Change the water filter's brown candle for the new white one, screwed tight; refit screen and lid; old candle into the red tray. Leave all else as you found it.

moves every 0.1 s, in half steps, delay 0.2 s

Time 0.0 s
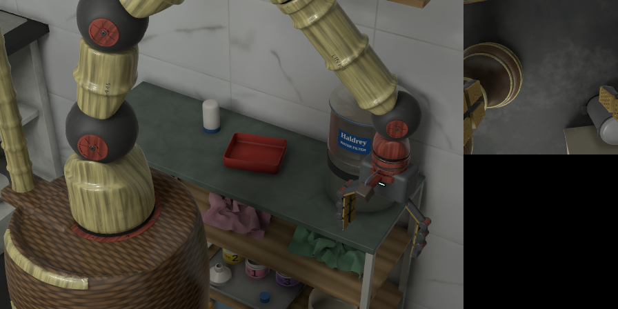C537 R563750514499600500580501439132e491605523

R497496499
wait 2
Re500506500
hold
Re495510502
Re492512501
R496496500e490516502
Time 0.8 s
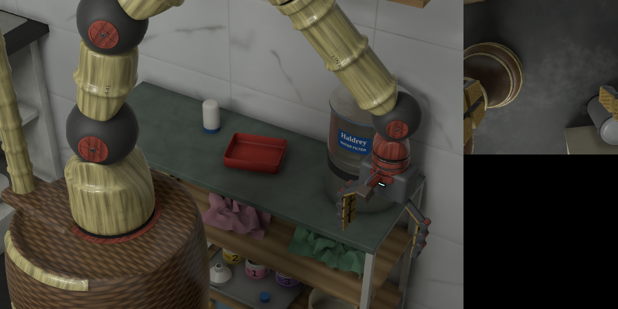C537 R563750514499600500580501439132e491606523

Re490516502
Re490518502
Re488520503
Re486522502
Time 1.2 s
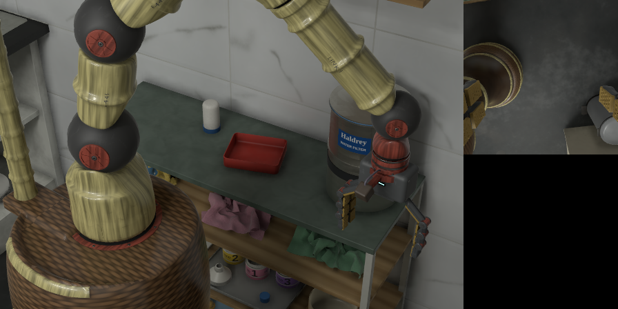C537 R563750514499600500580500439132e488608523

Re486524502
Re486524502
Re486524502
Re486524502
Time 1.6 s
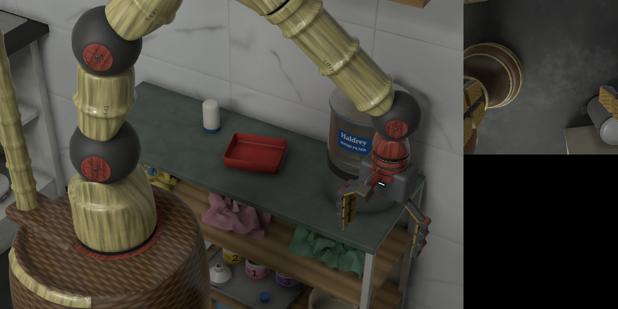C537 R563750514500600500580500439132e484612524

Re488524503
R498496501e490524502
Re490524502
Re490524502
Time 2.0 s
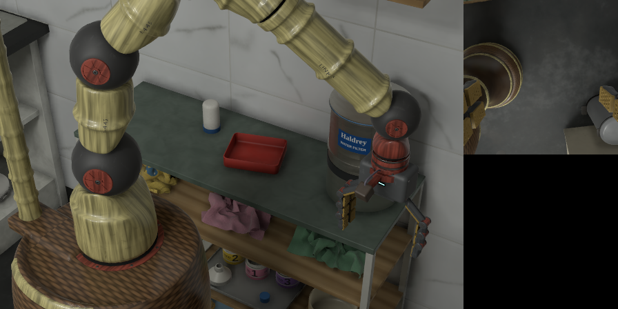C537 R563750514500600500580500439132e480617524

Re490524502
Re490524502
Re490524502
Re489524500
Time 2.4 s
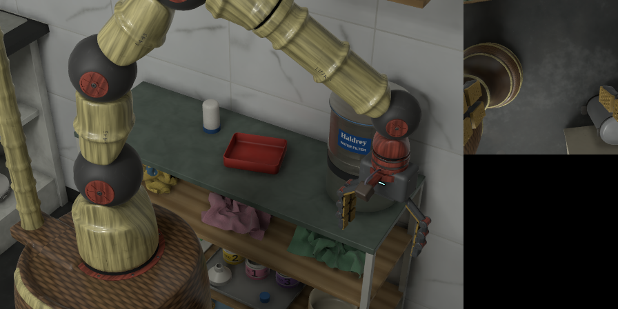C537 R563750514500600500580500439132e477622525

Re489524500
Re489524500
Re492524501
Re492524501
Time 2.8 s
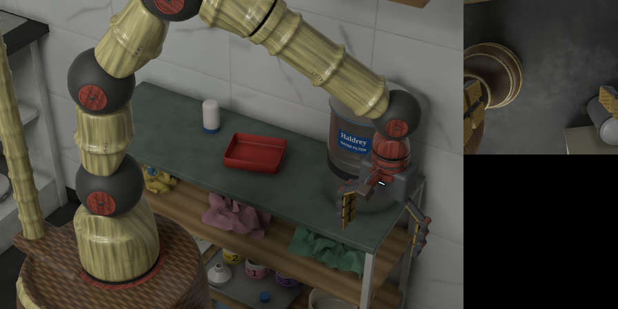C537 R563750514500600500580500439132e474627525

Re492524501
Re492524501
Re492524501
Re494524501
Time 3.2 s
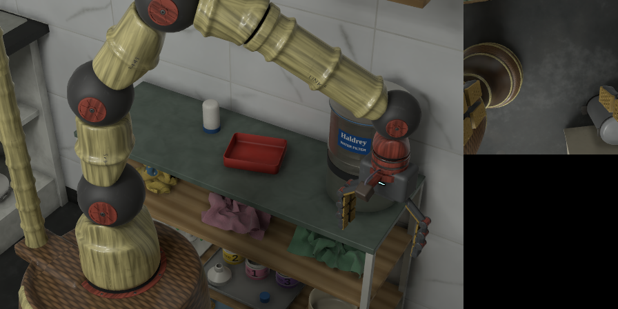C537 R563750514499600500580501439132e471631525

Re494524501
R497498499e494524501
Re494524501
Re494524501
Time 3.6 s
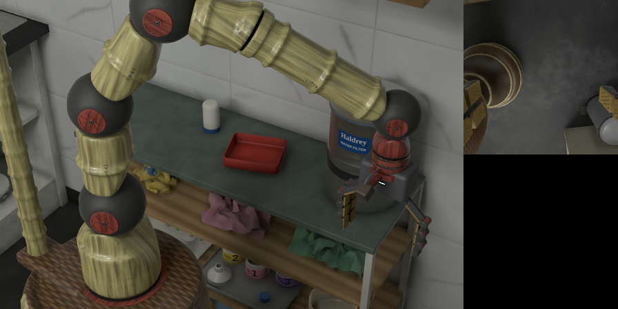C537 R563750514500600500580500439132e469636526

Re494524501
Re494524501
Re496524500
Re496522500
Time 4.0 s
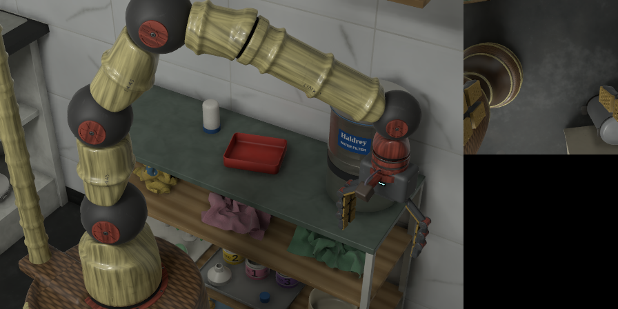C537 R563750514499600500580500439132e467641526

Re496522500
Re496522500
Re496522500
Re497522499
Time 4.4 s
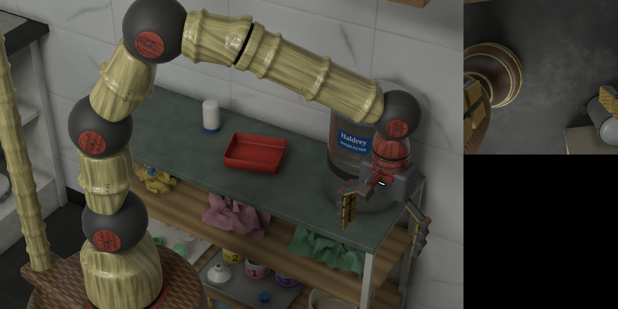C537 R563750514499600500580500439132e465646526

Re497522499
Re497522499
R497498499e497522499
Re497522499
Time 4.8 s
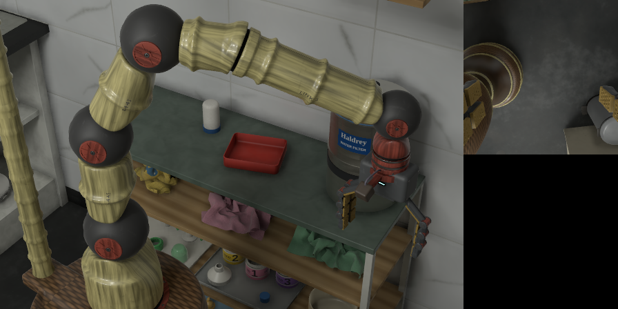C537 R563750514499600500580500439132e464650526

Re498522501
Re498522501
Re498522501
Re498520501
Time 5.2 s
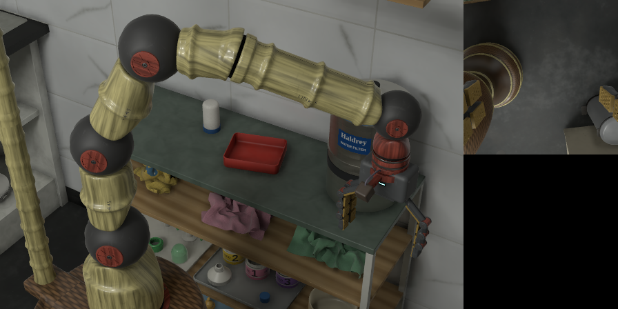C537 R563750514500600500580500439132e463655527

R498498501e500514500
hold
Re502502499
hold
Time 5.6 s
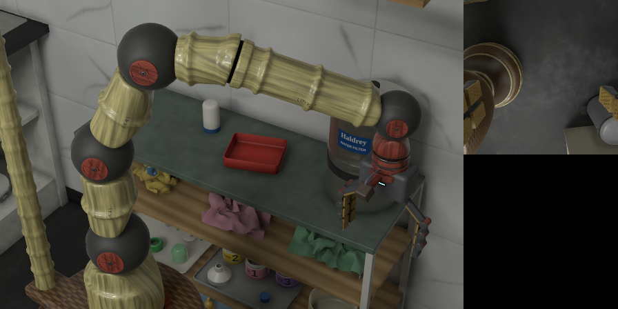C537 R563750514500600500580500439132e462659527

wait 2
R497496519503500497500
R498494540504502494500
R499492566508504492500
R503490586510504489500
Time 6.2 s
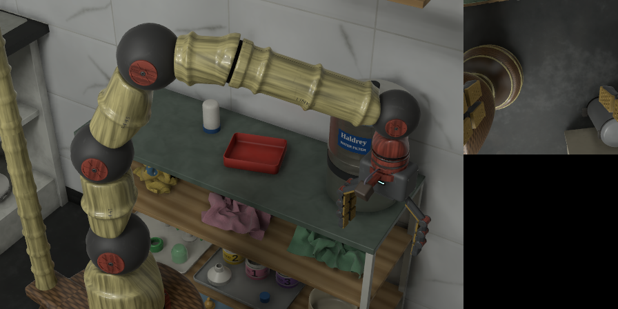C537 R563750517501600501579500439132e461659527

R503492601511504486500
R504490608513504485500
R503488610516504486500
R503488610516504486500
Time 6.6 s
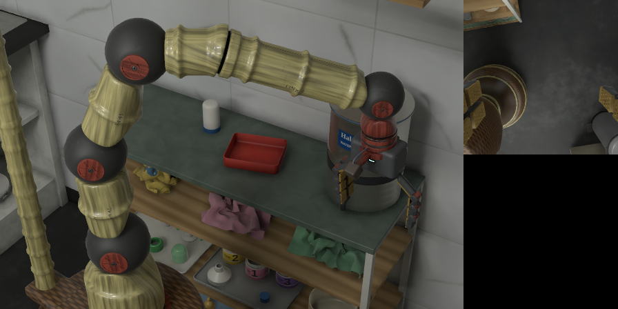C537 R564749536509599507577498437132e456658530

R503490610516504486500
R504490612515504485486
R504488612515502485500
R504488612518502486467
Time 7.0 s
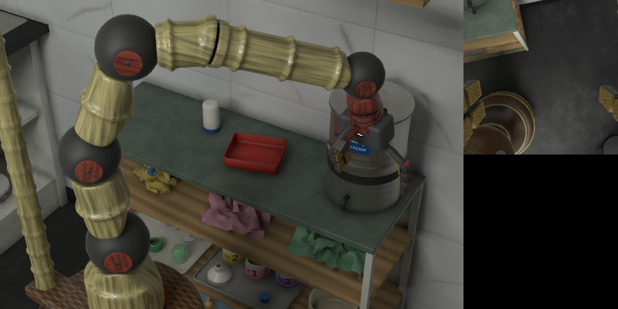C537 R565748559519597516575497434132e452657532

R504488612518504486500
R503490610516504486460
R504488612516502486460
R506488611518502486460
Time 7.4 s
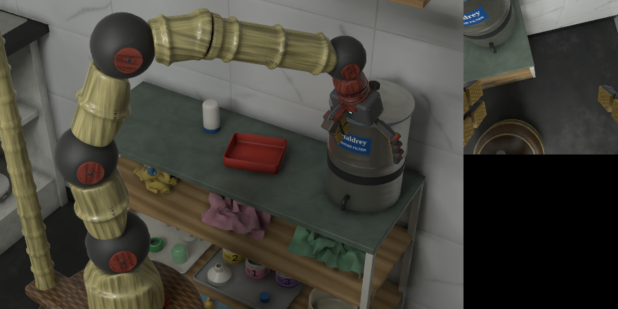C537 R566746583529592525572496431128e450657534

R506486611518504486460
R503488610518504486460
R504488612518502486460
R503490610516502486466
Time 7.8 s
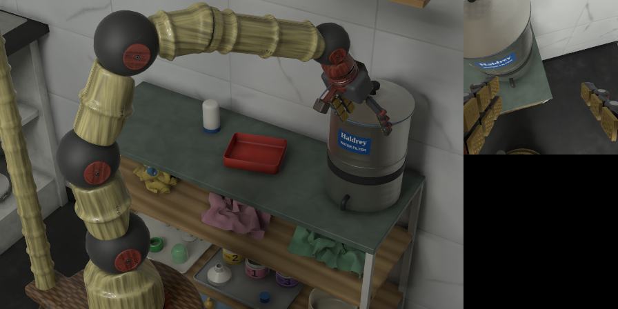C537 R568744607538586533570496428094e451658537

R505488609517502488500
R505488609517502488500
R505488601517502488500
R502488589515502489500
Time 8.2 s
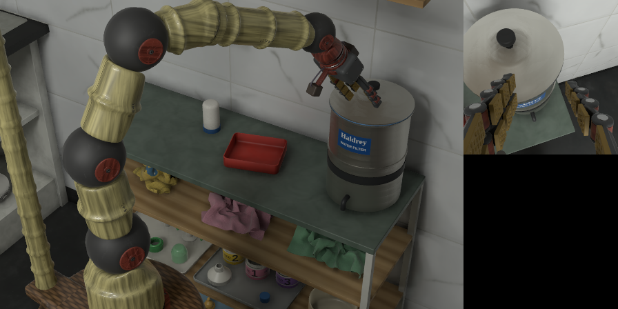C537 R569743630546579541568498426057e454659542

R501490565511500491500
R500492544508500492500
R503494521
hold
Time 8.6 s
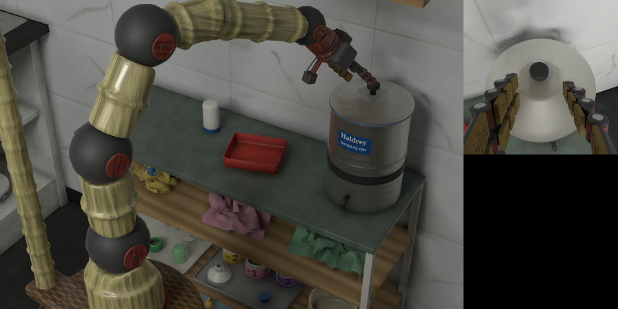C537 R569742647552572546566499425055e458661548

hold
hold
hold
hold
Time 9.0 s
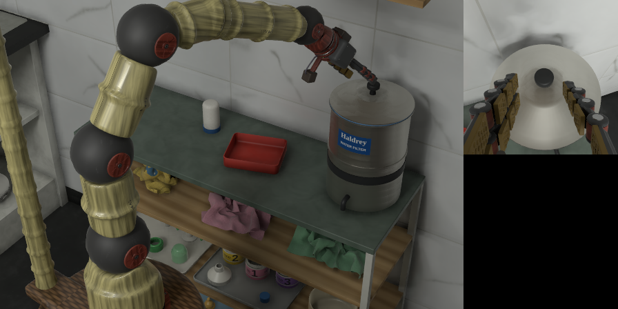C537 R570741649553571547566500425055e458661549

R498494496
hold
hold
hold
hold
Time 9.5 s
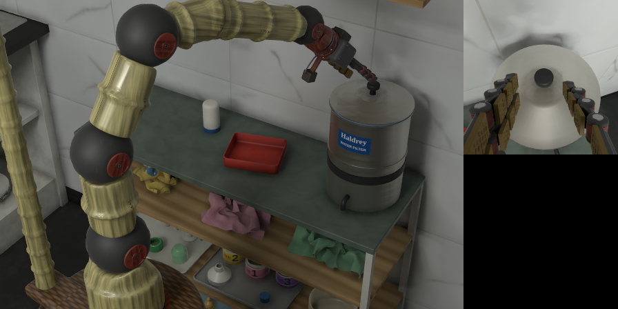C537 R570741649553571547566500425055e458661549

R509512505
R521526513
R531540521
R535544524
R528538518502500499500
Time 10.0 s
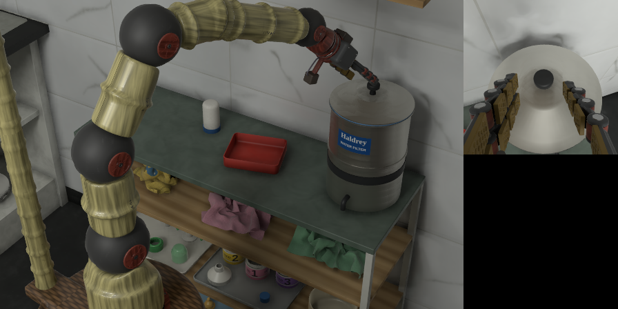C537 R572744650553571547566500425055e461662551

R519526513
R509508505
hold
hold
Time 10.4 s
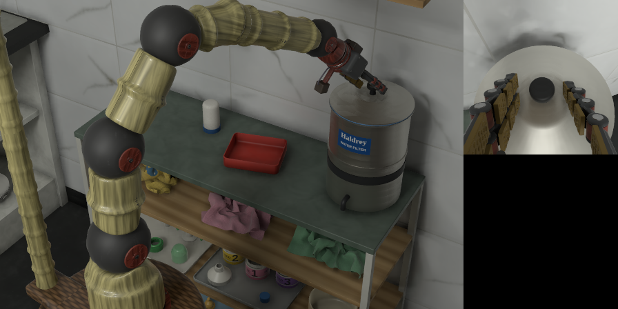C537 R578752655553571547566500425055e468666557

R499496498500500500465
hold
hold
hold
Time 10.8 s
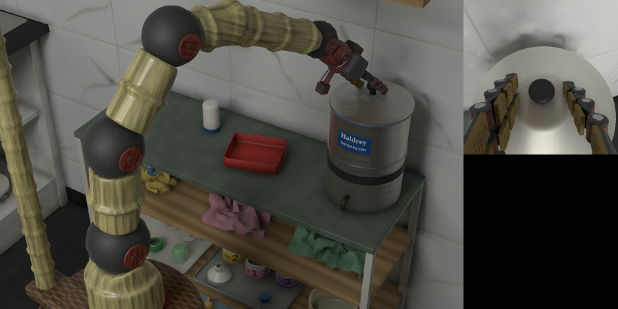C537 R578753655553571547566500425055e468666557

hold
hold
hold
hold
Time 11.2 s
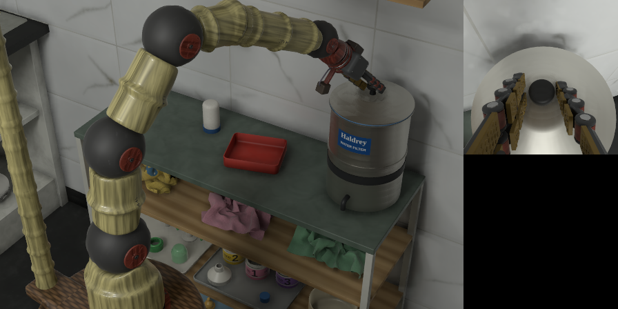C537 R578753655553571547566500425033e468666557

hold
hold
R499478498
R495458498
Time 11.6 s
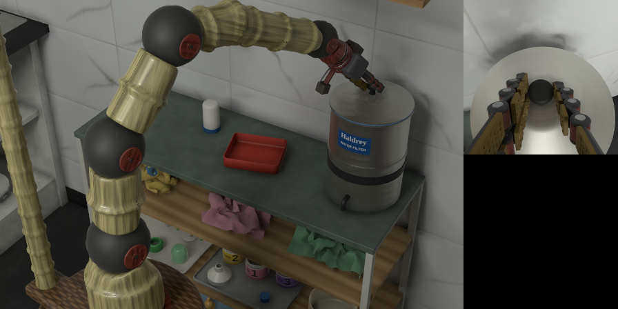C537 R578753655553571547566500425030e468666557

R480442504
R459444512500498500500
R433458521500494500500
R412472528500494500500
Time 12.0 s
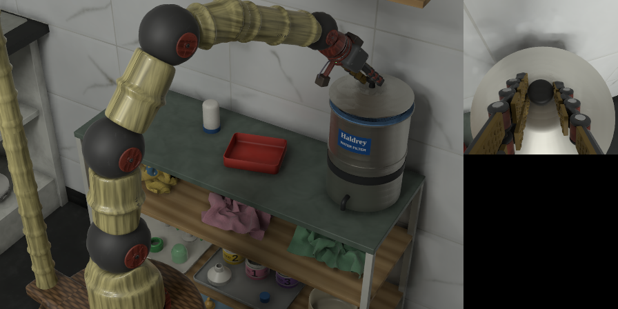C537 R577746656553571547566500425030e466665556

R397488535502494499500
R392496537502492499500
R392506537501492502500
R394508536499492503500
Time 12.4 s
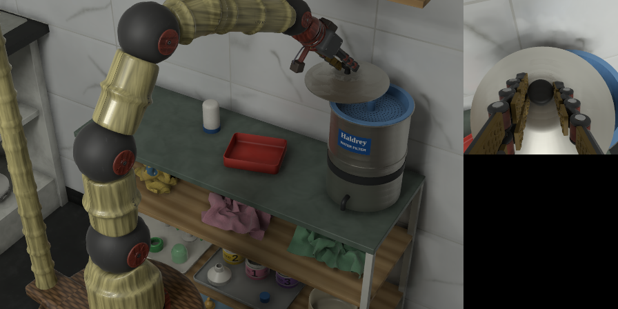C537 R560741661552570549569500428030e457662552

R395516535499492503500
R396526533501492502500
R400536531503492501500
R403548528501492502500
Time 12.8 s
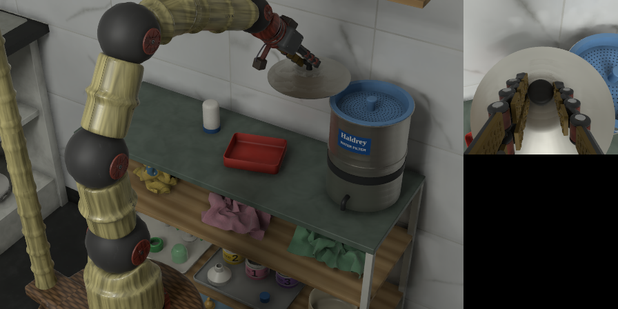C537 R537743669549571551573499431030e450661550

R409558527
R411562526501494502500
R413566525500494500500
R414566523500494500500
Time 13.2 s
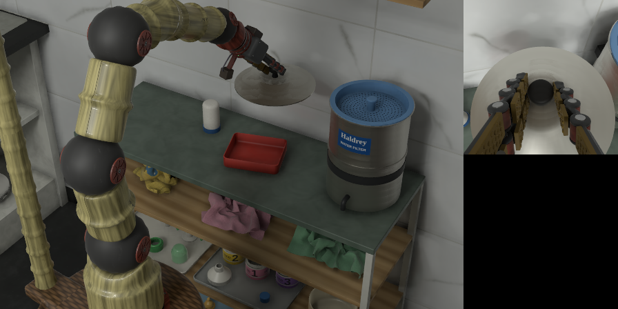C537 R517753676547570553575500434030e446663550

R414568523501494502500
R417566524501492502500
R417568524
R416568522501494502500
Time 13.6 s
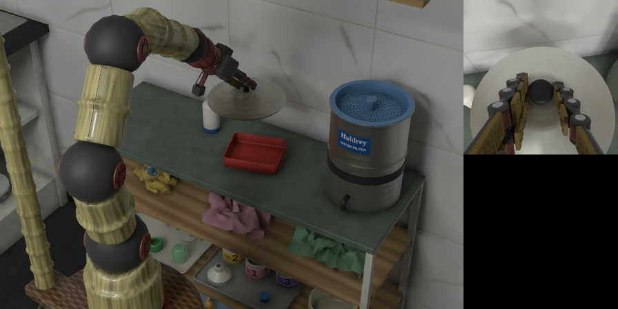C537 R499768682545570555578500437030e443670554

R416568522501494502500
R417566524501494502500
R418568523500494500500
R418570523500494500500
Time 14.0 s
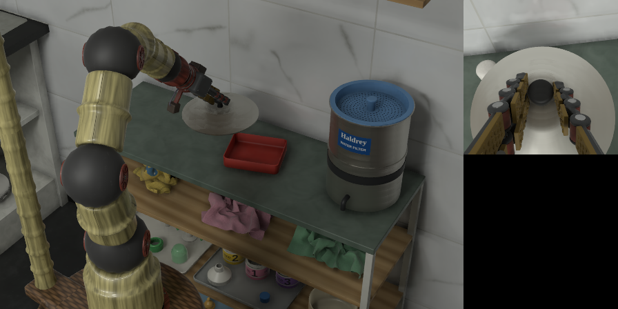C537 R481783688543570557580500440030e441678560

R420572522501494502500
R425574522501494502500
R438578519
R454580514500496500500
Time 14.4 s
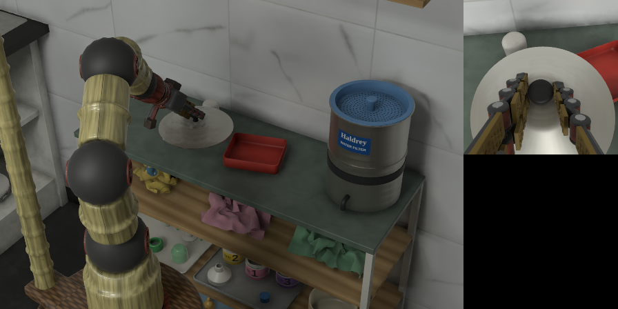C537 R463799693541571558582500442030e436688568

R475568507
R491554500
R500534496
R504520494
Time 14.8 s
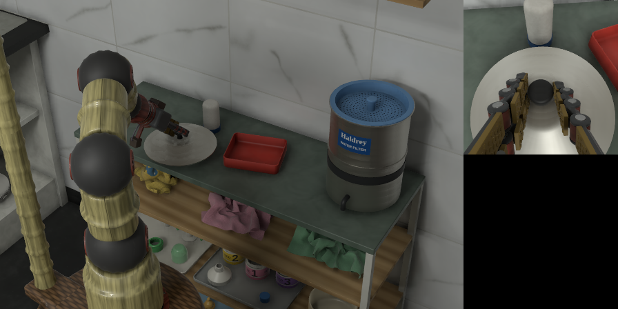C537 R453816697540571558583499444030e433700576

R503506497
hold
R501502497
hold
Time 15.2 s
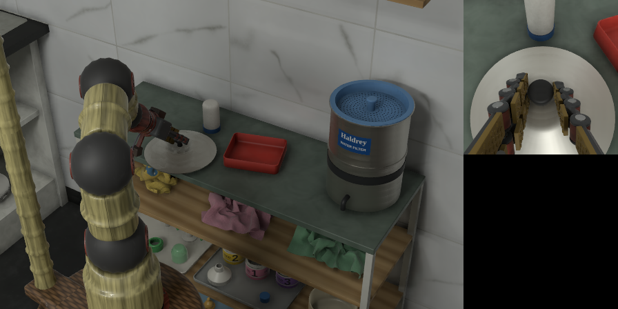C537 R453821697539570559583500445030e433703577

R501496497500500500500
hold
hold
hold
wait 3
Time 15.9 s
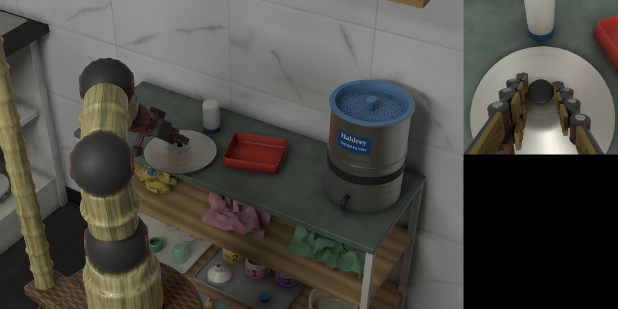C537 R453821697539570559583500445030e433703577

hold
R501494497500500500525
R501496497
hold
R499496498
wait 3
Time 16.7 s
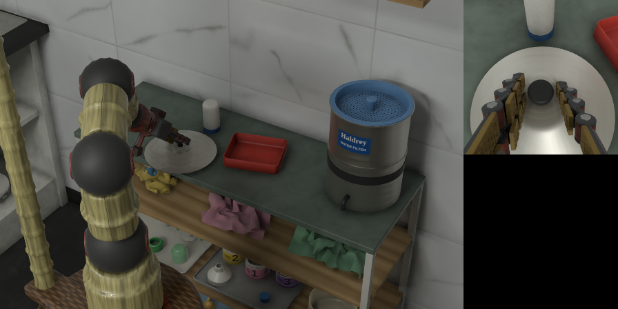C537 R453821697539570559583500445042e433703577

hold
hold
R496488491
R492476482
R486456473
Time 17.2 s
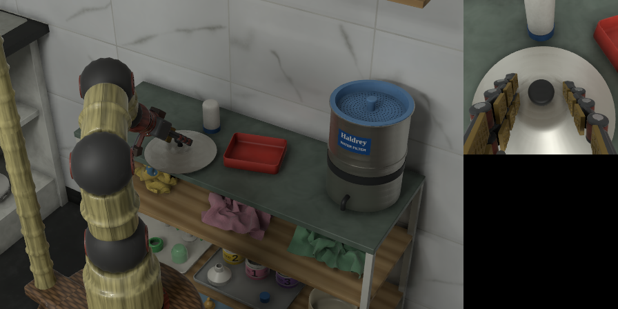C537 R453821697539570559583500445056e433703577

R485440465
R497430460499502503500
R521428458498504501500
R550430460498506501500
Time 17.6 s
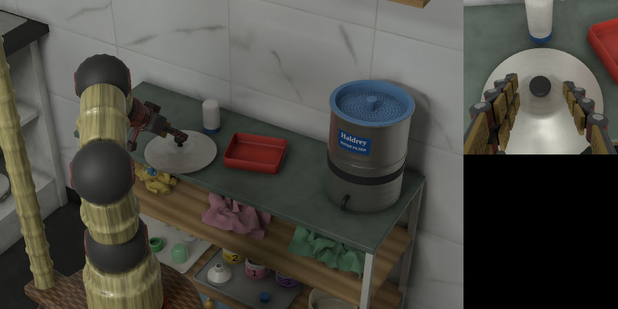C537 R450812691539570559584500445056e432698571

R573436461498508501500
R589438463498510501500
R593442463497512499500
R596444464497512499500
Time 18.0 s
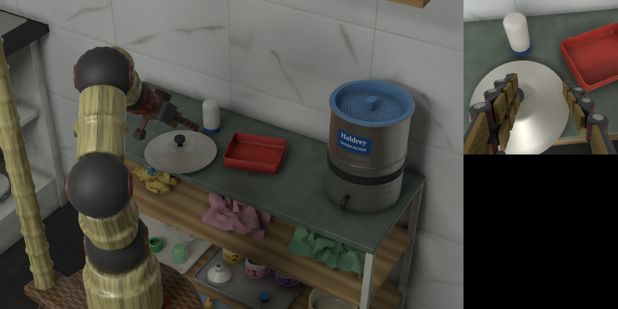C537 R461798683541571557581500442056e435688560

R597446466500510500500
R599444467500510500500
R598446465499510498500
R599448467499512498500
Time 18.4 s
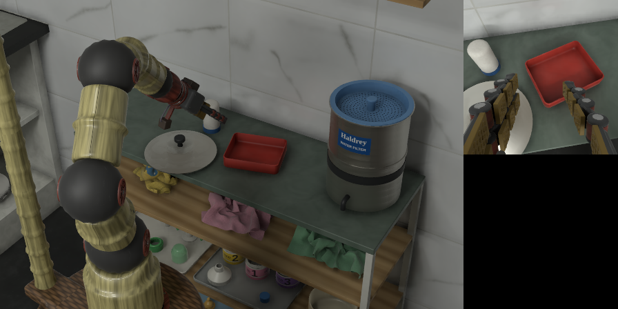C537 R481787676544571554577500436056e439680553

R599448467499512498500
R597446468499510498500
R597446466499510498500
R597446466499512498500
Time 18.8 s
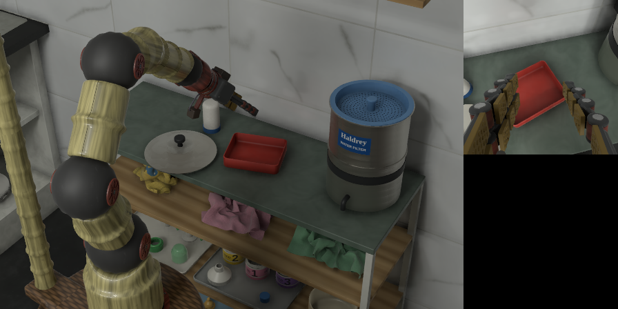C537 R502777670548572550572500431056e442674549

R598446465499512498500
R598448465499510498500
R599448467501510497500
R599450467501512497500
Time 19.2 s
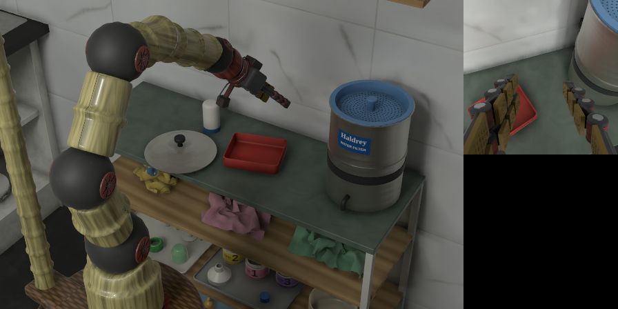C537 R523766663552572547567499426056e445669547

R599452467501512497500
R601460466502510499500
R605468466502510499500
R602478468502510499500
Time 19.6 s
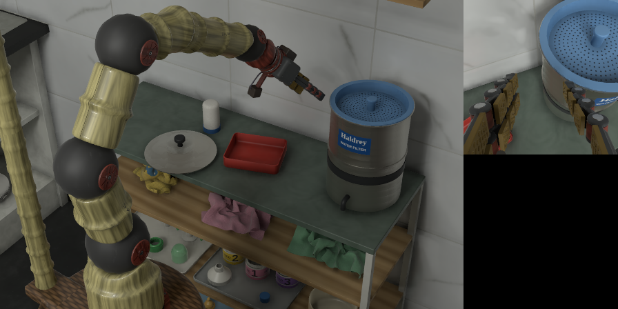C537 R543757657555571543562499422056e449665548

R592488470502510499500
R574494474501508497500
R553498481
R530498489499504498500
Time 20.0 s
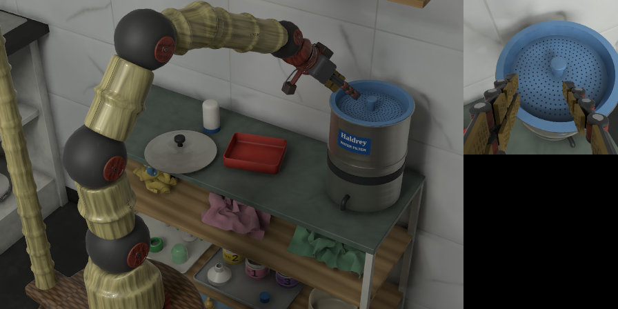C537 R564754651557571540557501418056e457665552

hold
hold
hold
hold
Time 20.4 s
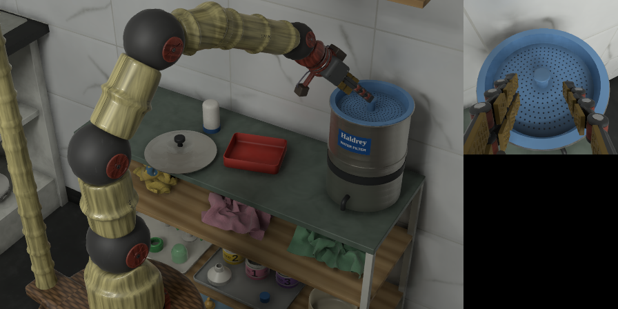C537 R570754650559571539555500417056e460666553

hold
R511510504
R523522512
R534536518
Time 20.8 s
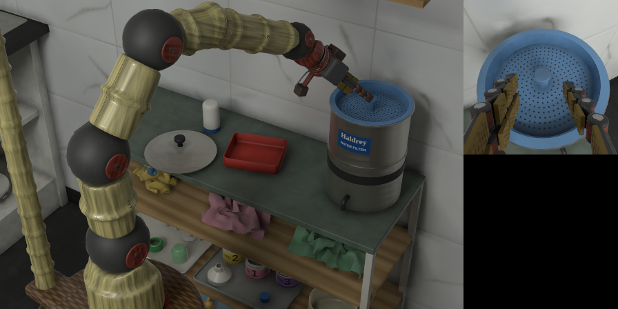C537 R569754650559571539555500417056e460666553

R538538521
R532532519
R523522512
R511508504
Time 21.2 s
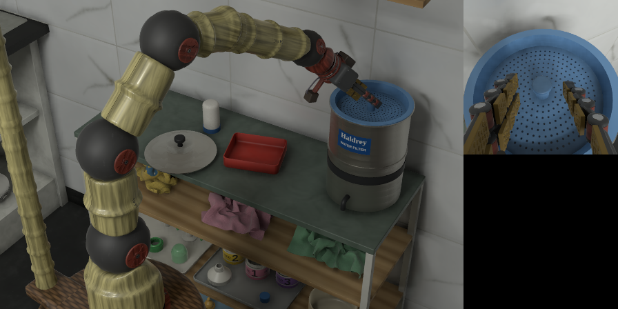C537 R577762654559571539555500416056e467669559

hold
hold
R499496498502500499460
R499498498502500499460
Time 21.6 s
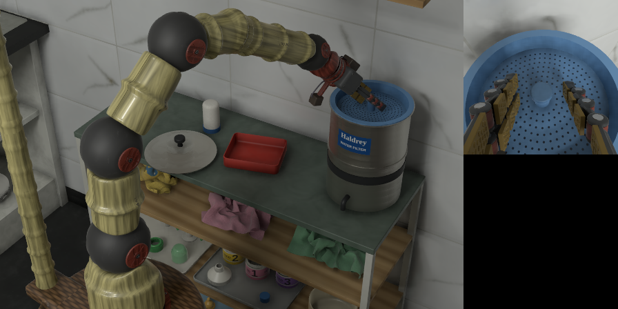C537 R579764656559571539555500417056e470671562

R499498498500500500460
hold
hold
hold
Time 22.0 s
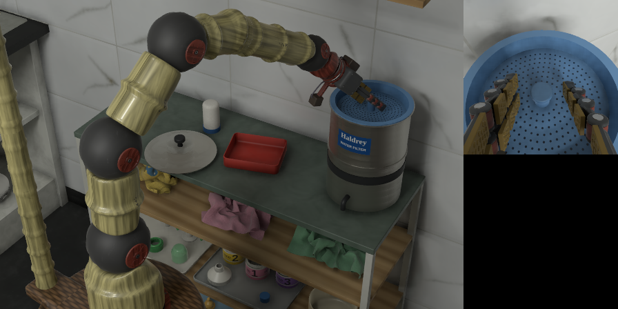C537 R579764656559571539555500417056e470672562

hold
R499496498500500500460
hold
hold
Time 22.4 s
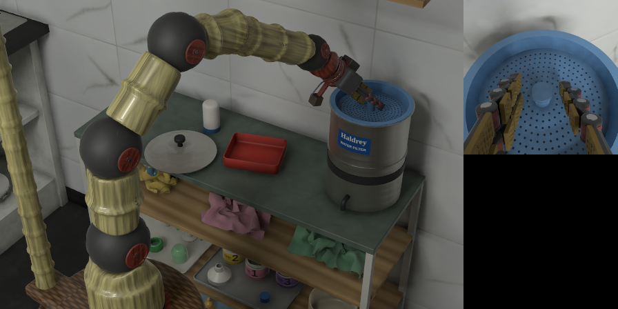C537 R579764656559571539555500417043e470672562

hold
hold
hold
hold
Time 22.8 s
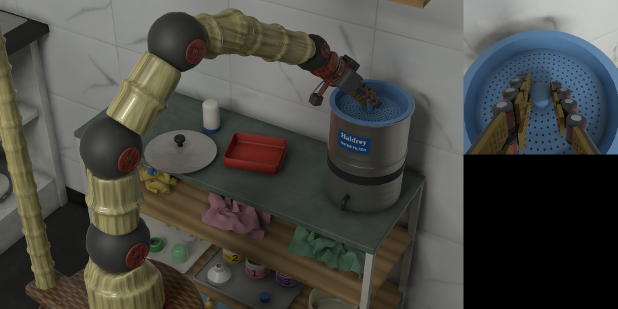C537 R579764656559571539555500417024e470672562

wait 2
R498480496
R498460496
R496444500
R489442505500498500500
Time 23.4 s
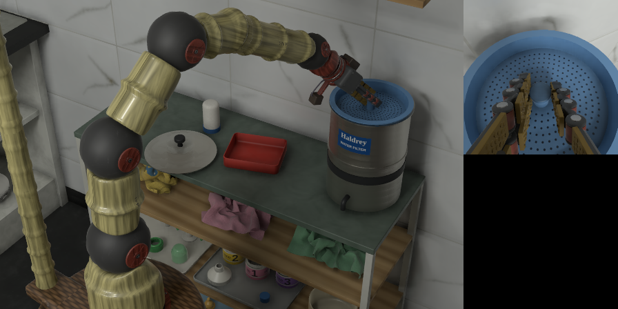C537 R579763656559571539555500417024e470671561

R472448517
R452456530500494500500
R428472545500492500500
R414482553500490500500
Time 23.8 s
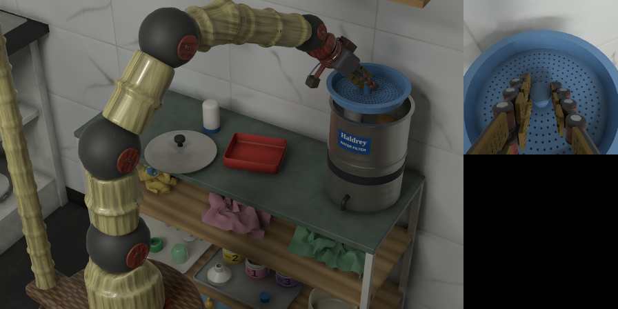C537 R575752658558571540556500417024e466668559

R405494557500490500500
R403500558500490500500
R406504559502490499500
R406508559503490501500
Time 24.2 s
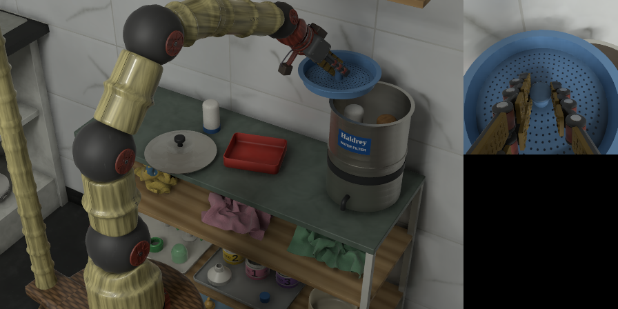C537 R557749670556571543561499421024e460667559

R407516557501488502500
R409520556501488502500
R411526555501490502500e489508529
R411532555501490502500e489512535
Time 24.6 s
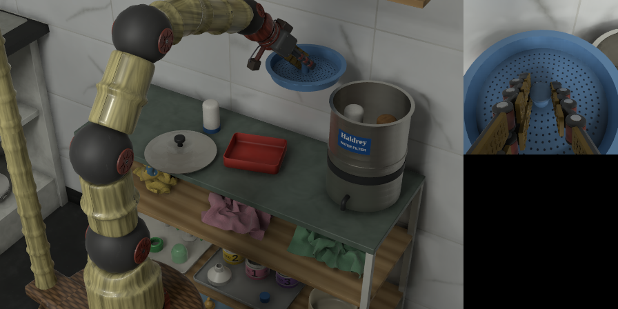C537 R537752682553570547567499426024e454668562

R411536555501490502500e488514538
R412540552500490500500
R413538551500490500500
R413538551501488502500
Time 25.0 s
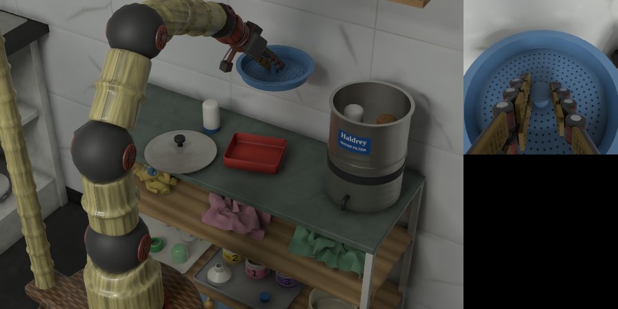C537 R518760695549571551572500430024e451670567

R413538551501488502500
R414540553503490501500
R413540551502490499500
R412538552500488500500
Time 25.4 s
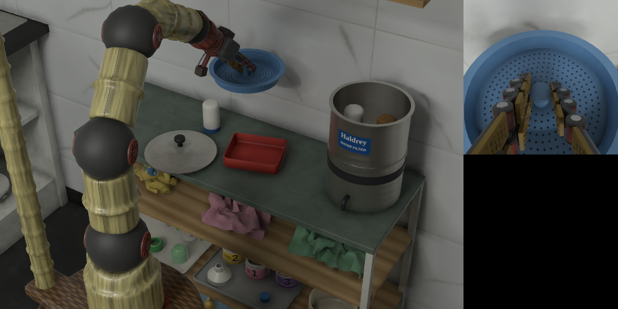C537 R500769706546571554577499436024e448674575

R412538552501488502500
R414540553501490502500
R416540552503490501500
R413540551503490501500
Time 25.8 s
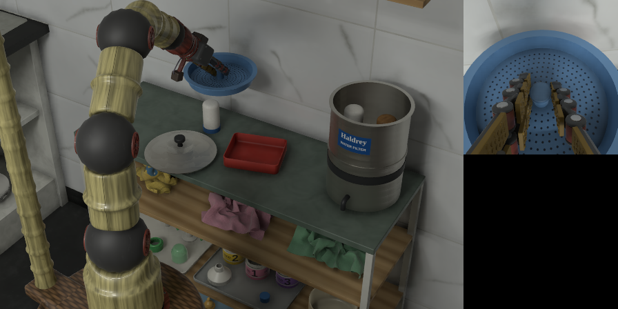C537 R481778718542571557581499441024e443680584

R413540551500490500500
R415540551500490500500
R416542552503490501500
R418546552503488501500
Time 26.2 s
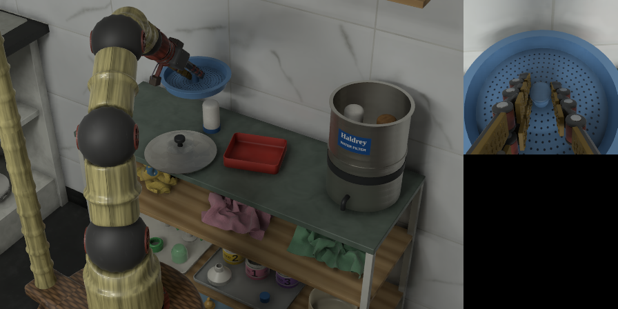C537 R463788730538571559585499447024e438688594

R422552550503490501500
R430560549501490502500
R440570546500490500500
R453580543502490499500
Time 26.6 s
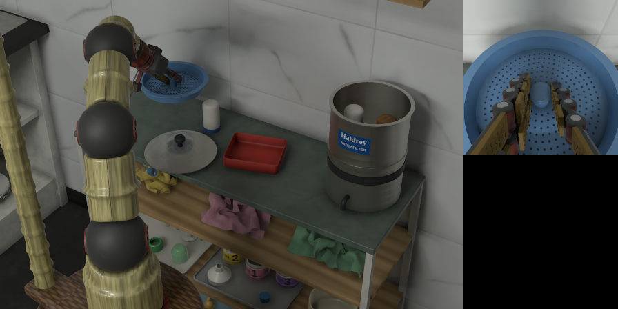C537 R445799741534571562588500452024e431698604

R469586538
R483582531503496501500
R494566516
R499550503
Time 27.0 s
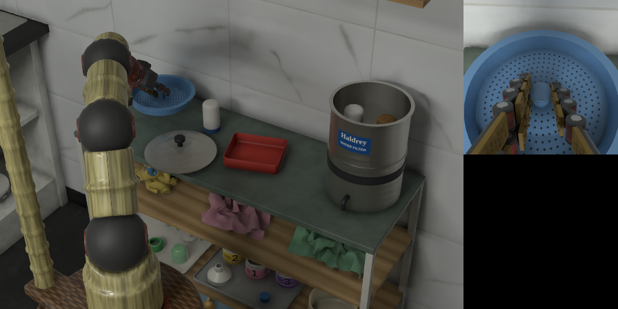C537 R436817751531571563590499457024e427713615

R501532497
R503520497
R503508497
hold
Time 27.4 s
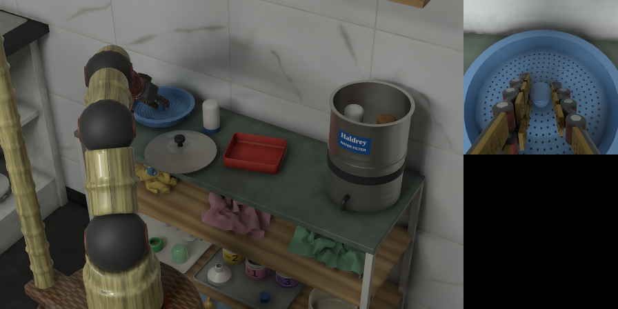C537 R435828753530571564591500458024e426722619

hold
R501496497
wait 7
R500496496500500500531
hold
hold
hold
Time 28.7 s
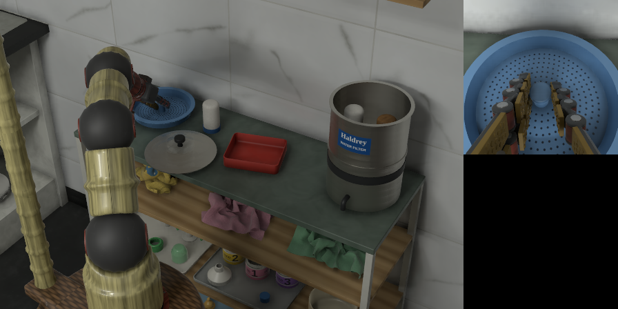C537 R436828753530571564591500458024e426723619

hold
hold
hold
hold
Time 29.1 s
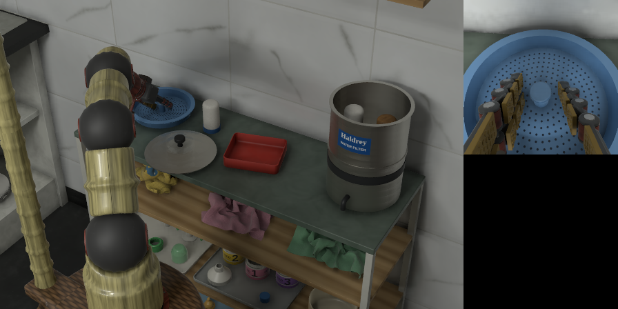C537 R436828753530571564591500458048e426723619

R500492496
R496480486
R490464474
R487442462501500502500
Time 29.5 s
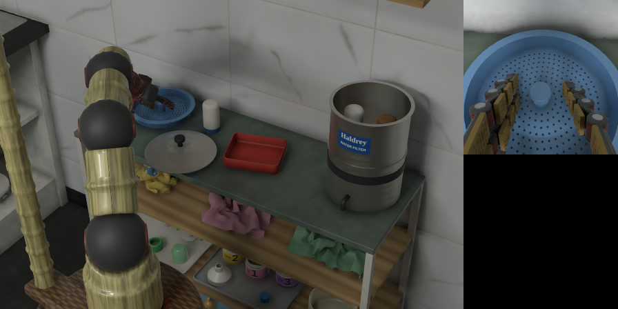C537 R436828752530571564591500458055e426723619

R493430450501502502500
R514426443501508508500
R540432436501514513500
R563436435501518517500
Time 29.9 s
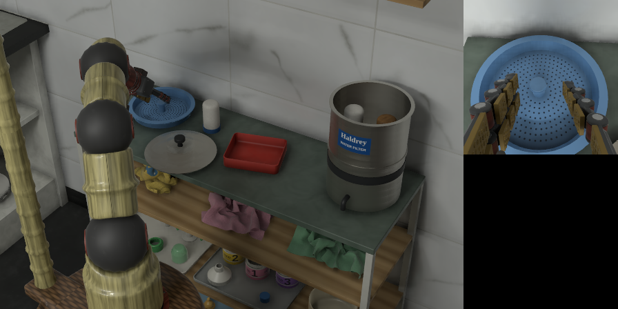C537 R434816744530570565590501457055e426713612

R576442436502522519500
R585448434503524521500
R587452435503524521500
R587450435502524519500
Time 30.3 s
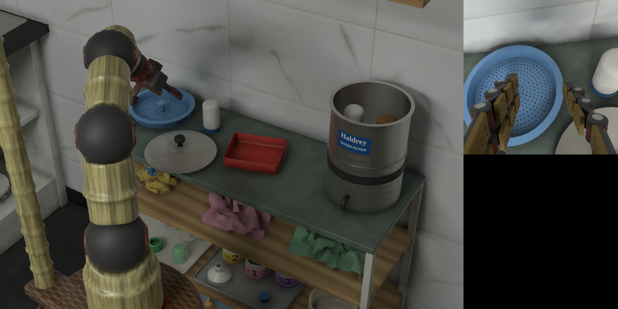C537 R447804731529573562583513445055e432700600

R588452437502526519500
R588452437503526521500
R590452436503526521503
R590452436502526519500
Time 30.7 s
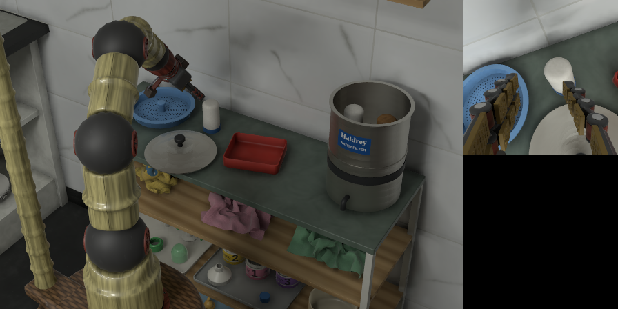C537 R465794718529575559569526433055e439689588

R590452436502526519504
R590452436502526519500
R591452438504526518507
R590452436503526516500
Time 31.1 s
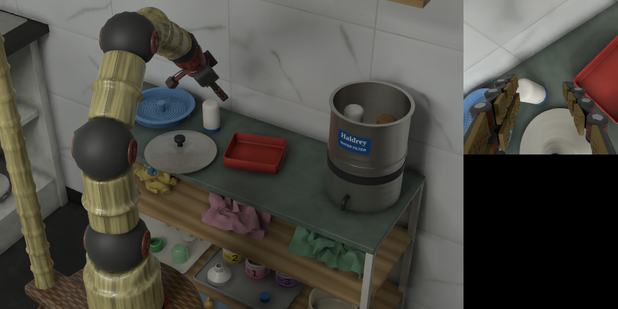C537 R484785705528578556552537423056e446679578

R590452436501528517503
R588452437501528517500
R588452437503526516503
R590454436503526516500
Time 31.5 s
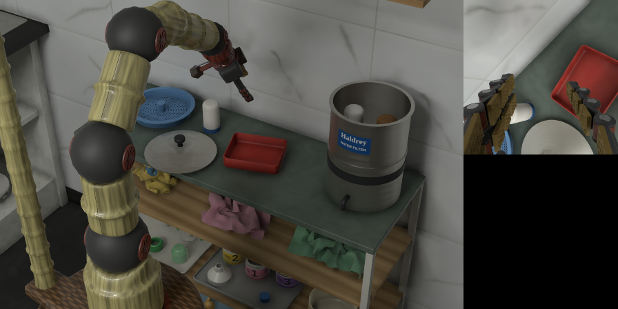C537 R502776692528581552531544416065e451672569

R590454436503528516500
R588454437501528517500
R588452437502528514500
R588452437502528514500
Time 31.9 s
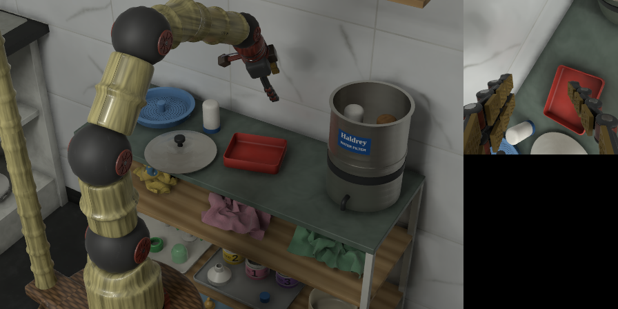C537 R521767680527583549509549413068e454669562

R589454434502528514503
R590456436502528514500
R590462436502528514500
R592468437504528514500
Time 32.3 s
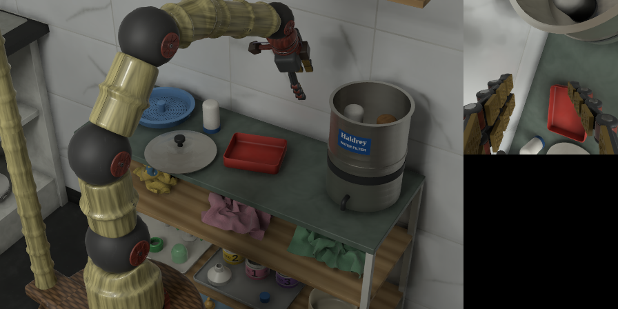C537 R539757667526585545486550415068e458667557

R592476437504528514500
R588488441505526511500
R576498449506522508500
R555504460504516505500
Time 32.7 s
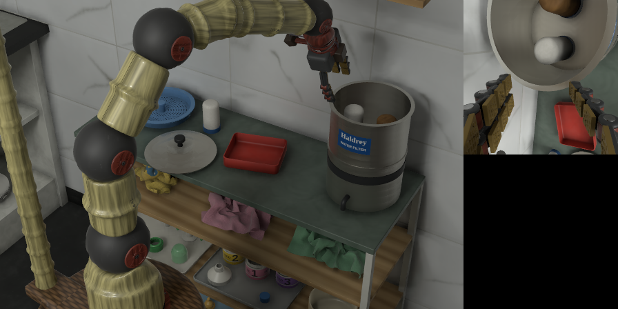C537 R558752654526587543464550421071e464666556

R536502473503510501500
R516500486500506500500
hold
hold
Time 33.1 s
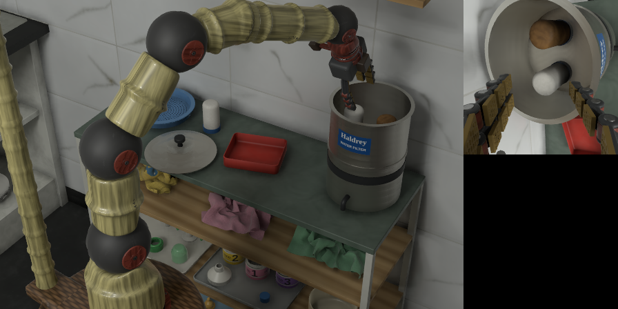C537 R570753647527586543454550427071e470668555

R497498499
hold
hold
R505504502499500503500
R519514509497502503500
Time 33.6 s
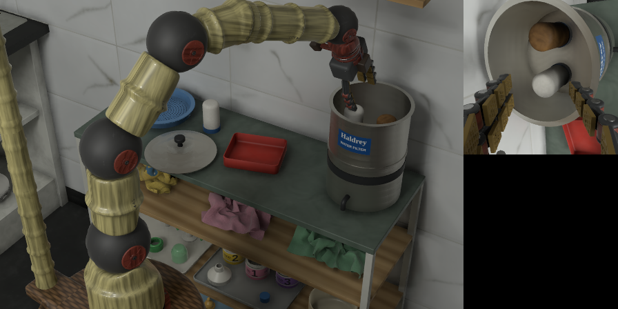C537 R570753647527587542453550427071e470668555

R534532513494504507500
R545550517491506509500
R549562511487502510500
R548564505483498512500
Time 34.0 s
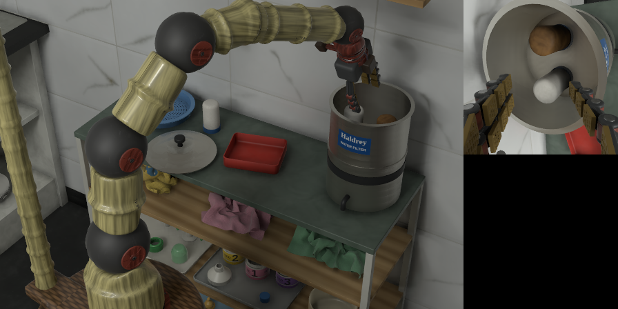C537 R574756649525588540451547427071e475671559

R545558498480496513500
R540552497473496514500
R530548500472496515500
R521548502471498517500
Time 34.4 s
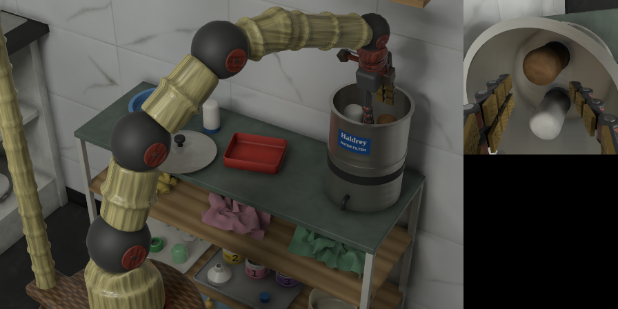C537 R584770651516595528448532421071e491681570

R511542500472500517500
R505536496475500513500
R498522496484500507500
hold
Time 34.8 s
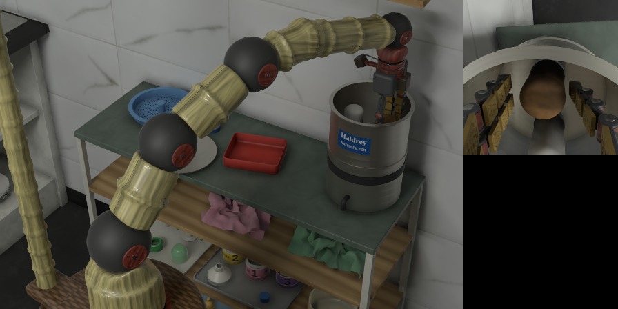C537 R590781651503600507446508416071e505696581

hold
R497496497500500500467
hold
hold
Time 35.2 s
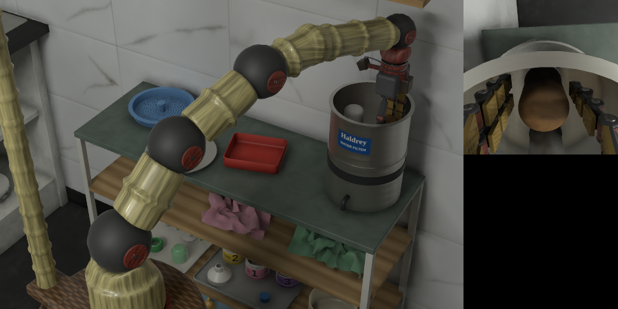C537 R590784651500600500446500416071e508702585

R498496501
hold
hold
R498496501502500499500
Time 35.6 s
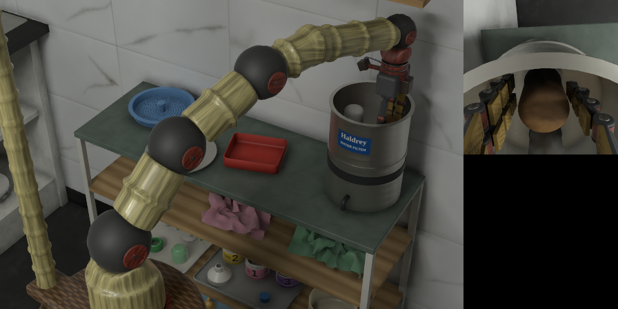C537 R590784651500600500446500416060e508702585

hold
hold
hold
R501498502502486499500
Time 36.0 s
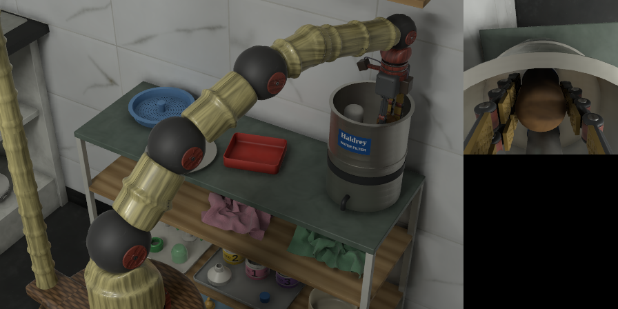C537 R590784650499600499446499416048e508702585

R500498500502470499500
R499498498502448499500
R499498498501430497500
R499498498502412499500
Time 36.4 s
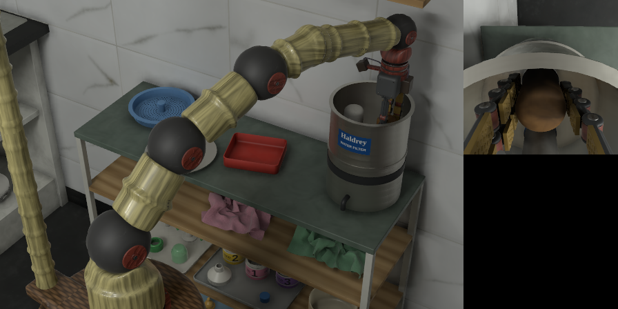C537 R590784650499600499454499411048e508702585

R499498498502402499500
R499498498502398499500
R499498498502396499500
R499498498502396499500
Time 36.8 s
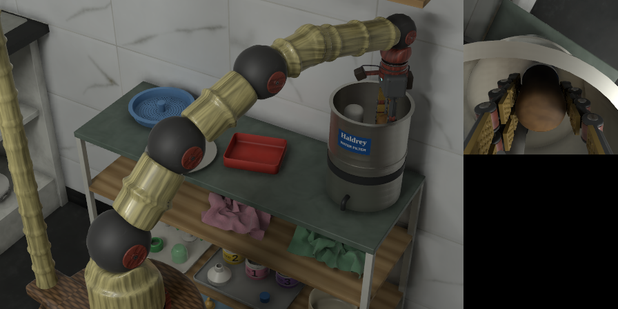C537 R590784650500600499512499401048e508702585

R498498496502398499500
R498498496500398500500
R498498496500398500500
R500498496500398500500
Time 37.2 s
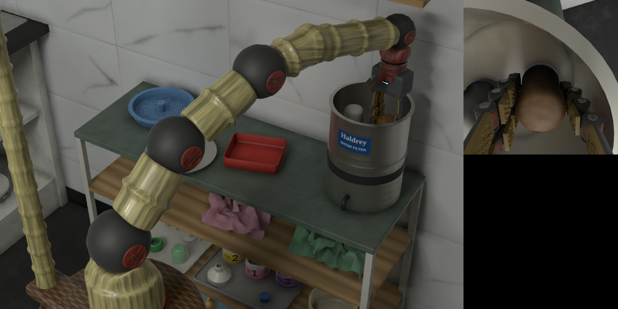C537 R590784650500600500577500436048e508701585

R500498496500398500500
R500498496500398500500
R500498496499398498500
R502498495499398498500
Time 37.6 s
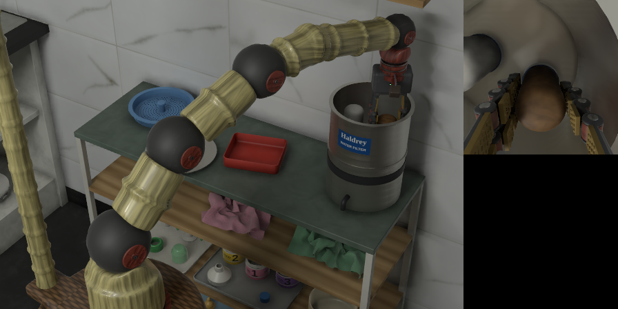C537 R589784651500600500600500505048e508701585

R502498495499396498500
R502498495499396498500
R502498495499398498500
R503498497499398498500
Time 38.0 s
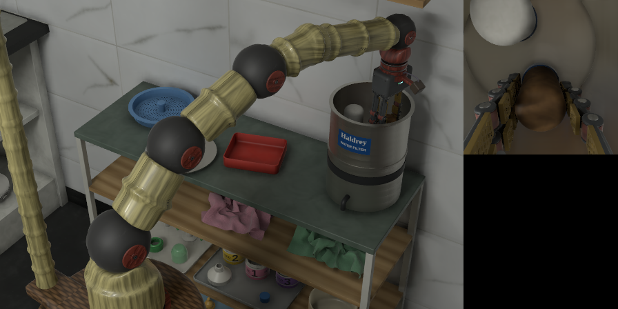C537 R589784650499600500570500572048e508701585

R503498497499400498500
R503498497501408497500
R503498497501420497500
R503498497501442497500
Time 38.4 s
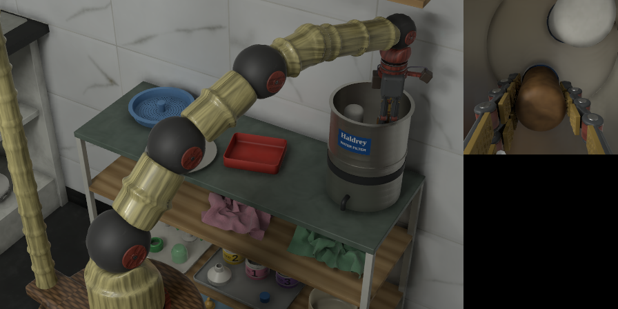C537 R589784650499600500503500600048e508702585

R504498498501464497500
R504498498501482497500
hold
hold
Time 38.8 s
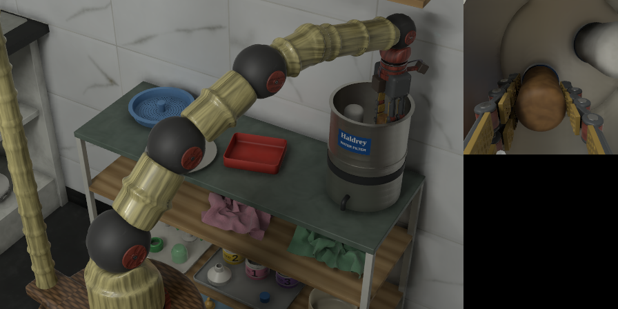C537 R589783650499600500459500591048e508702585

R504498498501502497510
R502498499501504497500
R502498499501506497500
R502498499501510497500
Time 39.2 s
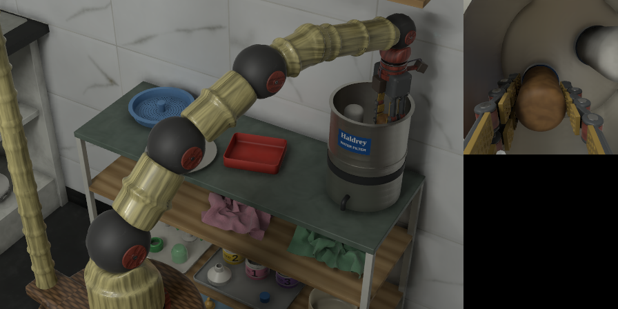C537 R589783650499600500457500590048e508702585

R498498496500520500500
R497494497500536500500
R497494497500564500500
R496494500500590500500
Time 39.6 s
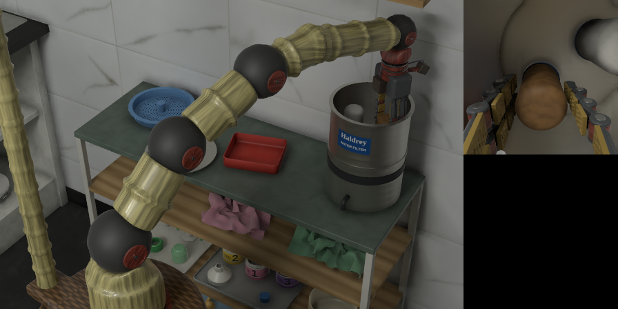C537 R590784650500600500464500593058e508701585

R497496499500602500500
R497498499500604500500
R497498499500604500500
R497496499500606500500
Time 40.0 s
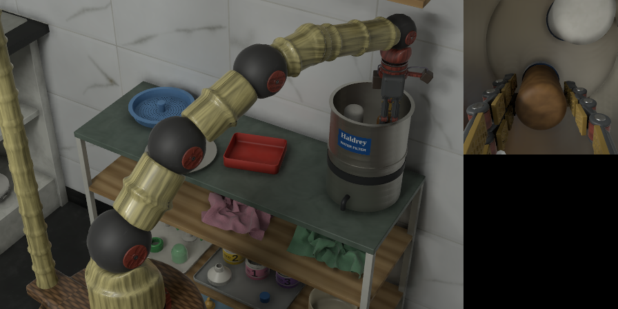C537 R590784650500600500522500598058e508701585

R497494499500606500500
R497496499500604500500
R497498499500604500500
R497498499500604500500
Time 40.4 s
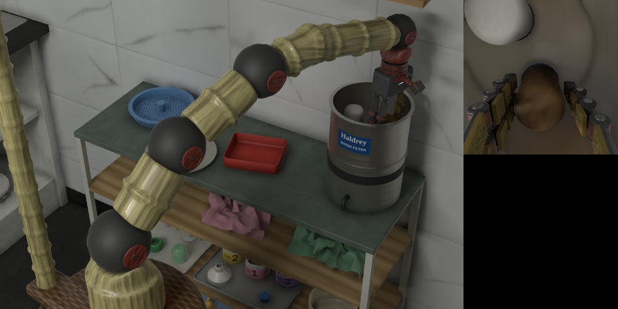C537 R590784650500600500584500554058e508701585

R497496497500604500500
R497496497500604500500
R497496499500604500500
R497496499500604500500
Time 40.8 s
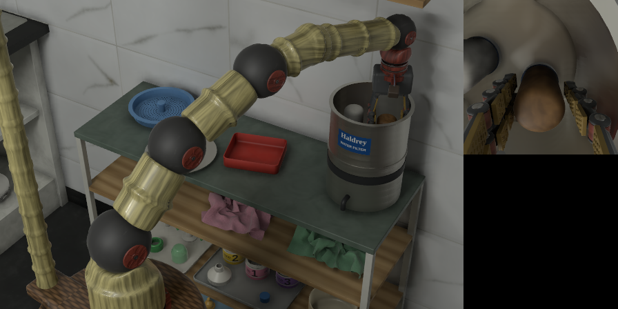C537 R590784650500600500598500481058e508701585

R497496499500604500500
R497496497502604499500
R497496499502604499500
R497496499500604500500
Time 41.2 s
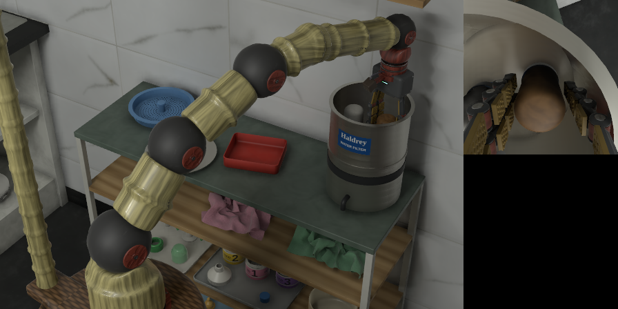C537 R590784650500600500558500418058e508701585

R497496499501604502500
R497498499501604502500
R497496497500604500500
R497496497500604500500
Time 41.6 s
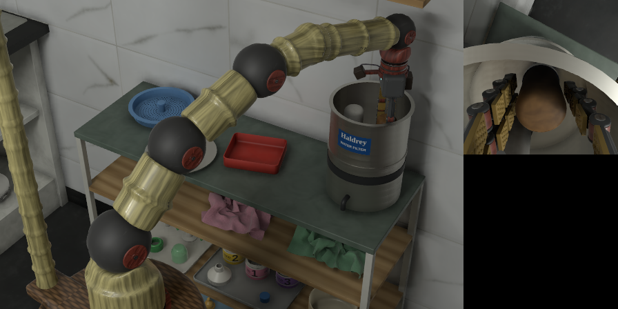C537 R590784650500600500485500401058e508701585

R496496500502606499500
R497498499502606499500
R497498499500604500500
R497496499500602500480
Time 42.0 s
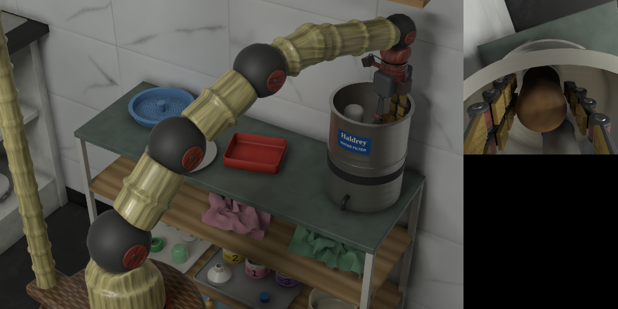C537 R590784650500600500420500440058e508701585

R497496499500592500500
R497496499500578500500
R497496499500558500500
R497496499502536499500
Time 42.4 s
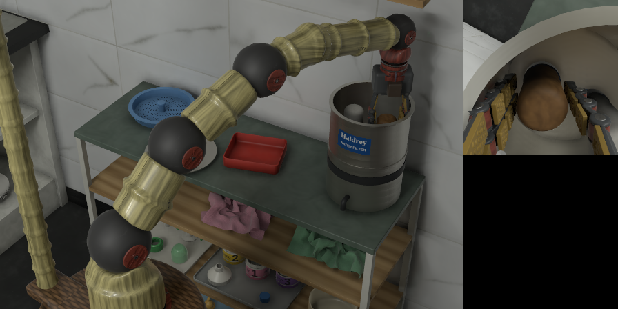C537 R590784650500600500400500508058e508701585

R499496498502512499500
R499496498500494500500
R499496498500472500500
R499496498500450500500
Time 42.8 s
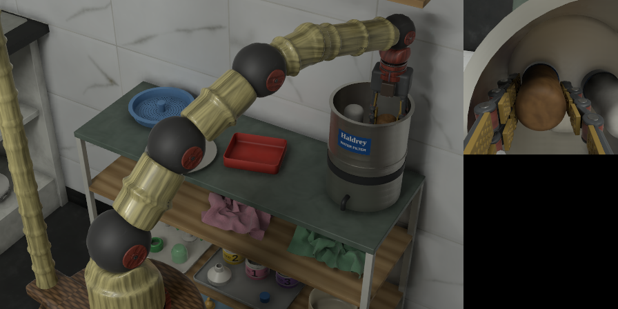C537 R589784650500600500407500537049e507701585

R499496498500422500500
R499496498500400500500
R499496498499388498500
R499496498499386498500
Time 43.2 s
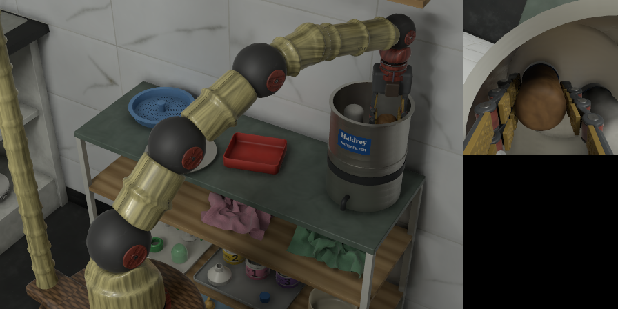C537 R589784650500600500400500503048e508701585

R499496498500386500500
R499496498502386499500
R501496497502386499500
R499496498501386497500
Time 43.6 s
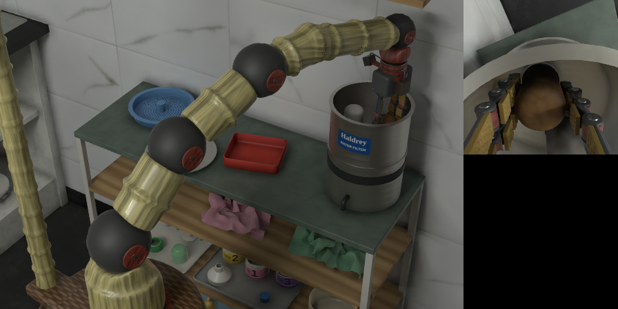C537 R589784650500600500429500430048e508701585

R499496498501386497500
R499496498501386497500
R499496498500388500500
R499496498500388500500
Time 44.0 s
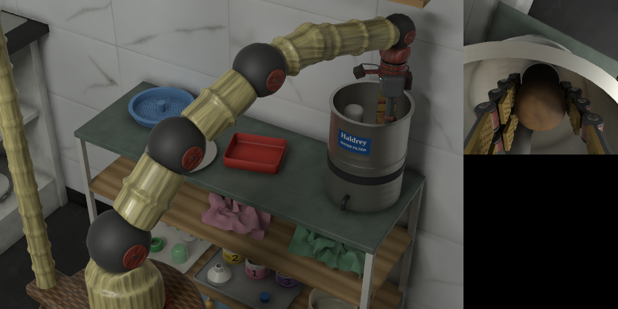C537 R589784650500600500503500400048e508701585

R499496498502388499500
R499496498501388497500
R499496498502386499500
R500496500500386500500
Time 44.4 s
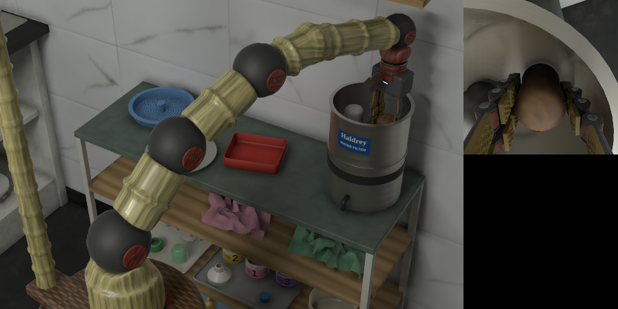C537 R589783650500600500575500434048e508701585

R499496498499388498500
R499496498499388498500
R499496498499388498500
R499496498499388498500
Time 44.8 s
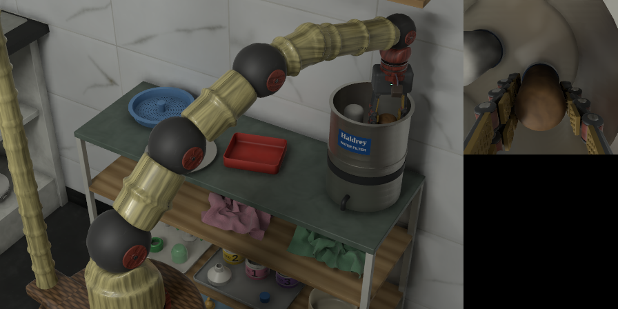C537 R589783650500600500599500511048e508701585

R499496498499388498500
R499496498501388497500
R499496498501388497500
R499496498501390497500
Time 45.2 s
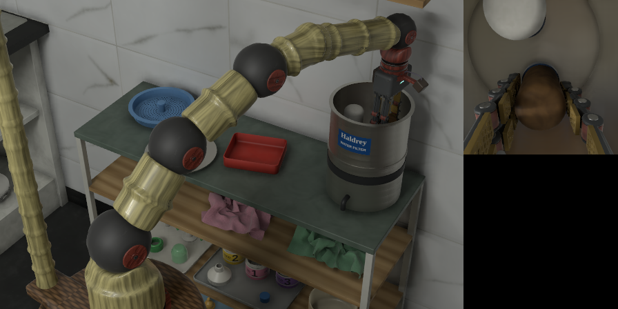C537 R589783650499600500560500580048e508701585

R499496498501402497500
R499496498501420497500
R499496498502444499500
R499496498502464499500
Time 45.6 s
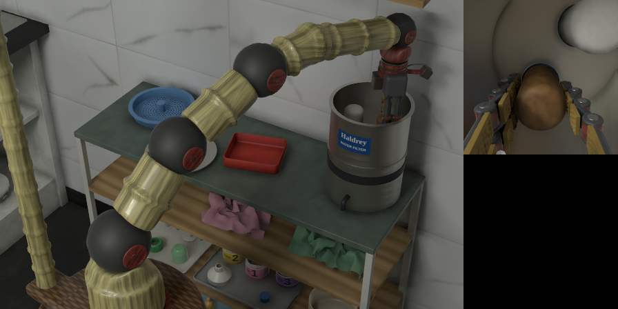C537 R589783650499600500486500599048e508701585

R499496498502482499500
hold
hold
R499498498502502499510
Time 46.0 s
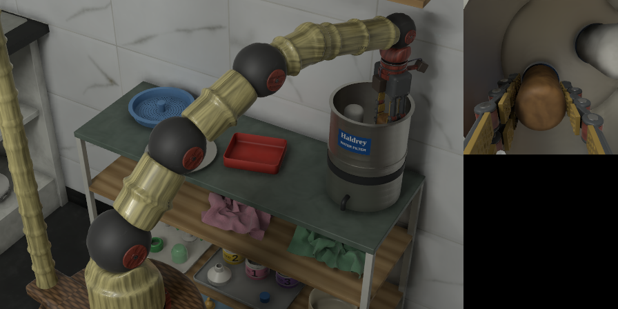C537 R589783650500600500457500590048e508701585

hold
R499498498502506499500
R499498498502510499500
R497496497500520500500
R497496497500536500500
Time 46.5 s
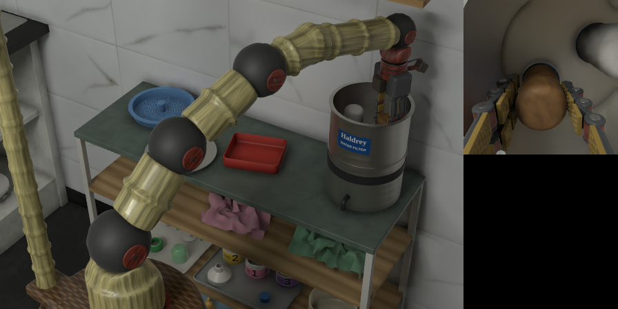C537 R590784650500600500458500591054e508701585

R497496499500566500500
R497496499500590500500
R497496499500602500500
R496496500500604500500
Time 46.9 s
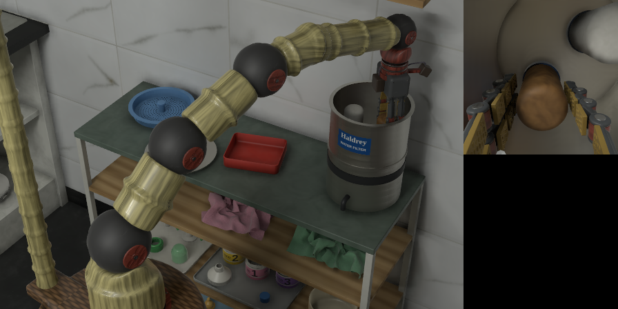C537 R590784650500600500486500599058e508701585

R497496499500604500500
R497496499500604500500
R497496499500604500500
R497496499500604500500
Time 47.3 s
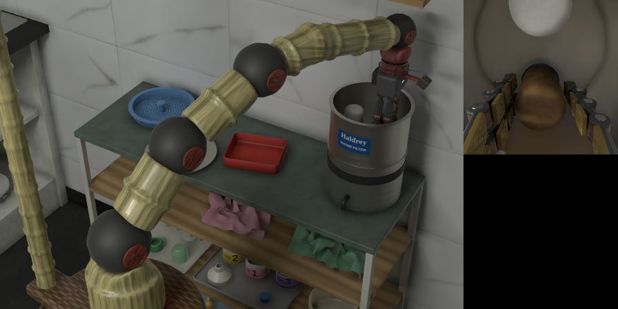C537 R590783650500600500557500582058e508701585

R497496499500604500500
R497496499500604500500
R497496499502604499500
R497496497502604499500
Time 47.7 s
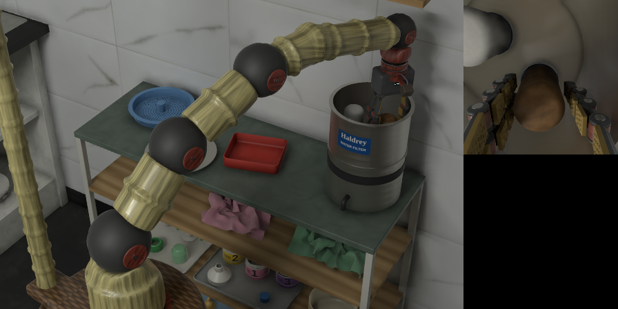C537 R590783650500600500598500519058e508701585

R497496497500606500500
R497496499500606500500
R498498501500604500500
R497498499501604502500
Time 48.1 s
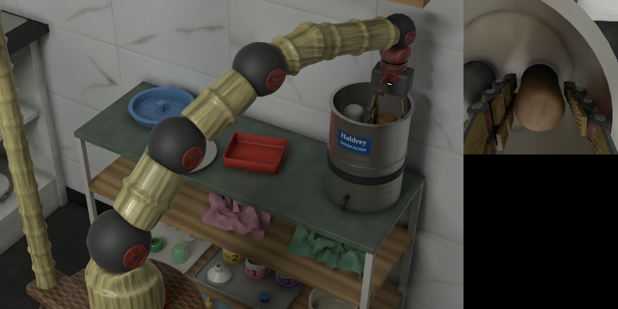C537 R590783650500600500584500446058e507700585

R497496497501604502500
R497496497500604500500
R497496499500604500500
R497496499500604500500
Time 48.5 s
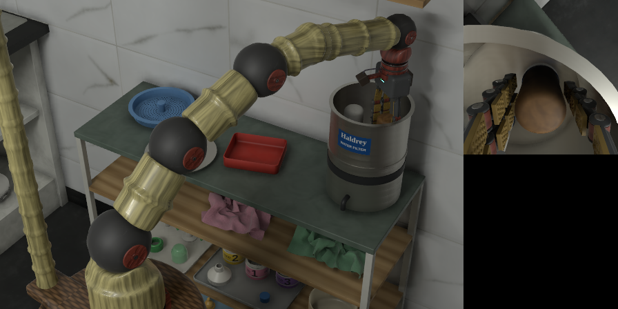C537 R590784650500600500523500403058e508701585

R497496499502604499500
R497496499502604499500
R497496497500604500500
R497496499500604500500
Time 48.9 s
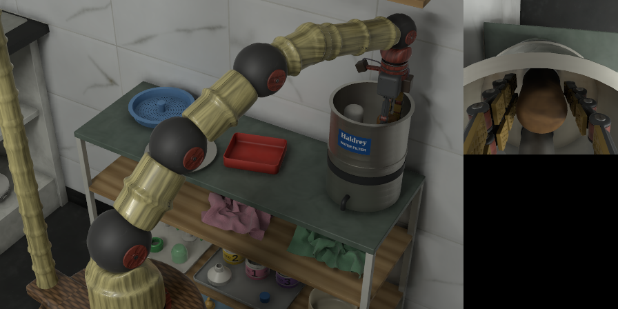C537 R590784650500600500449500414058e508700585

R497498499500604500500
R497496499500602500480
R497496499502594499500
R497496499502580499500
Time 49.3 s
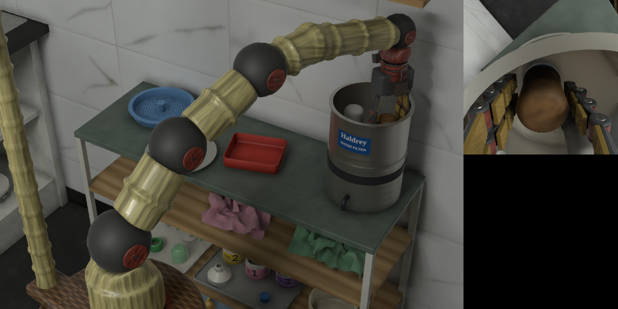C537 R590784650500600500404500473058e508700585

R497496497500556500500
R497496499500534500500
hold
R500496500502494499500
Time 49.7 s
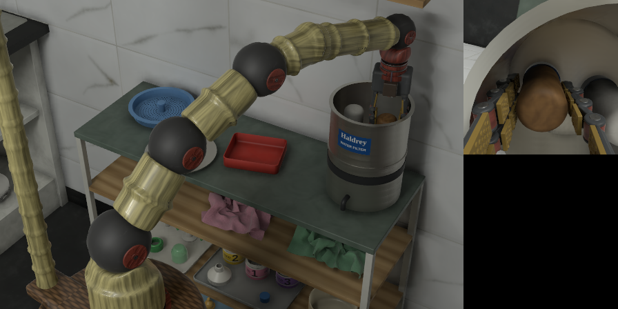C537 R589784650500600500405500530049e508700585

R500496500500472500500
R500496500500450500500
R499496498500422500500
R499496498502400499500
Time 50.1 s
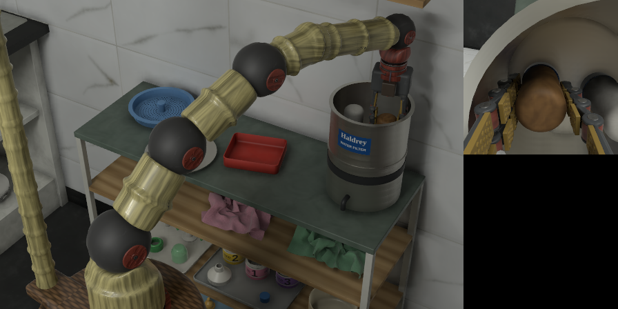C537 R589783650500600500404500529048e508701585

R499496498502388499500
R499496498500386500500
R499496498499386498500
R499496498499386498500
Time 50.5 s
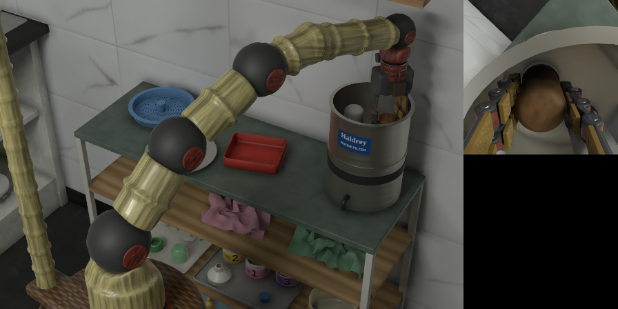C537 R589783650500600500407500464048e508700585

R499496498500386500500
R499496498500386500500
R499496498501386497500
R499496498501386497500
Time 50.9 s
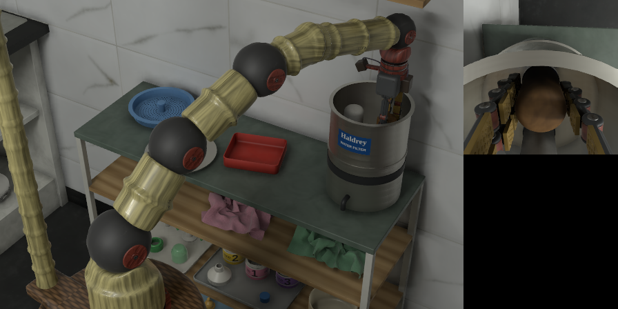C537 R589783650500600500463500407048e508700585

R499496498500388500500
R499496498500388500500
R499496498500388500500
R499496498499388498500
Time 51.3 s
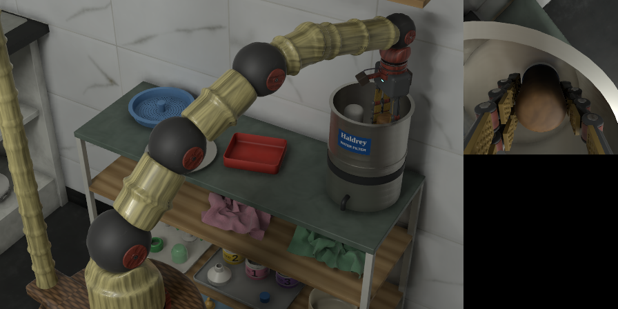C537 R589783650500600500543500410048e508700585

R499496498501388497500
R499496498501388497500
R499496498499388498500
R499496498499388498500
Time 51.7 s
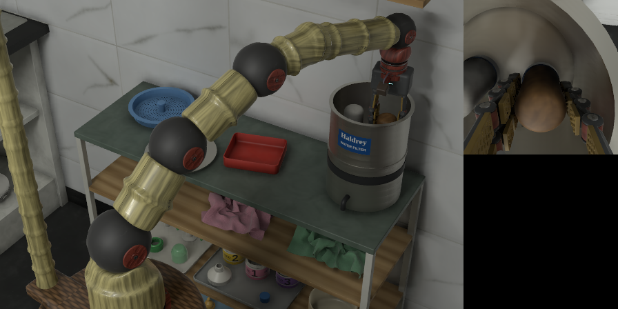C537 R589783650500600500595500470048e508700585

R499496498499388498500
R499496498499388498500
R501496497499388498500
R501496497501388497500
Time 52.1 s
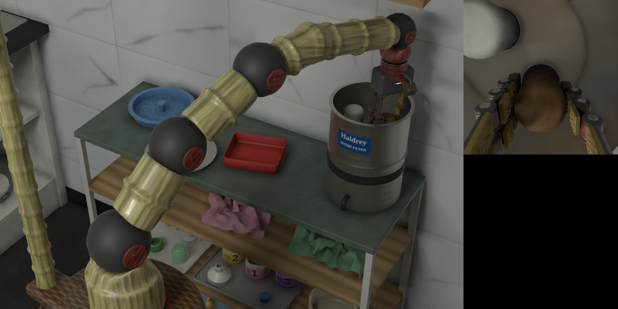C537 R589783650499600500587501549048e508700585

R501496497501388497500
R499496498501390497500
R499496498501402497500
R499496498501418497500
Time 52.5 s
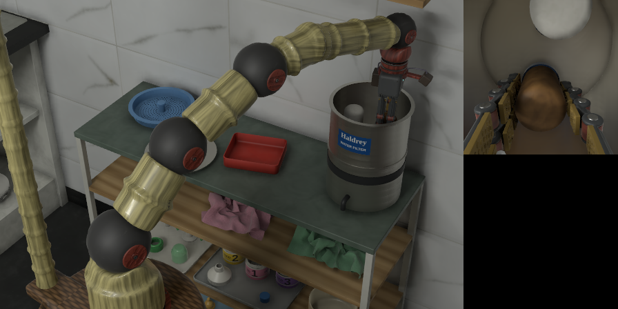C537 R589783650499600500523500597048e508701585

R499496498501442497500
R501496497502464499500
R501496497502482499500
hold
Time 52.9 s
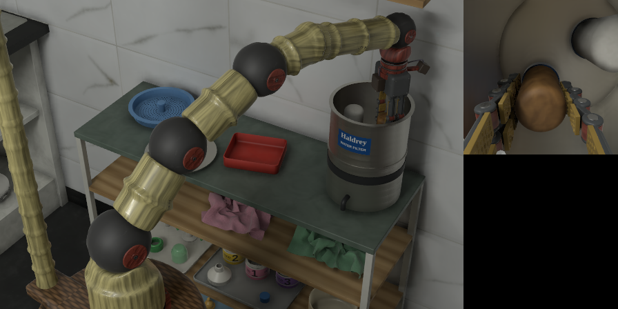C537 R589783650500600500464500593048e508700585

hold
R499498498502502499510
R499498498502504499500
R499498498502506499500
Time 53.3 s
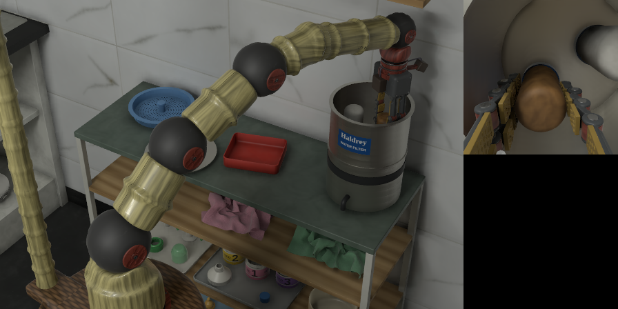C537 R589783650499600500456500590048e508700585

R501498497502510499500
R501498497502522499500
R499498498502538499500
R496496500500568500500e505520507
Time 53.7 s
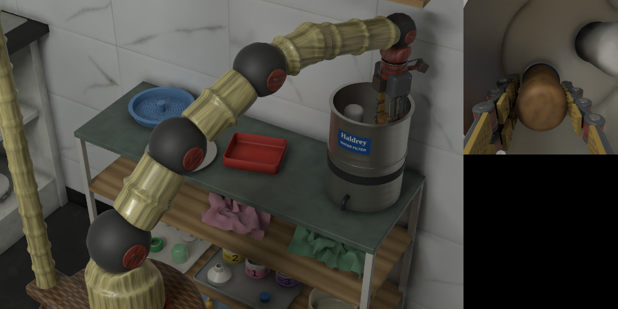C537 R590783650500600500462500592054e508700585

R496496500500596500500
R496498500500608500500
R497494499500610500500
R497496497500610500500
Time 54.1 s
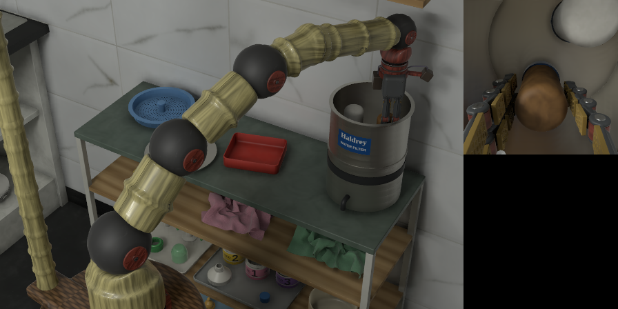C537 R590784650500600500516500599058e508701585

R497496499500610500500
R497498499500610500500
R497496499500610500500
R497496499500612500500
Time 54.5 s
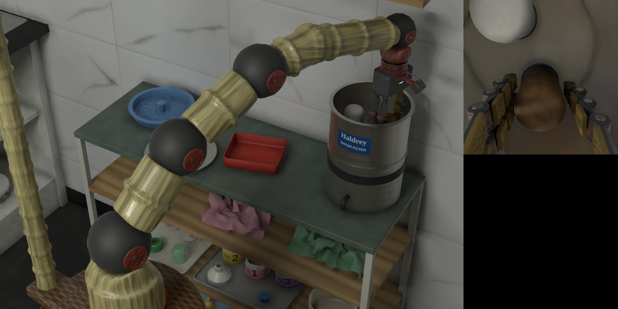C537 R590783650500600500582500557058e508701585

R497496499502612499500
R497498499502610499500
R497496497500610500500
R497496497501610502500
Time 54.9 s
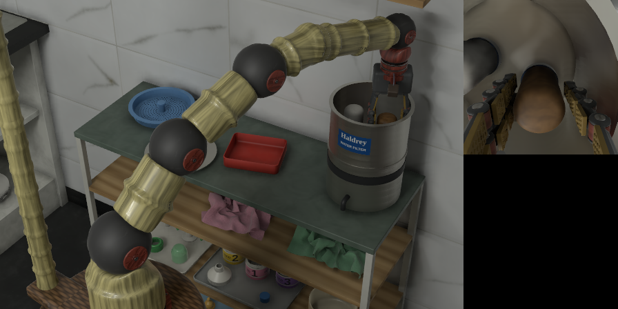C537 R590783650500600500598500479058e507701585

R497496499501610502500
R497496499500610500500
R497496499500610500500
R497496499500610500500
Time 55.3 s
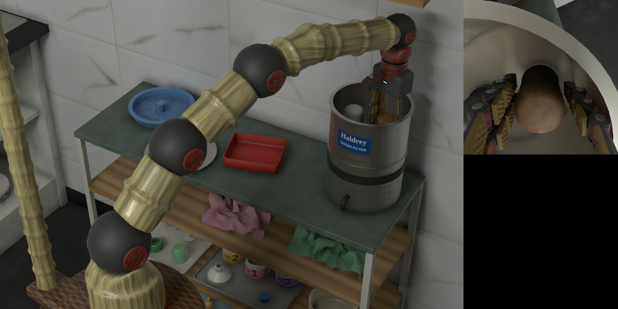C537 R590783650500600500552500415058e508701585

R497496497500612500500
R497498499502612499500
R497496499502610499500
R497496497501610502500
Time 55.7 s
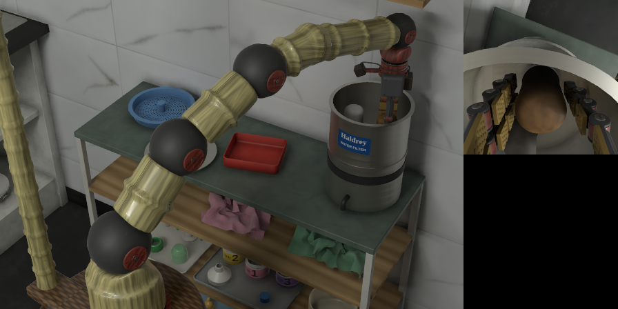C537 R590783650500600500474500403058e508701585

R497496499501610502500
R497498499500610500500
R497496499500610500500
R497496499500610500500
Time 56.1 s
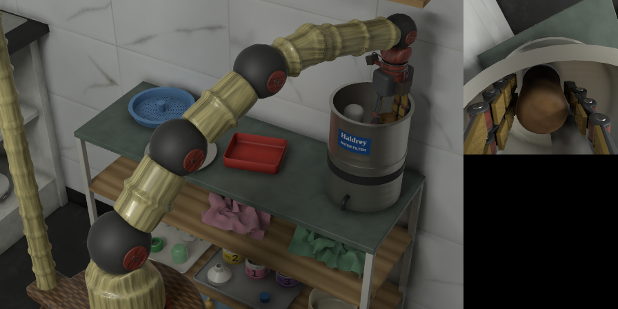C537 R590783650500600500412500452058e508701585

R497496499502608499480
R497496499502598499500
R497496497500582500500
R497496497500558500500
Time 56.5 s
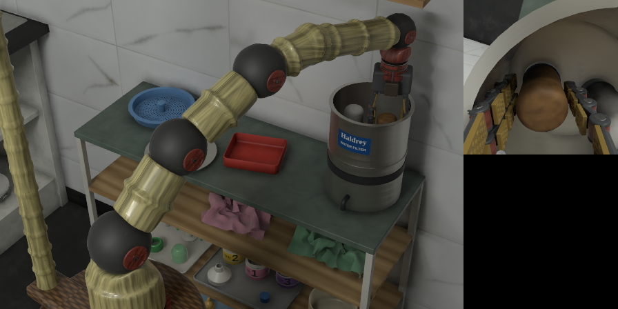C537 R590783650500600500404500529058e508701585

R497498499500534500500
hold
R501496497499494498500
R501496497499472498500
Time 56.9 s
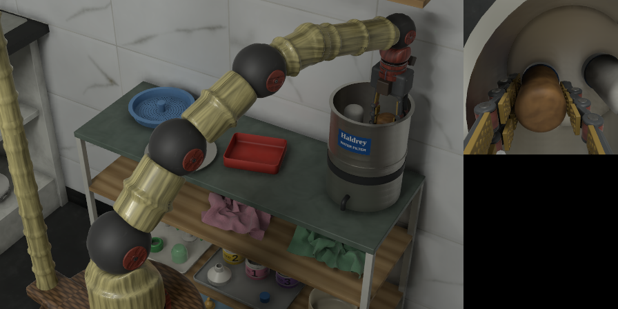C537 R589783650500600500422500562048e508701585

R501494497499450498500
R501494497499422498500
R501492497499398498500
R501492497499388498500
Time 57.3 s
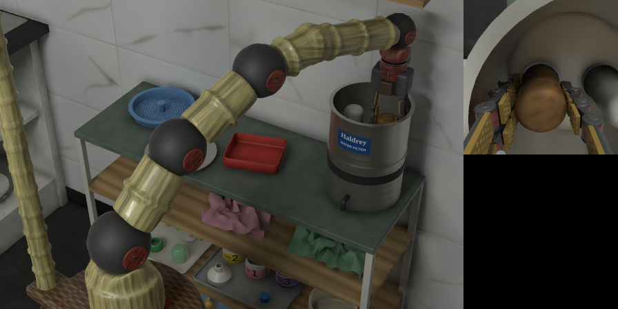C537 R589783650499600500409499541048e508701585

R501492497501386497500
R499492498501386497500
R499492498501386497500
R499492498501386497500
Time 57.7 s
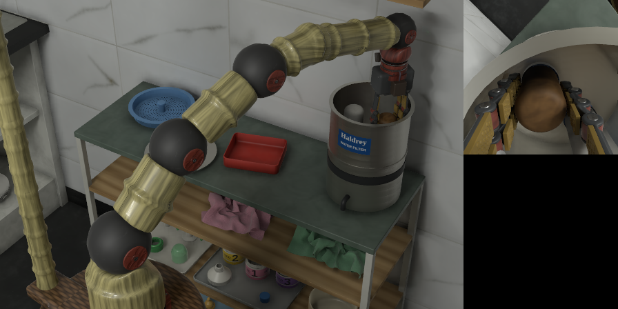C537 R589783650499600500407499463048e508701585

R499492498501386497500
R499492498501388497500
R499492498501388497500
R499492498501388497500
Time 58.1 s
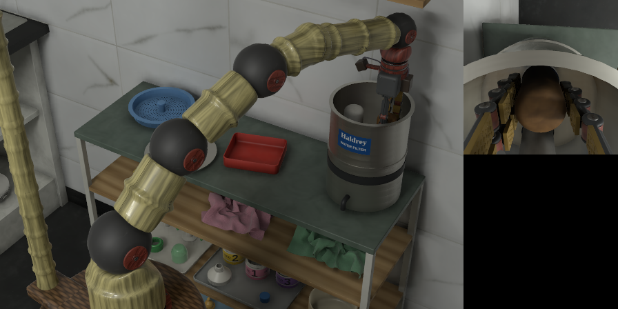C537 R589783650499600500464499407048e508701585

R499492498502388499500
R499492498502388499500
R499492498502388499500
R499492498500390500500
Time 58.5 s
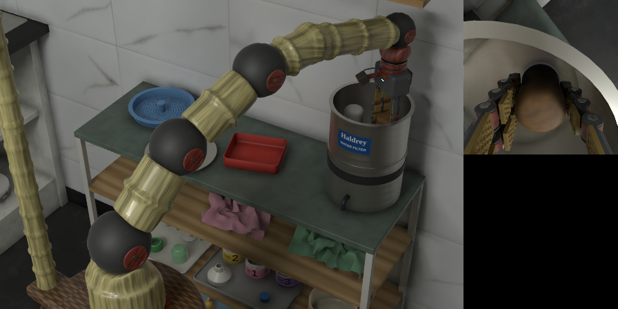C537 R589783650500600500544500410048e507701585

R499492498500390500500
R499492498500388500500
R499492498500390500500
R499492498500402500500
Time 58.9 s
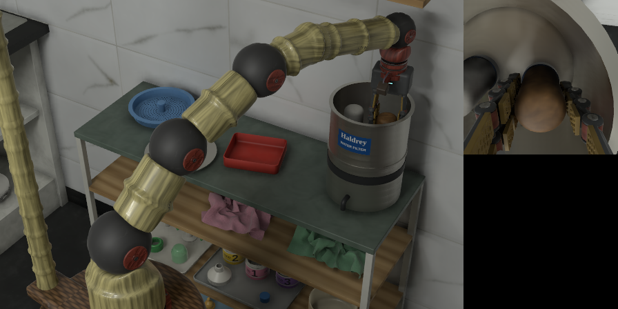C537 R589783650500600500595500470048e507701585

R499492498500420500500
R499492498500442500500
R499494498500464500500
R497496499499482498500
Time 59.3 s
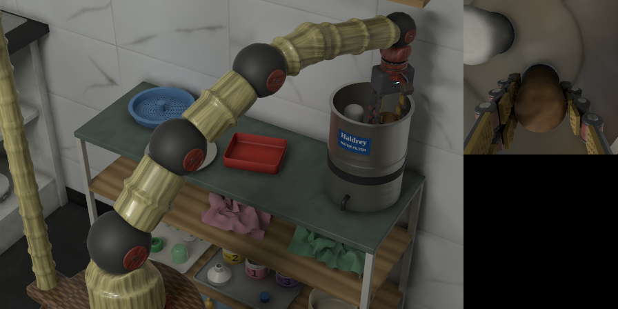C537 R590782650500600500594500535048e507701585

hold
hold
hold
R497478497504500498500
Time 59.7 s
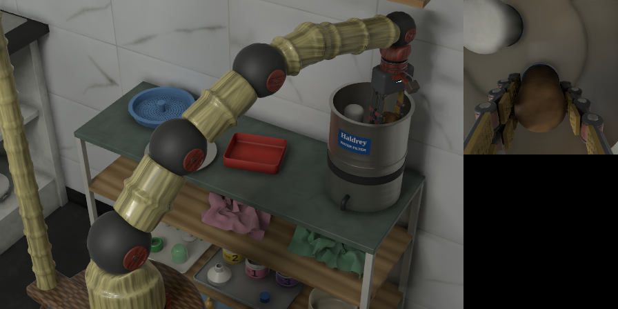C537 R590782650500600500589500546048e507701585

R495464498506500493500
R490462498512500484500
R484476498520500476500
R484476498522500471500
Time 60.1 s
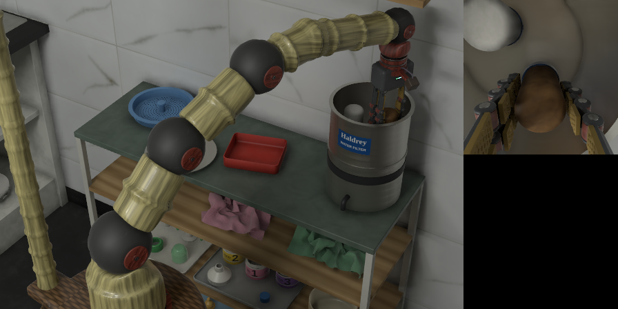C537 R590778650503600503589496546049e506698583

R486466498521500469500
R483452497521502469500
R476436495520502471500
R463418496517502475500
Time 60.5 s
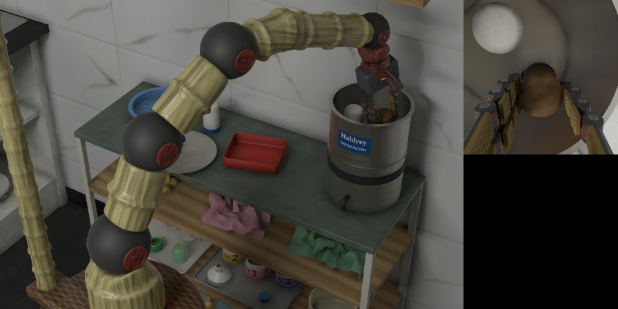C537 R587773650524595518585470543049e492683574

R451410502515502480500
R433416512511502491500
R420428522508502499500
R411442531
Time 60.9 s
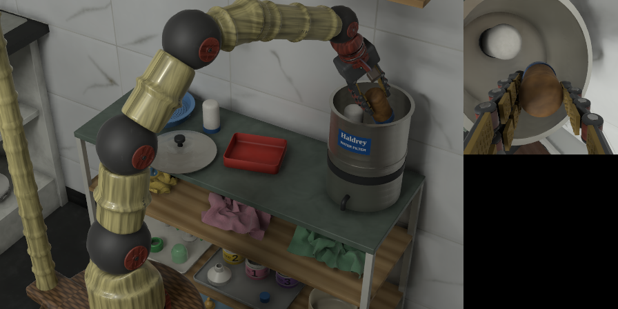C537 R579757650541587529579451537048e476671563

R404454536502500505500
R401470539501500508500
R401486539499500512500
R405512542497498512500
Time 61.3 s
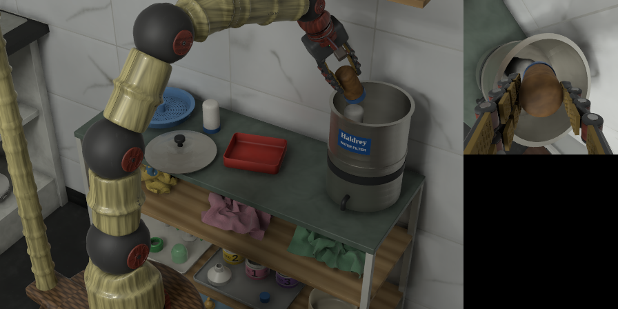C537 R560746657539586532580451535048e464666559

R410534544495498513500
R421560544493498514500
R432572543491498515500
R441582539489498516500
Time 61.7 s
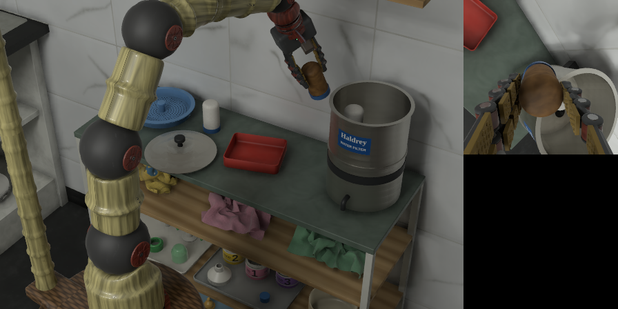C537 R540751666532590529583458536048e459665561

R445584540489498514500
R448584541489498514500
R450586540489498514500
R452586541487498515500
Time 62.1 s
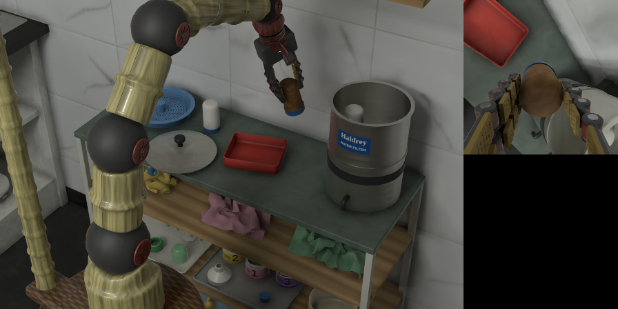C537 R527769675523595521587470540048e462670572

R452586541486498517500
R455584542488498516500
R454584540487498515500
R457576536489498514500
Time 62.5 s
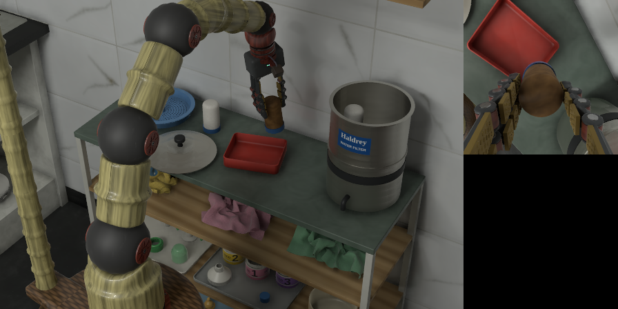C537 R517788685511599511589485544048e466679587

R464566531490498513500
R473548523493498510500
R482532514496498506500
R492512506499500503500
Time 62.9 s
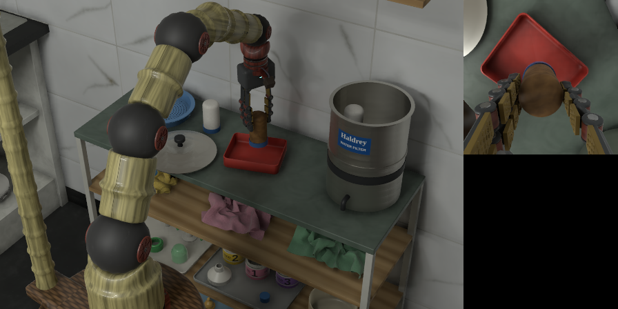C537 R509804693502600502589498546048e469691601

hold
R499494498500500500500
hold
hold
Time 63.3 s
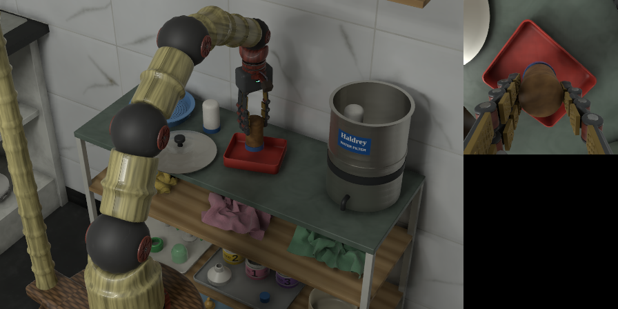C537 R507807694500600500589500546048e469695605

R500510496
R502526495
R502542495
R500546496
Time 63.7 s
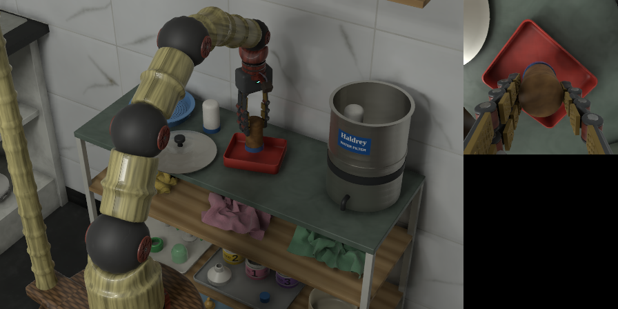C537 R507809694500600500589500546048e469696605

R498540496
R498532496
R498538496
R498544496
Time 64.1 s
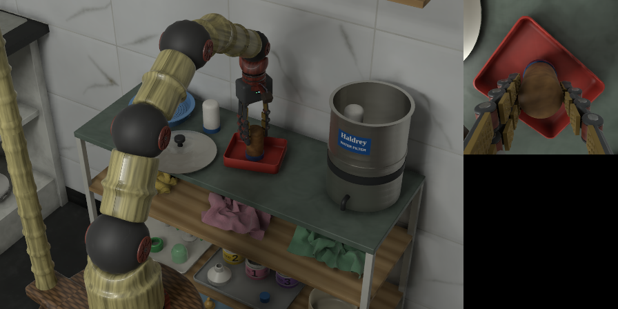C537 R507816694501600501589499546048e470699607

hold
hold
hold
hold
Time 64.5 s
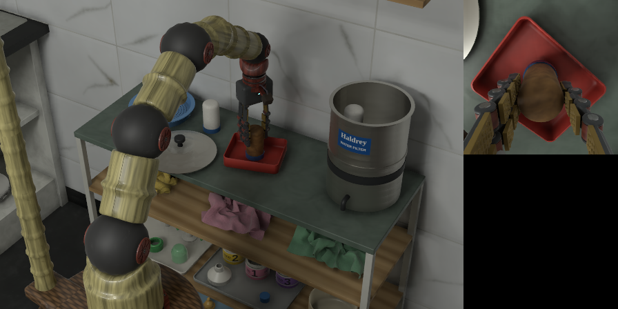C537 R507818695500600500589500546048e471701609

R499526492
R499524492
R499514494
R498504496500500500522
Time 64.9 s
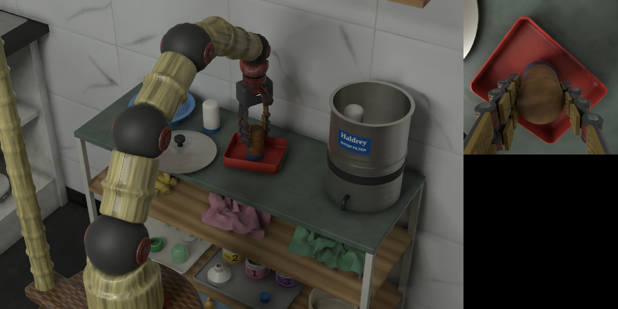C537 R507818695500600500589500546048e471701609

R498502496
hold
hold
hold
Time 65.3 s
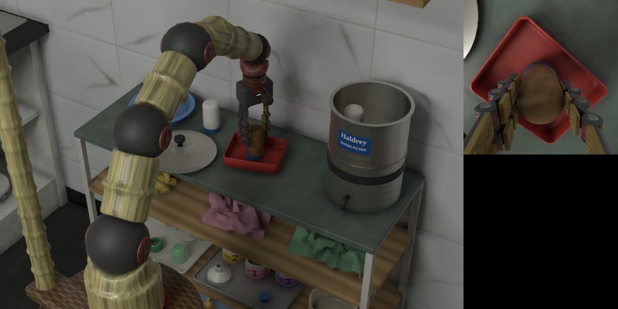C537 R507818695500600500589500546048e471701609

hold
R499492494
hold
R501494497
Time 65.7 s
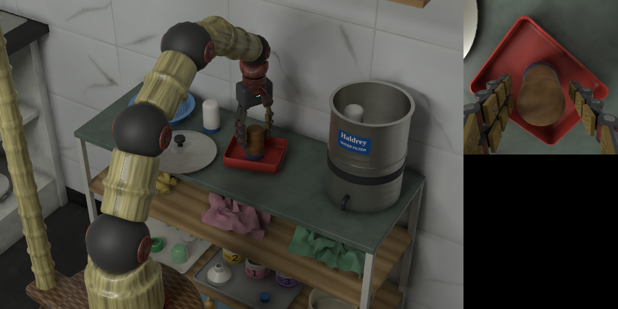C537 R507819695500600500589500546070e471700608

R501480497
R501460497
R499438498
R497430499
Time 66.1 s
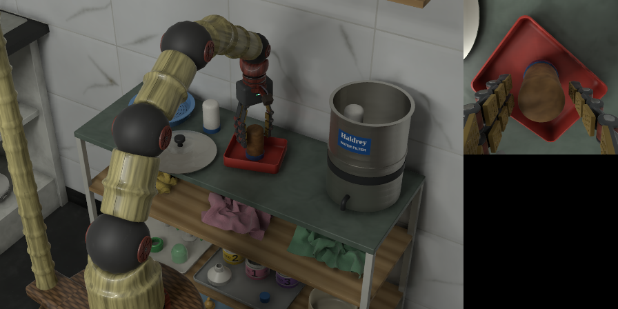C537 R507817695500600500589500546070e471700608

R489434509
R477446523
R459460546
R445474564500500500503
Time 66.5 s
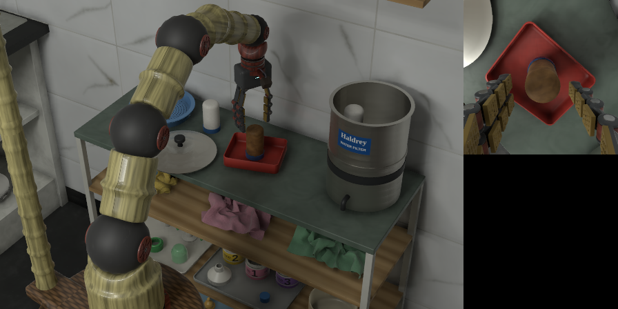C537 R506804696500600501589499546070e469695605

R435488575
R432494578500500500505
R429498577
R431502576
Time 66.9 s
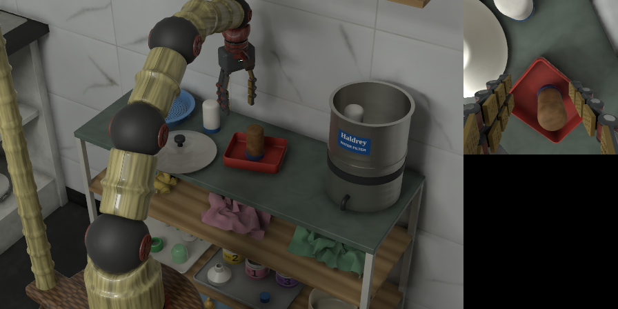C537 R494799710500600500589500546072e464699612

R438502571
R446504561
R459502545
R471500528
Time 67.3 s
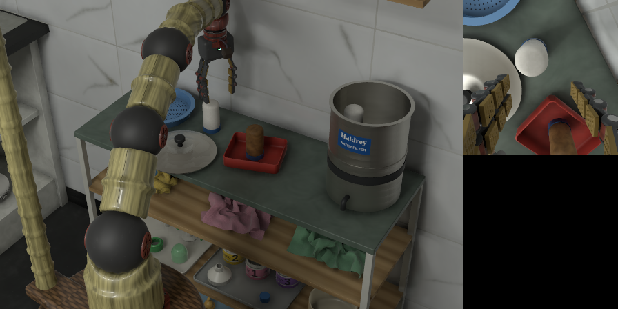C537 R480800727501600499589500546075e458711624

R488496512
R496496502
hold
hold
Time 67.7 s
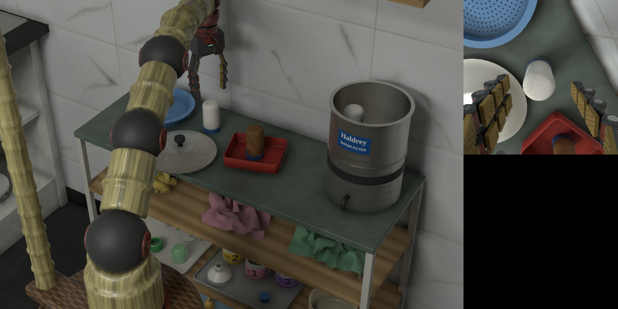C537 R475801732501600500589500546075e456719629

R501510487
R501526478
R502544479
R501554488
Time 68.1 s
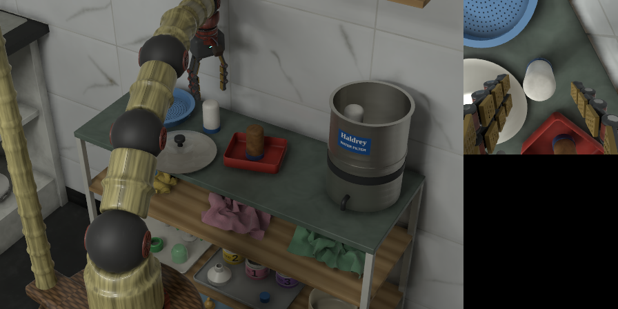C537 R475803731500600500589500546075e456718628

R501564493
R500562496
R500546496
R500530496
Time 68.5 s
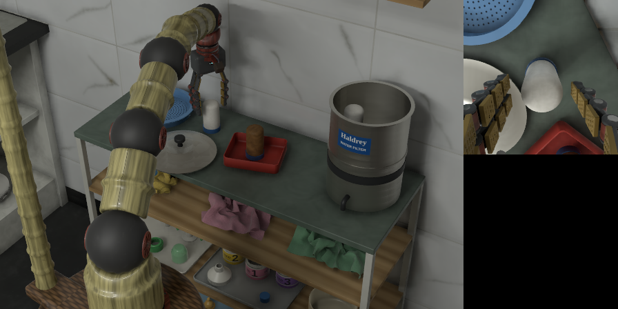C537 R475816730500600500589500546075e456720628

R500514496
hold
hold
R498496496501500502463
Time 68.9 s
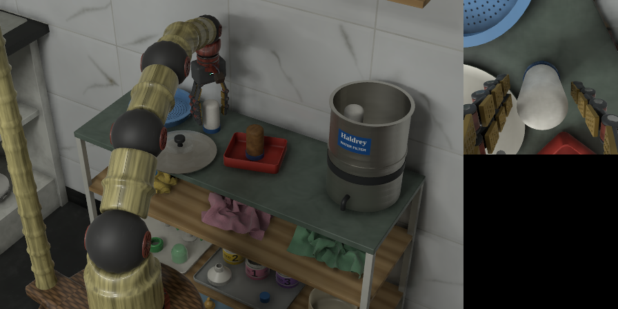C537 R475822729500600500589500546075e456723629

hold
R501496497
hold
hold
hold
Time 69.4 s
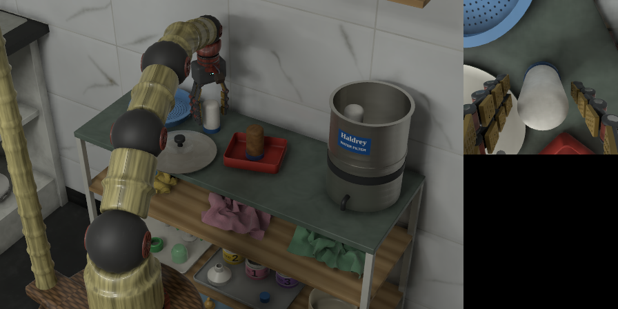C537 R475822729500600500589500546075e456723629

hold
hold
hold
hold
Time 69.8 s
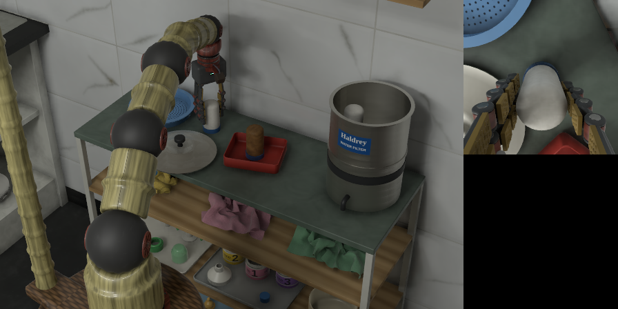C537 R475822730500600500589500546049e457723629

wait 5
R500494496
hold
hold
hold
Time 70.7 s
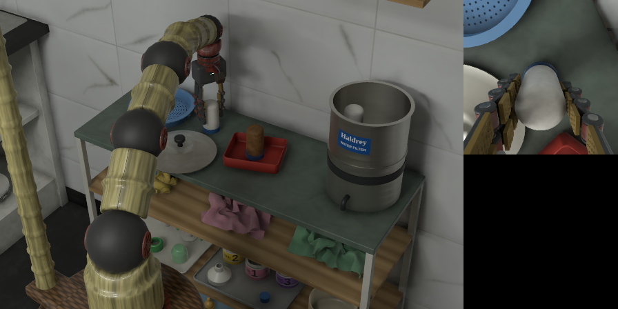C537 R475822729500600500589500546048e457723629

R498476496
R500454496
R510426487502500499500
R519412474503500497500
R535408460507500495500
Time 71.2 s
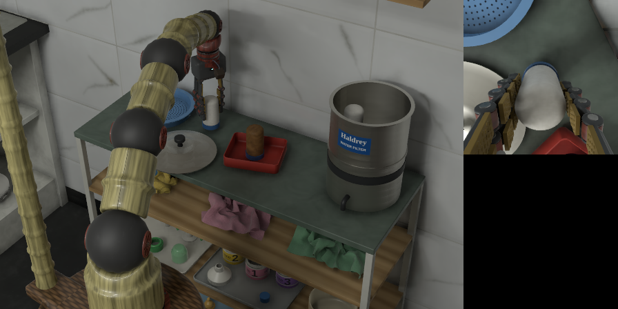C537 R475817729500600500589500546048e456720628

R546412447508500494500
R557420436510500493500
R560426432512500493500
R561432431512500493500
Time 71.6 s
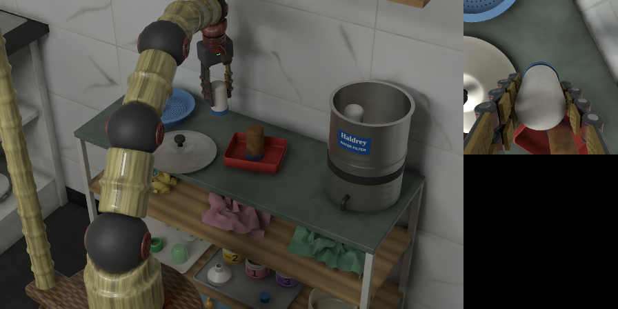C537 R483799720503600506589494546048e457704618

R563434430511500491500
R564438428509500491500
R563438426509502491500
R563438426512500493500
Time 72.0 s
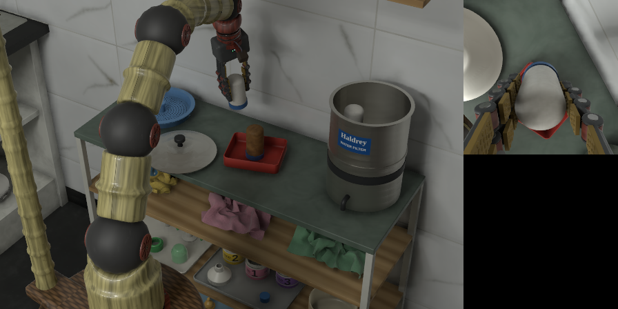C537 R496786706509598516588484545048e459687601

R564436428512500493500
R566436427511500491500
R567436429511502491500
R565438430509500491500
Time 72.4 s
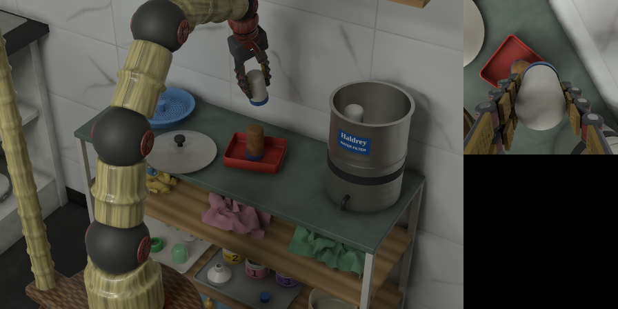C537 R510774691514596525587476543048e460676584

R565438430510500493500
R567438429510500493500
R569438428508502494500
R567440429508502492500
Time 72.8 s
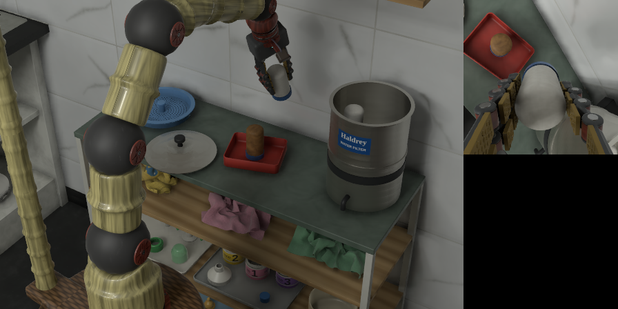C537 R524761677520592533585467541048e459668569

R570442430508500492500
R571448429508500492500
R575454427508502494500
R579468426508502494500
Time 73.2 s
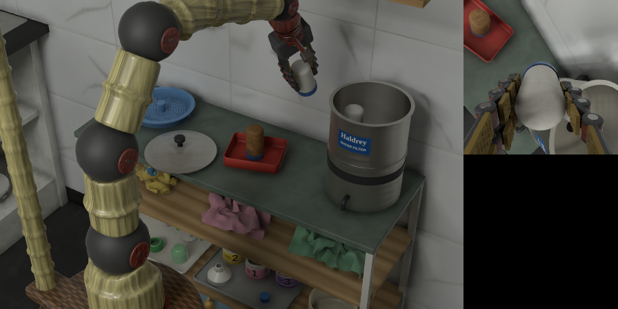C537 R539750663524589539584461539048e458664557

R581480425508500494500
R574498430507500495500
R565508439504502494500
R547510453502502495500
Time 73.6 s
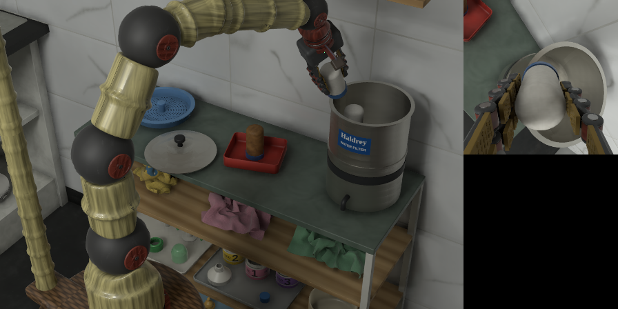C537 R555744648527586544582456536048e459663550

R529504467503502497500
R512500482
hold
hold
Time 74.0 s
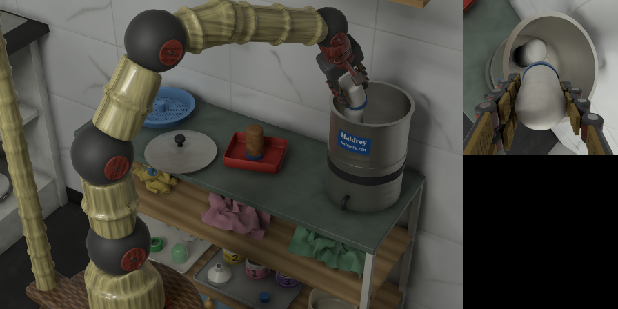C537 R565747639529584546581453534048e462663548

hold
R499496498
hold
R507500501
R519508509498502501500
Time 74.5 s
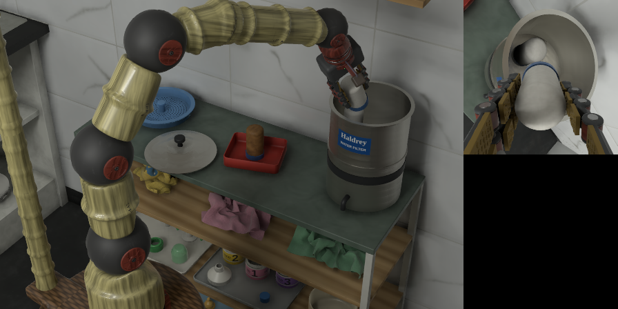C537 R565747639530584546581453534048e462663548

R539522518496504502500
R555534526494504501500
R565546528490504502500
R566556530489506505500
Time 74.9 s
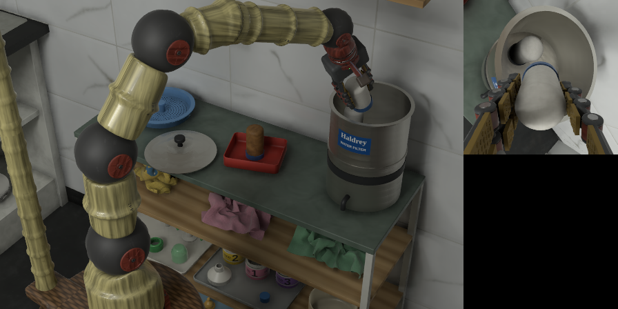C537 R569749641529585544582454534048e466665551

R557566525485504506500
R544572520481502511500
R530564513476500515500
R518554507473498518500
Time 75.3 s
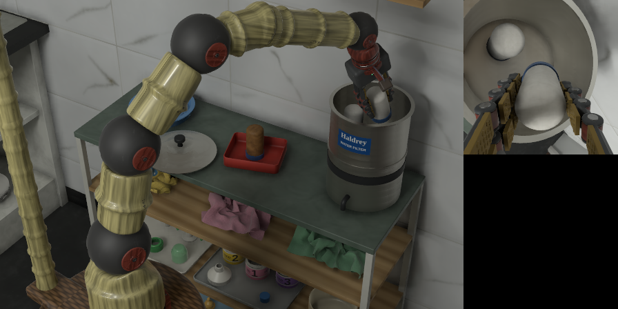C537 R583762647527590535585461535048e482674563

R512538503474496520500
R507528501474496520500
R506518499474496520500
R504512500478498519500
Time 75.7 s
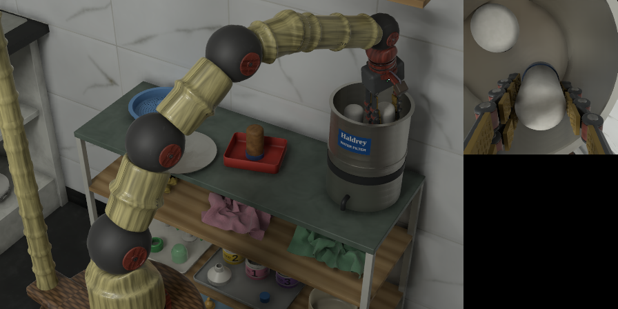C537 R588775650514598517588480542048e496686575

R501506502484498514500
R497502499
hold
hold
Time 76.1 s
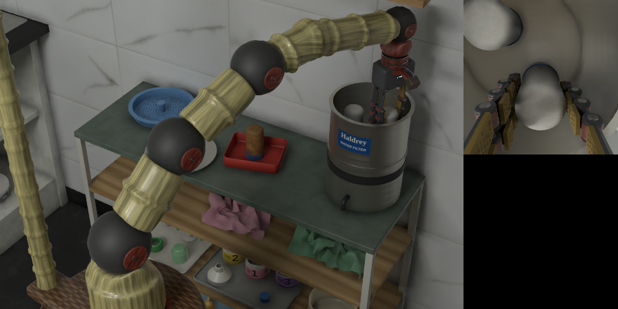C537 R590778650500600501589499546048e507699584

R497494499500500500500
hold
hold
R496498500
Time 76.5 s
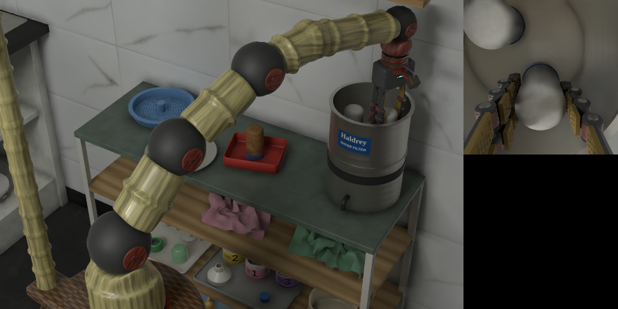C537 R590778650500600501589500546048e507700584

R496500500
R496504500
R496506500
R497506499
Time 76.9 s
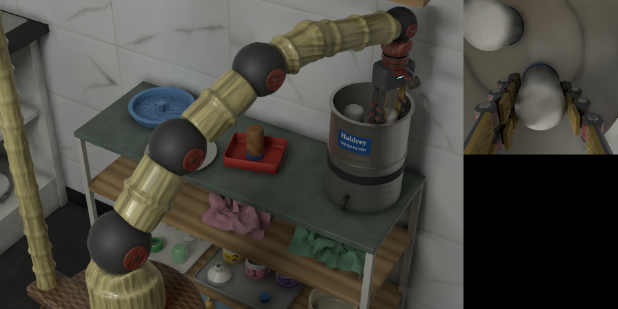C537 R590779650500600500589500546048e507700584

R497504499
R497504499
R497504499
R497506499
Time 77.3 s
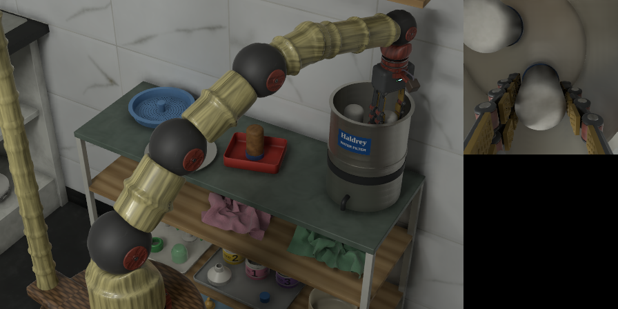C537 R590781650500600500589500546048e507700585

R497496499
hold
hold
hold
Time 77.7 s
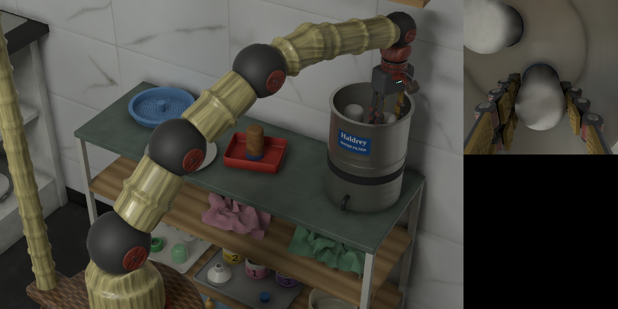C537 R589782650500600500589500546048e507701585

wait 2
R499496498500514500500
R499496498500530500500
R499496498500550500500
R499498498500568500500
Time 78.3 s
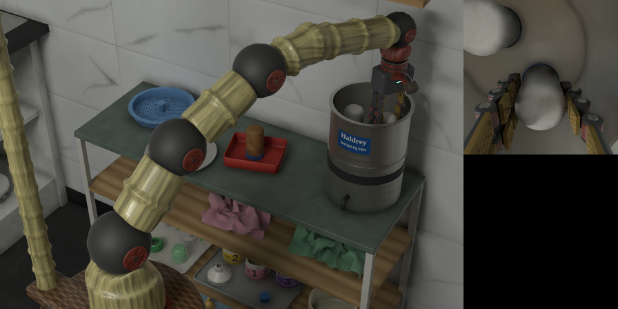C537 R589782650500600500592500540048e507701585

R499498498500588500500
R499498498500602500500
R499498498500606500500
R499498498500608500500
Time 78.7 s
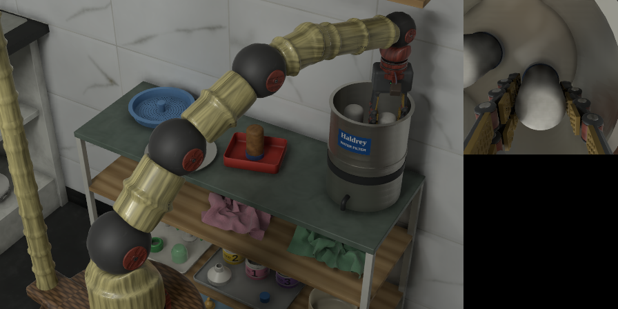C537 R589782650500600500599500487048e507701585

R499498498500608500500
R499498498500608500500
R499498498502608499500
R499498498502608499500
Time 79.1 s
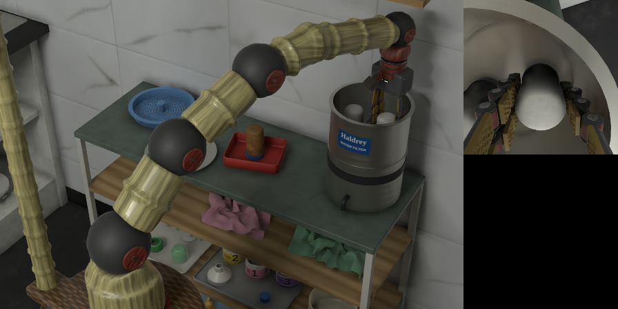C537 R589782650500600500562500421048e507701585

R499498498502608499500
R499498498502608499500
R499498498502608499500
R499498498502606499500
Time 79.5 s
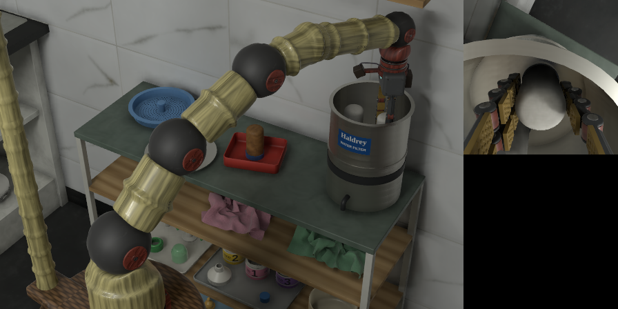C537 R589782650500600500488500401048e507701585

R499498498502606499500
R499498498502608499500
R499498498502608499500
R499498498502606499500
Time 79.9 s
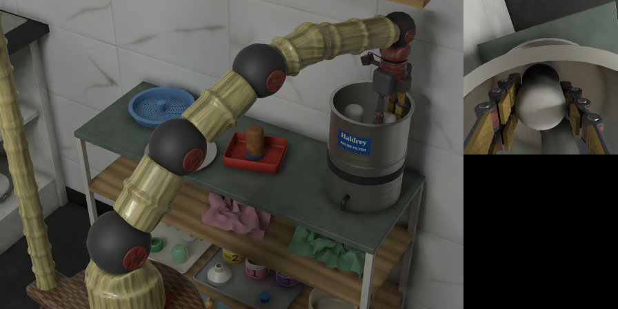C537 R589782650500600500421499438048e508701585

R499498498502606499500
R499498498500604500500
R499498498500594500500
R499498498500580500500
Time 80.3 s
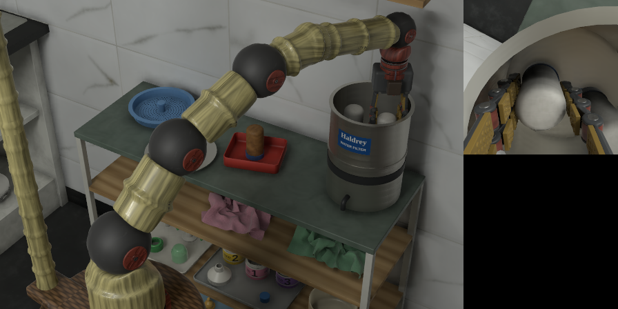C537 R589783650500600500401500512048e508701585

R499498498500558500500
R499498498500536500500
R499498498500518500500
hold
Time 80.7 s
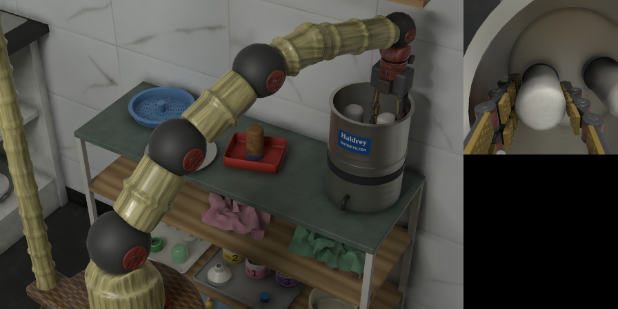C537 R589783650500600500420500560048e508701585

hold
R499498498500498500510
R499496498500496500500
R499496498500494500500
R499496498500490500500
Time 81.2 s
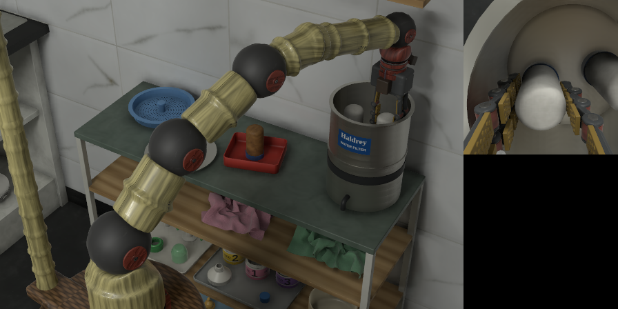C537 R589783650500600500423500564048e508701585

R499496498500478500500
R499496498500462500500
R497496497500434500500
R497496497500406500500
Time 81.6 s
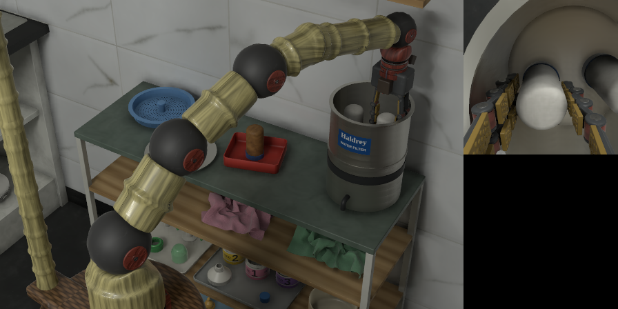C537 R590783650500600500418500557056e508701585

R497496499500392500500
R497496499500390500500
R497496499500390500500
R497496499500390500500
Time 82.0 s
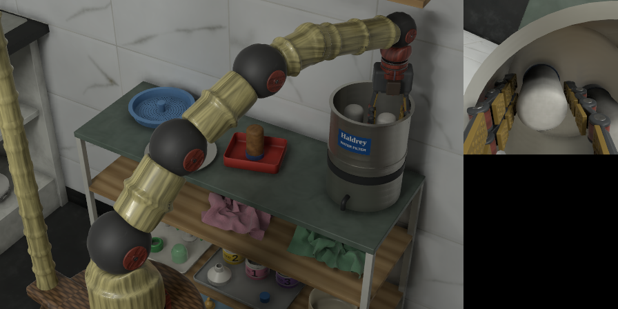C537 R590783650500600500400500500058e508701585

R497496499502392499500
R497496499500392500500
R497496497500390500500
R497498499500390500500
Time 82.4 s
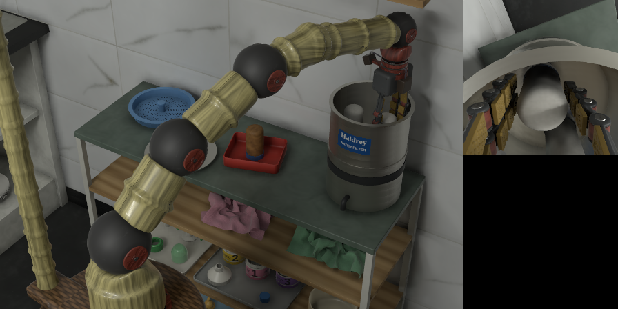C537 R590783650500600500431500428058e508701585

R497498499499392498500
R497496499499392498500
R495496498500390500500
R497496497500390500500
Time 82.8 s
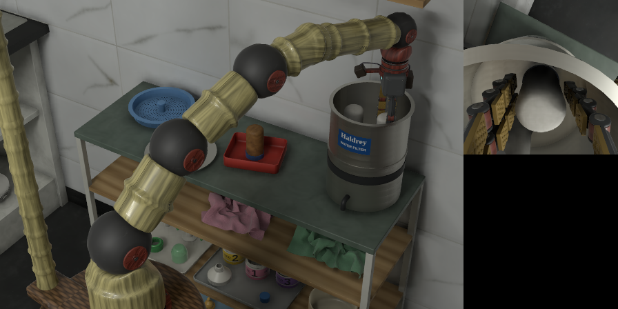C537 R590783650500600500504500400058e508701585

R497496499500392500500
R497496499500392500500
R497496499500390500500
R497496499499390498500
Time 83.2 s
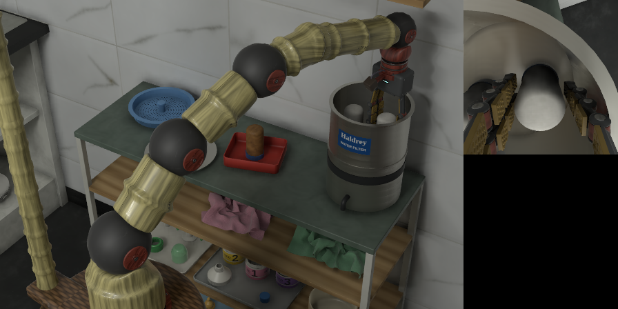C537 R590783650500600500574500433058e508701585

R497496499499392498500
R497496499500392500500
R497496499500390500500
R497498499502390499500
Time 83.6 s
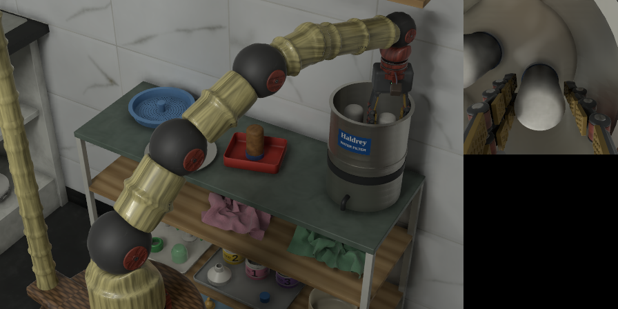C537 R589783650500600500600500507058e507701585

R497498499500392500500
R497496497499394498480
R497496499499404498500
R497496499500420500500
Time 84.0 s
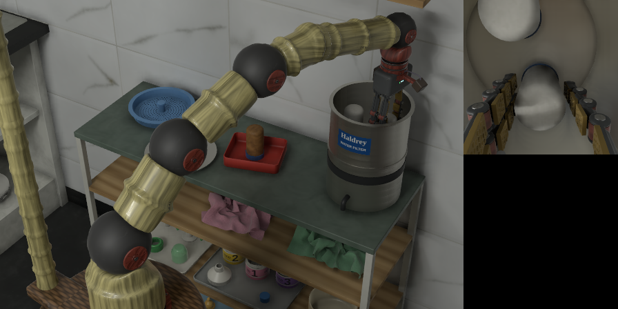C537 R590783650500600500564500577058e508701585

R497496499500442500500
R497496499500464500500
R497496499500488500500
R497496499500506500500
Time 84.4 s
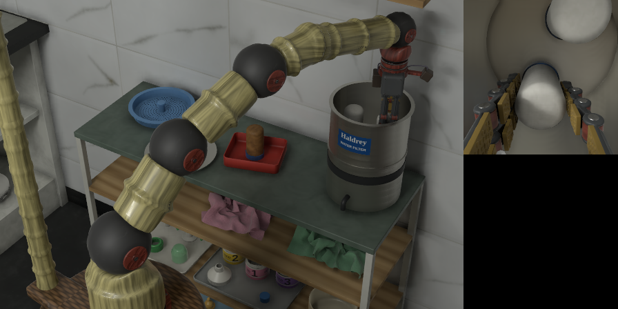C537 R590783650500600500511500599049e508701585

R497496499502528499500
R497496499502548499500
R497498499502576499500
R497498499502596499500
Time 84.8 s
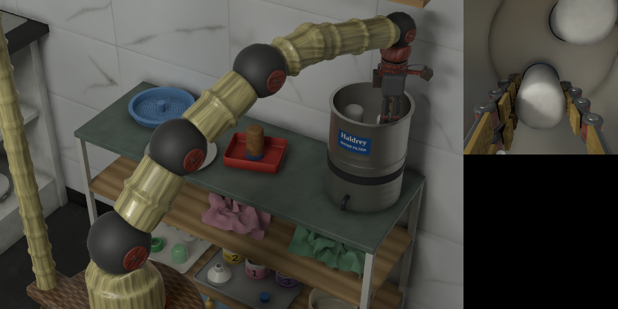C537 R590783650500600500513500599048e508701585

R497498499502606499500
R497498499502608499500
R497498499502608499500
R498498501502608499500
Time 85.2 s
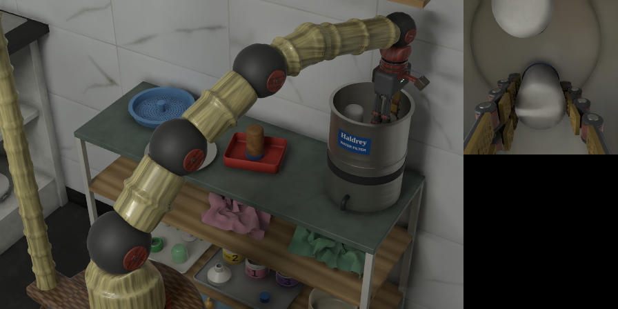C537 R590783650500600500570500571048e508701585

R498498501502608499500
R498498501502608499500
R498498501502608499500
R500498500502608499500
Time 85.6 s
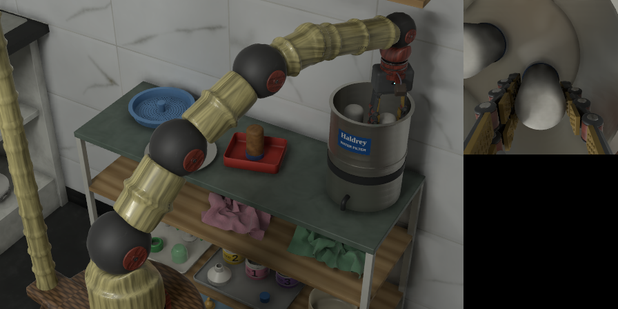C537 R589783650500600500600500500048e508701585

R500498500502608499500
R500498500502608499500
R500498500502608499500
R500498500502608499500
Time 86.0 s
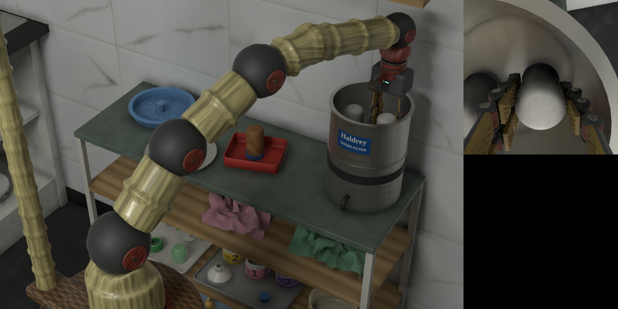C537 R589783650499600500571500429048e508701585

R500498500502608499500
R502498499502608499500
R502498499500608500500
R502498499500608500500
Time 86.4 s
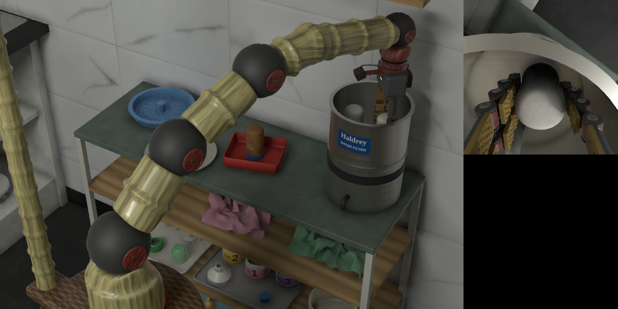C537 R589783650499600500499500400048e508701585

R501498497499608498500
R501498497499608498500
R501498497500608500500
R501498497500608500500
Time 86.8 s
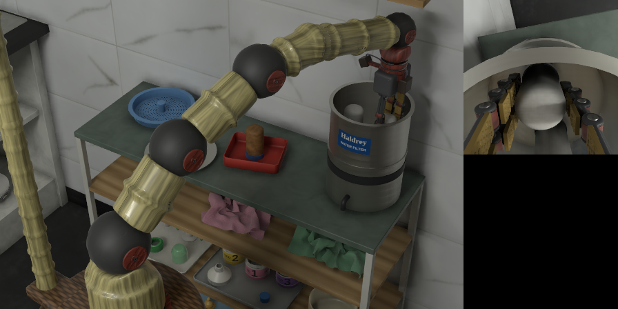C537 R589783650499600500428500430048e508701585

R500498496500608500500
R500498496500606500500
R498498496500594500500
R498498496500580500500
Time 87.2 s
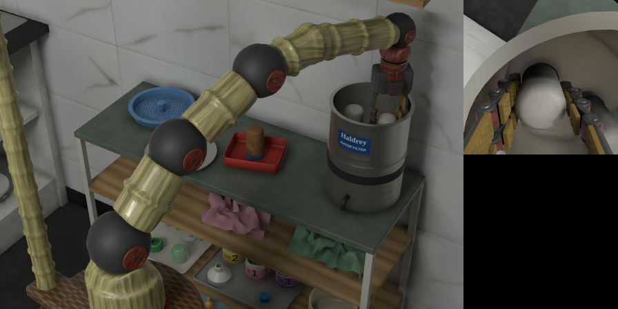C537 R589783651500600500400500502048e508701585

R498498496500558500500
R498498496500536500500
R498498496500518500500
hold
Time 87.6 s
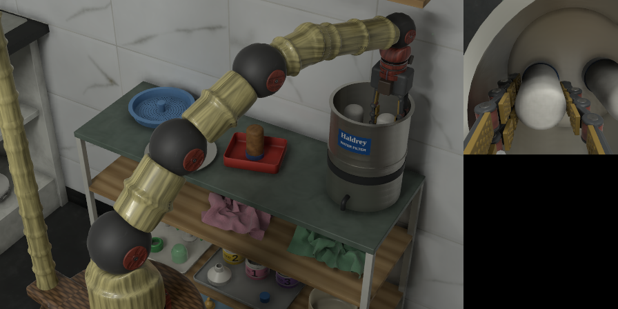C537 R589783650500600500418500557048e508701585

hold
R498496496500498500510
R498496496500496500500
R498496496500494500500
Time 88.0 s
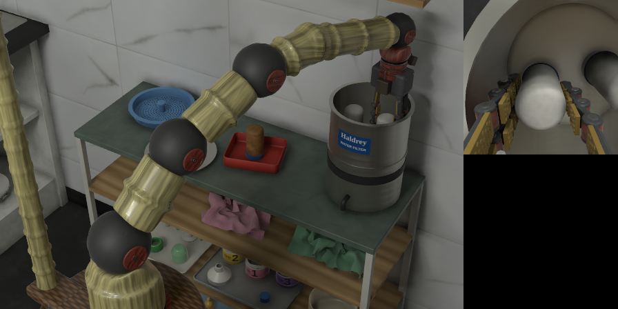C537 R589783650500600500423500564048e508701585

R498496496500490500500
R498496496500478500500
R497496499500462500500
R497496499500434500500
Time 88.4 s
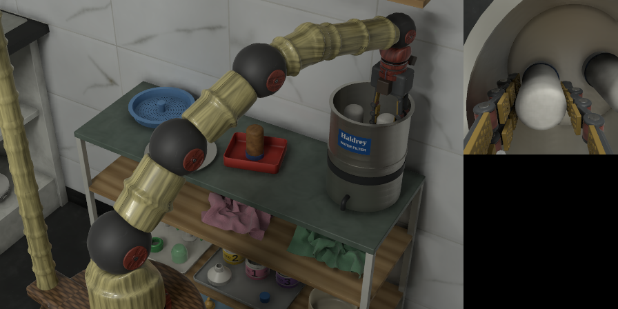C537 R590783650500600500421500561052e508701585

R497496499500406500500
R497496499500392500500
R497496499500392500500
R497496499500392500500
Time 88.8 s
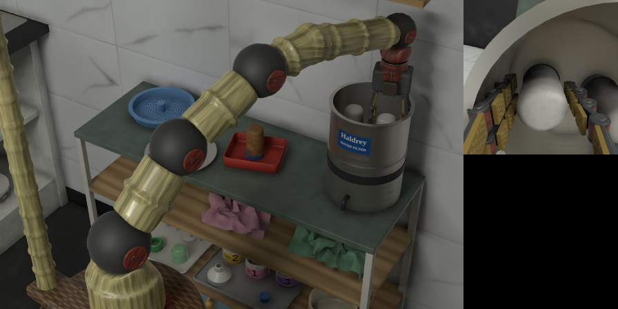C537 R590783650500600500402500519058e508701585

R497496499500390500500
R497496499500390500500
R497496499500390500500
R497498499502392499500
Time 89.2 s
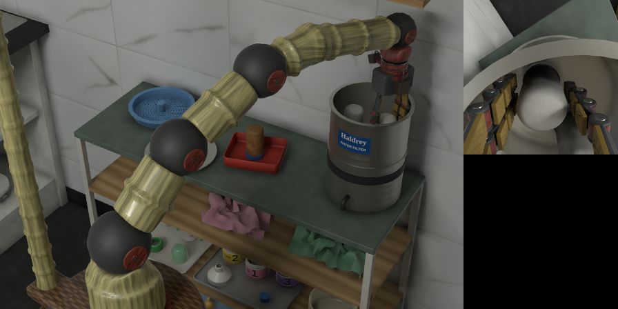C537 R590783650500600500418500443058e508701585

R497498499502392499500
R497496497499390498500
R497496497499390498500
R497496499500392500500
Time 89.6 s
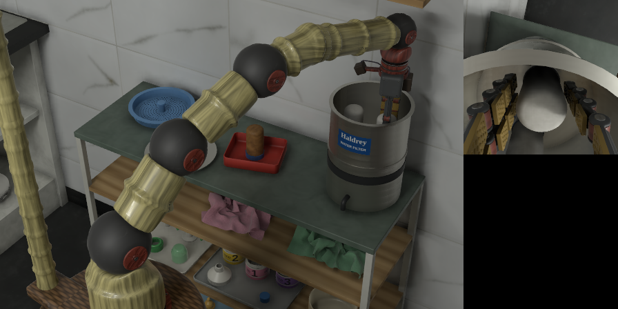C537 R590783650500600501484500401058e508701585

R497496499500392500500
R497496499499390498500
R497496499499390498500
R497496497500392500500
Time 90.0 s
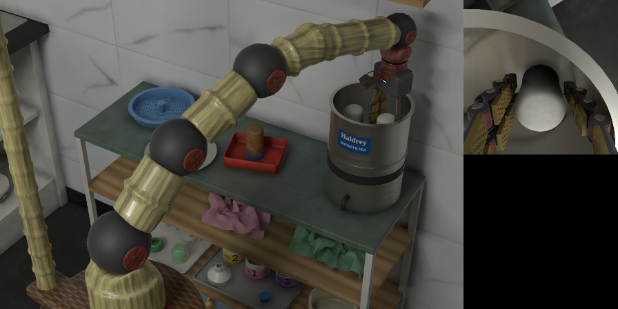C537 R590783650500600500560501420058e508701585

R497498499500392500500
R497496499499390498500
R497496499499390498500
R497496499500392500500
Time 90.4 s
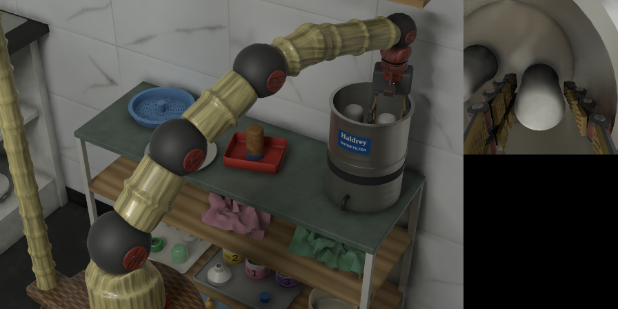C537 R590783650500600500599501487058e508701585

R497496499500392500500
R497496499500390500500
R497496499500392500480
R497496499500404500500
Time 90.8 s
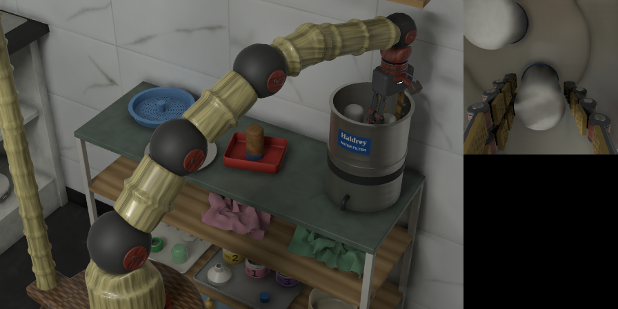C537 R590783650500600500578500562058e508701585

R497496499501420497500
R497498499501444497500
R497496497500466500500
hold
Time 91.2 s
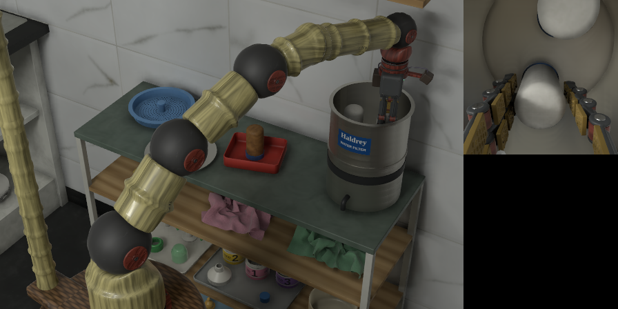C537 R590783650500600500519500598058e508701585

R497498499500506500500
R497498499500528500500
R497498499500548500500
R497498499500576500500
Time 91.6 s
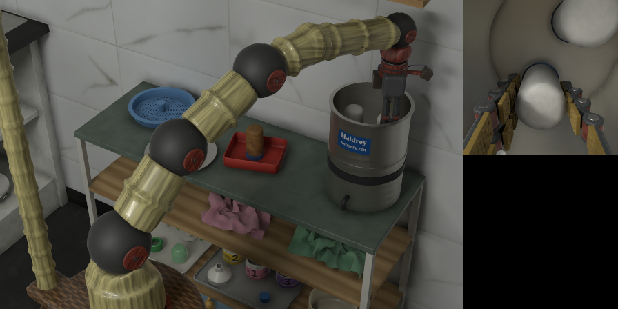C537 R590783650500600500507500600049e508701585

R497498499500596500500
R497498499500606500500
R497498499500608500500
R497498499500608500500
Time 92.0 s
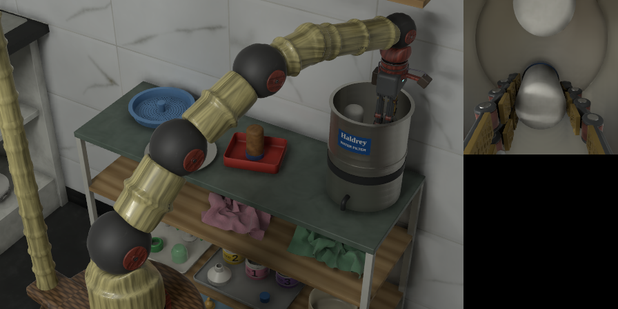C537 R590783650500600500555500584048e508701585

R498498501500608500500
R498498501500608500500
R498498501502608499500
R498498501502608499500
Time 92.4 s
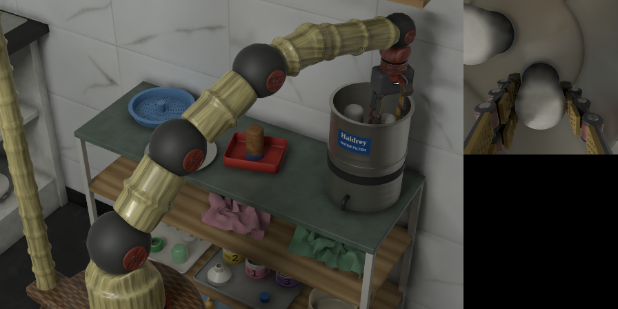C537 R589783650500600500598500520048e508701585

R500498500502608499500
R500498500502608499500
R500498500502608499500
R500498500502608499500
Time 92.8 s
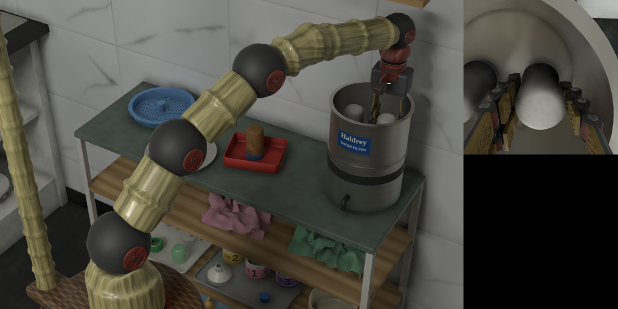C537 R589783650500600499583500444048e508701585

R500498500502608499500
R502498499502608499500
R502498499502608499500
R502498499502608499500
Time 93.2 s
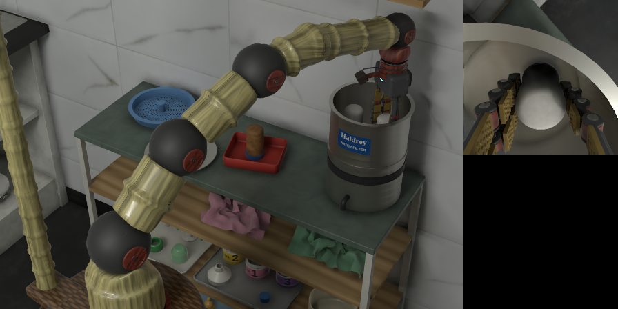C537 R589783650500600499519500402048e508701585

R501498497502608499500
R501498497502608499500
R501498497501608497500
R501498497499608498500
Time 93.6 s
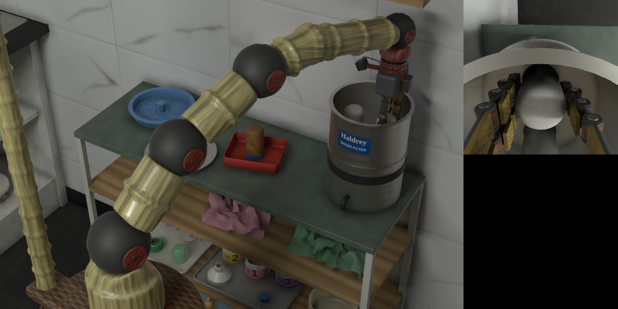C537 R589783650499600500443499418048e508701585

R501498497499608498500
R500498496500608500500
R500498496500606500500
R498498496500596500500
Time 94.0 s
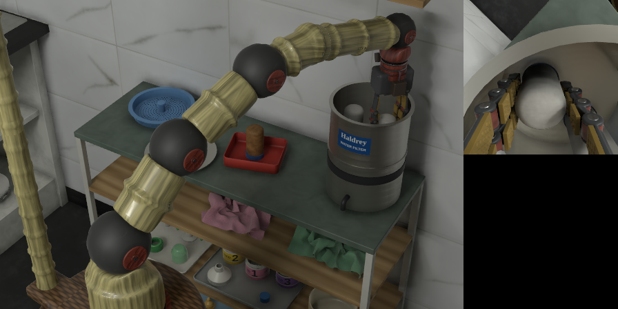C537 R589783651499600500402499482048e508701585

R498498496500580500500
R498498496500558500500
R498498496500536500500
R498498496500518500500
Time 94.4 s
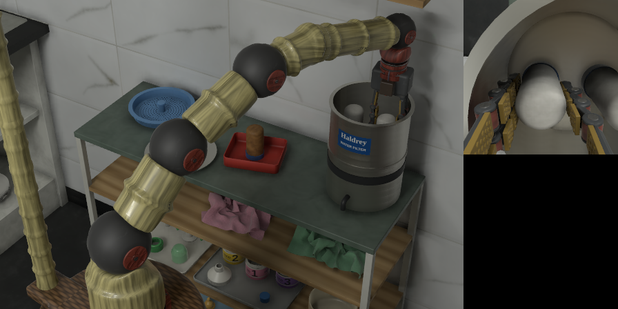C537 R589783650500600500413500549048e508701585

hold
hold
R498498496500498500510
R498498496500496500500
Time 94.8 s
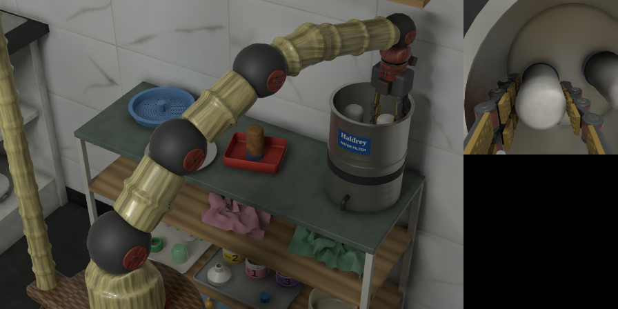C537 R589783650500600500423500564048e508701585

R498496496500494500500
R498496496500490500500
R497496499500478500500
R497496499500462500500
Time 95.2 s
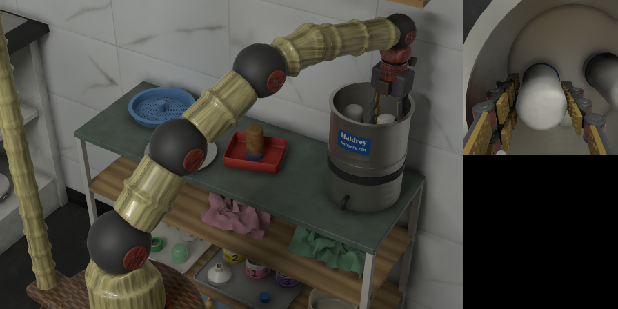C537 R590783650500600500421500562054e508701585

R497496499500432500500
R497496499499406498500
R497496499499392498500
R497496499500390500500
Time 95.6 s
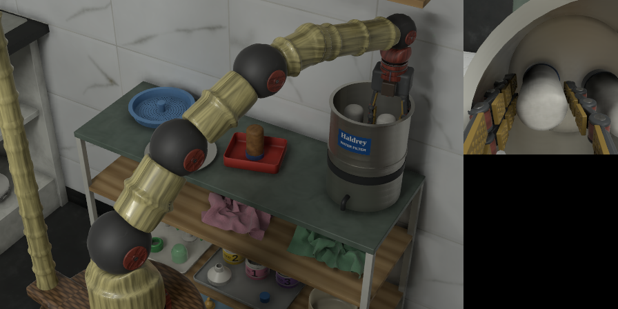C537 R590783650500600500404500529058e508701585

R497496499500388500500
R497496497500388500500
R497496497500390500500
R497496499500390500500
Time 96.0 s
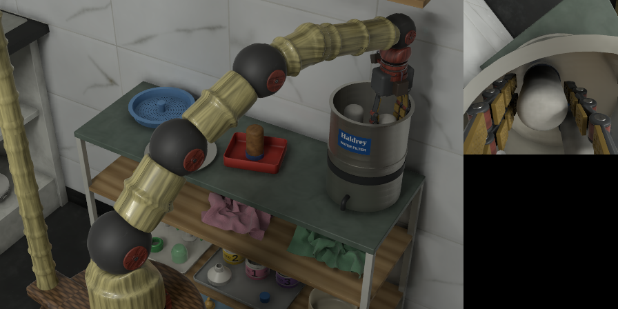C537 R590783650500600500413500450058e508701585

R497498499500390500500
R497498499500390500500
R497496499499390498500
R497496499499390498500
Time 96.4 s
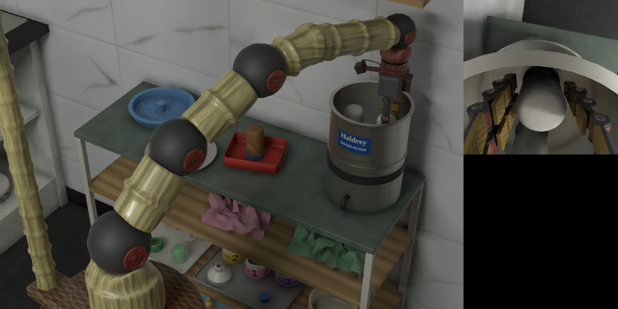C537 R590784650500600500476500403058e508701585

R497496499500388500500
R497496499500388500500
R497496499500390500500
R497496497499390498500
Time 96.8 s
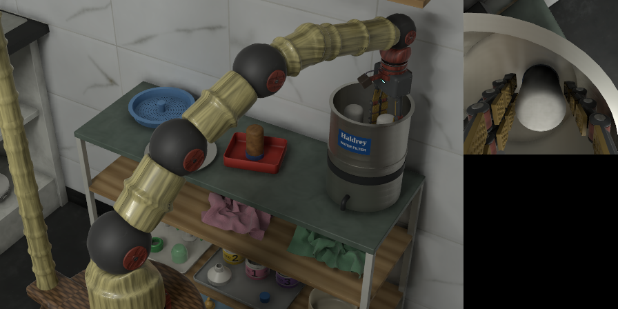C537 R590783650500600500555500416058e508701585

R497496497499390498500
R497496499500390500500
R497496499500390500500
R497498499500390500500
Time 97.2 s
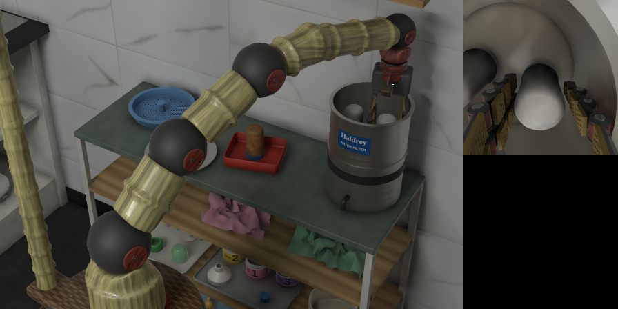C537 R589783650500600500598500482058e507701585

R497496499499390498500
R497496499499388498500
R497496499500388500500
R497496499500390500500
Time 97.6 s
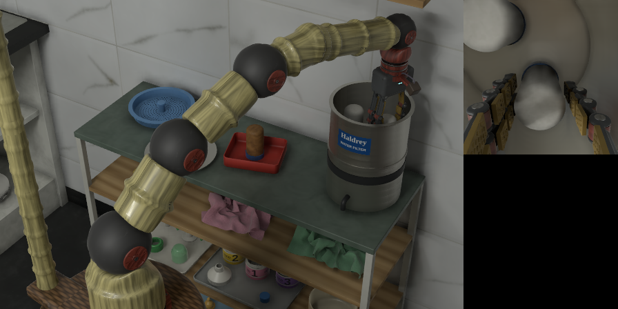C537 R590783650500600500581500559058e508701585

R497496499500390500500
R497496499502392499480
R497496499502404499500
R497496497500420500500
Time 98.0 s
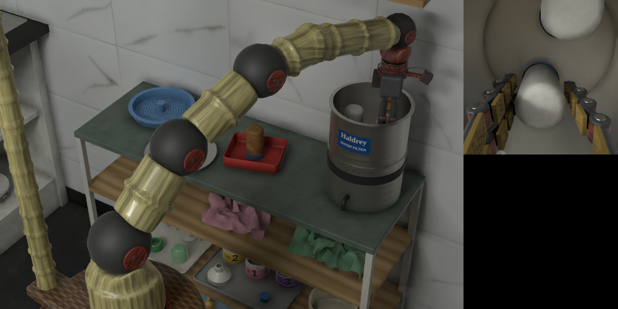C537 R590783650500600500513500599058e508701585

R497496497500442500500
R497498499500464500500
R497498499500488500500
R497498497499506498500
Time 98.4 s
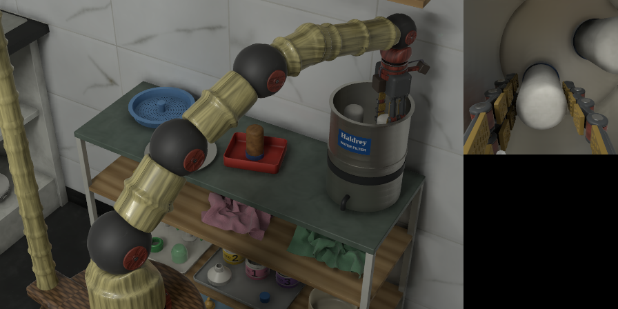C537 R590783650500600500462500592051e508701585

R497498497499528498500
R497498497500548500500
R497498497500574500500
R497498497500594500500
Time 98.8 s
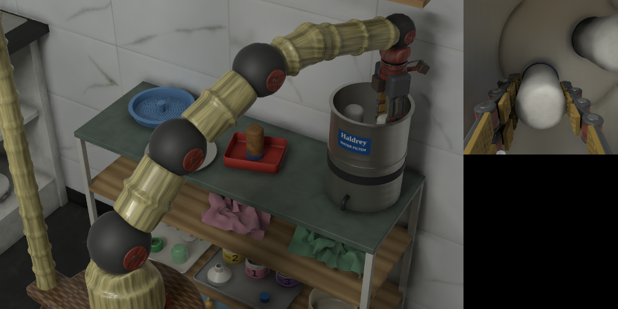C537 R590783650500600500471500596048e507700585

R497498497501602502500
R497498499501604502500
R497498499501604502500
R497498499500604500500
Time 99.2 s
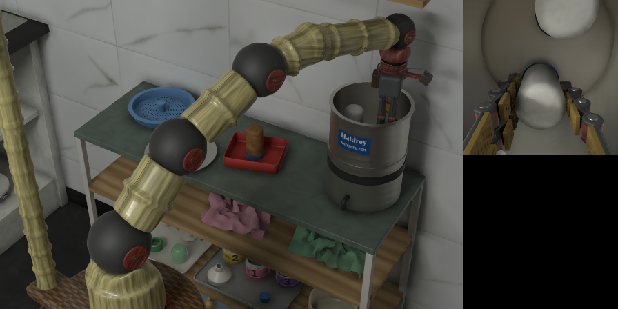C537 R590783650500600500537500593048e507700585

R497498499500602500500
R497498499500602500500
R498498501500604500500
R498498501501604502500
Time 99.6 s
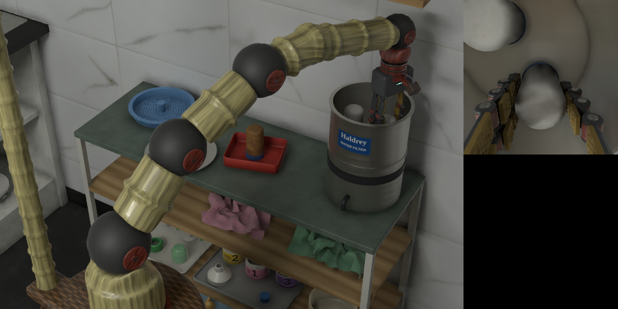C537 R589783650500600500591500542048e508701585

R498498501503604501500
R498498501502604499500
R500498500502604499500
R500498500502604499500
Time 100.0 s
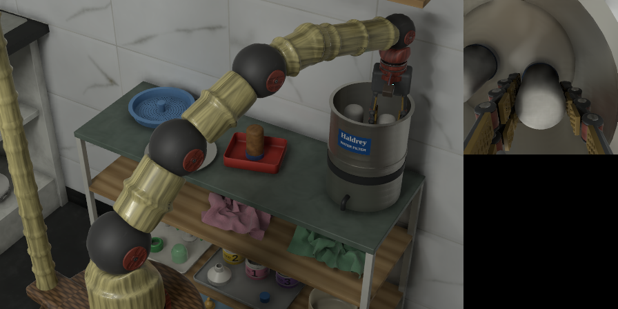C537 R589784650500600500595500468048e508701585

R500498500502604499500
R500498500502602499500
R500498500502592499500
R502498499502580499500
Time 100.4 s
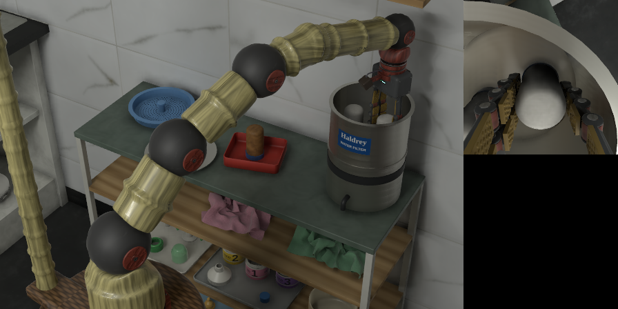C537 R589784650500600499546499411048e508701585

R502498499502564499500
R502498499502550499500
R502498499502536499500
R502498499502526499500
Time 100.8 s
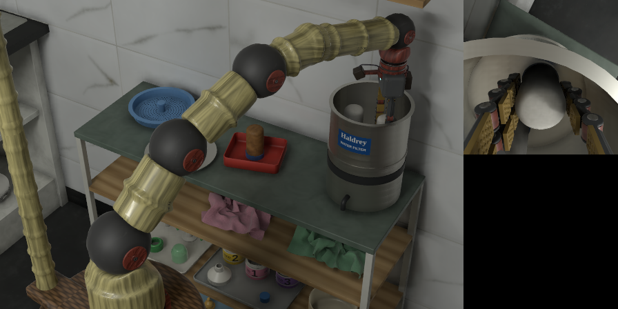C537 R589784650500600499494499400048e508701585

R502498499502514499500
hold
hold
R502498499501518497500
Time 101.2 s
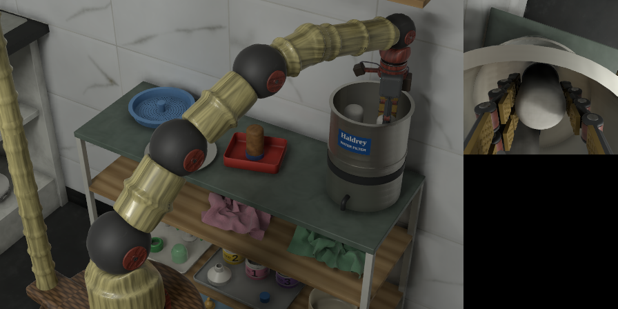C537 R589784650499600499479499402048e508701585

R502498499501534497500
R501498497502540499500
R501498497502538499500
R501498497501526497500
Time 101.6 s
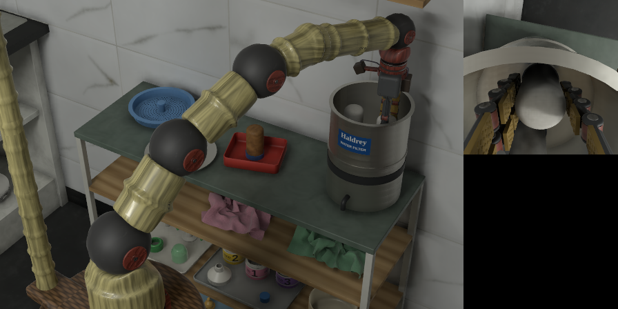C537 R589784650499600499464499407048e508701585

hold
hold
R499498498500504500522
hold
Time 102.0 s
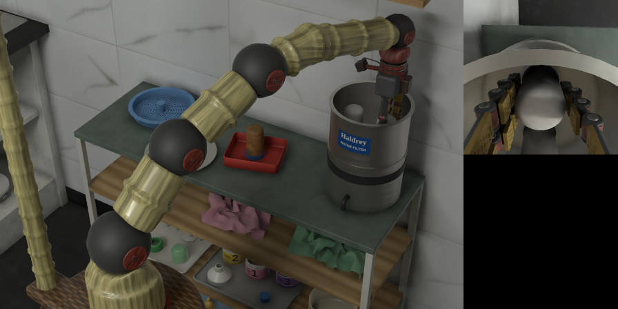C537 R589784650500600500452500412048e508701585

hold
hold
hold
hold
hold
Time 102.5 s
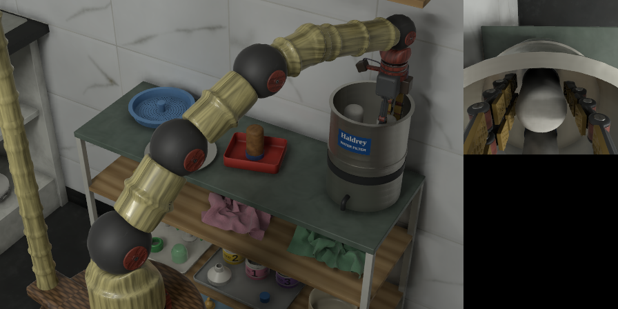C537 R590784650500600500451500413062e508701585

R497496499
R496494500502500499500
R488482503509498491500
R479466507515496485500
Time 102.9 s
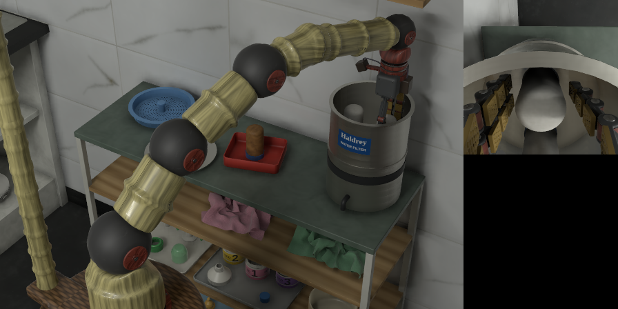C537 R590784650500600500451500413070e508701585

R468450507521494478500
R465448509524492474500
R465446505525492473500
R466442502524490474500
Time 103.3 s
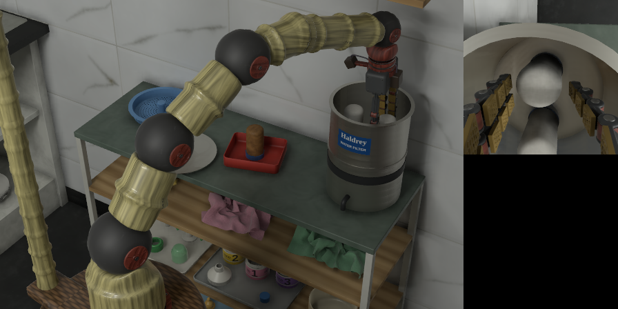C537 R585777652512599512455516412070e499690579

R459434501519486474500
R449426503515482474500
R435424507506478480500
R423428510500478485500
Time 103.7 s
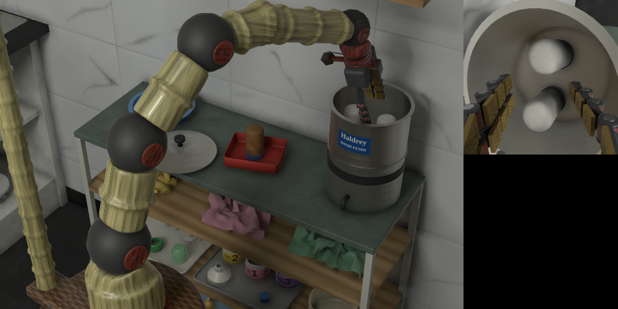C537 R577765653528591529468538413070e482675568

R418446521497478488500
R413468530496478491500
R409492542494476492500
R408510549496476491500
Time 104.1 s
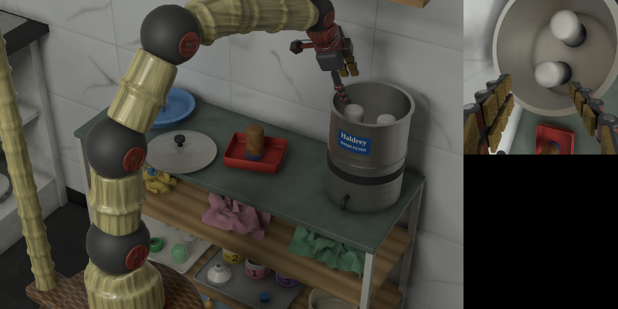C537 R561753656534587535487541410070e467667560

R408524554496476491500
R410532553497476493500
R412538554499478492500
R417540554500478491497
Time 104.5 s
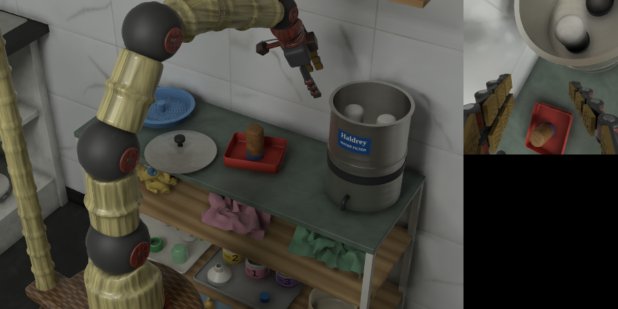C537 R542756667534586538506538408070e459665559

R417542554499476492500
R417542554499476492495
R418544556500478491500
R418542556500478491495
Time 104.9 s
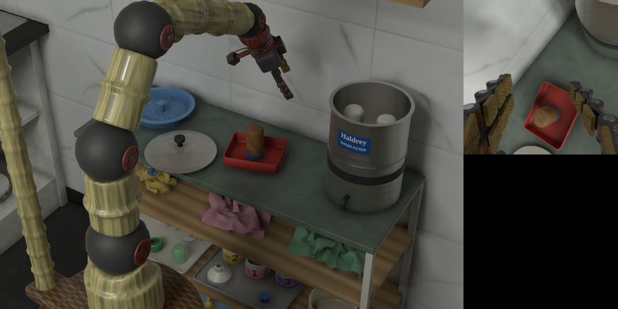C537 R524765679534584542524535409070e455666563

R417542554500478491500
R417544554500478489497
R417544554500478489500
R417542554500478489500
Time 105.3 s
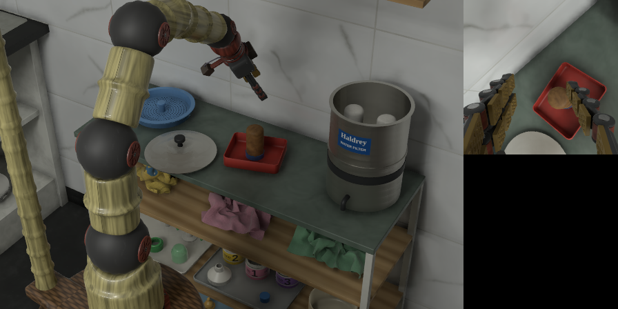C537 R506775691533582546540532414063e452670570

R419542553500478489500
R417544554500478489496
R417544554500478489500
R417542554501478488500
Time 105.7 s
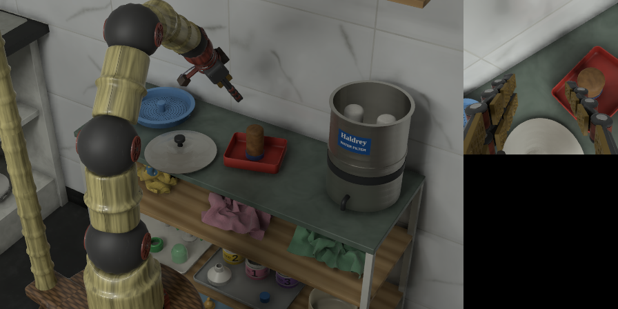C537 R489785703533580550555527421060e448675578

R419542553501478488500
R419542553501478487500
R419544553501478487500
R417544554501480487500
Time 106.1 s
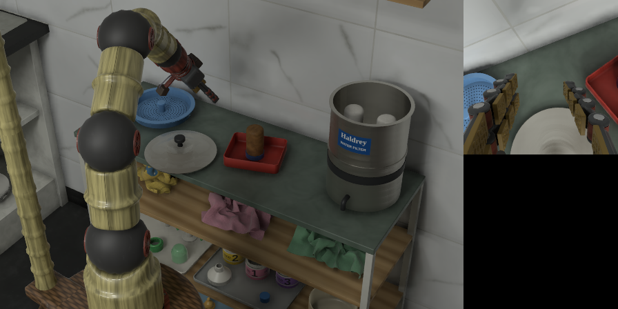C537 R471795716532577555569521431057e443683588

R420542555501480487500
R420540555501480487500
R419542553501480487500
R419542553501480487500
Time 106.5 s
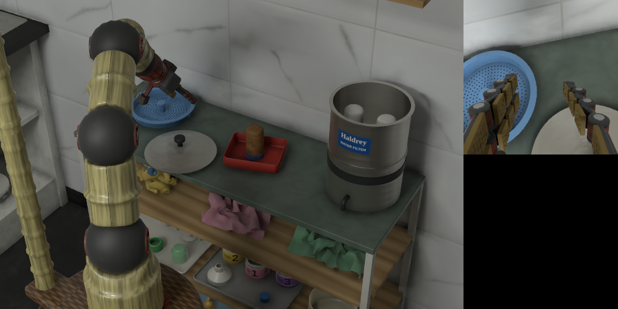C537 R453805728531575559580512442057e436694598

R426538550501480487500
R438532543501484488500
R455520531500488491500
R470512520502492495500
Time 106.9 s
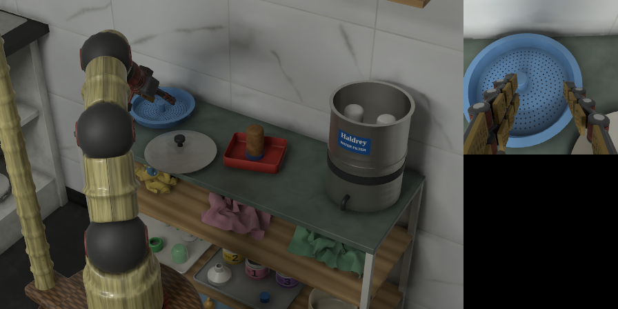C537 R437814739530572562588503453057e428705607

R485502511501494497500
hold
hold
hold
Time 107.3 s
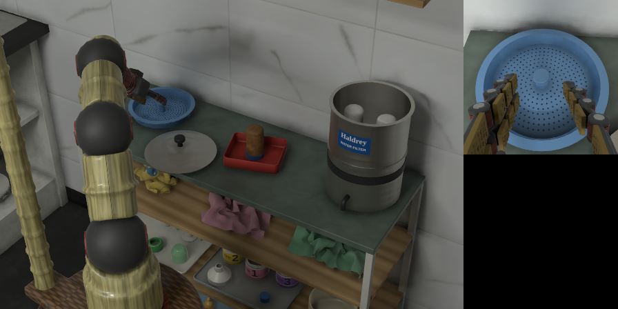C537 R431817744530571564591500458057e424711612

hold
hold
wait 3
R506508508
R513522520
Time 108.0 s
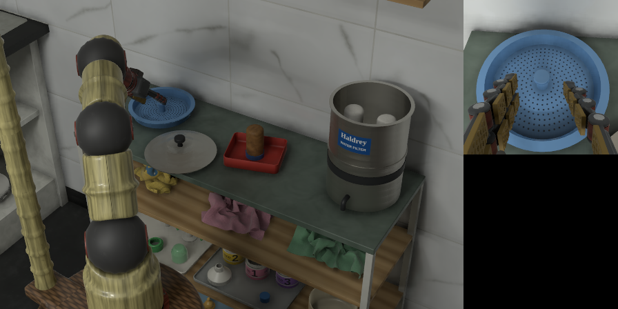C537 R431817744530571564591500458057e425711612

R517536529
R517536534502500499500
R515528528
R511520519
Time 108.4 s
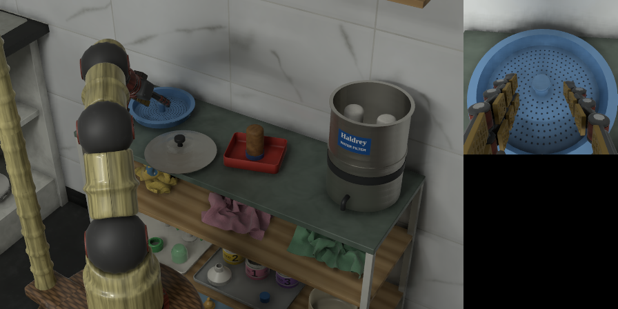C537 R434823749530571564591500458057e425716616

R507506510
hold
hold
R498496496500500500460
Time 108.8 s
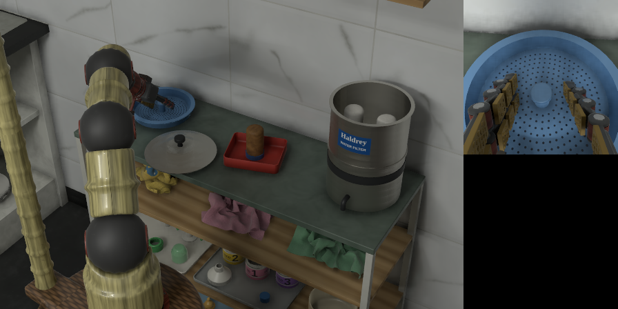C537 R436828753530571564591500458057e426722620

R499496498500500500460
R501496497500500500460
hold
hold
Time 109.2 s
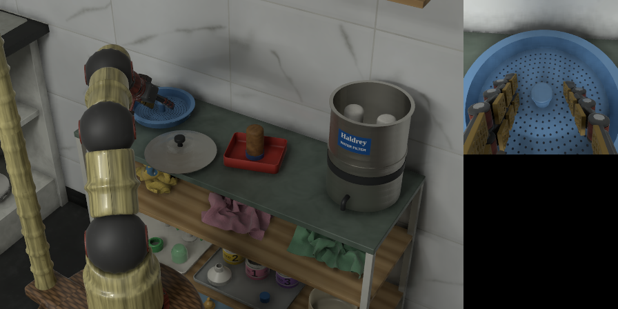C537 R435828753530571564591500458057e426722620

R500496496501500502460
R500496496500500500465
R501496497502500499500
R499496498
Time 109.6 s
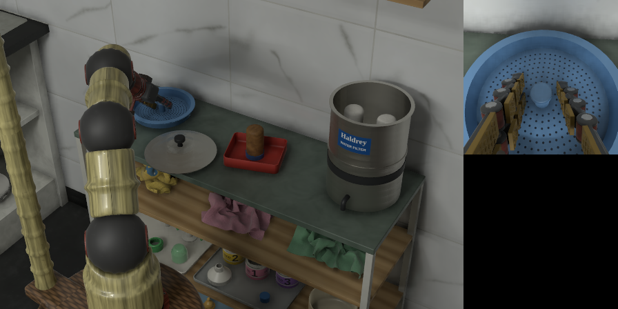C537 R436828753530571564591500458036e426722620

hold
hold
hold
hold
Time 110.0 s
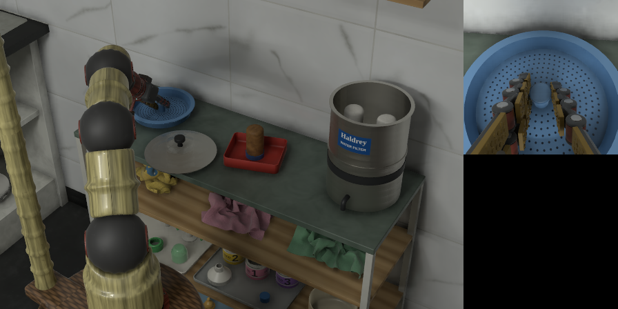C537 R436828753530570564591500458024e426722620

hold
R500476496
R502452495
R509424485
R519412470500502500500
R539412454500506500500
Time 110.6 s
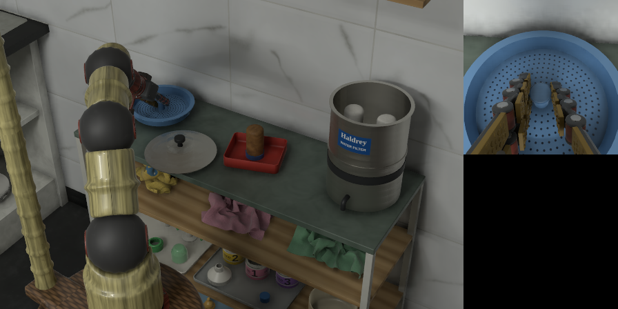C537 R436824753530570565591500458024e426719619

R557418446498508501500
R573428442498510501500
R581434440498510501500
R586440438499510498500
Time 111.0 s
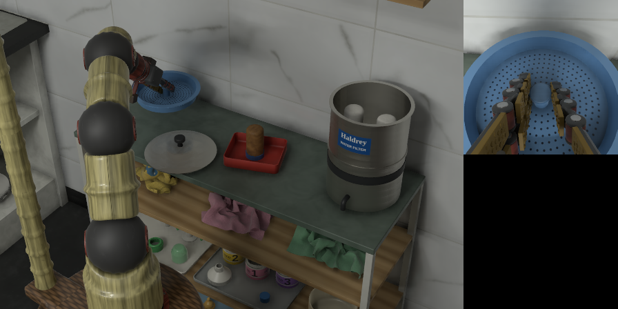C537 R443807745531570564590501455024e430705610

R587442440499510498500
R587444440499512498500
R588444441498512501500
R590444441500512500500
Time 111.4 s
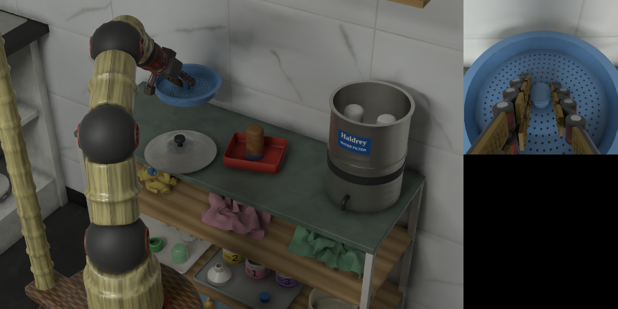C537 R460795733535570562587500450024e437693598

R590444441500510500500
R589444439499510498500
R587444440499512498500
R588446441499512498500
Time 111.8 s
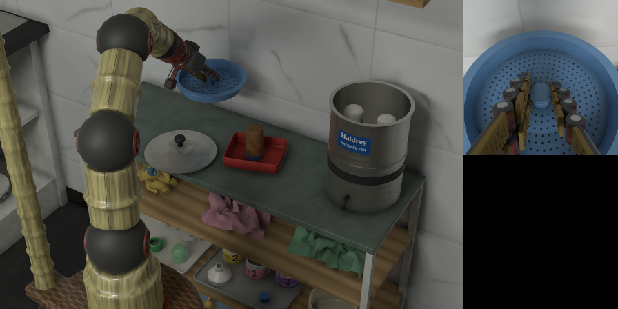C537 R478784721539570559583501444024e443685588

R590446441500510500500
R590446441498510501500
R589444439498512501500
R587446440499512498500
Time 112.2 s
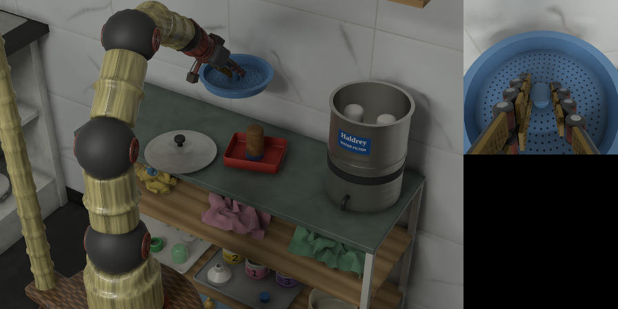C537 R497773709544570556578501438024e447677578

R588446441501510497500
R589448439499510498500
R590446441500512500500
R589452439500512500500
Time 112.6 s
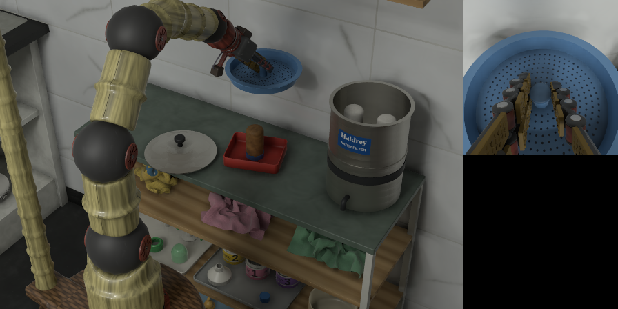C537 R515763697548571552574500433024e451672569

R591458438499512498500
R592464437499510498500
R594472435500512500500
R595482434500512500500
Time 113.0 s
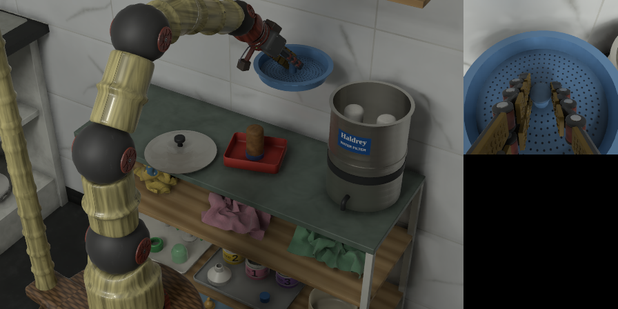C537 R534753685551571549568500427024e454668563

R597488433499512498500
R597492433499512498500
R595498434499512498500
R590508436500510500500
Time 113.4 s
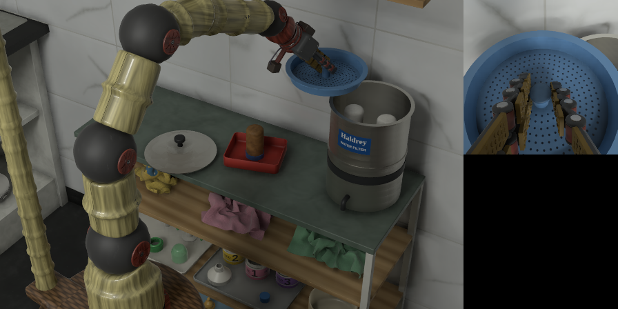C537 R555750672555571544563500422024e459667560

R580516443502510499500
R558530459
R534542474499504498500
R514546487
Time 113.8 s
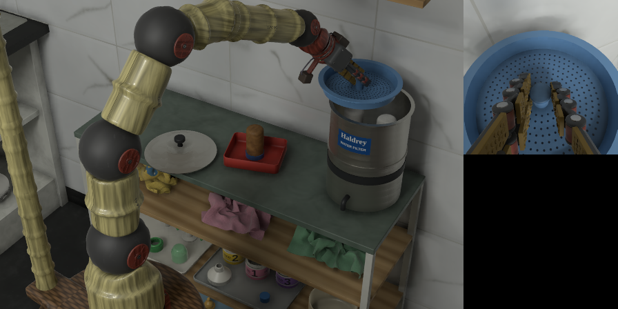C537 R574752659557571541557501418024e465668559

R502542495
R497534497
R497522499
hold
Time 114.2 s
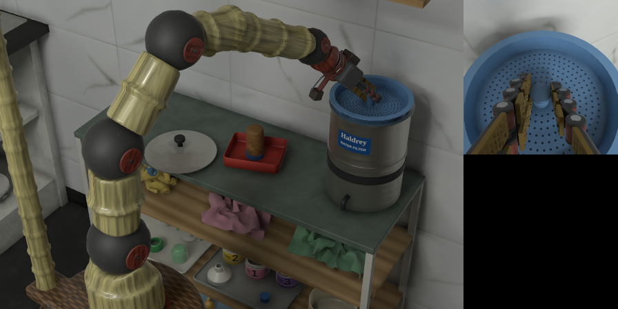C537 R579762656559571539555500417024e469670561

hold
R501502497
R503500497501500502531
R503500497
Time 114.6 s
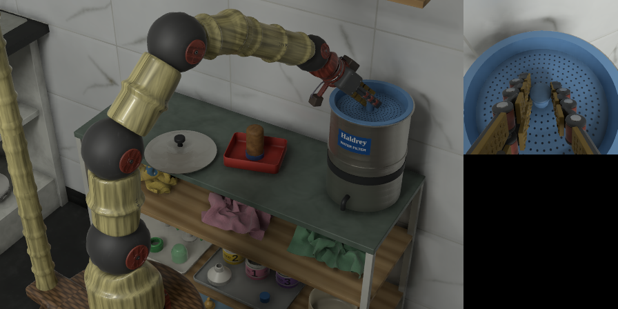C537 R579764656559570539555500417024e470672562

R501500497500500500500
hold
hold
hold
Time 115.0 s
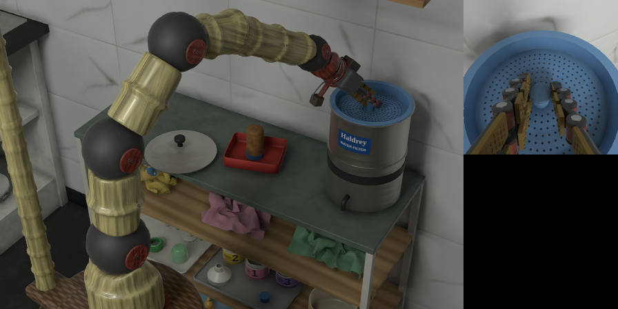C537 R579765656559571539555500417027e470672562

hold
hold
R498494496
R490480491
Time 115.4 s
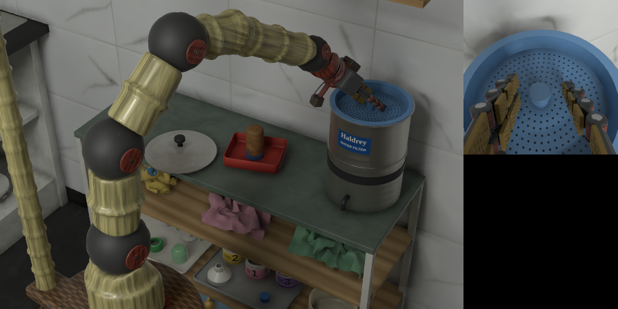C537 R579765656559571539555500417055e470672562

R480462485
R467444480
R455438478
R440452487498498501500
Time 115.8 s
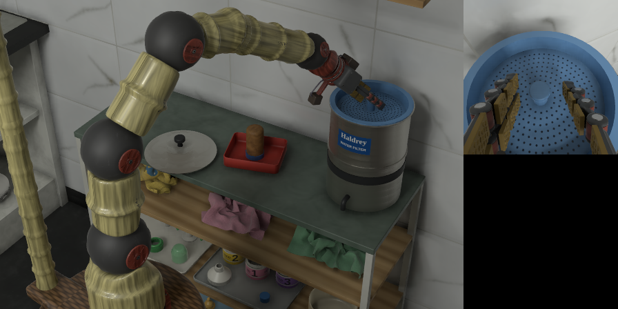C537 R578762654559571539555500417055e468670560

R423474499498496501500
R405498512496492500500
R395514520496490500500e464488488
R391526526498490501500e470494491
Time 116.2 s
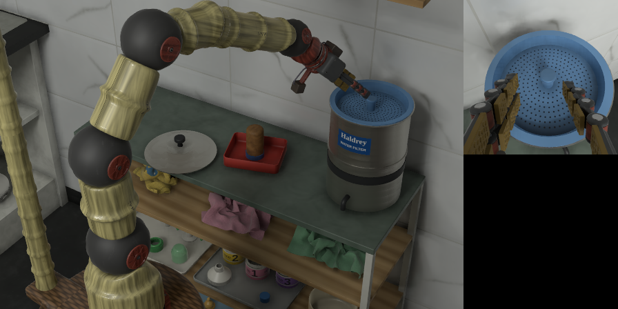C537 R565752652559571540557500418055e458665552

R394536527498490501500e475500498
R397546528499490503500
R400546531499490503500
R401550528499490503500
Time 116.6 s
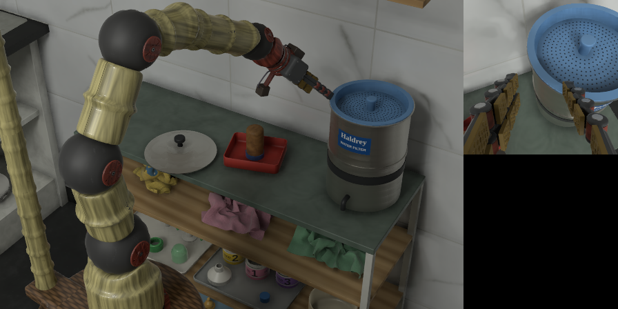C537 R543757657556571542562497422055e450664549

R401552528501490502500
R402552530502490504500
R402552530502490504500
R404554530501490502500
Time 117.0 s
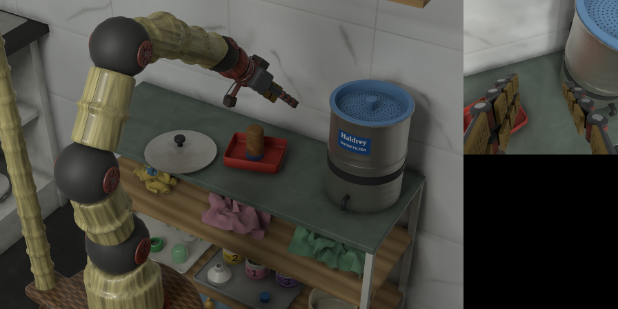C537 R522768663553571545567497426055e446668549

R403554528501488502500
R403552528501488502500
R406550529501490502500
R406552529501490502500
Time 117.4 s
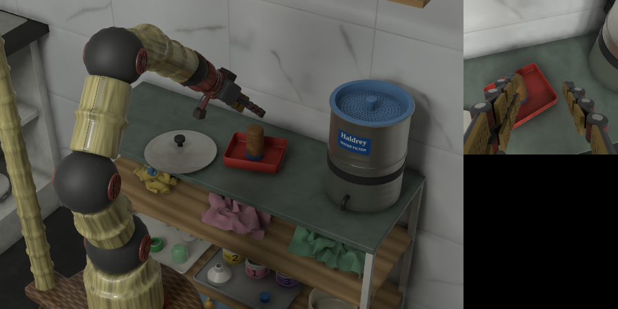C537 R502780670550572549572498430055e443674551

R404554530502490504500
R404552530502490504500
R404550530503490501500e481528537
R404552530503488501500
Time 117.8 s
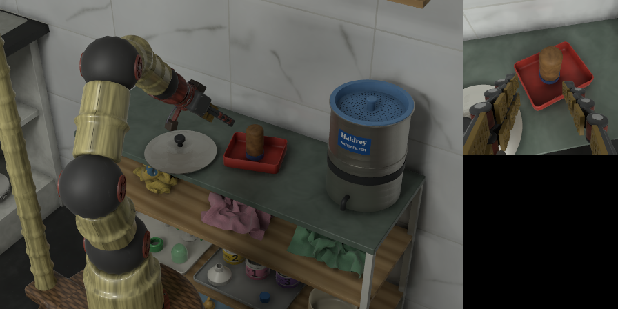C537 R481791677546572552576498435055e440681556

R406552529503488501500
R413546525503490501500
R424540521501492502500
R442530517501492502500
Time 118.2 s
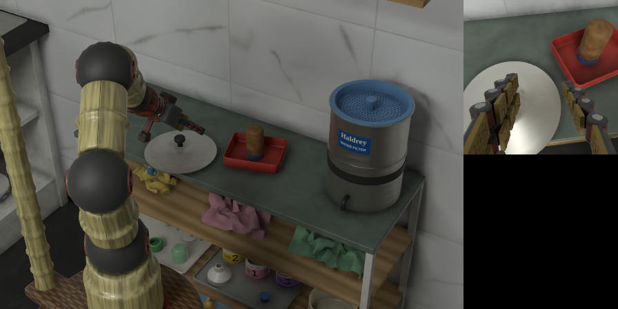C537 R461803684542571556580499441055e435687563

R462518513
R482508504
hold
R501496497
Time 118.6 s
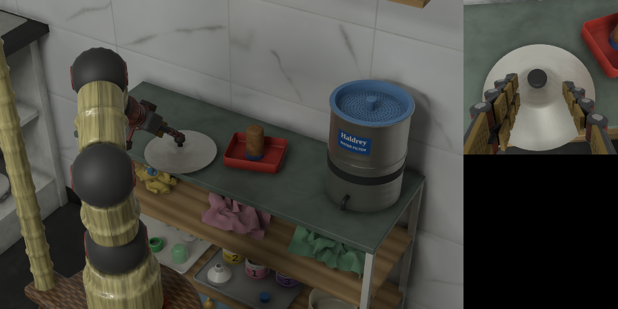C537 R448810688540571558583499444055e432693568

hold
R502498499
R508510508
R515522520
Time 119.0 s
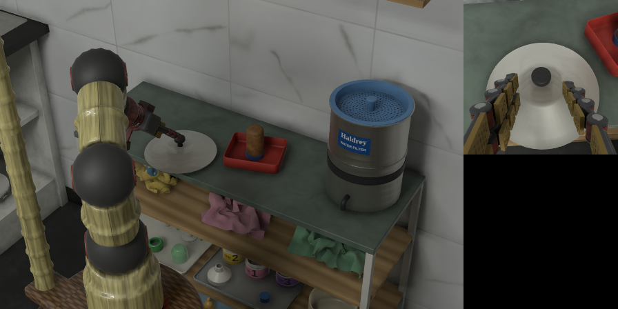C537 R447811688539571559583500445055e431693568

R521534528
R523536532
R521532528
R516522521
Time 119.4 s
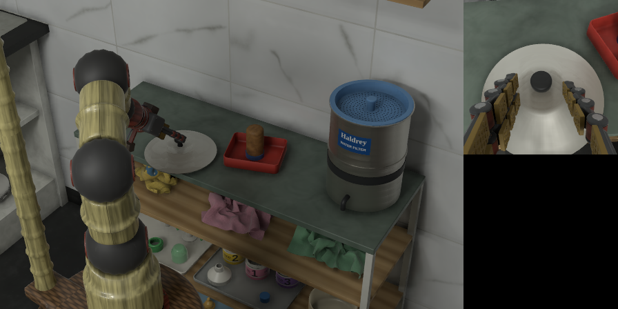C537 R450815692539571558583500444055e432697573

R509508509
hold
hold
R499496498502500499465
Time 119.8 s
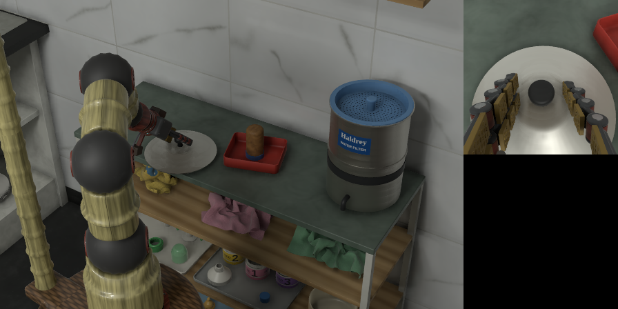C537 R453821697539571558583500445055e433702579

R499498498
hold
hold
hold
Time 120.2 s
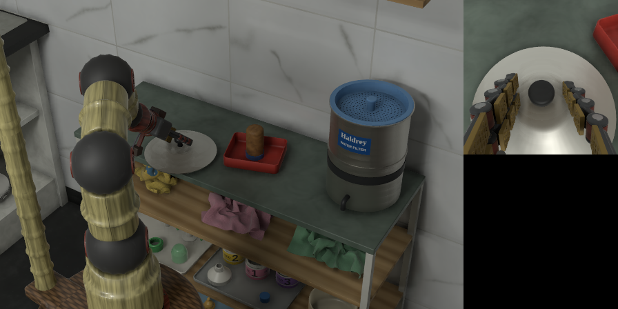C537 R453821697539571559583500444055e433702578

R501496497
hold
hold
hold
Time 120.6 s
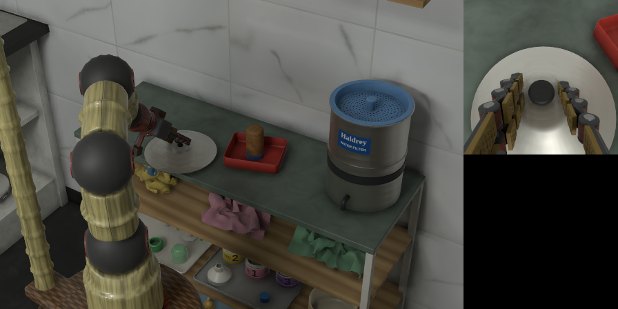C537 R453821697539570559583500445039e433702578

hold
hold
hold
R501476497
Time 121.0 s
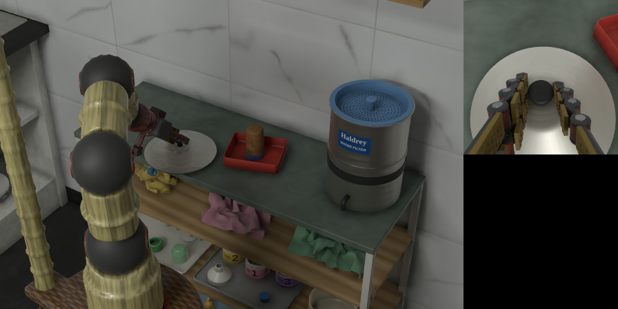C537 R453821697539570559583500444031e433702578

R503454497
R511424495
R524410489
R544402485500502500500
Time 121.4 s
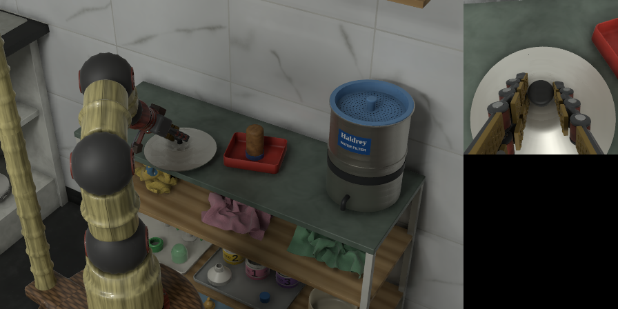C537 R453817697539570559583500445030e433700577

R560406478500504500500
R574412474500506500500
R582418473500506500500
R586422471500506500500
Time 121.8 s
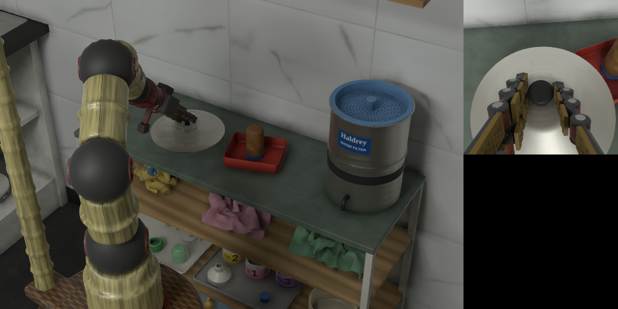C537 R461799694539571559583500444030e436688569

R587424470500506500500
R587424470499508498500
R587426470499508498500
R587426470501506497500
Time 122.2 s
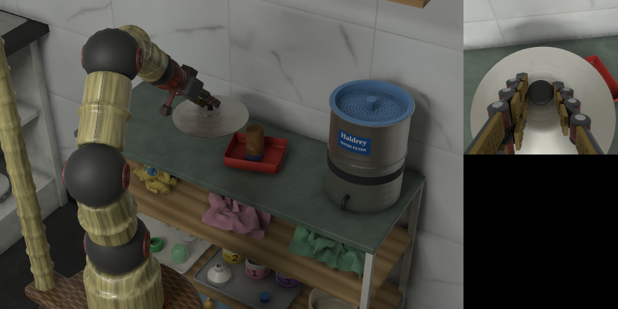C537 R479783689541571557581501441030e440678561

R587426468502506499500
R588426467500506500500
R589428469499506498500
R589430469499506498500
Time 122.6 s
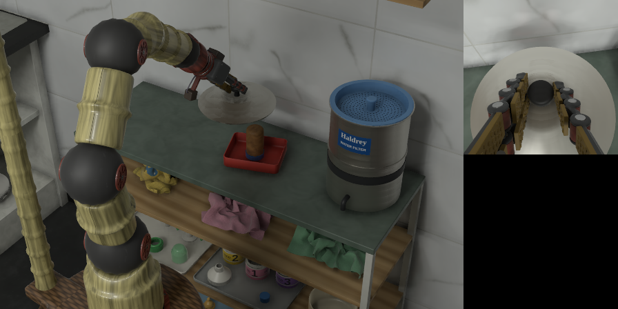C537 R497769683543571556578501438030e443670554

R588430467501508497500
R590430467501508497500
R592434466502506499500
R598446465500506500500
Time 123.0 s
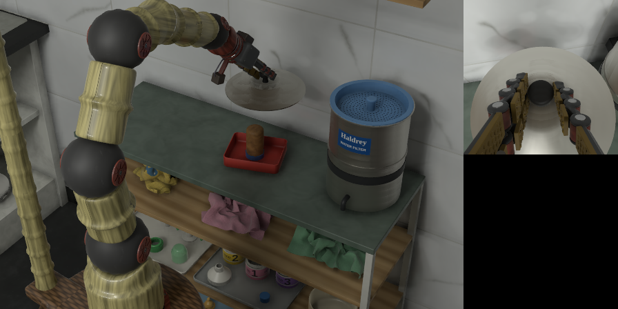C537 R516755677546571554576500435030e446664551

R602458464499508498500
R606468462499508498500
R607474459501508497500
R607480459501508497500
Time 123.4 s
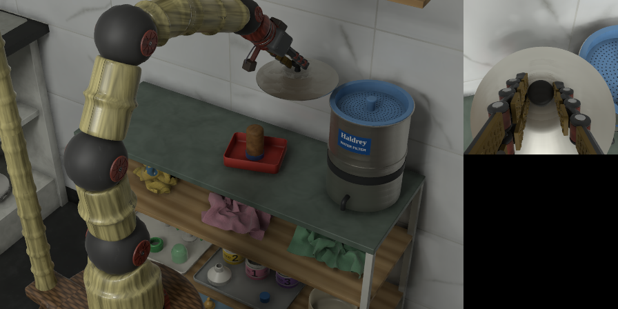C537 R536744670548571552573501432030e450662550

R607486459501508497500
R607494459499506498500
R603504461499506498500
R584520467502506499500
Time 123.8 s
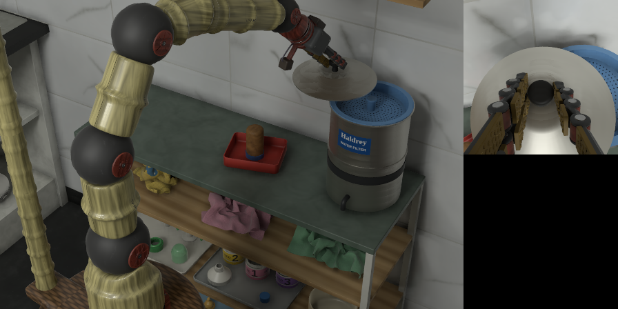C537 R558741663550571549570500428030e457662553

R561534475502506499500
R534542483
R512542493
R498536496
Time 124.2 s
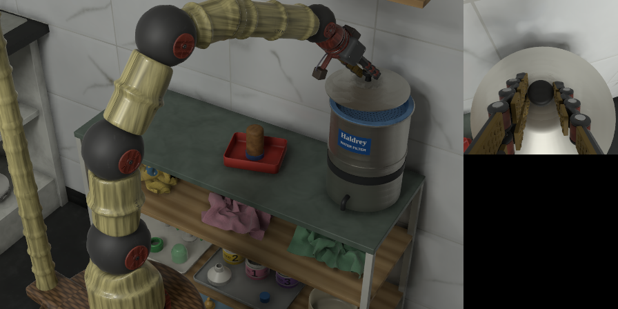C537 R577745656552571548567501426030e466665556

R497522499
R497506499
hold
hold
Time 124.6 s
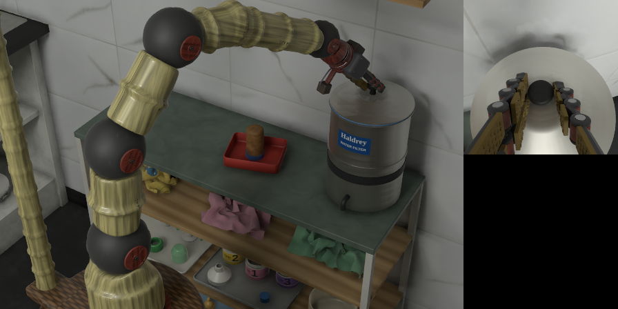C537 R579753656553570547567500425030e468667557

R499496498500500500500
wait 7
R499496498500500500525
hold
hold
hold
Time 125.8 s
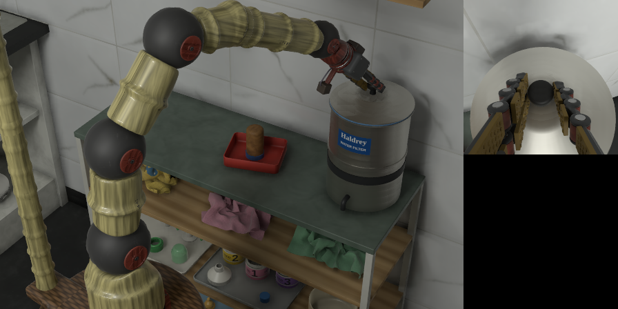C537 R579753656553571547567500425030e469667557

hold
hold
hold
hold
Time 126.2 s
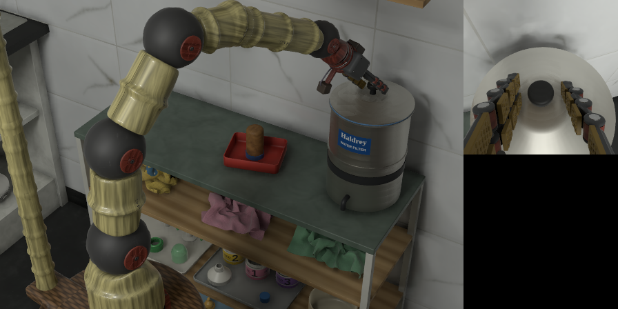C537 R579753656553571547567500425055e469667557

R496494495
R489484490
R481468482
R471452474
R460444465500500500508
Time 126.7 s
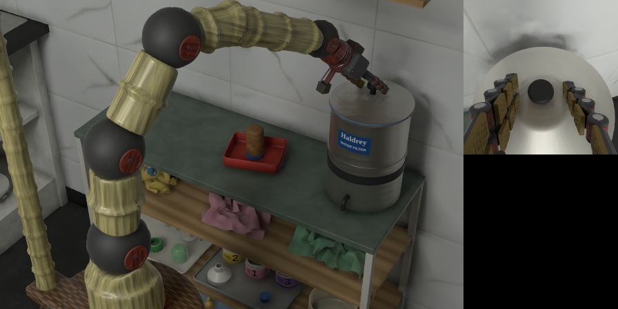C537 R578752655553571547567500425056e467667557

R447456454
R435476441498500501532
R424498433
R421508430498500501533
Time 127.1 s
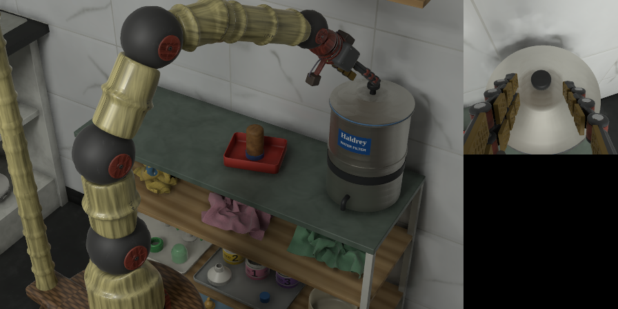C537 R570742648553570548567500425056e458662549

R426516432
R435518441
R452516456
R469510470
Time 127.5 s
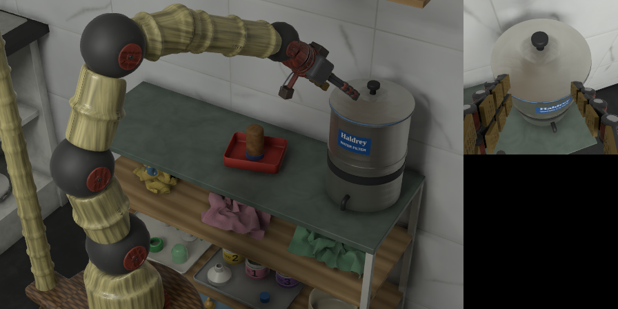C537 R554743634553570547567500425079e444659536

R486506484
hold
hold
hold
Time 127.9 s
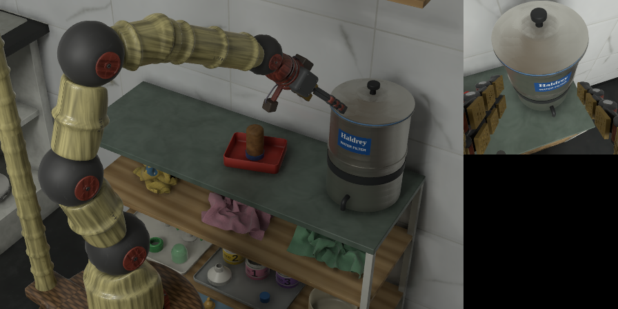C537 R547746627553570547567500425090e437659530

R498496496
hold
R497496497
R497498497
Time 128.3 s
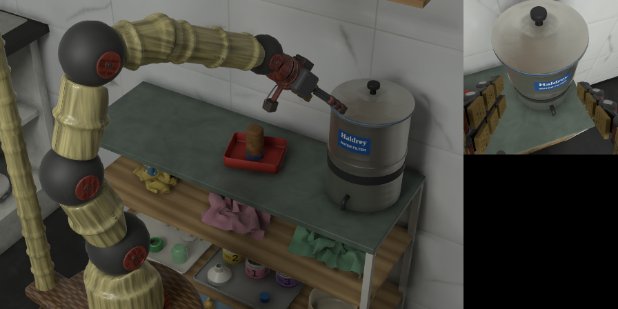C537 R547746627553571547567500425090e437659530

hold
hold
hold
hold
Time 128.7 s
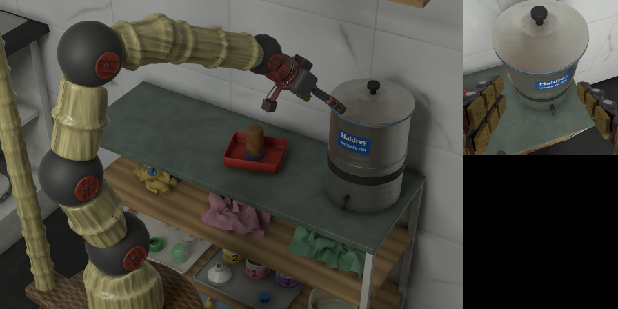C537 R547746627553571547567500425090e437659530

hold
hold
hold
hold
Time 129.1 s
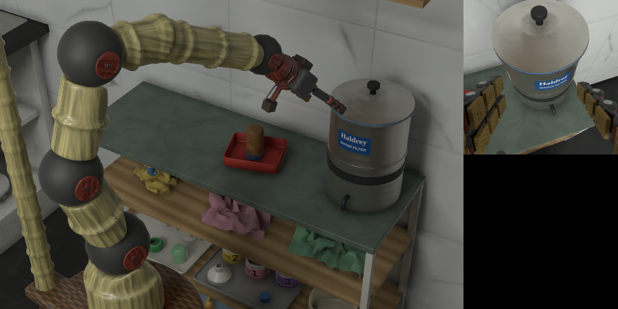C537 R547746627553571547567500425090e437659530

hold
hold
hold
hold
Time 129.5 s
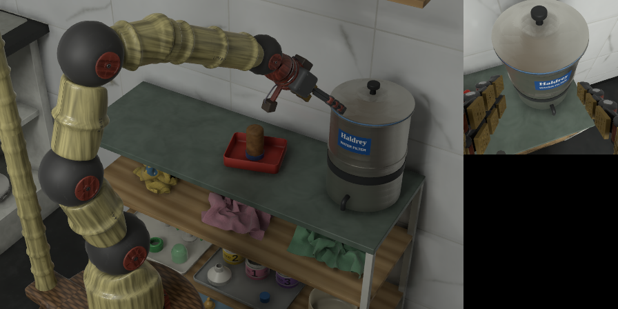C537 R547746627553571547567500425090e437659530

done
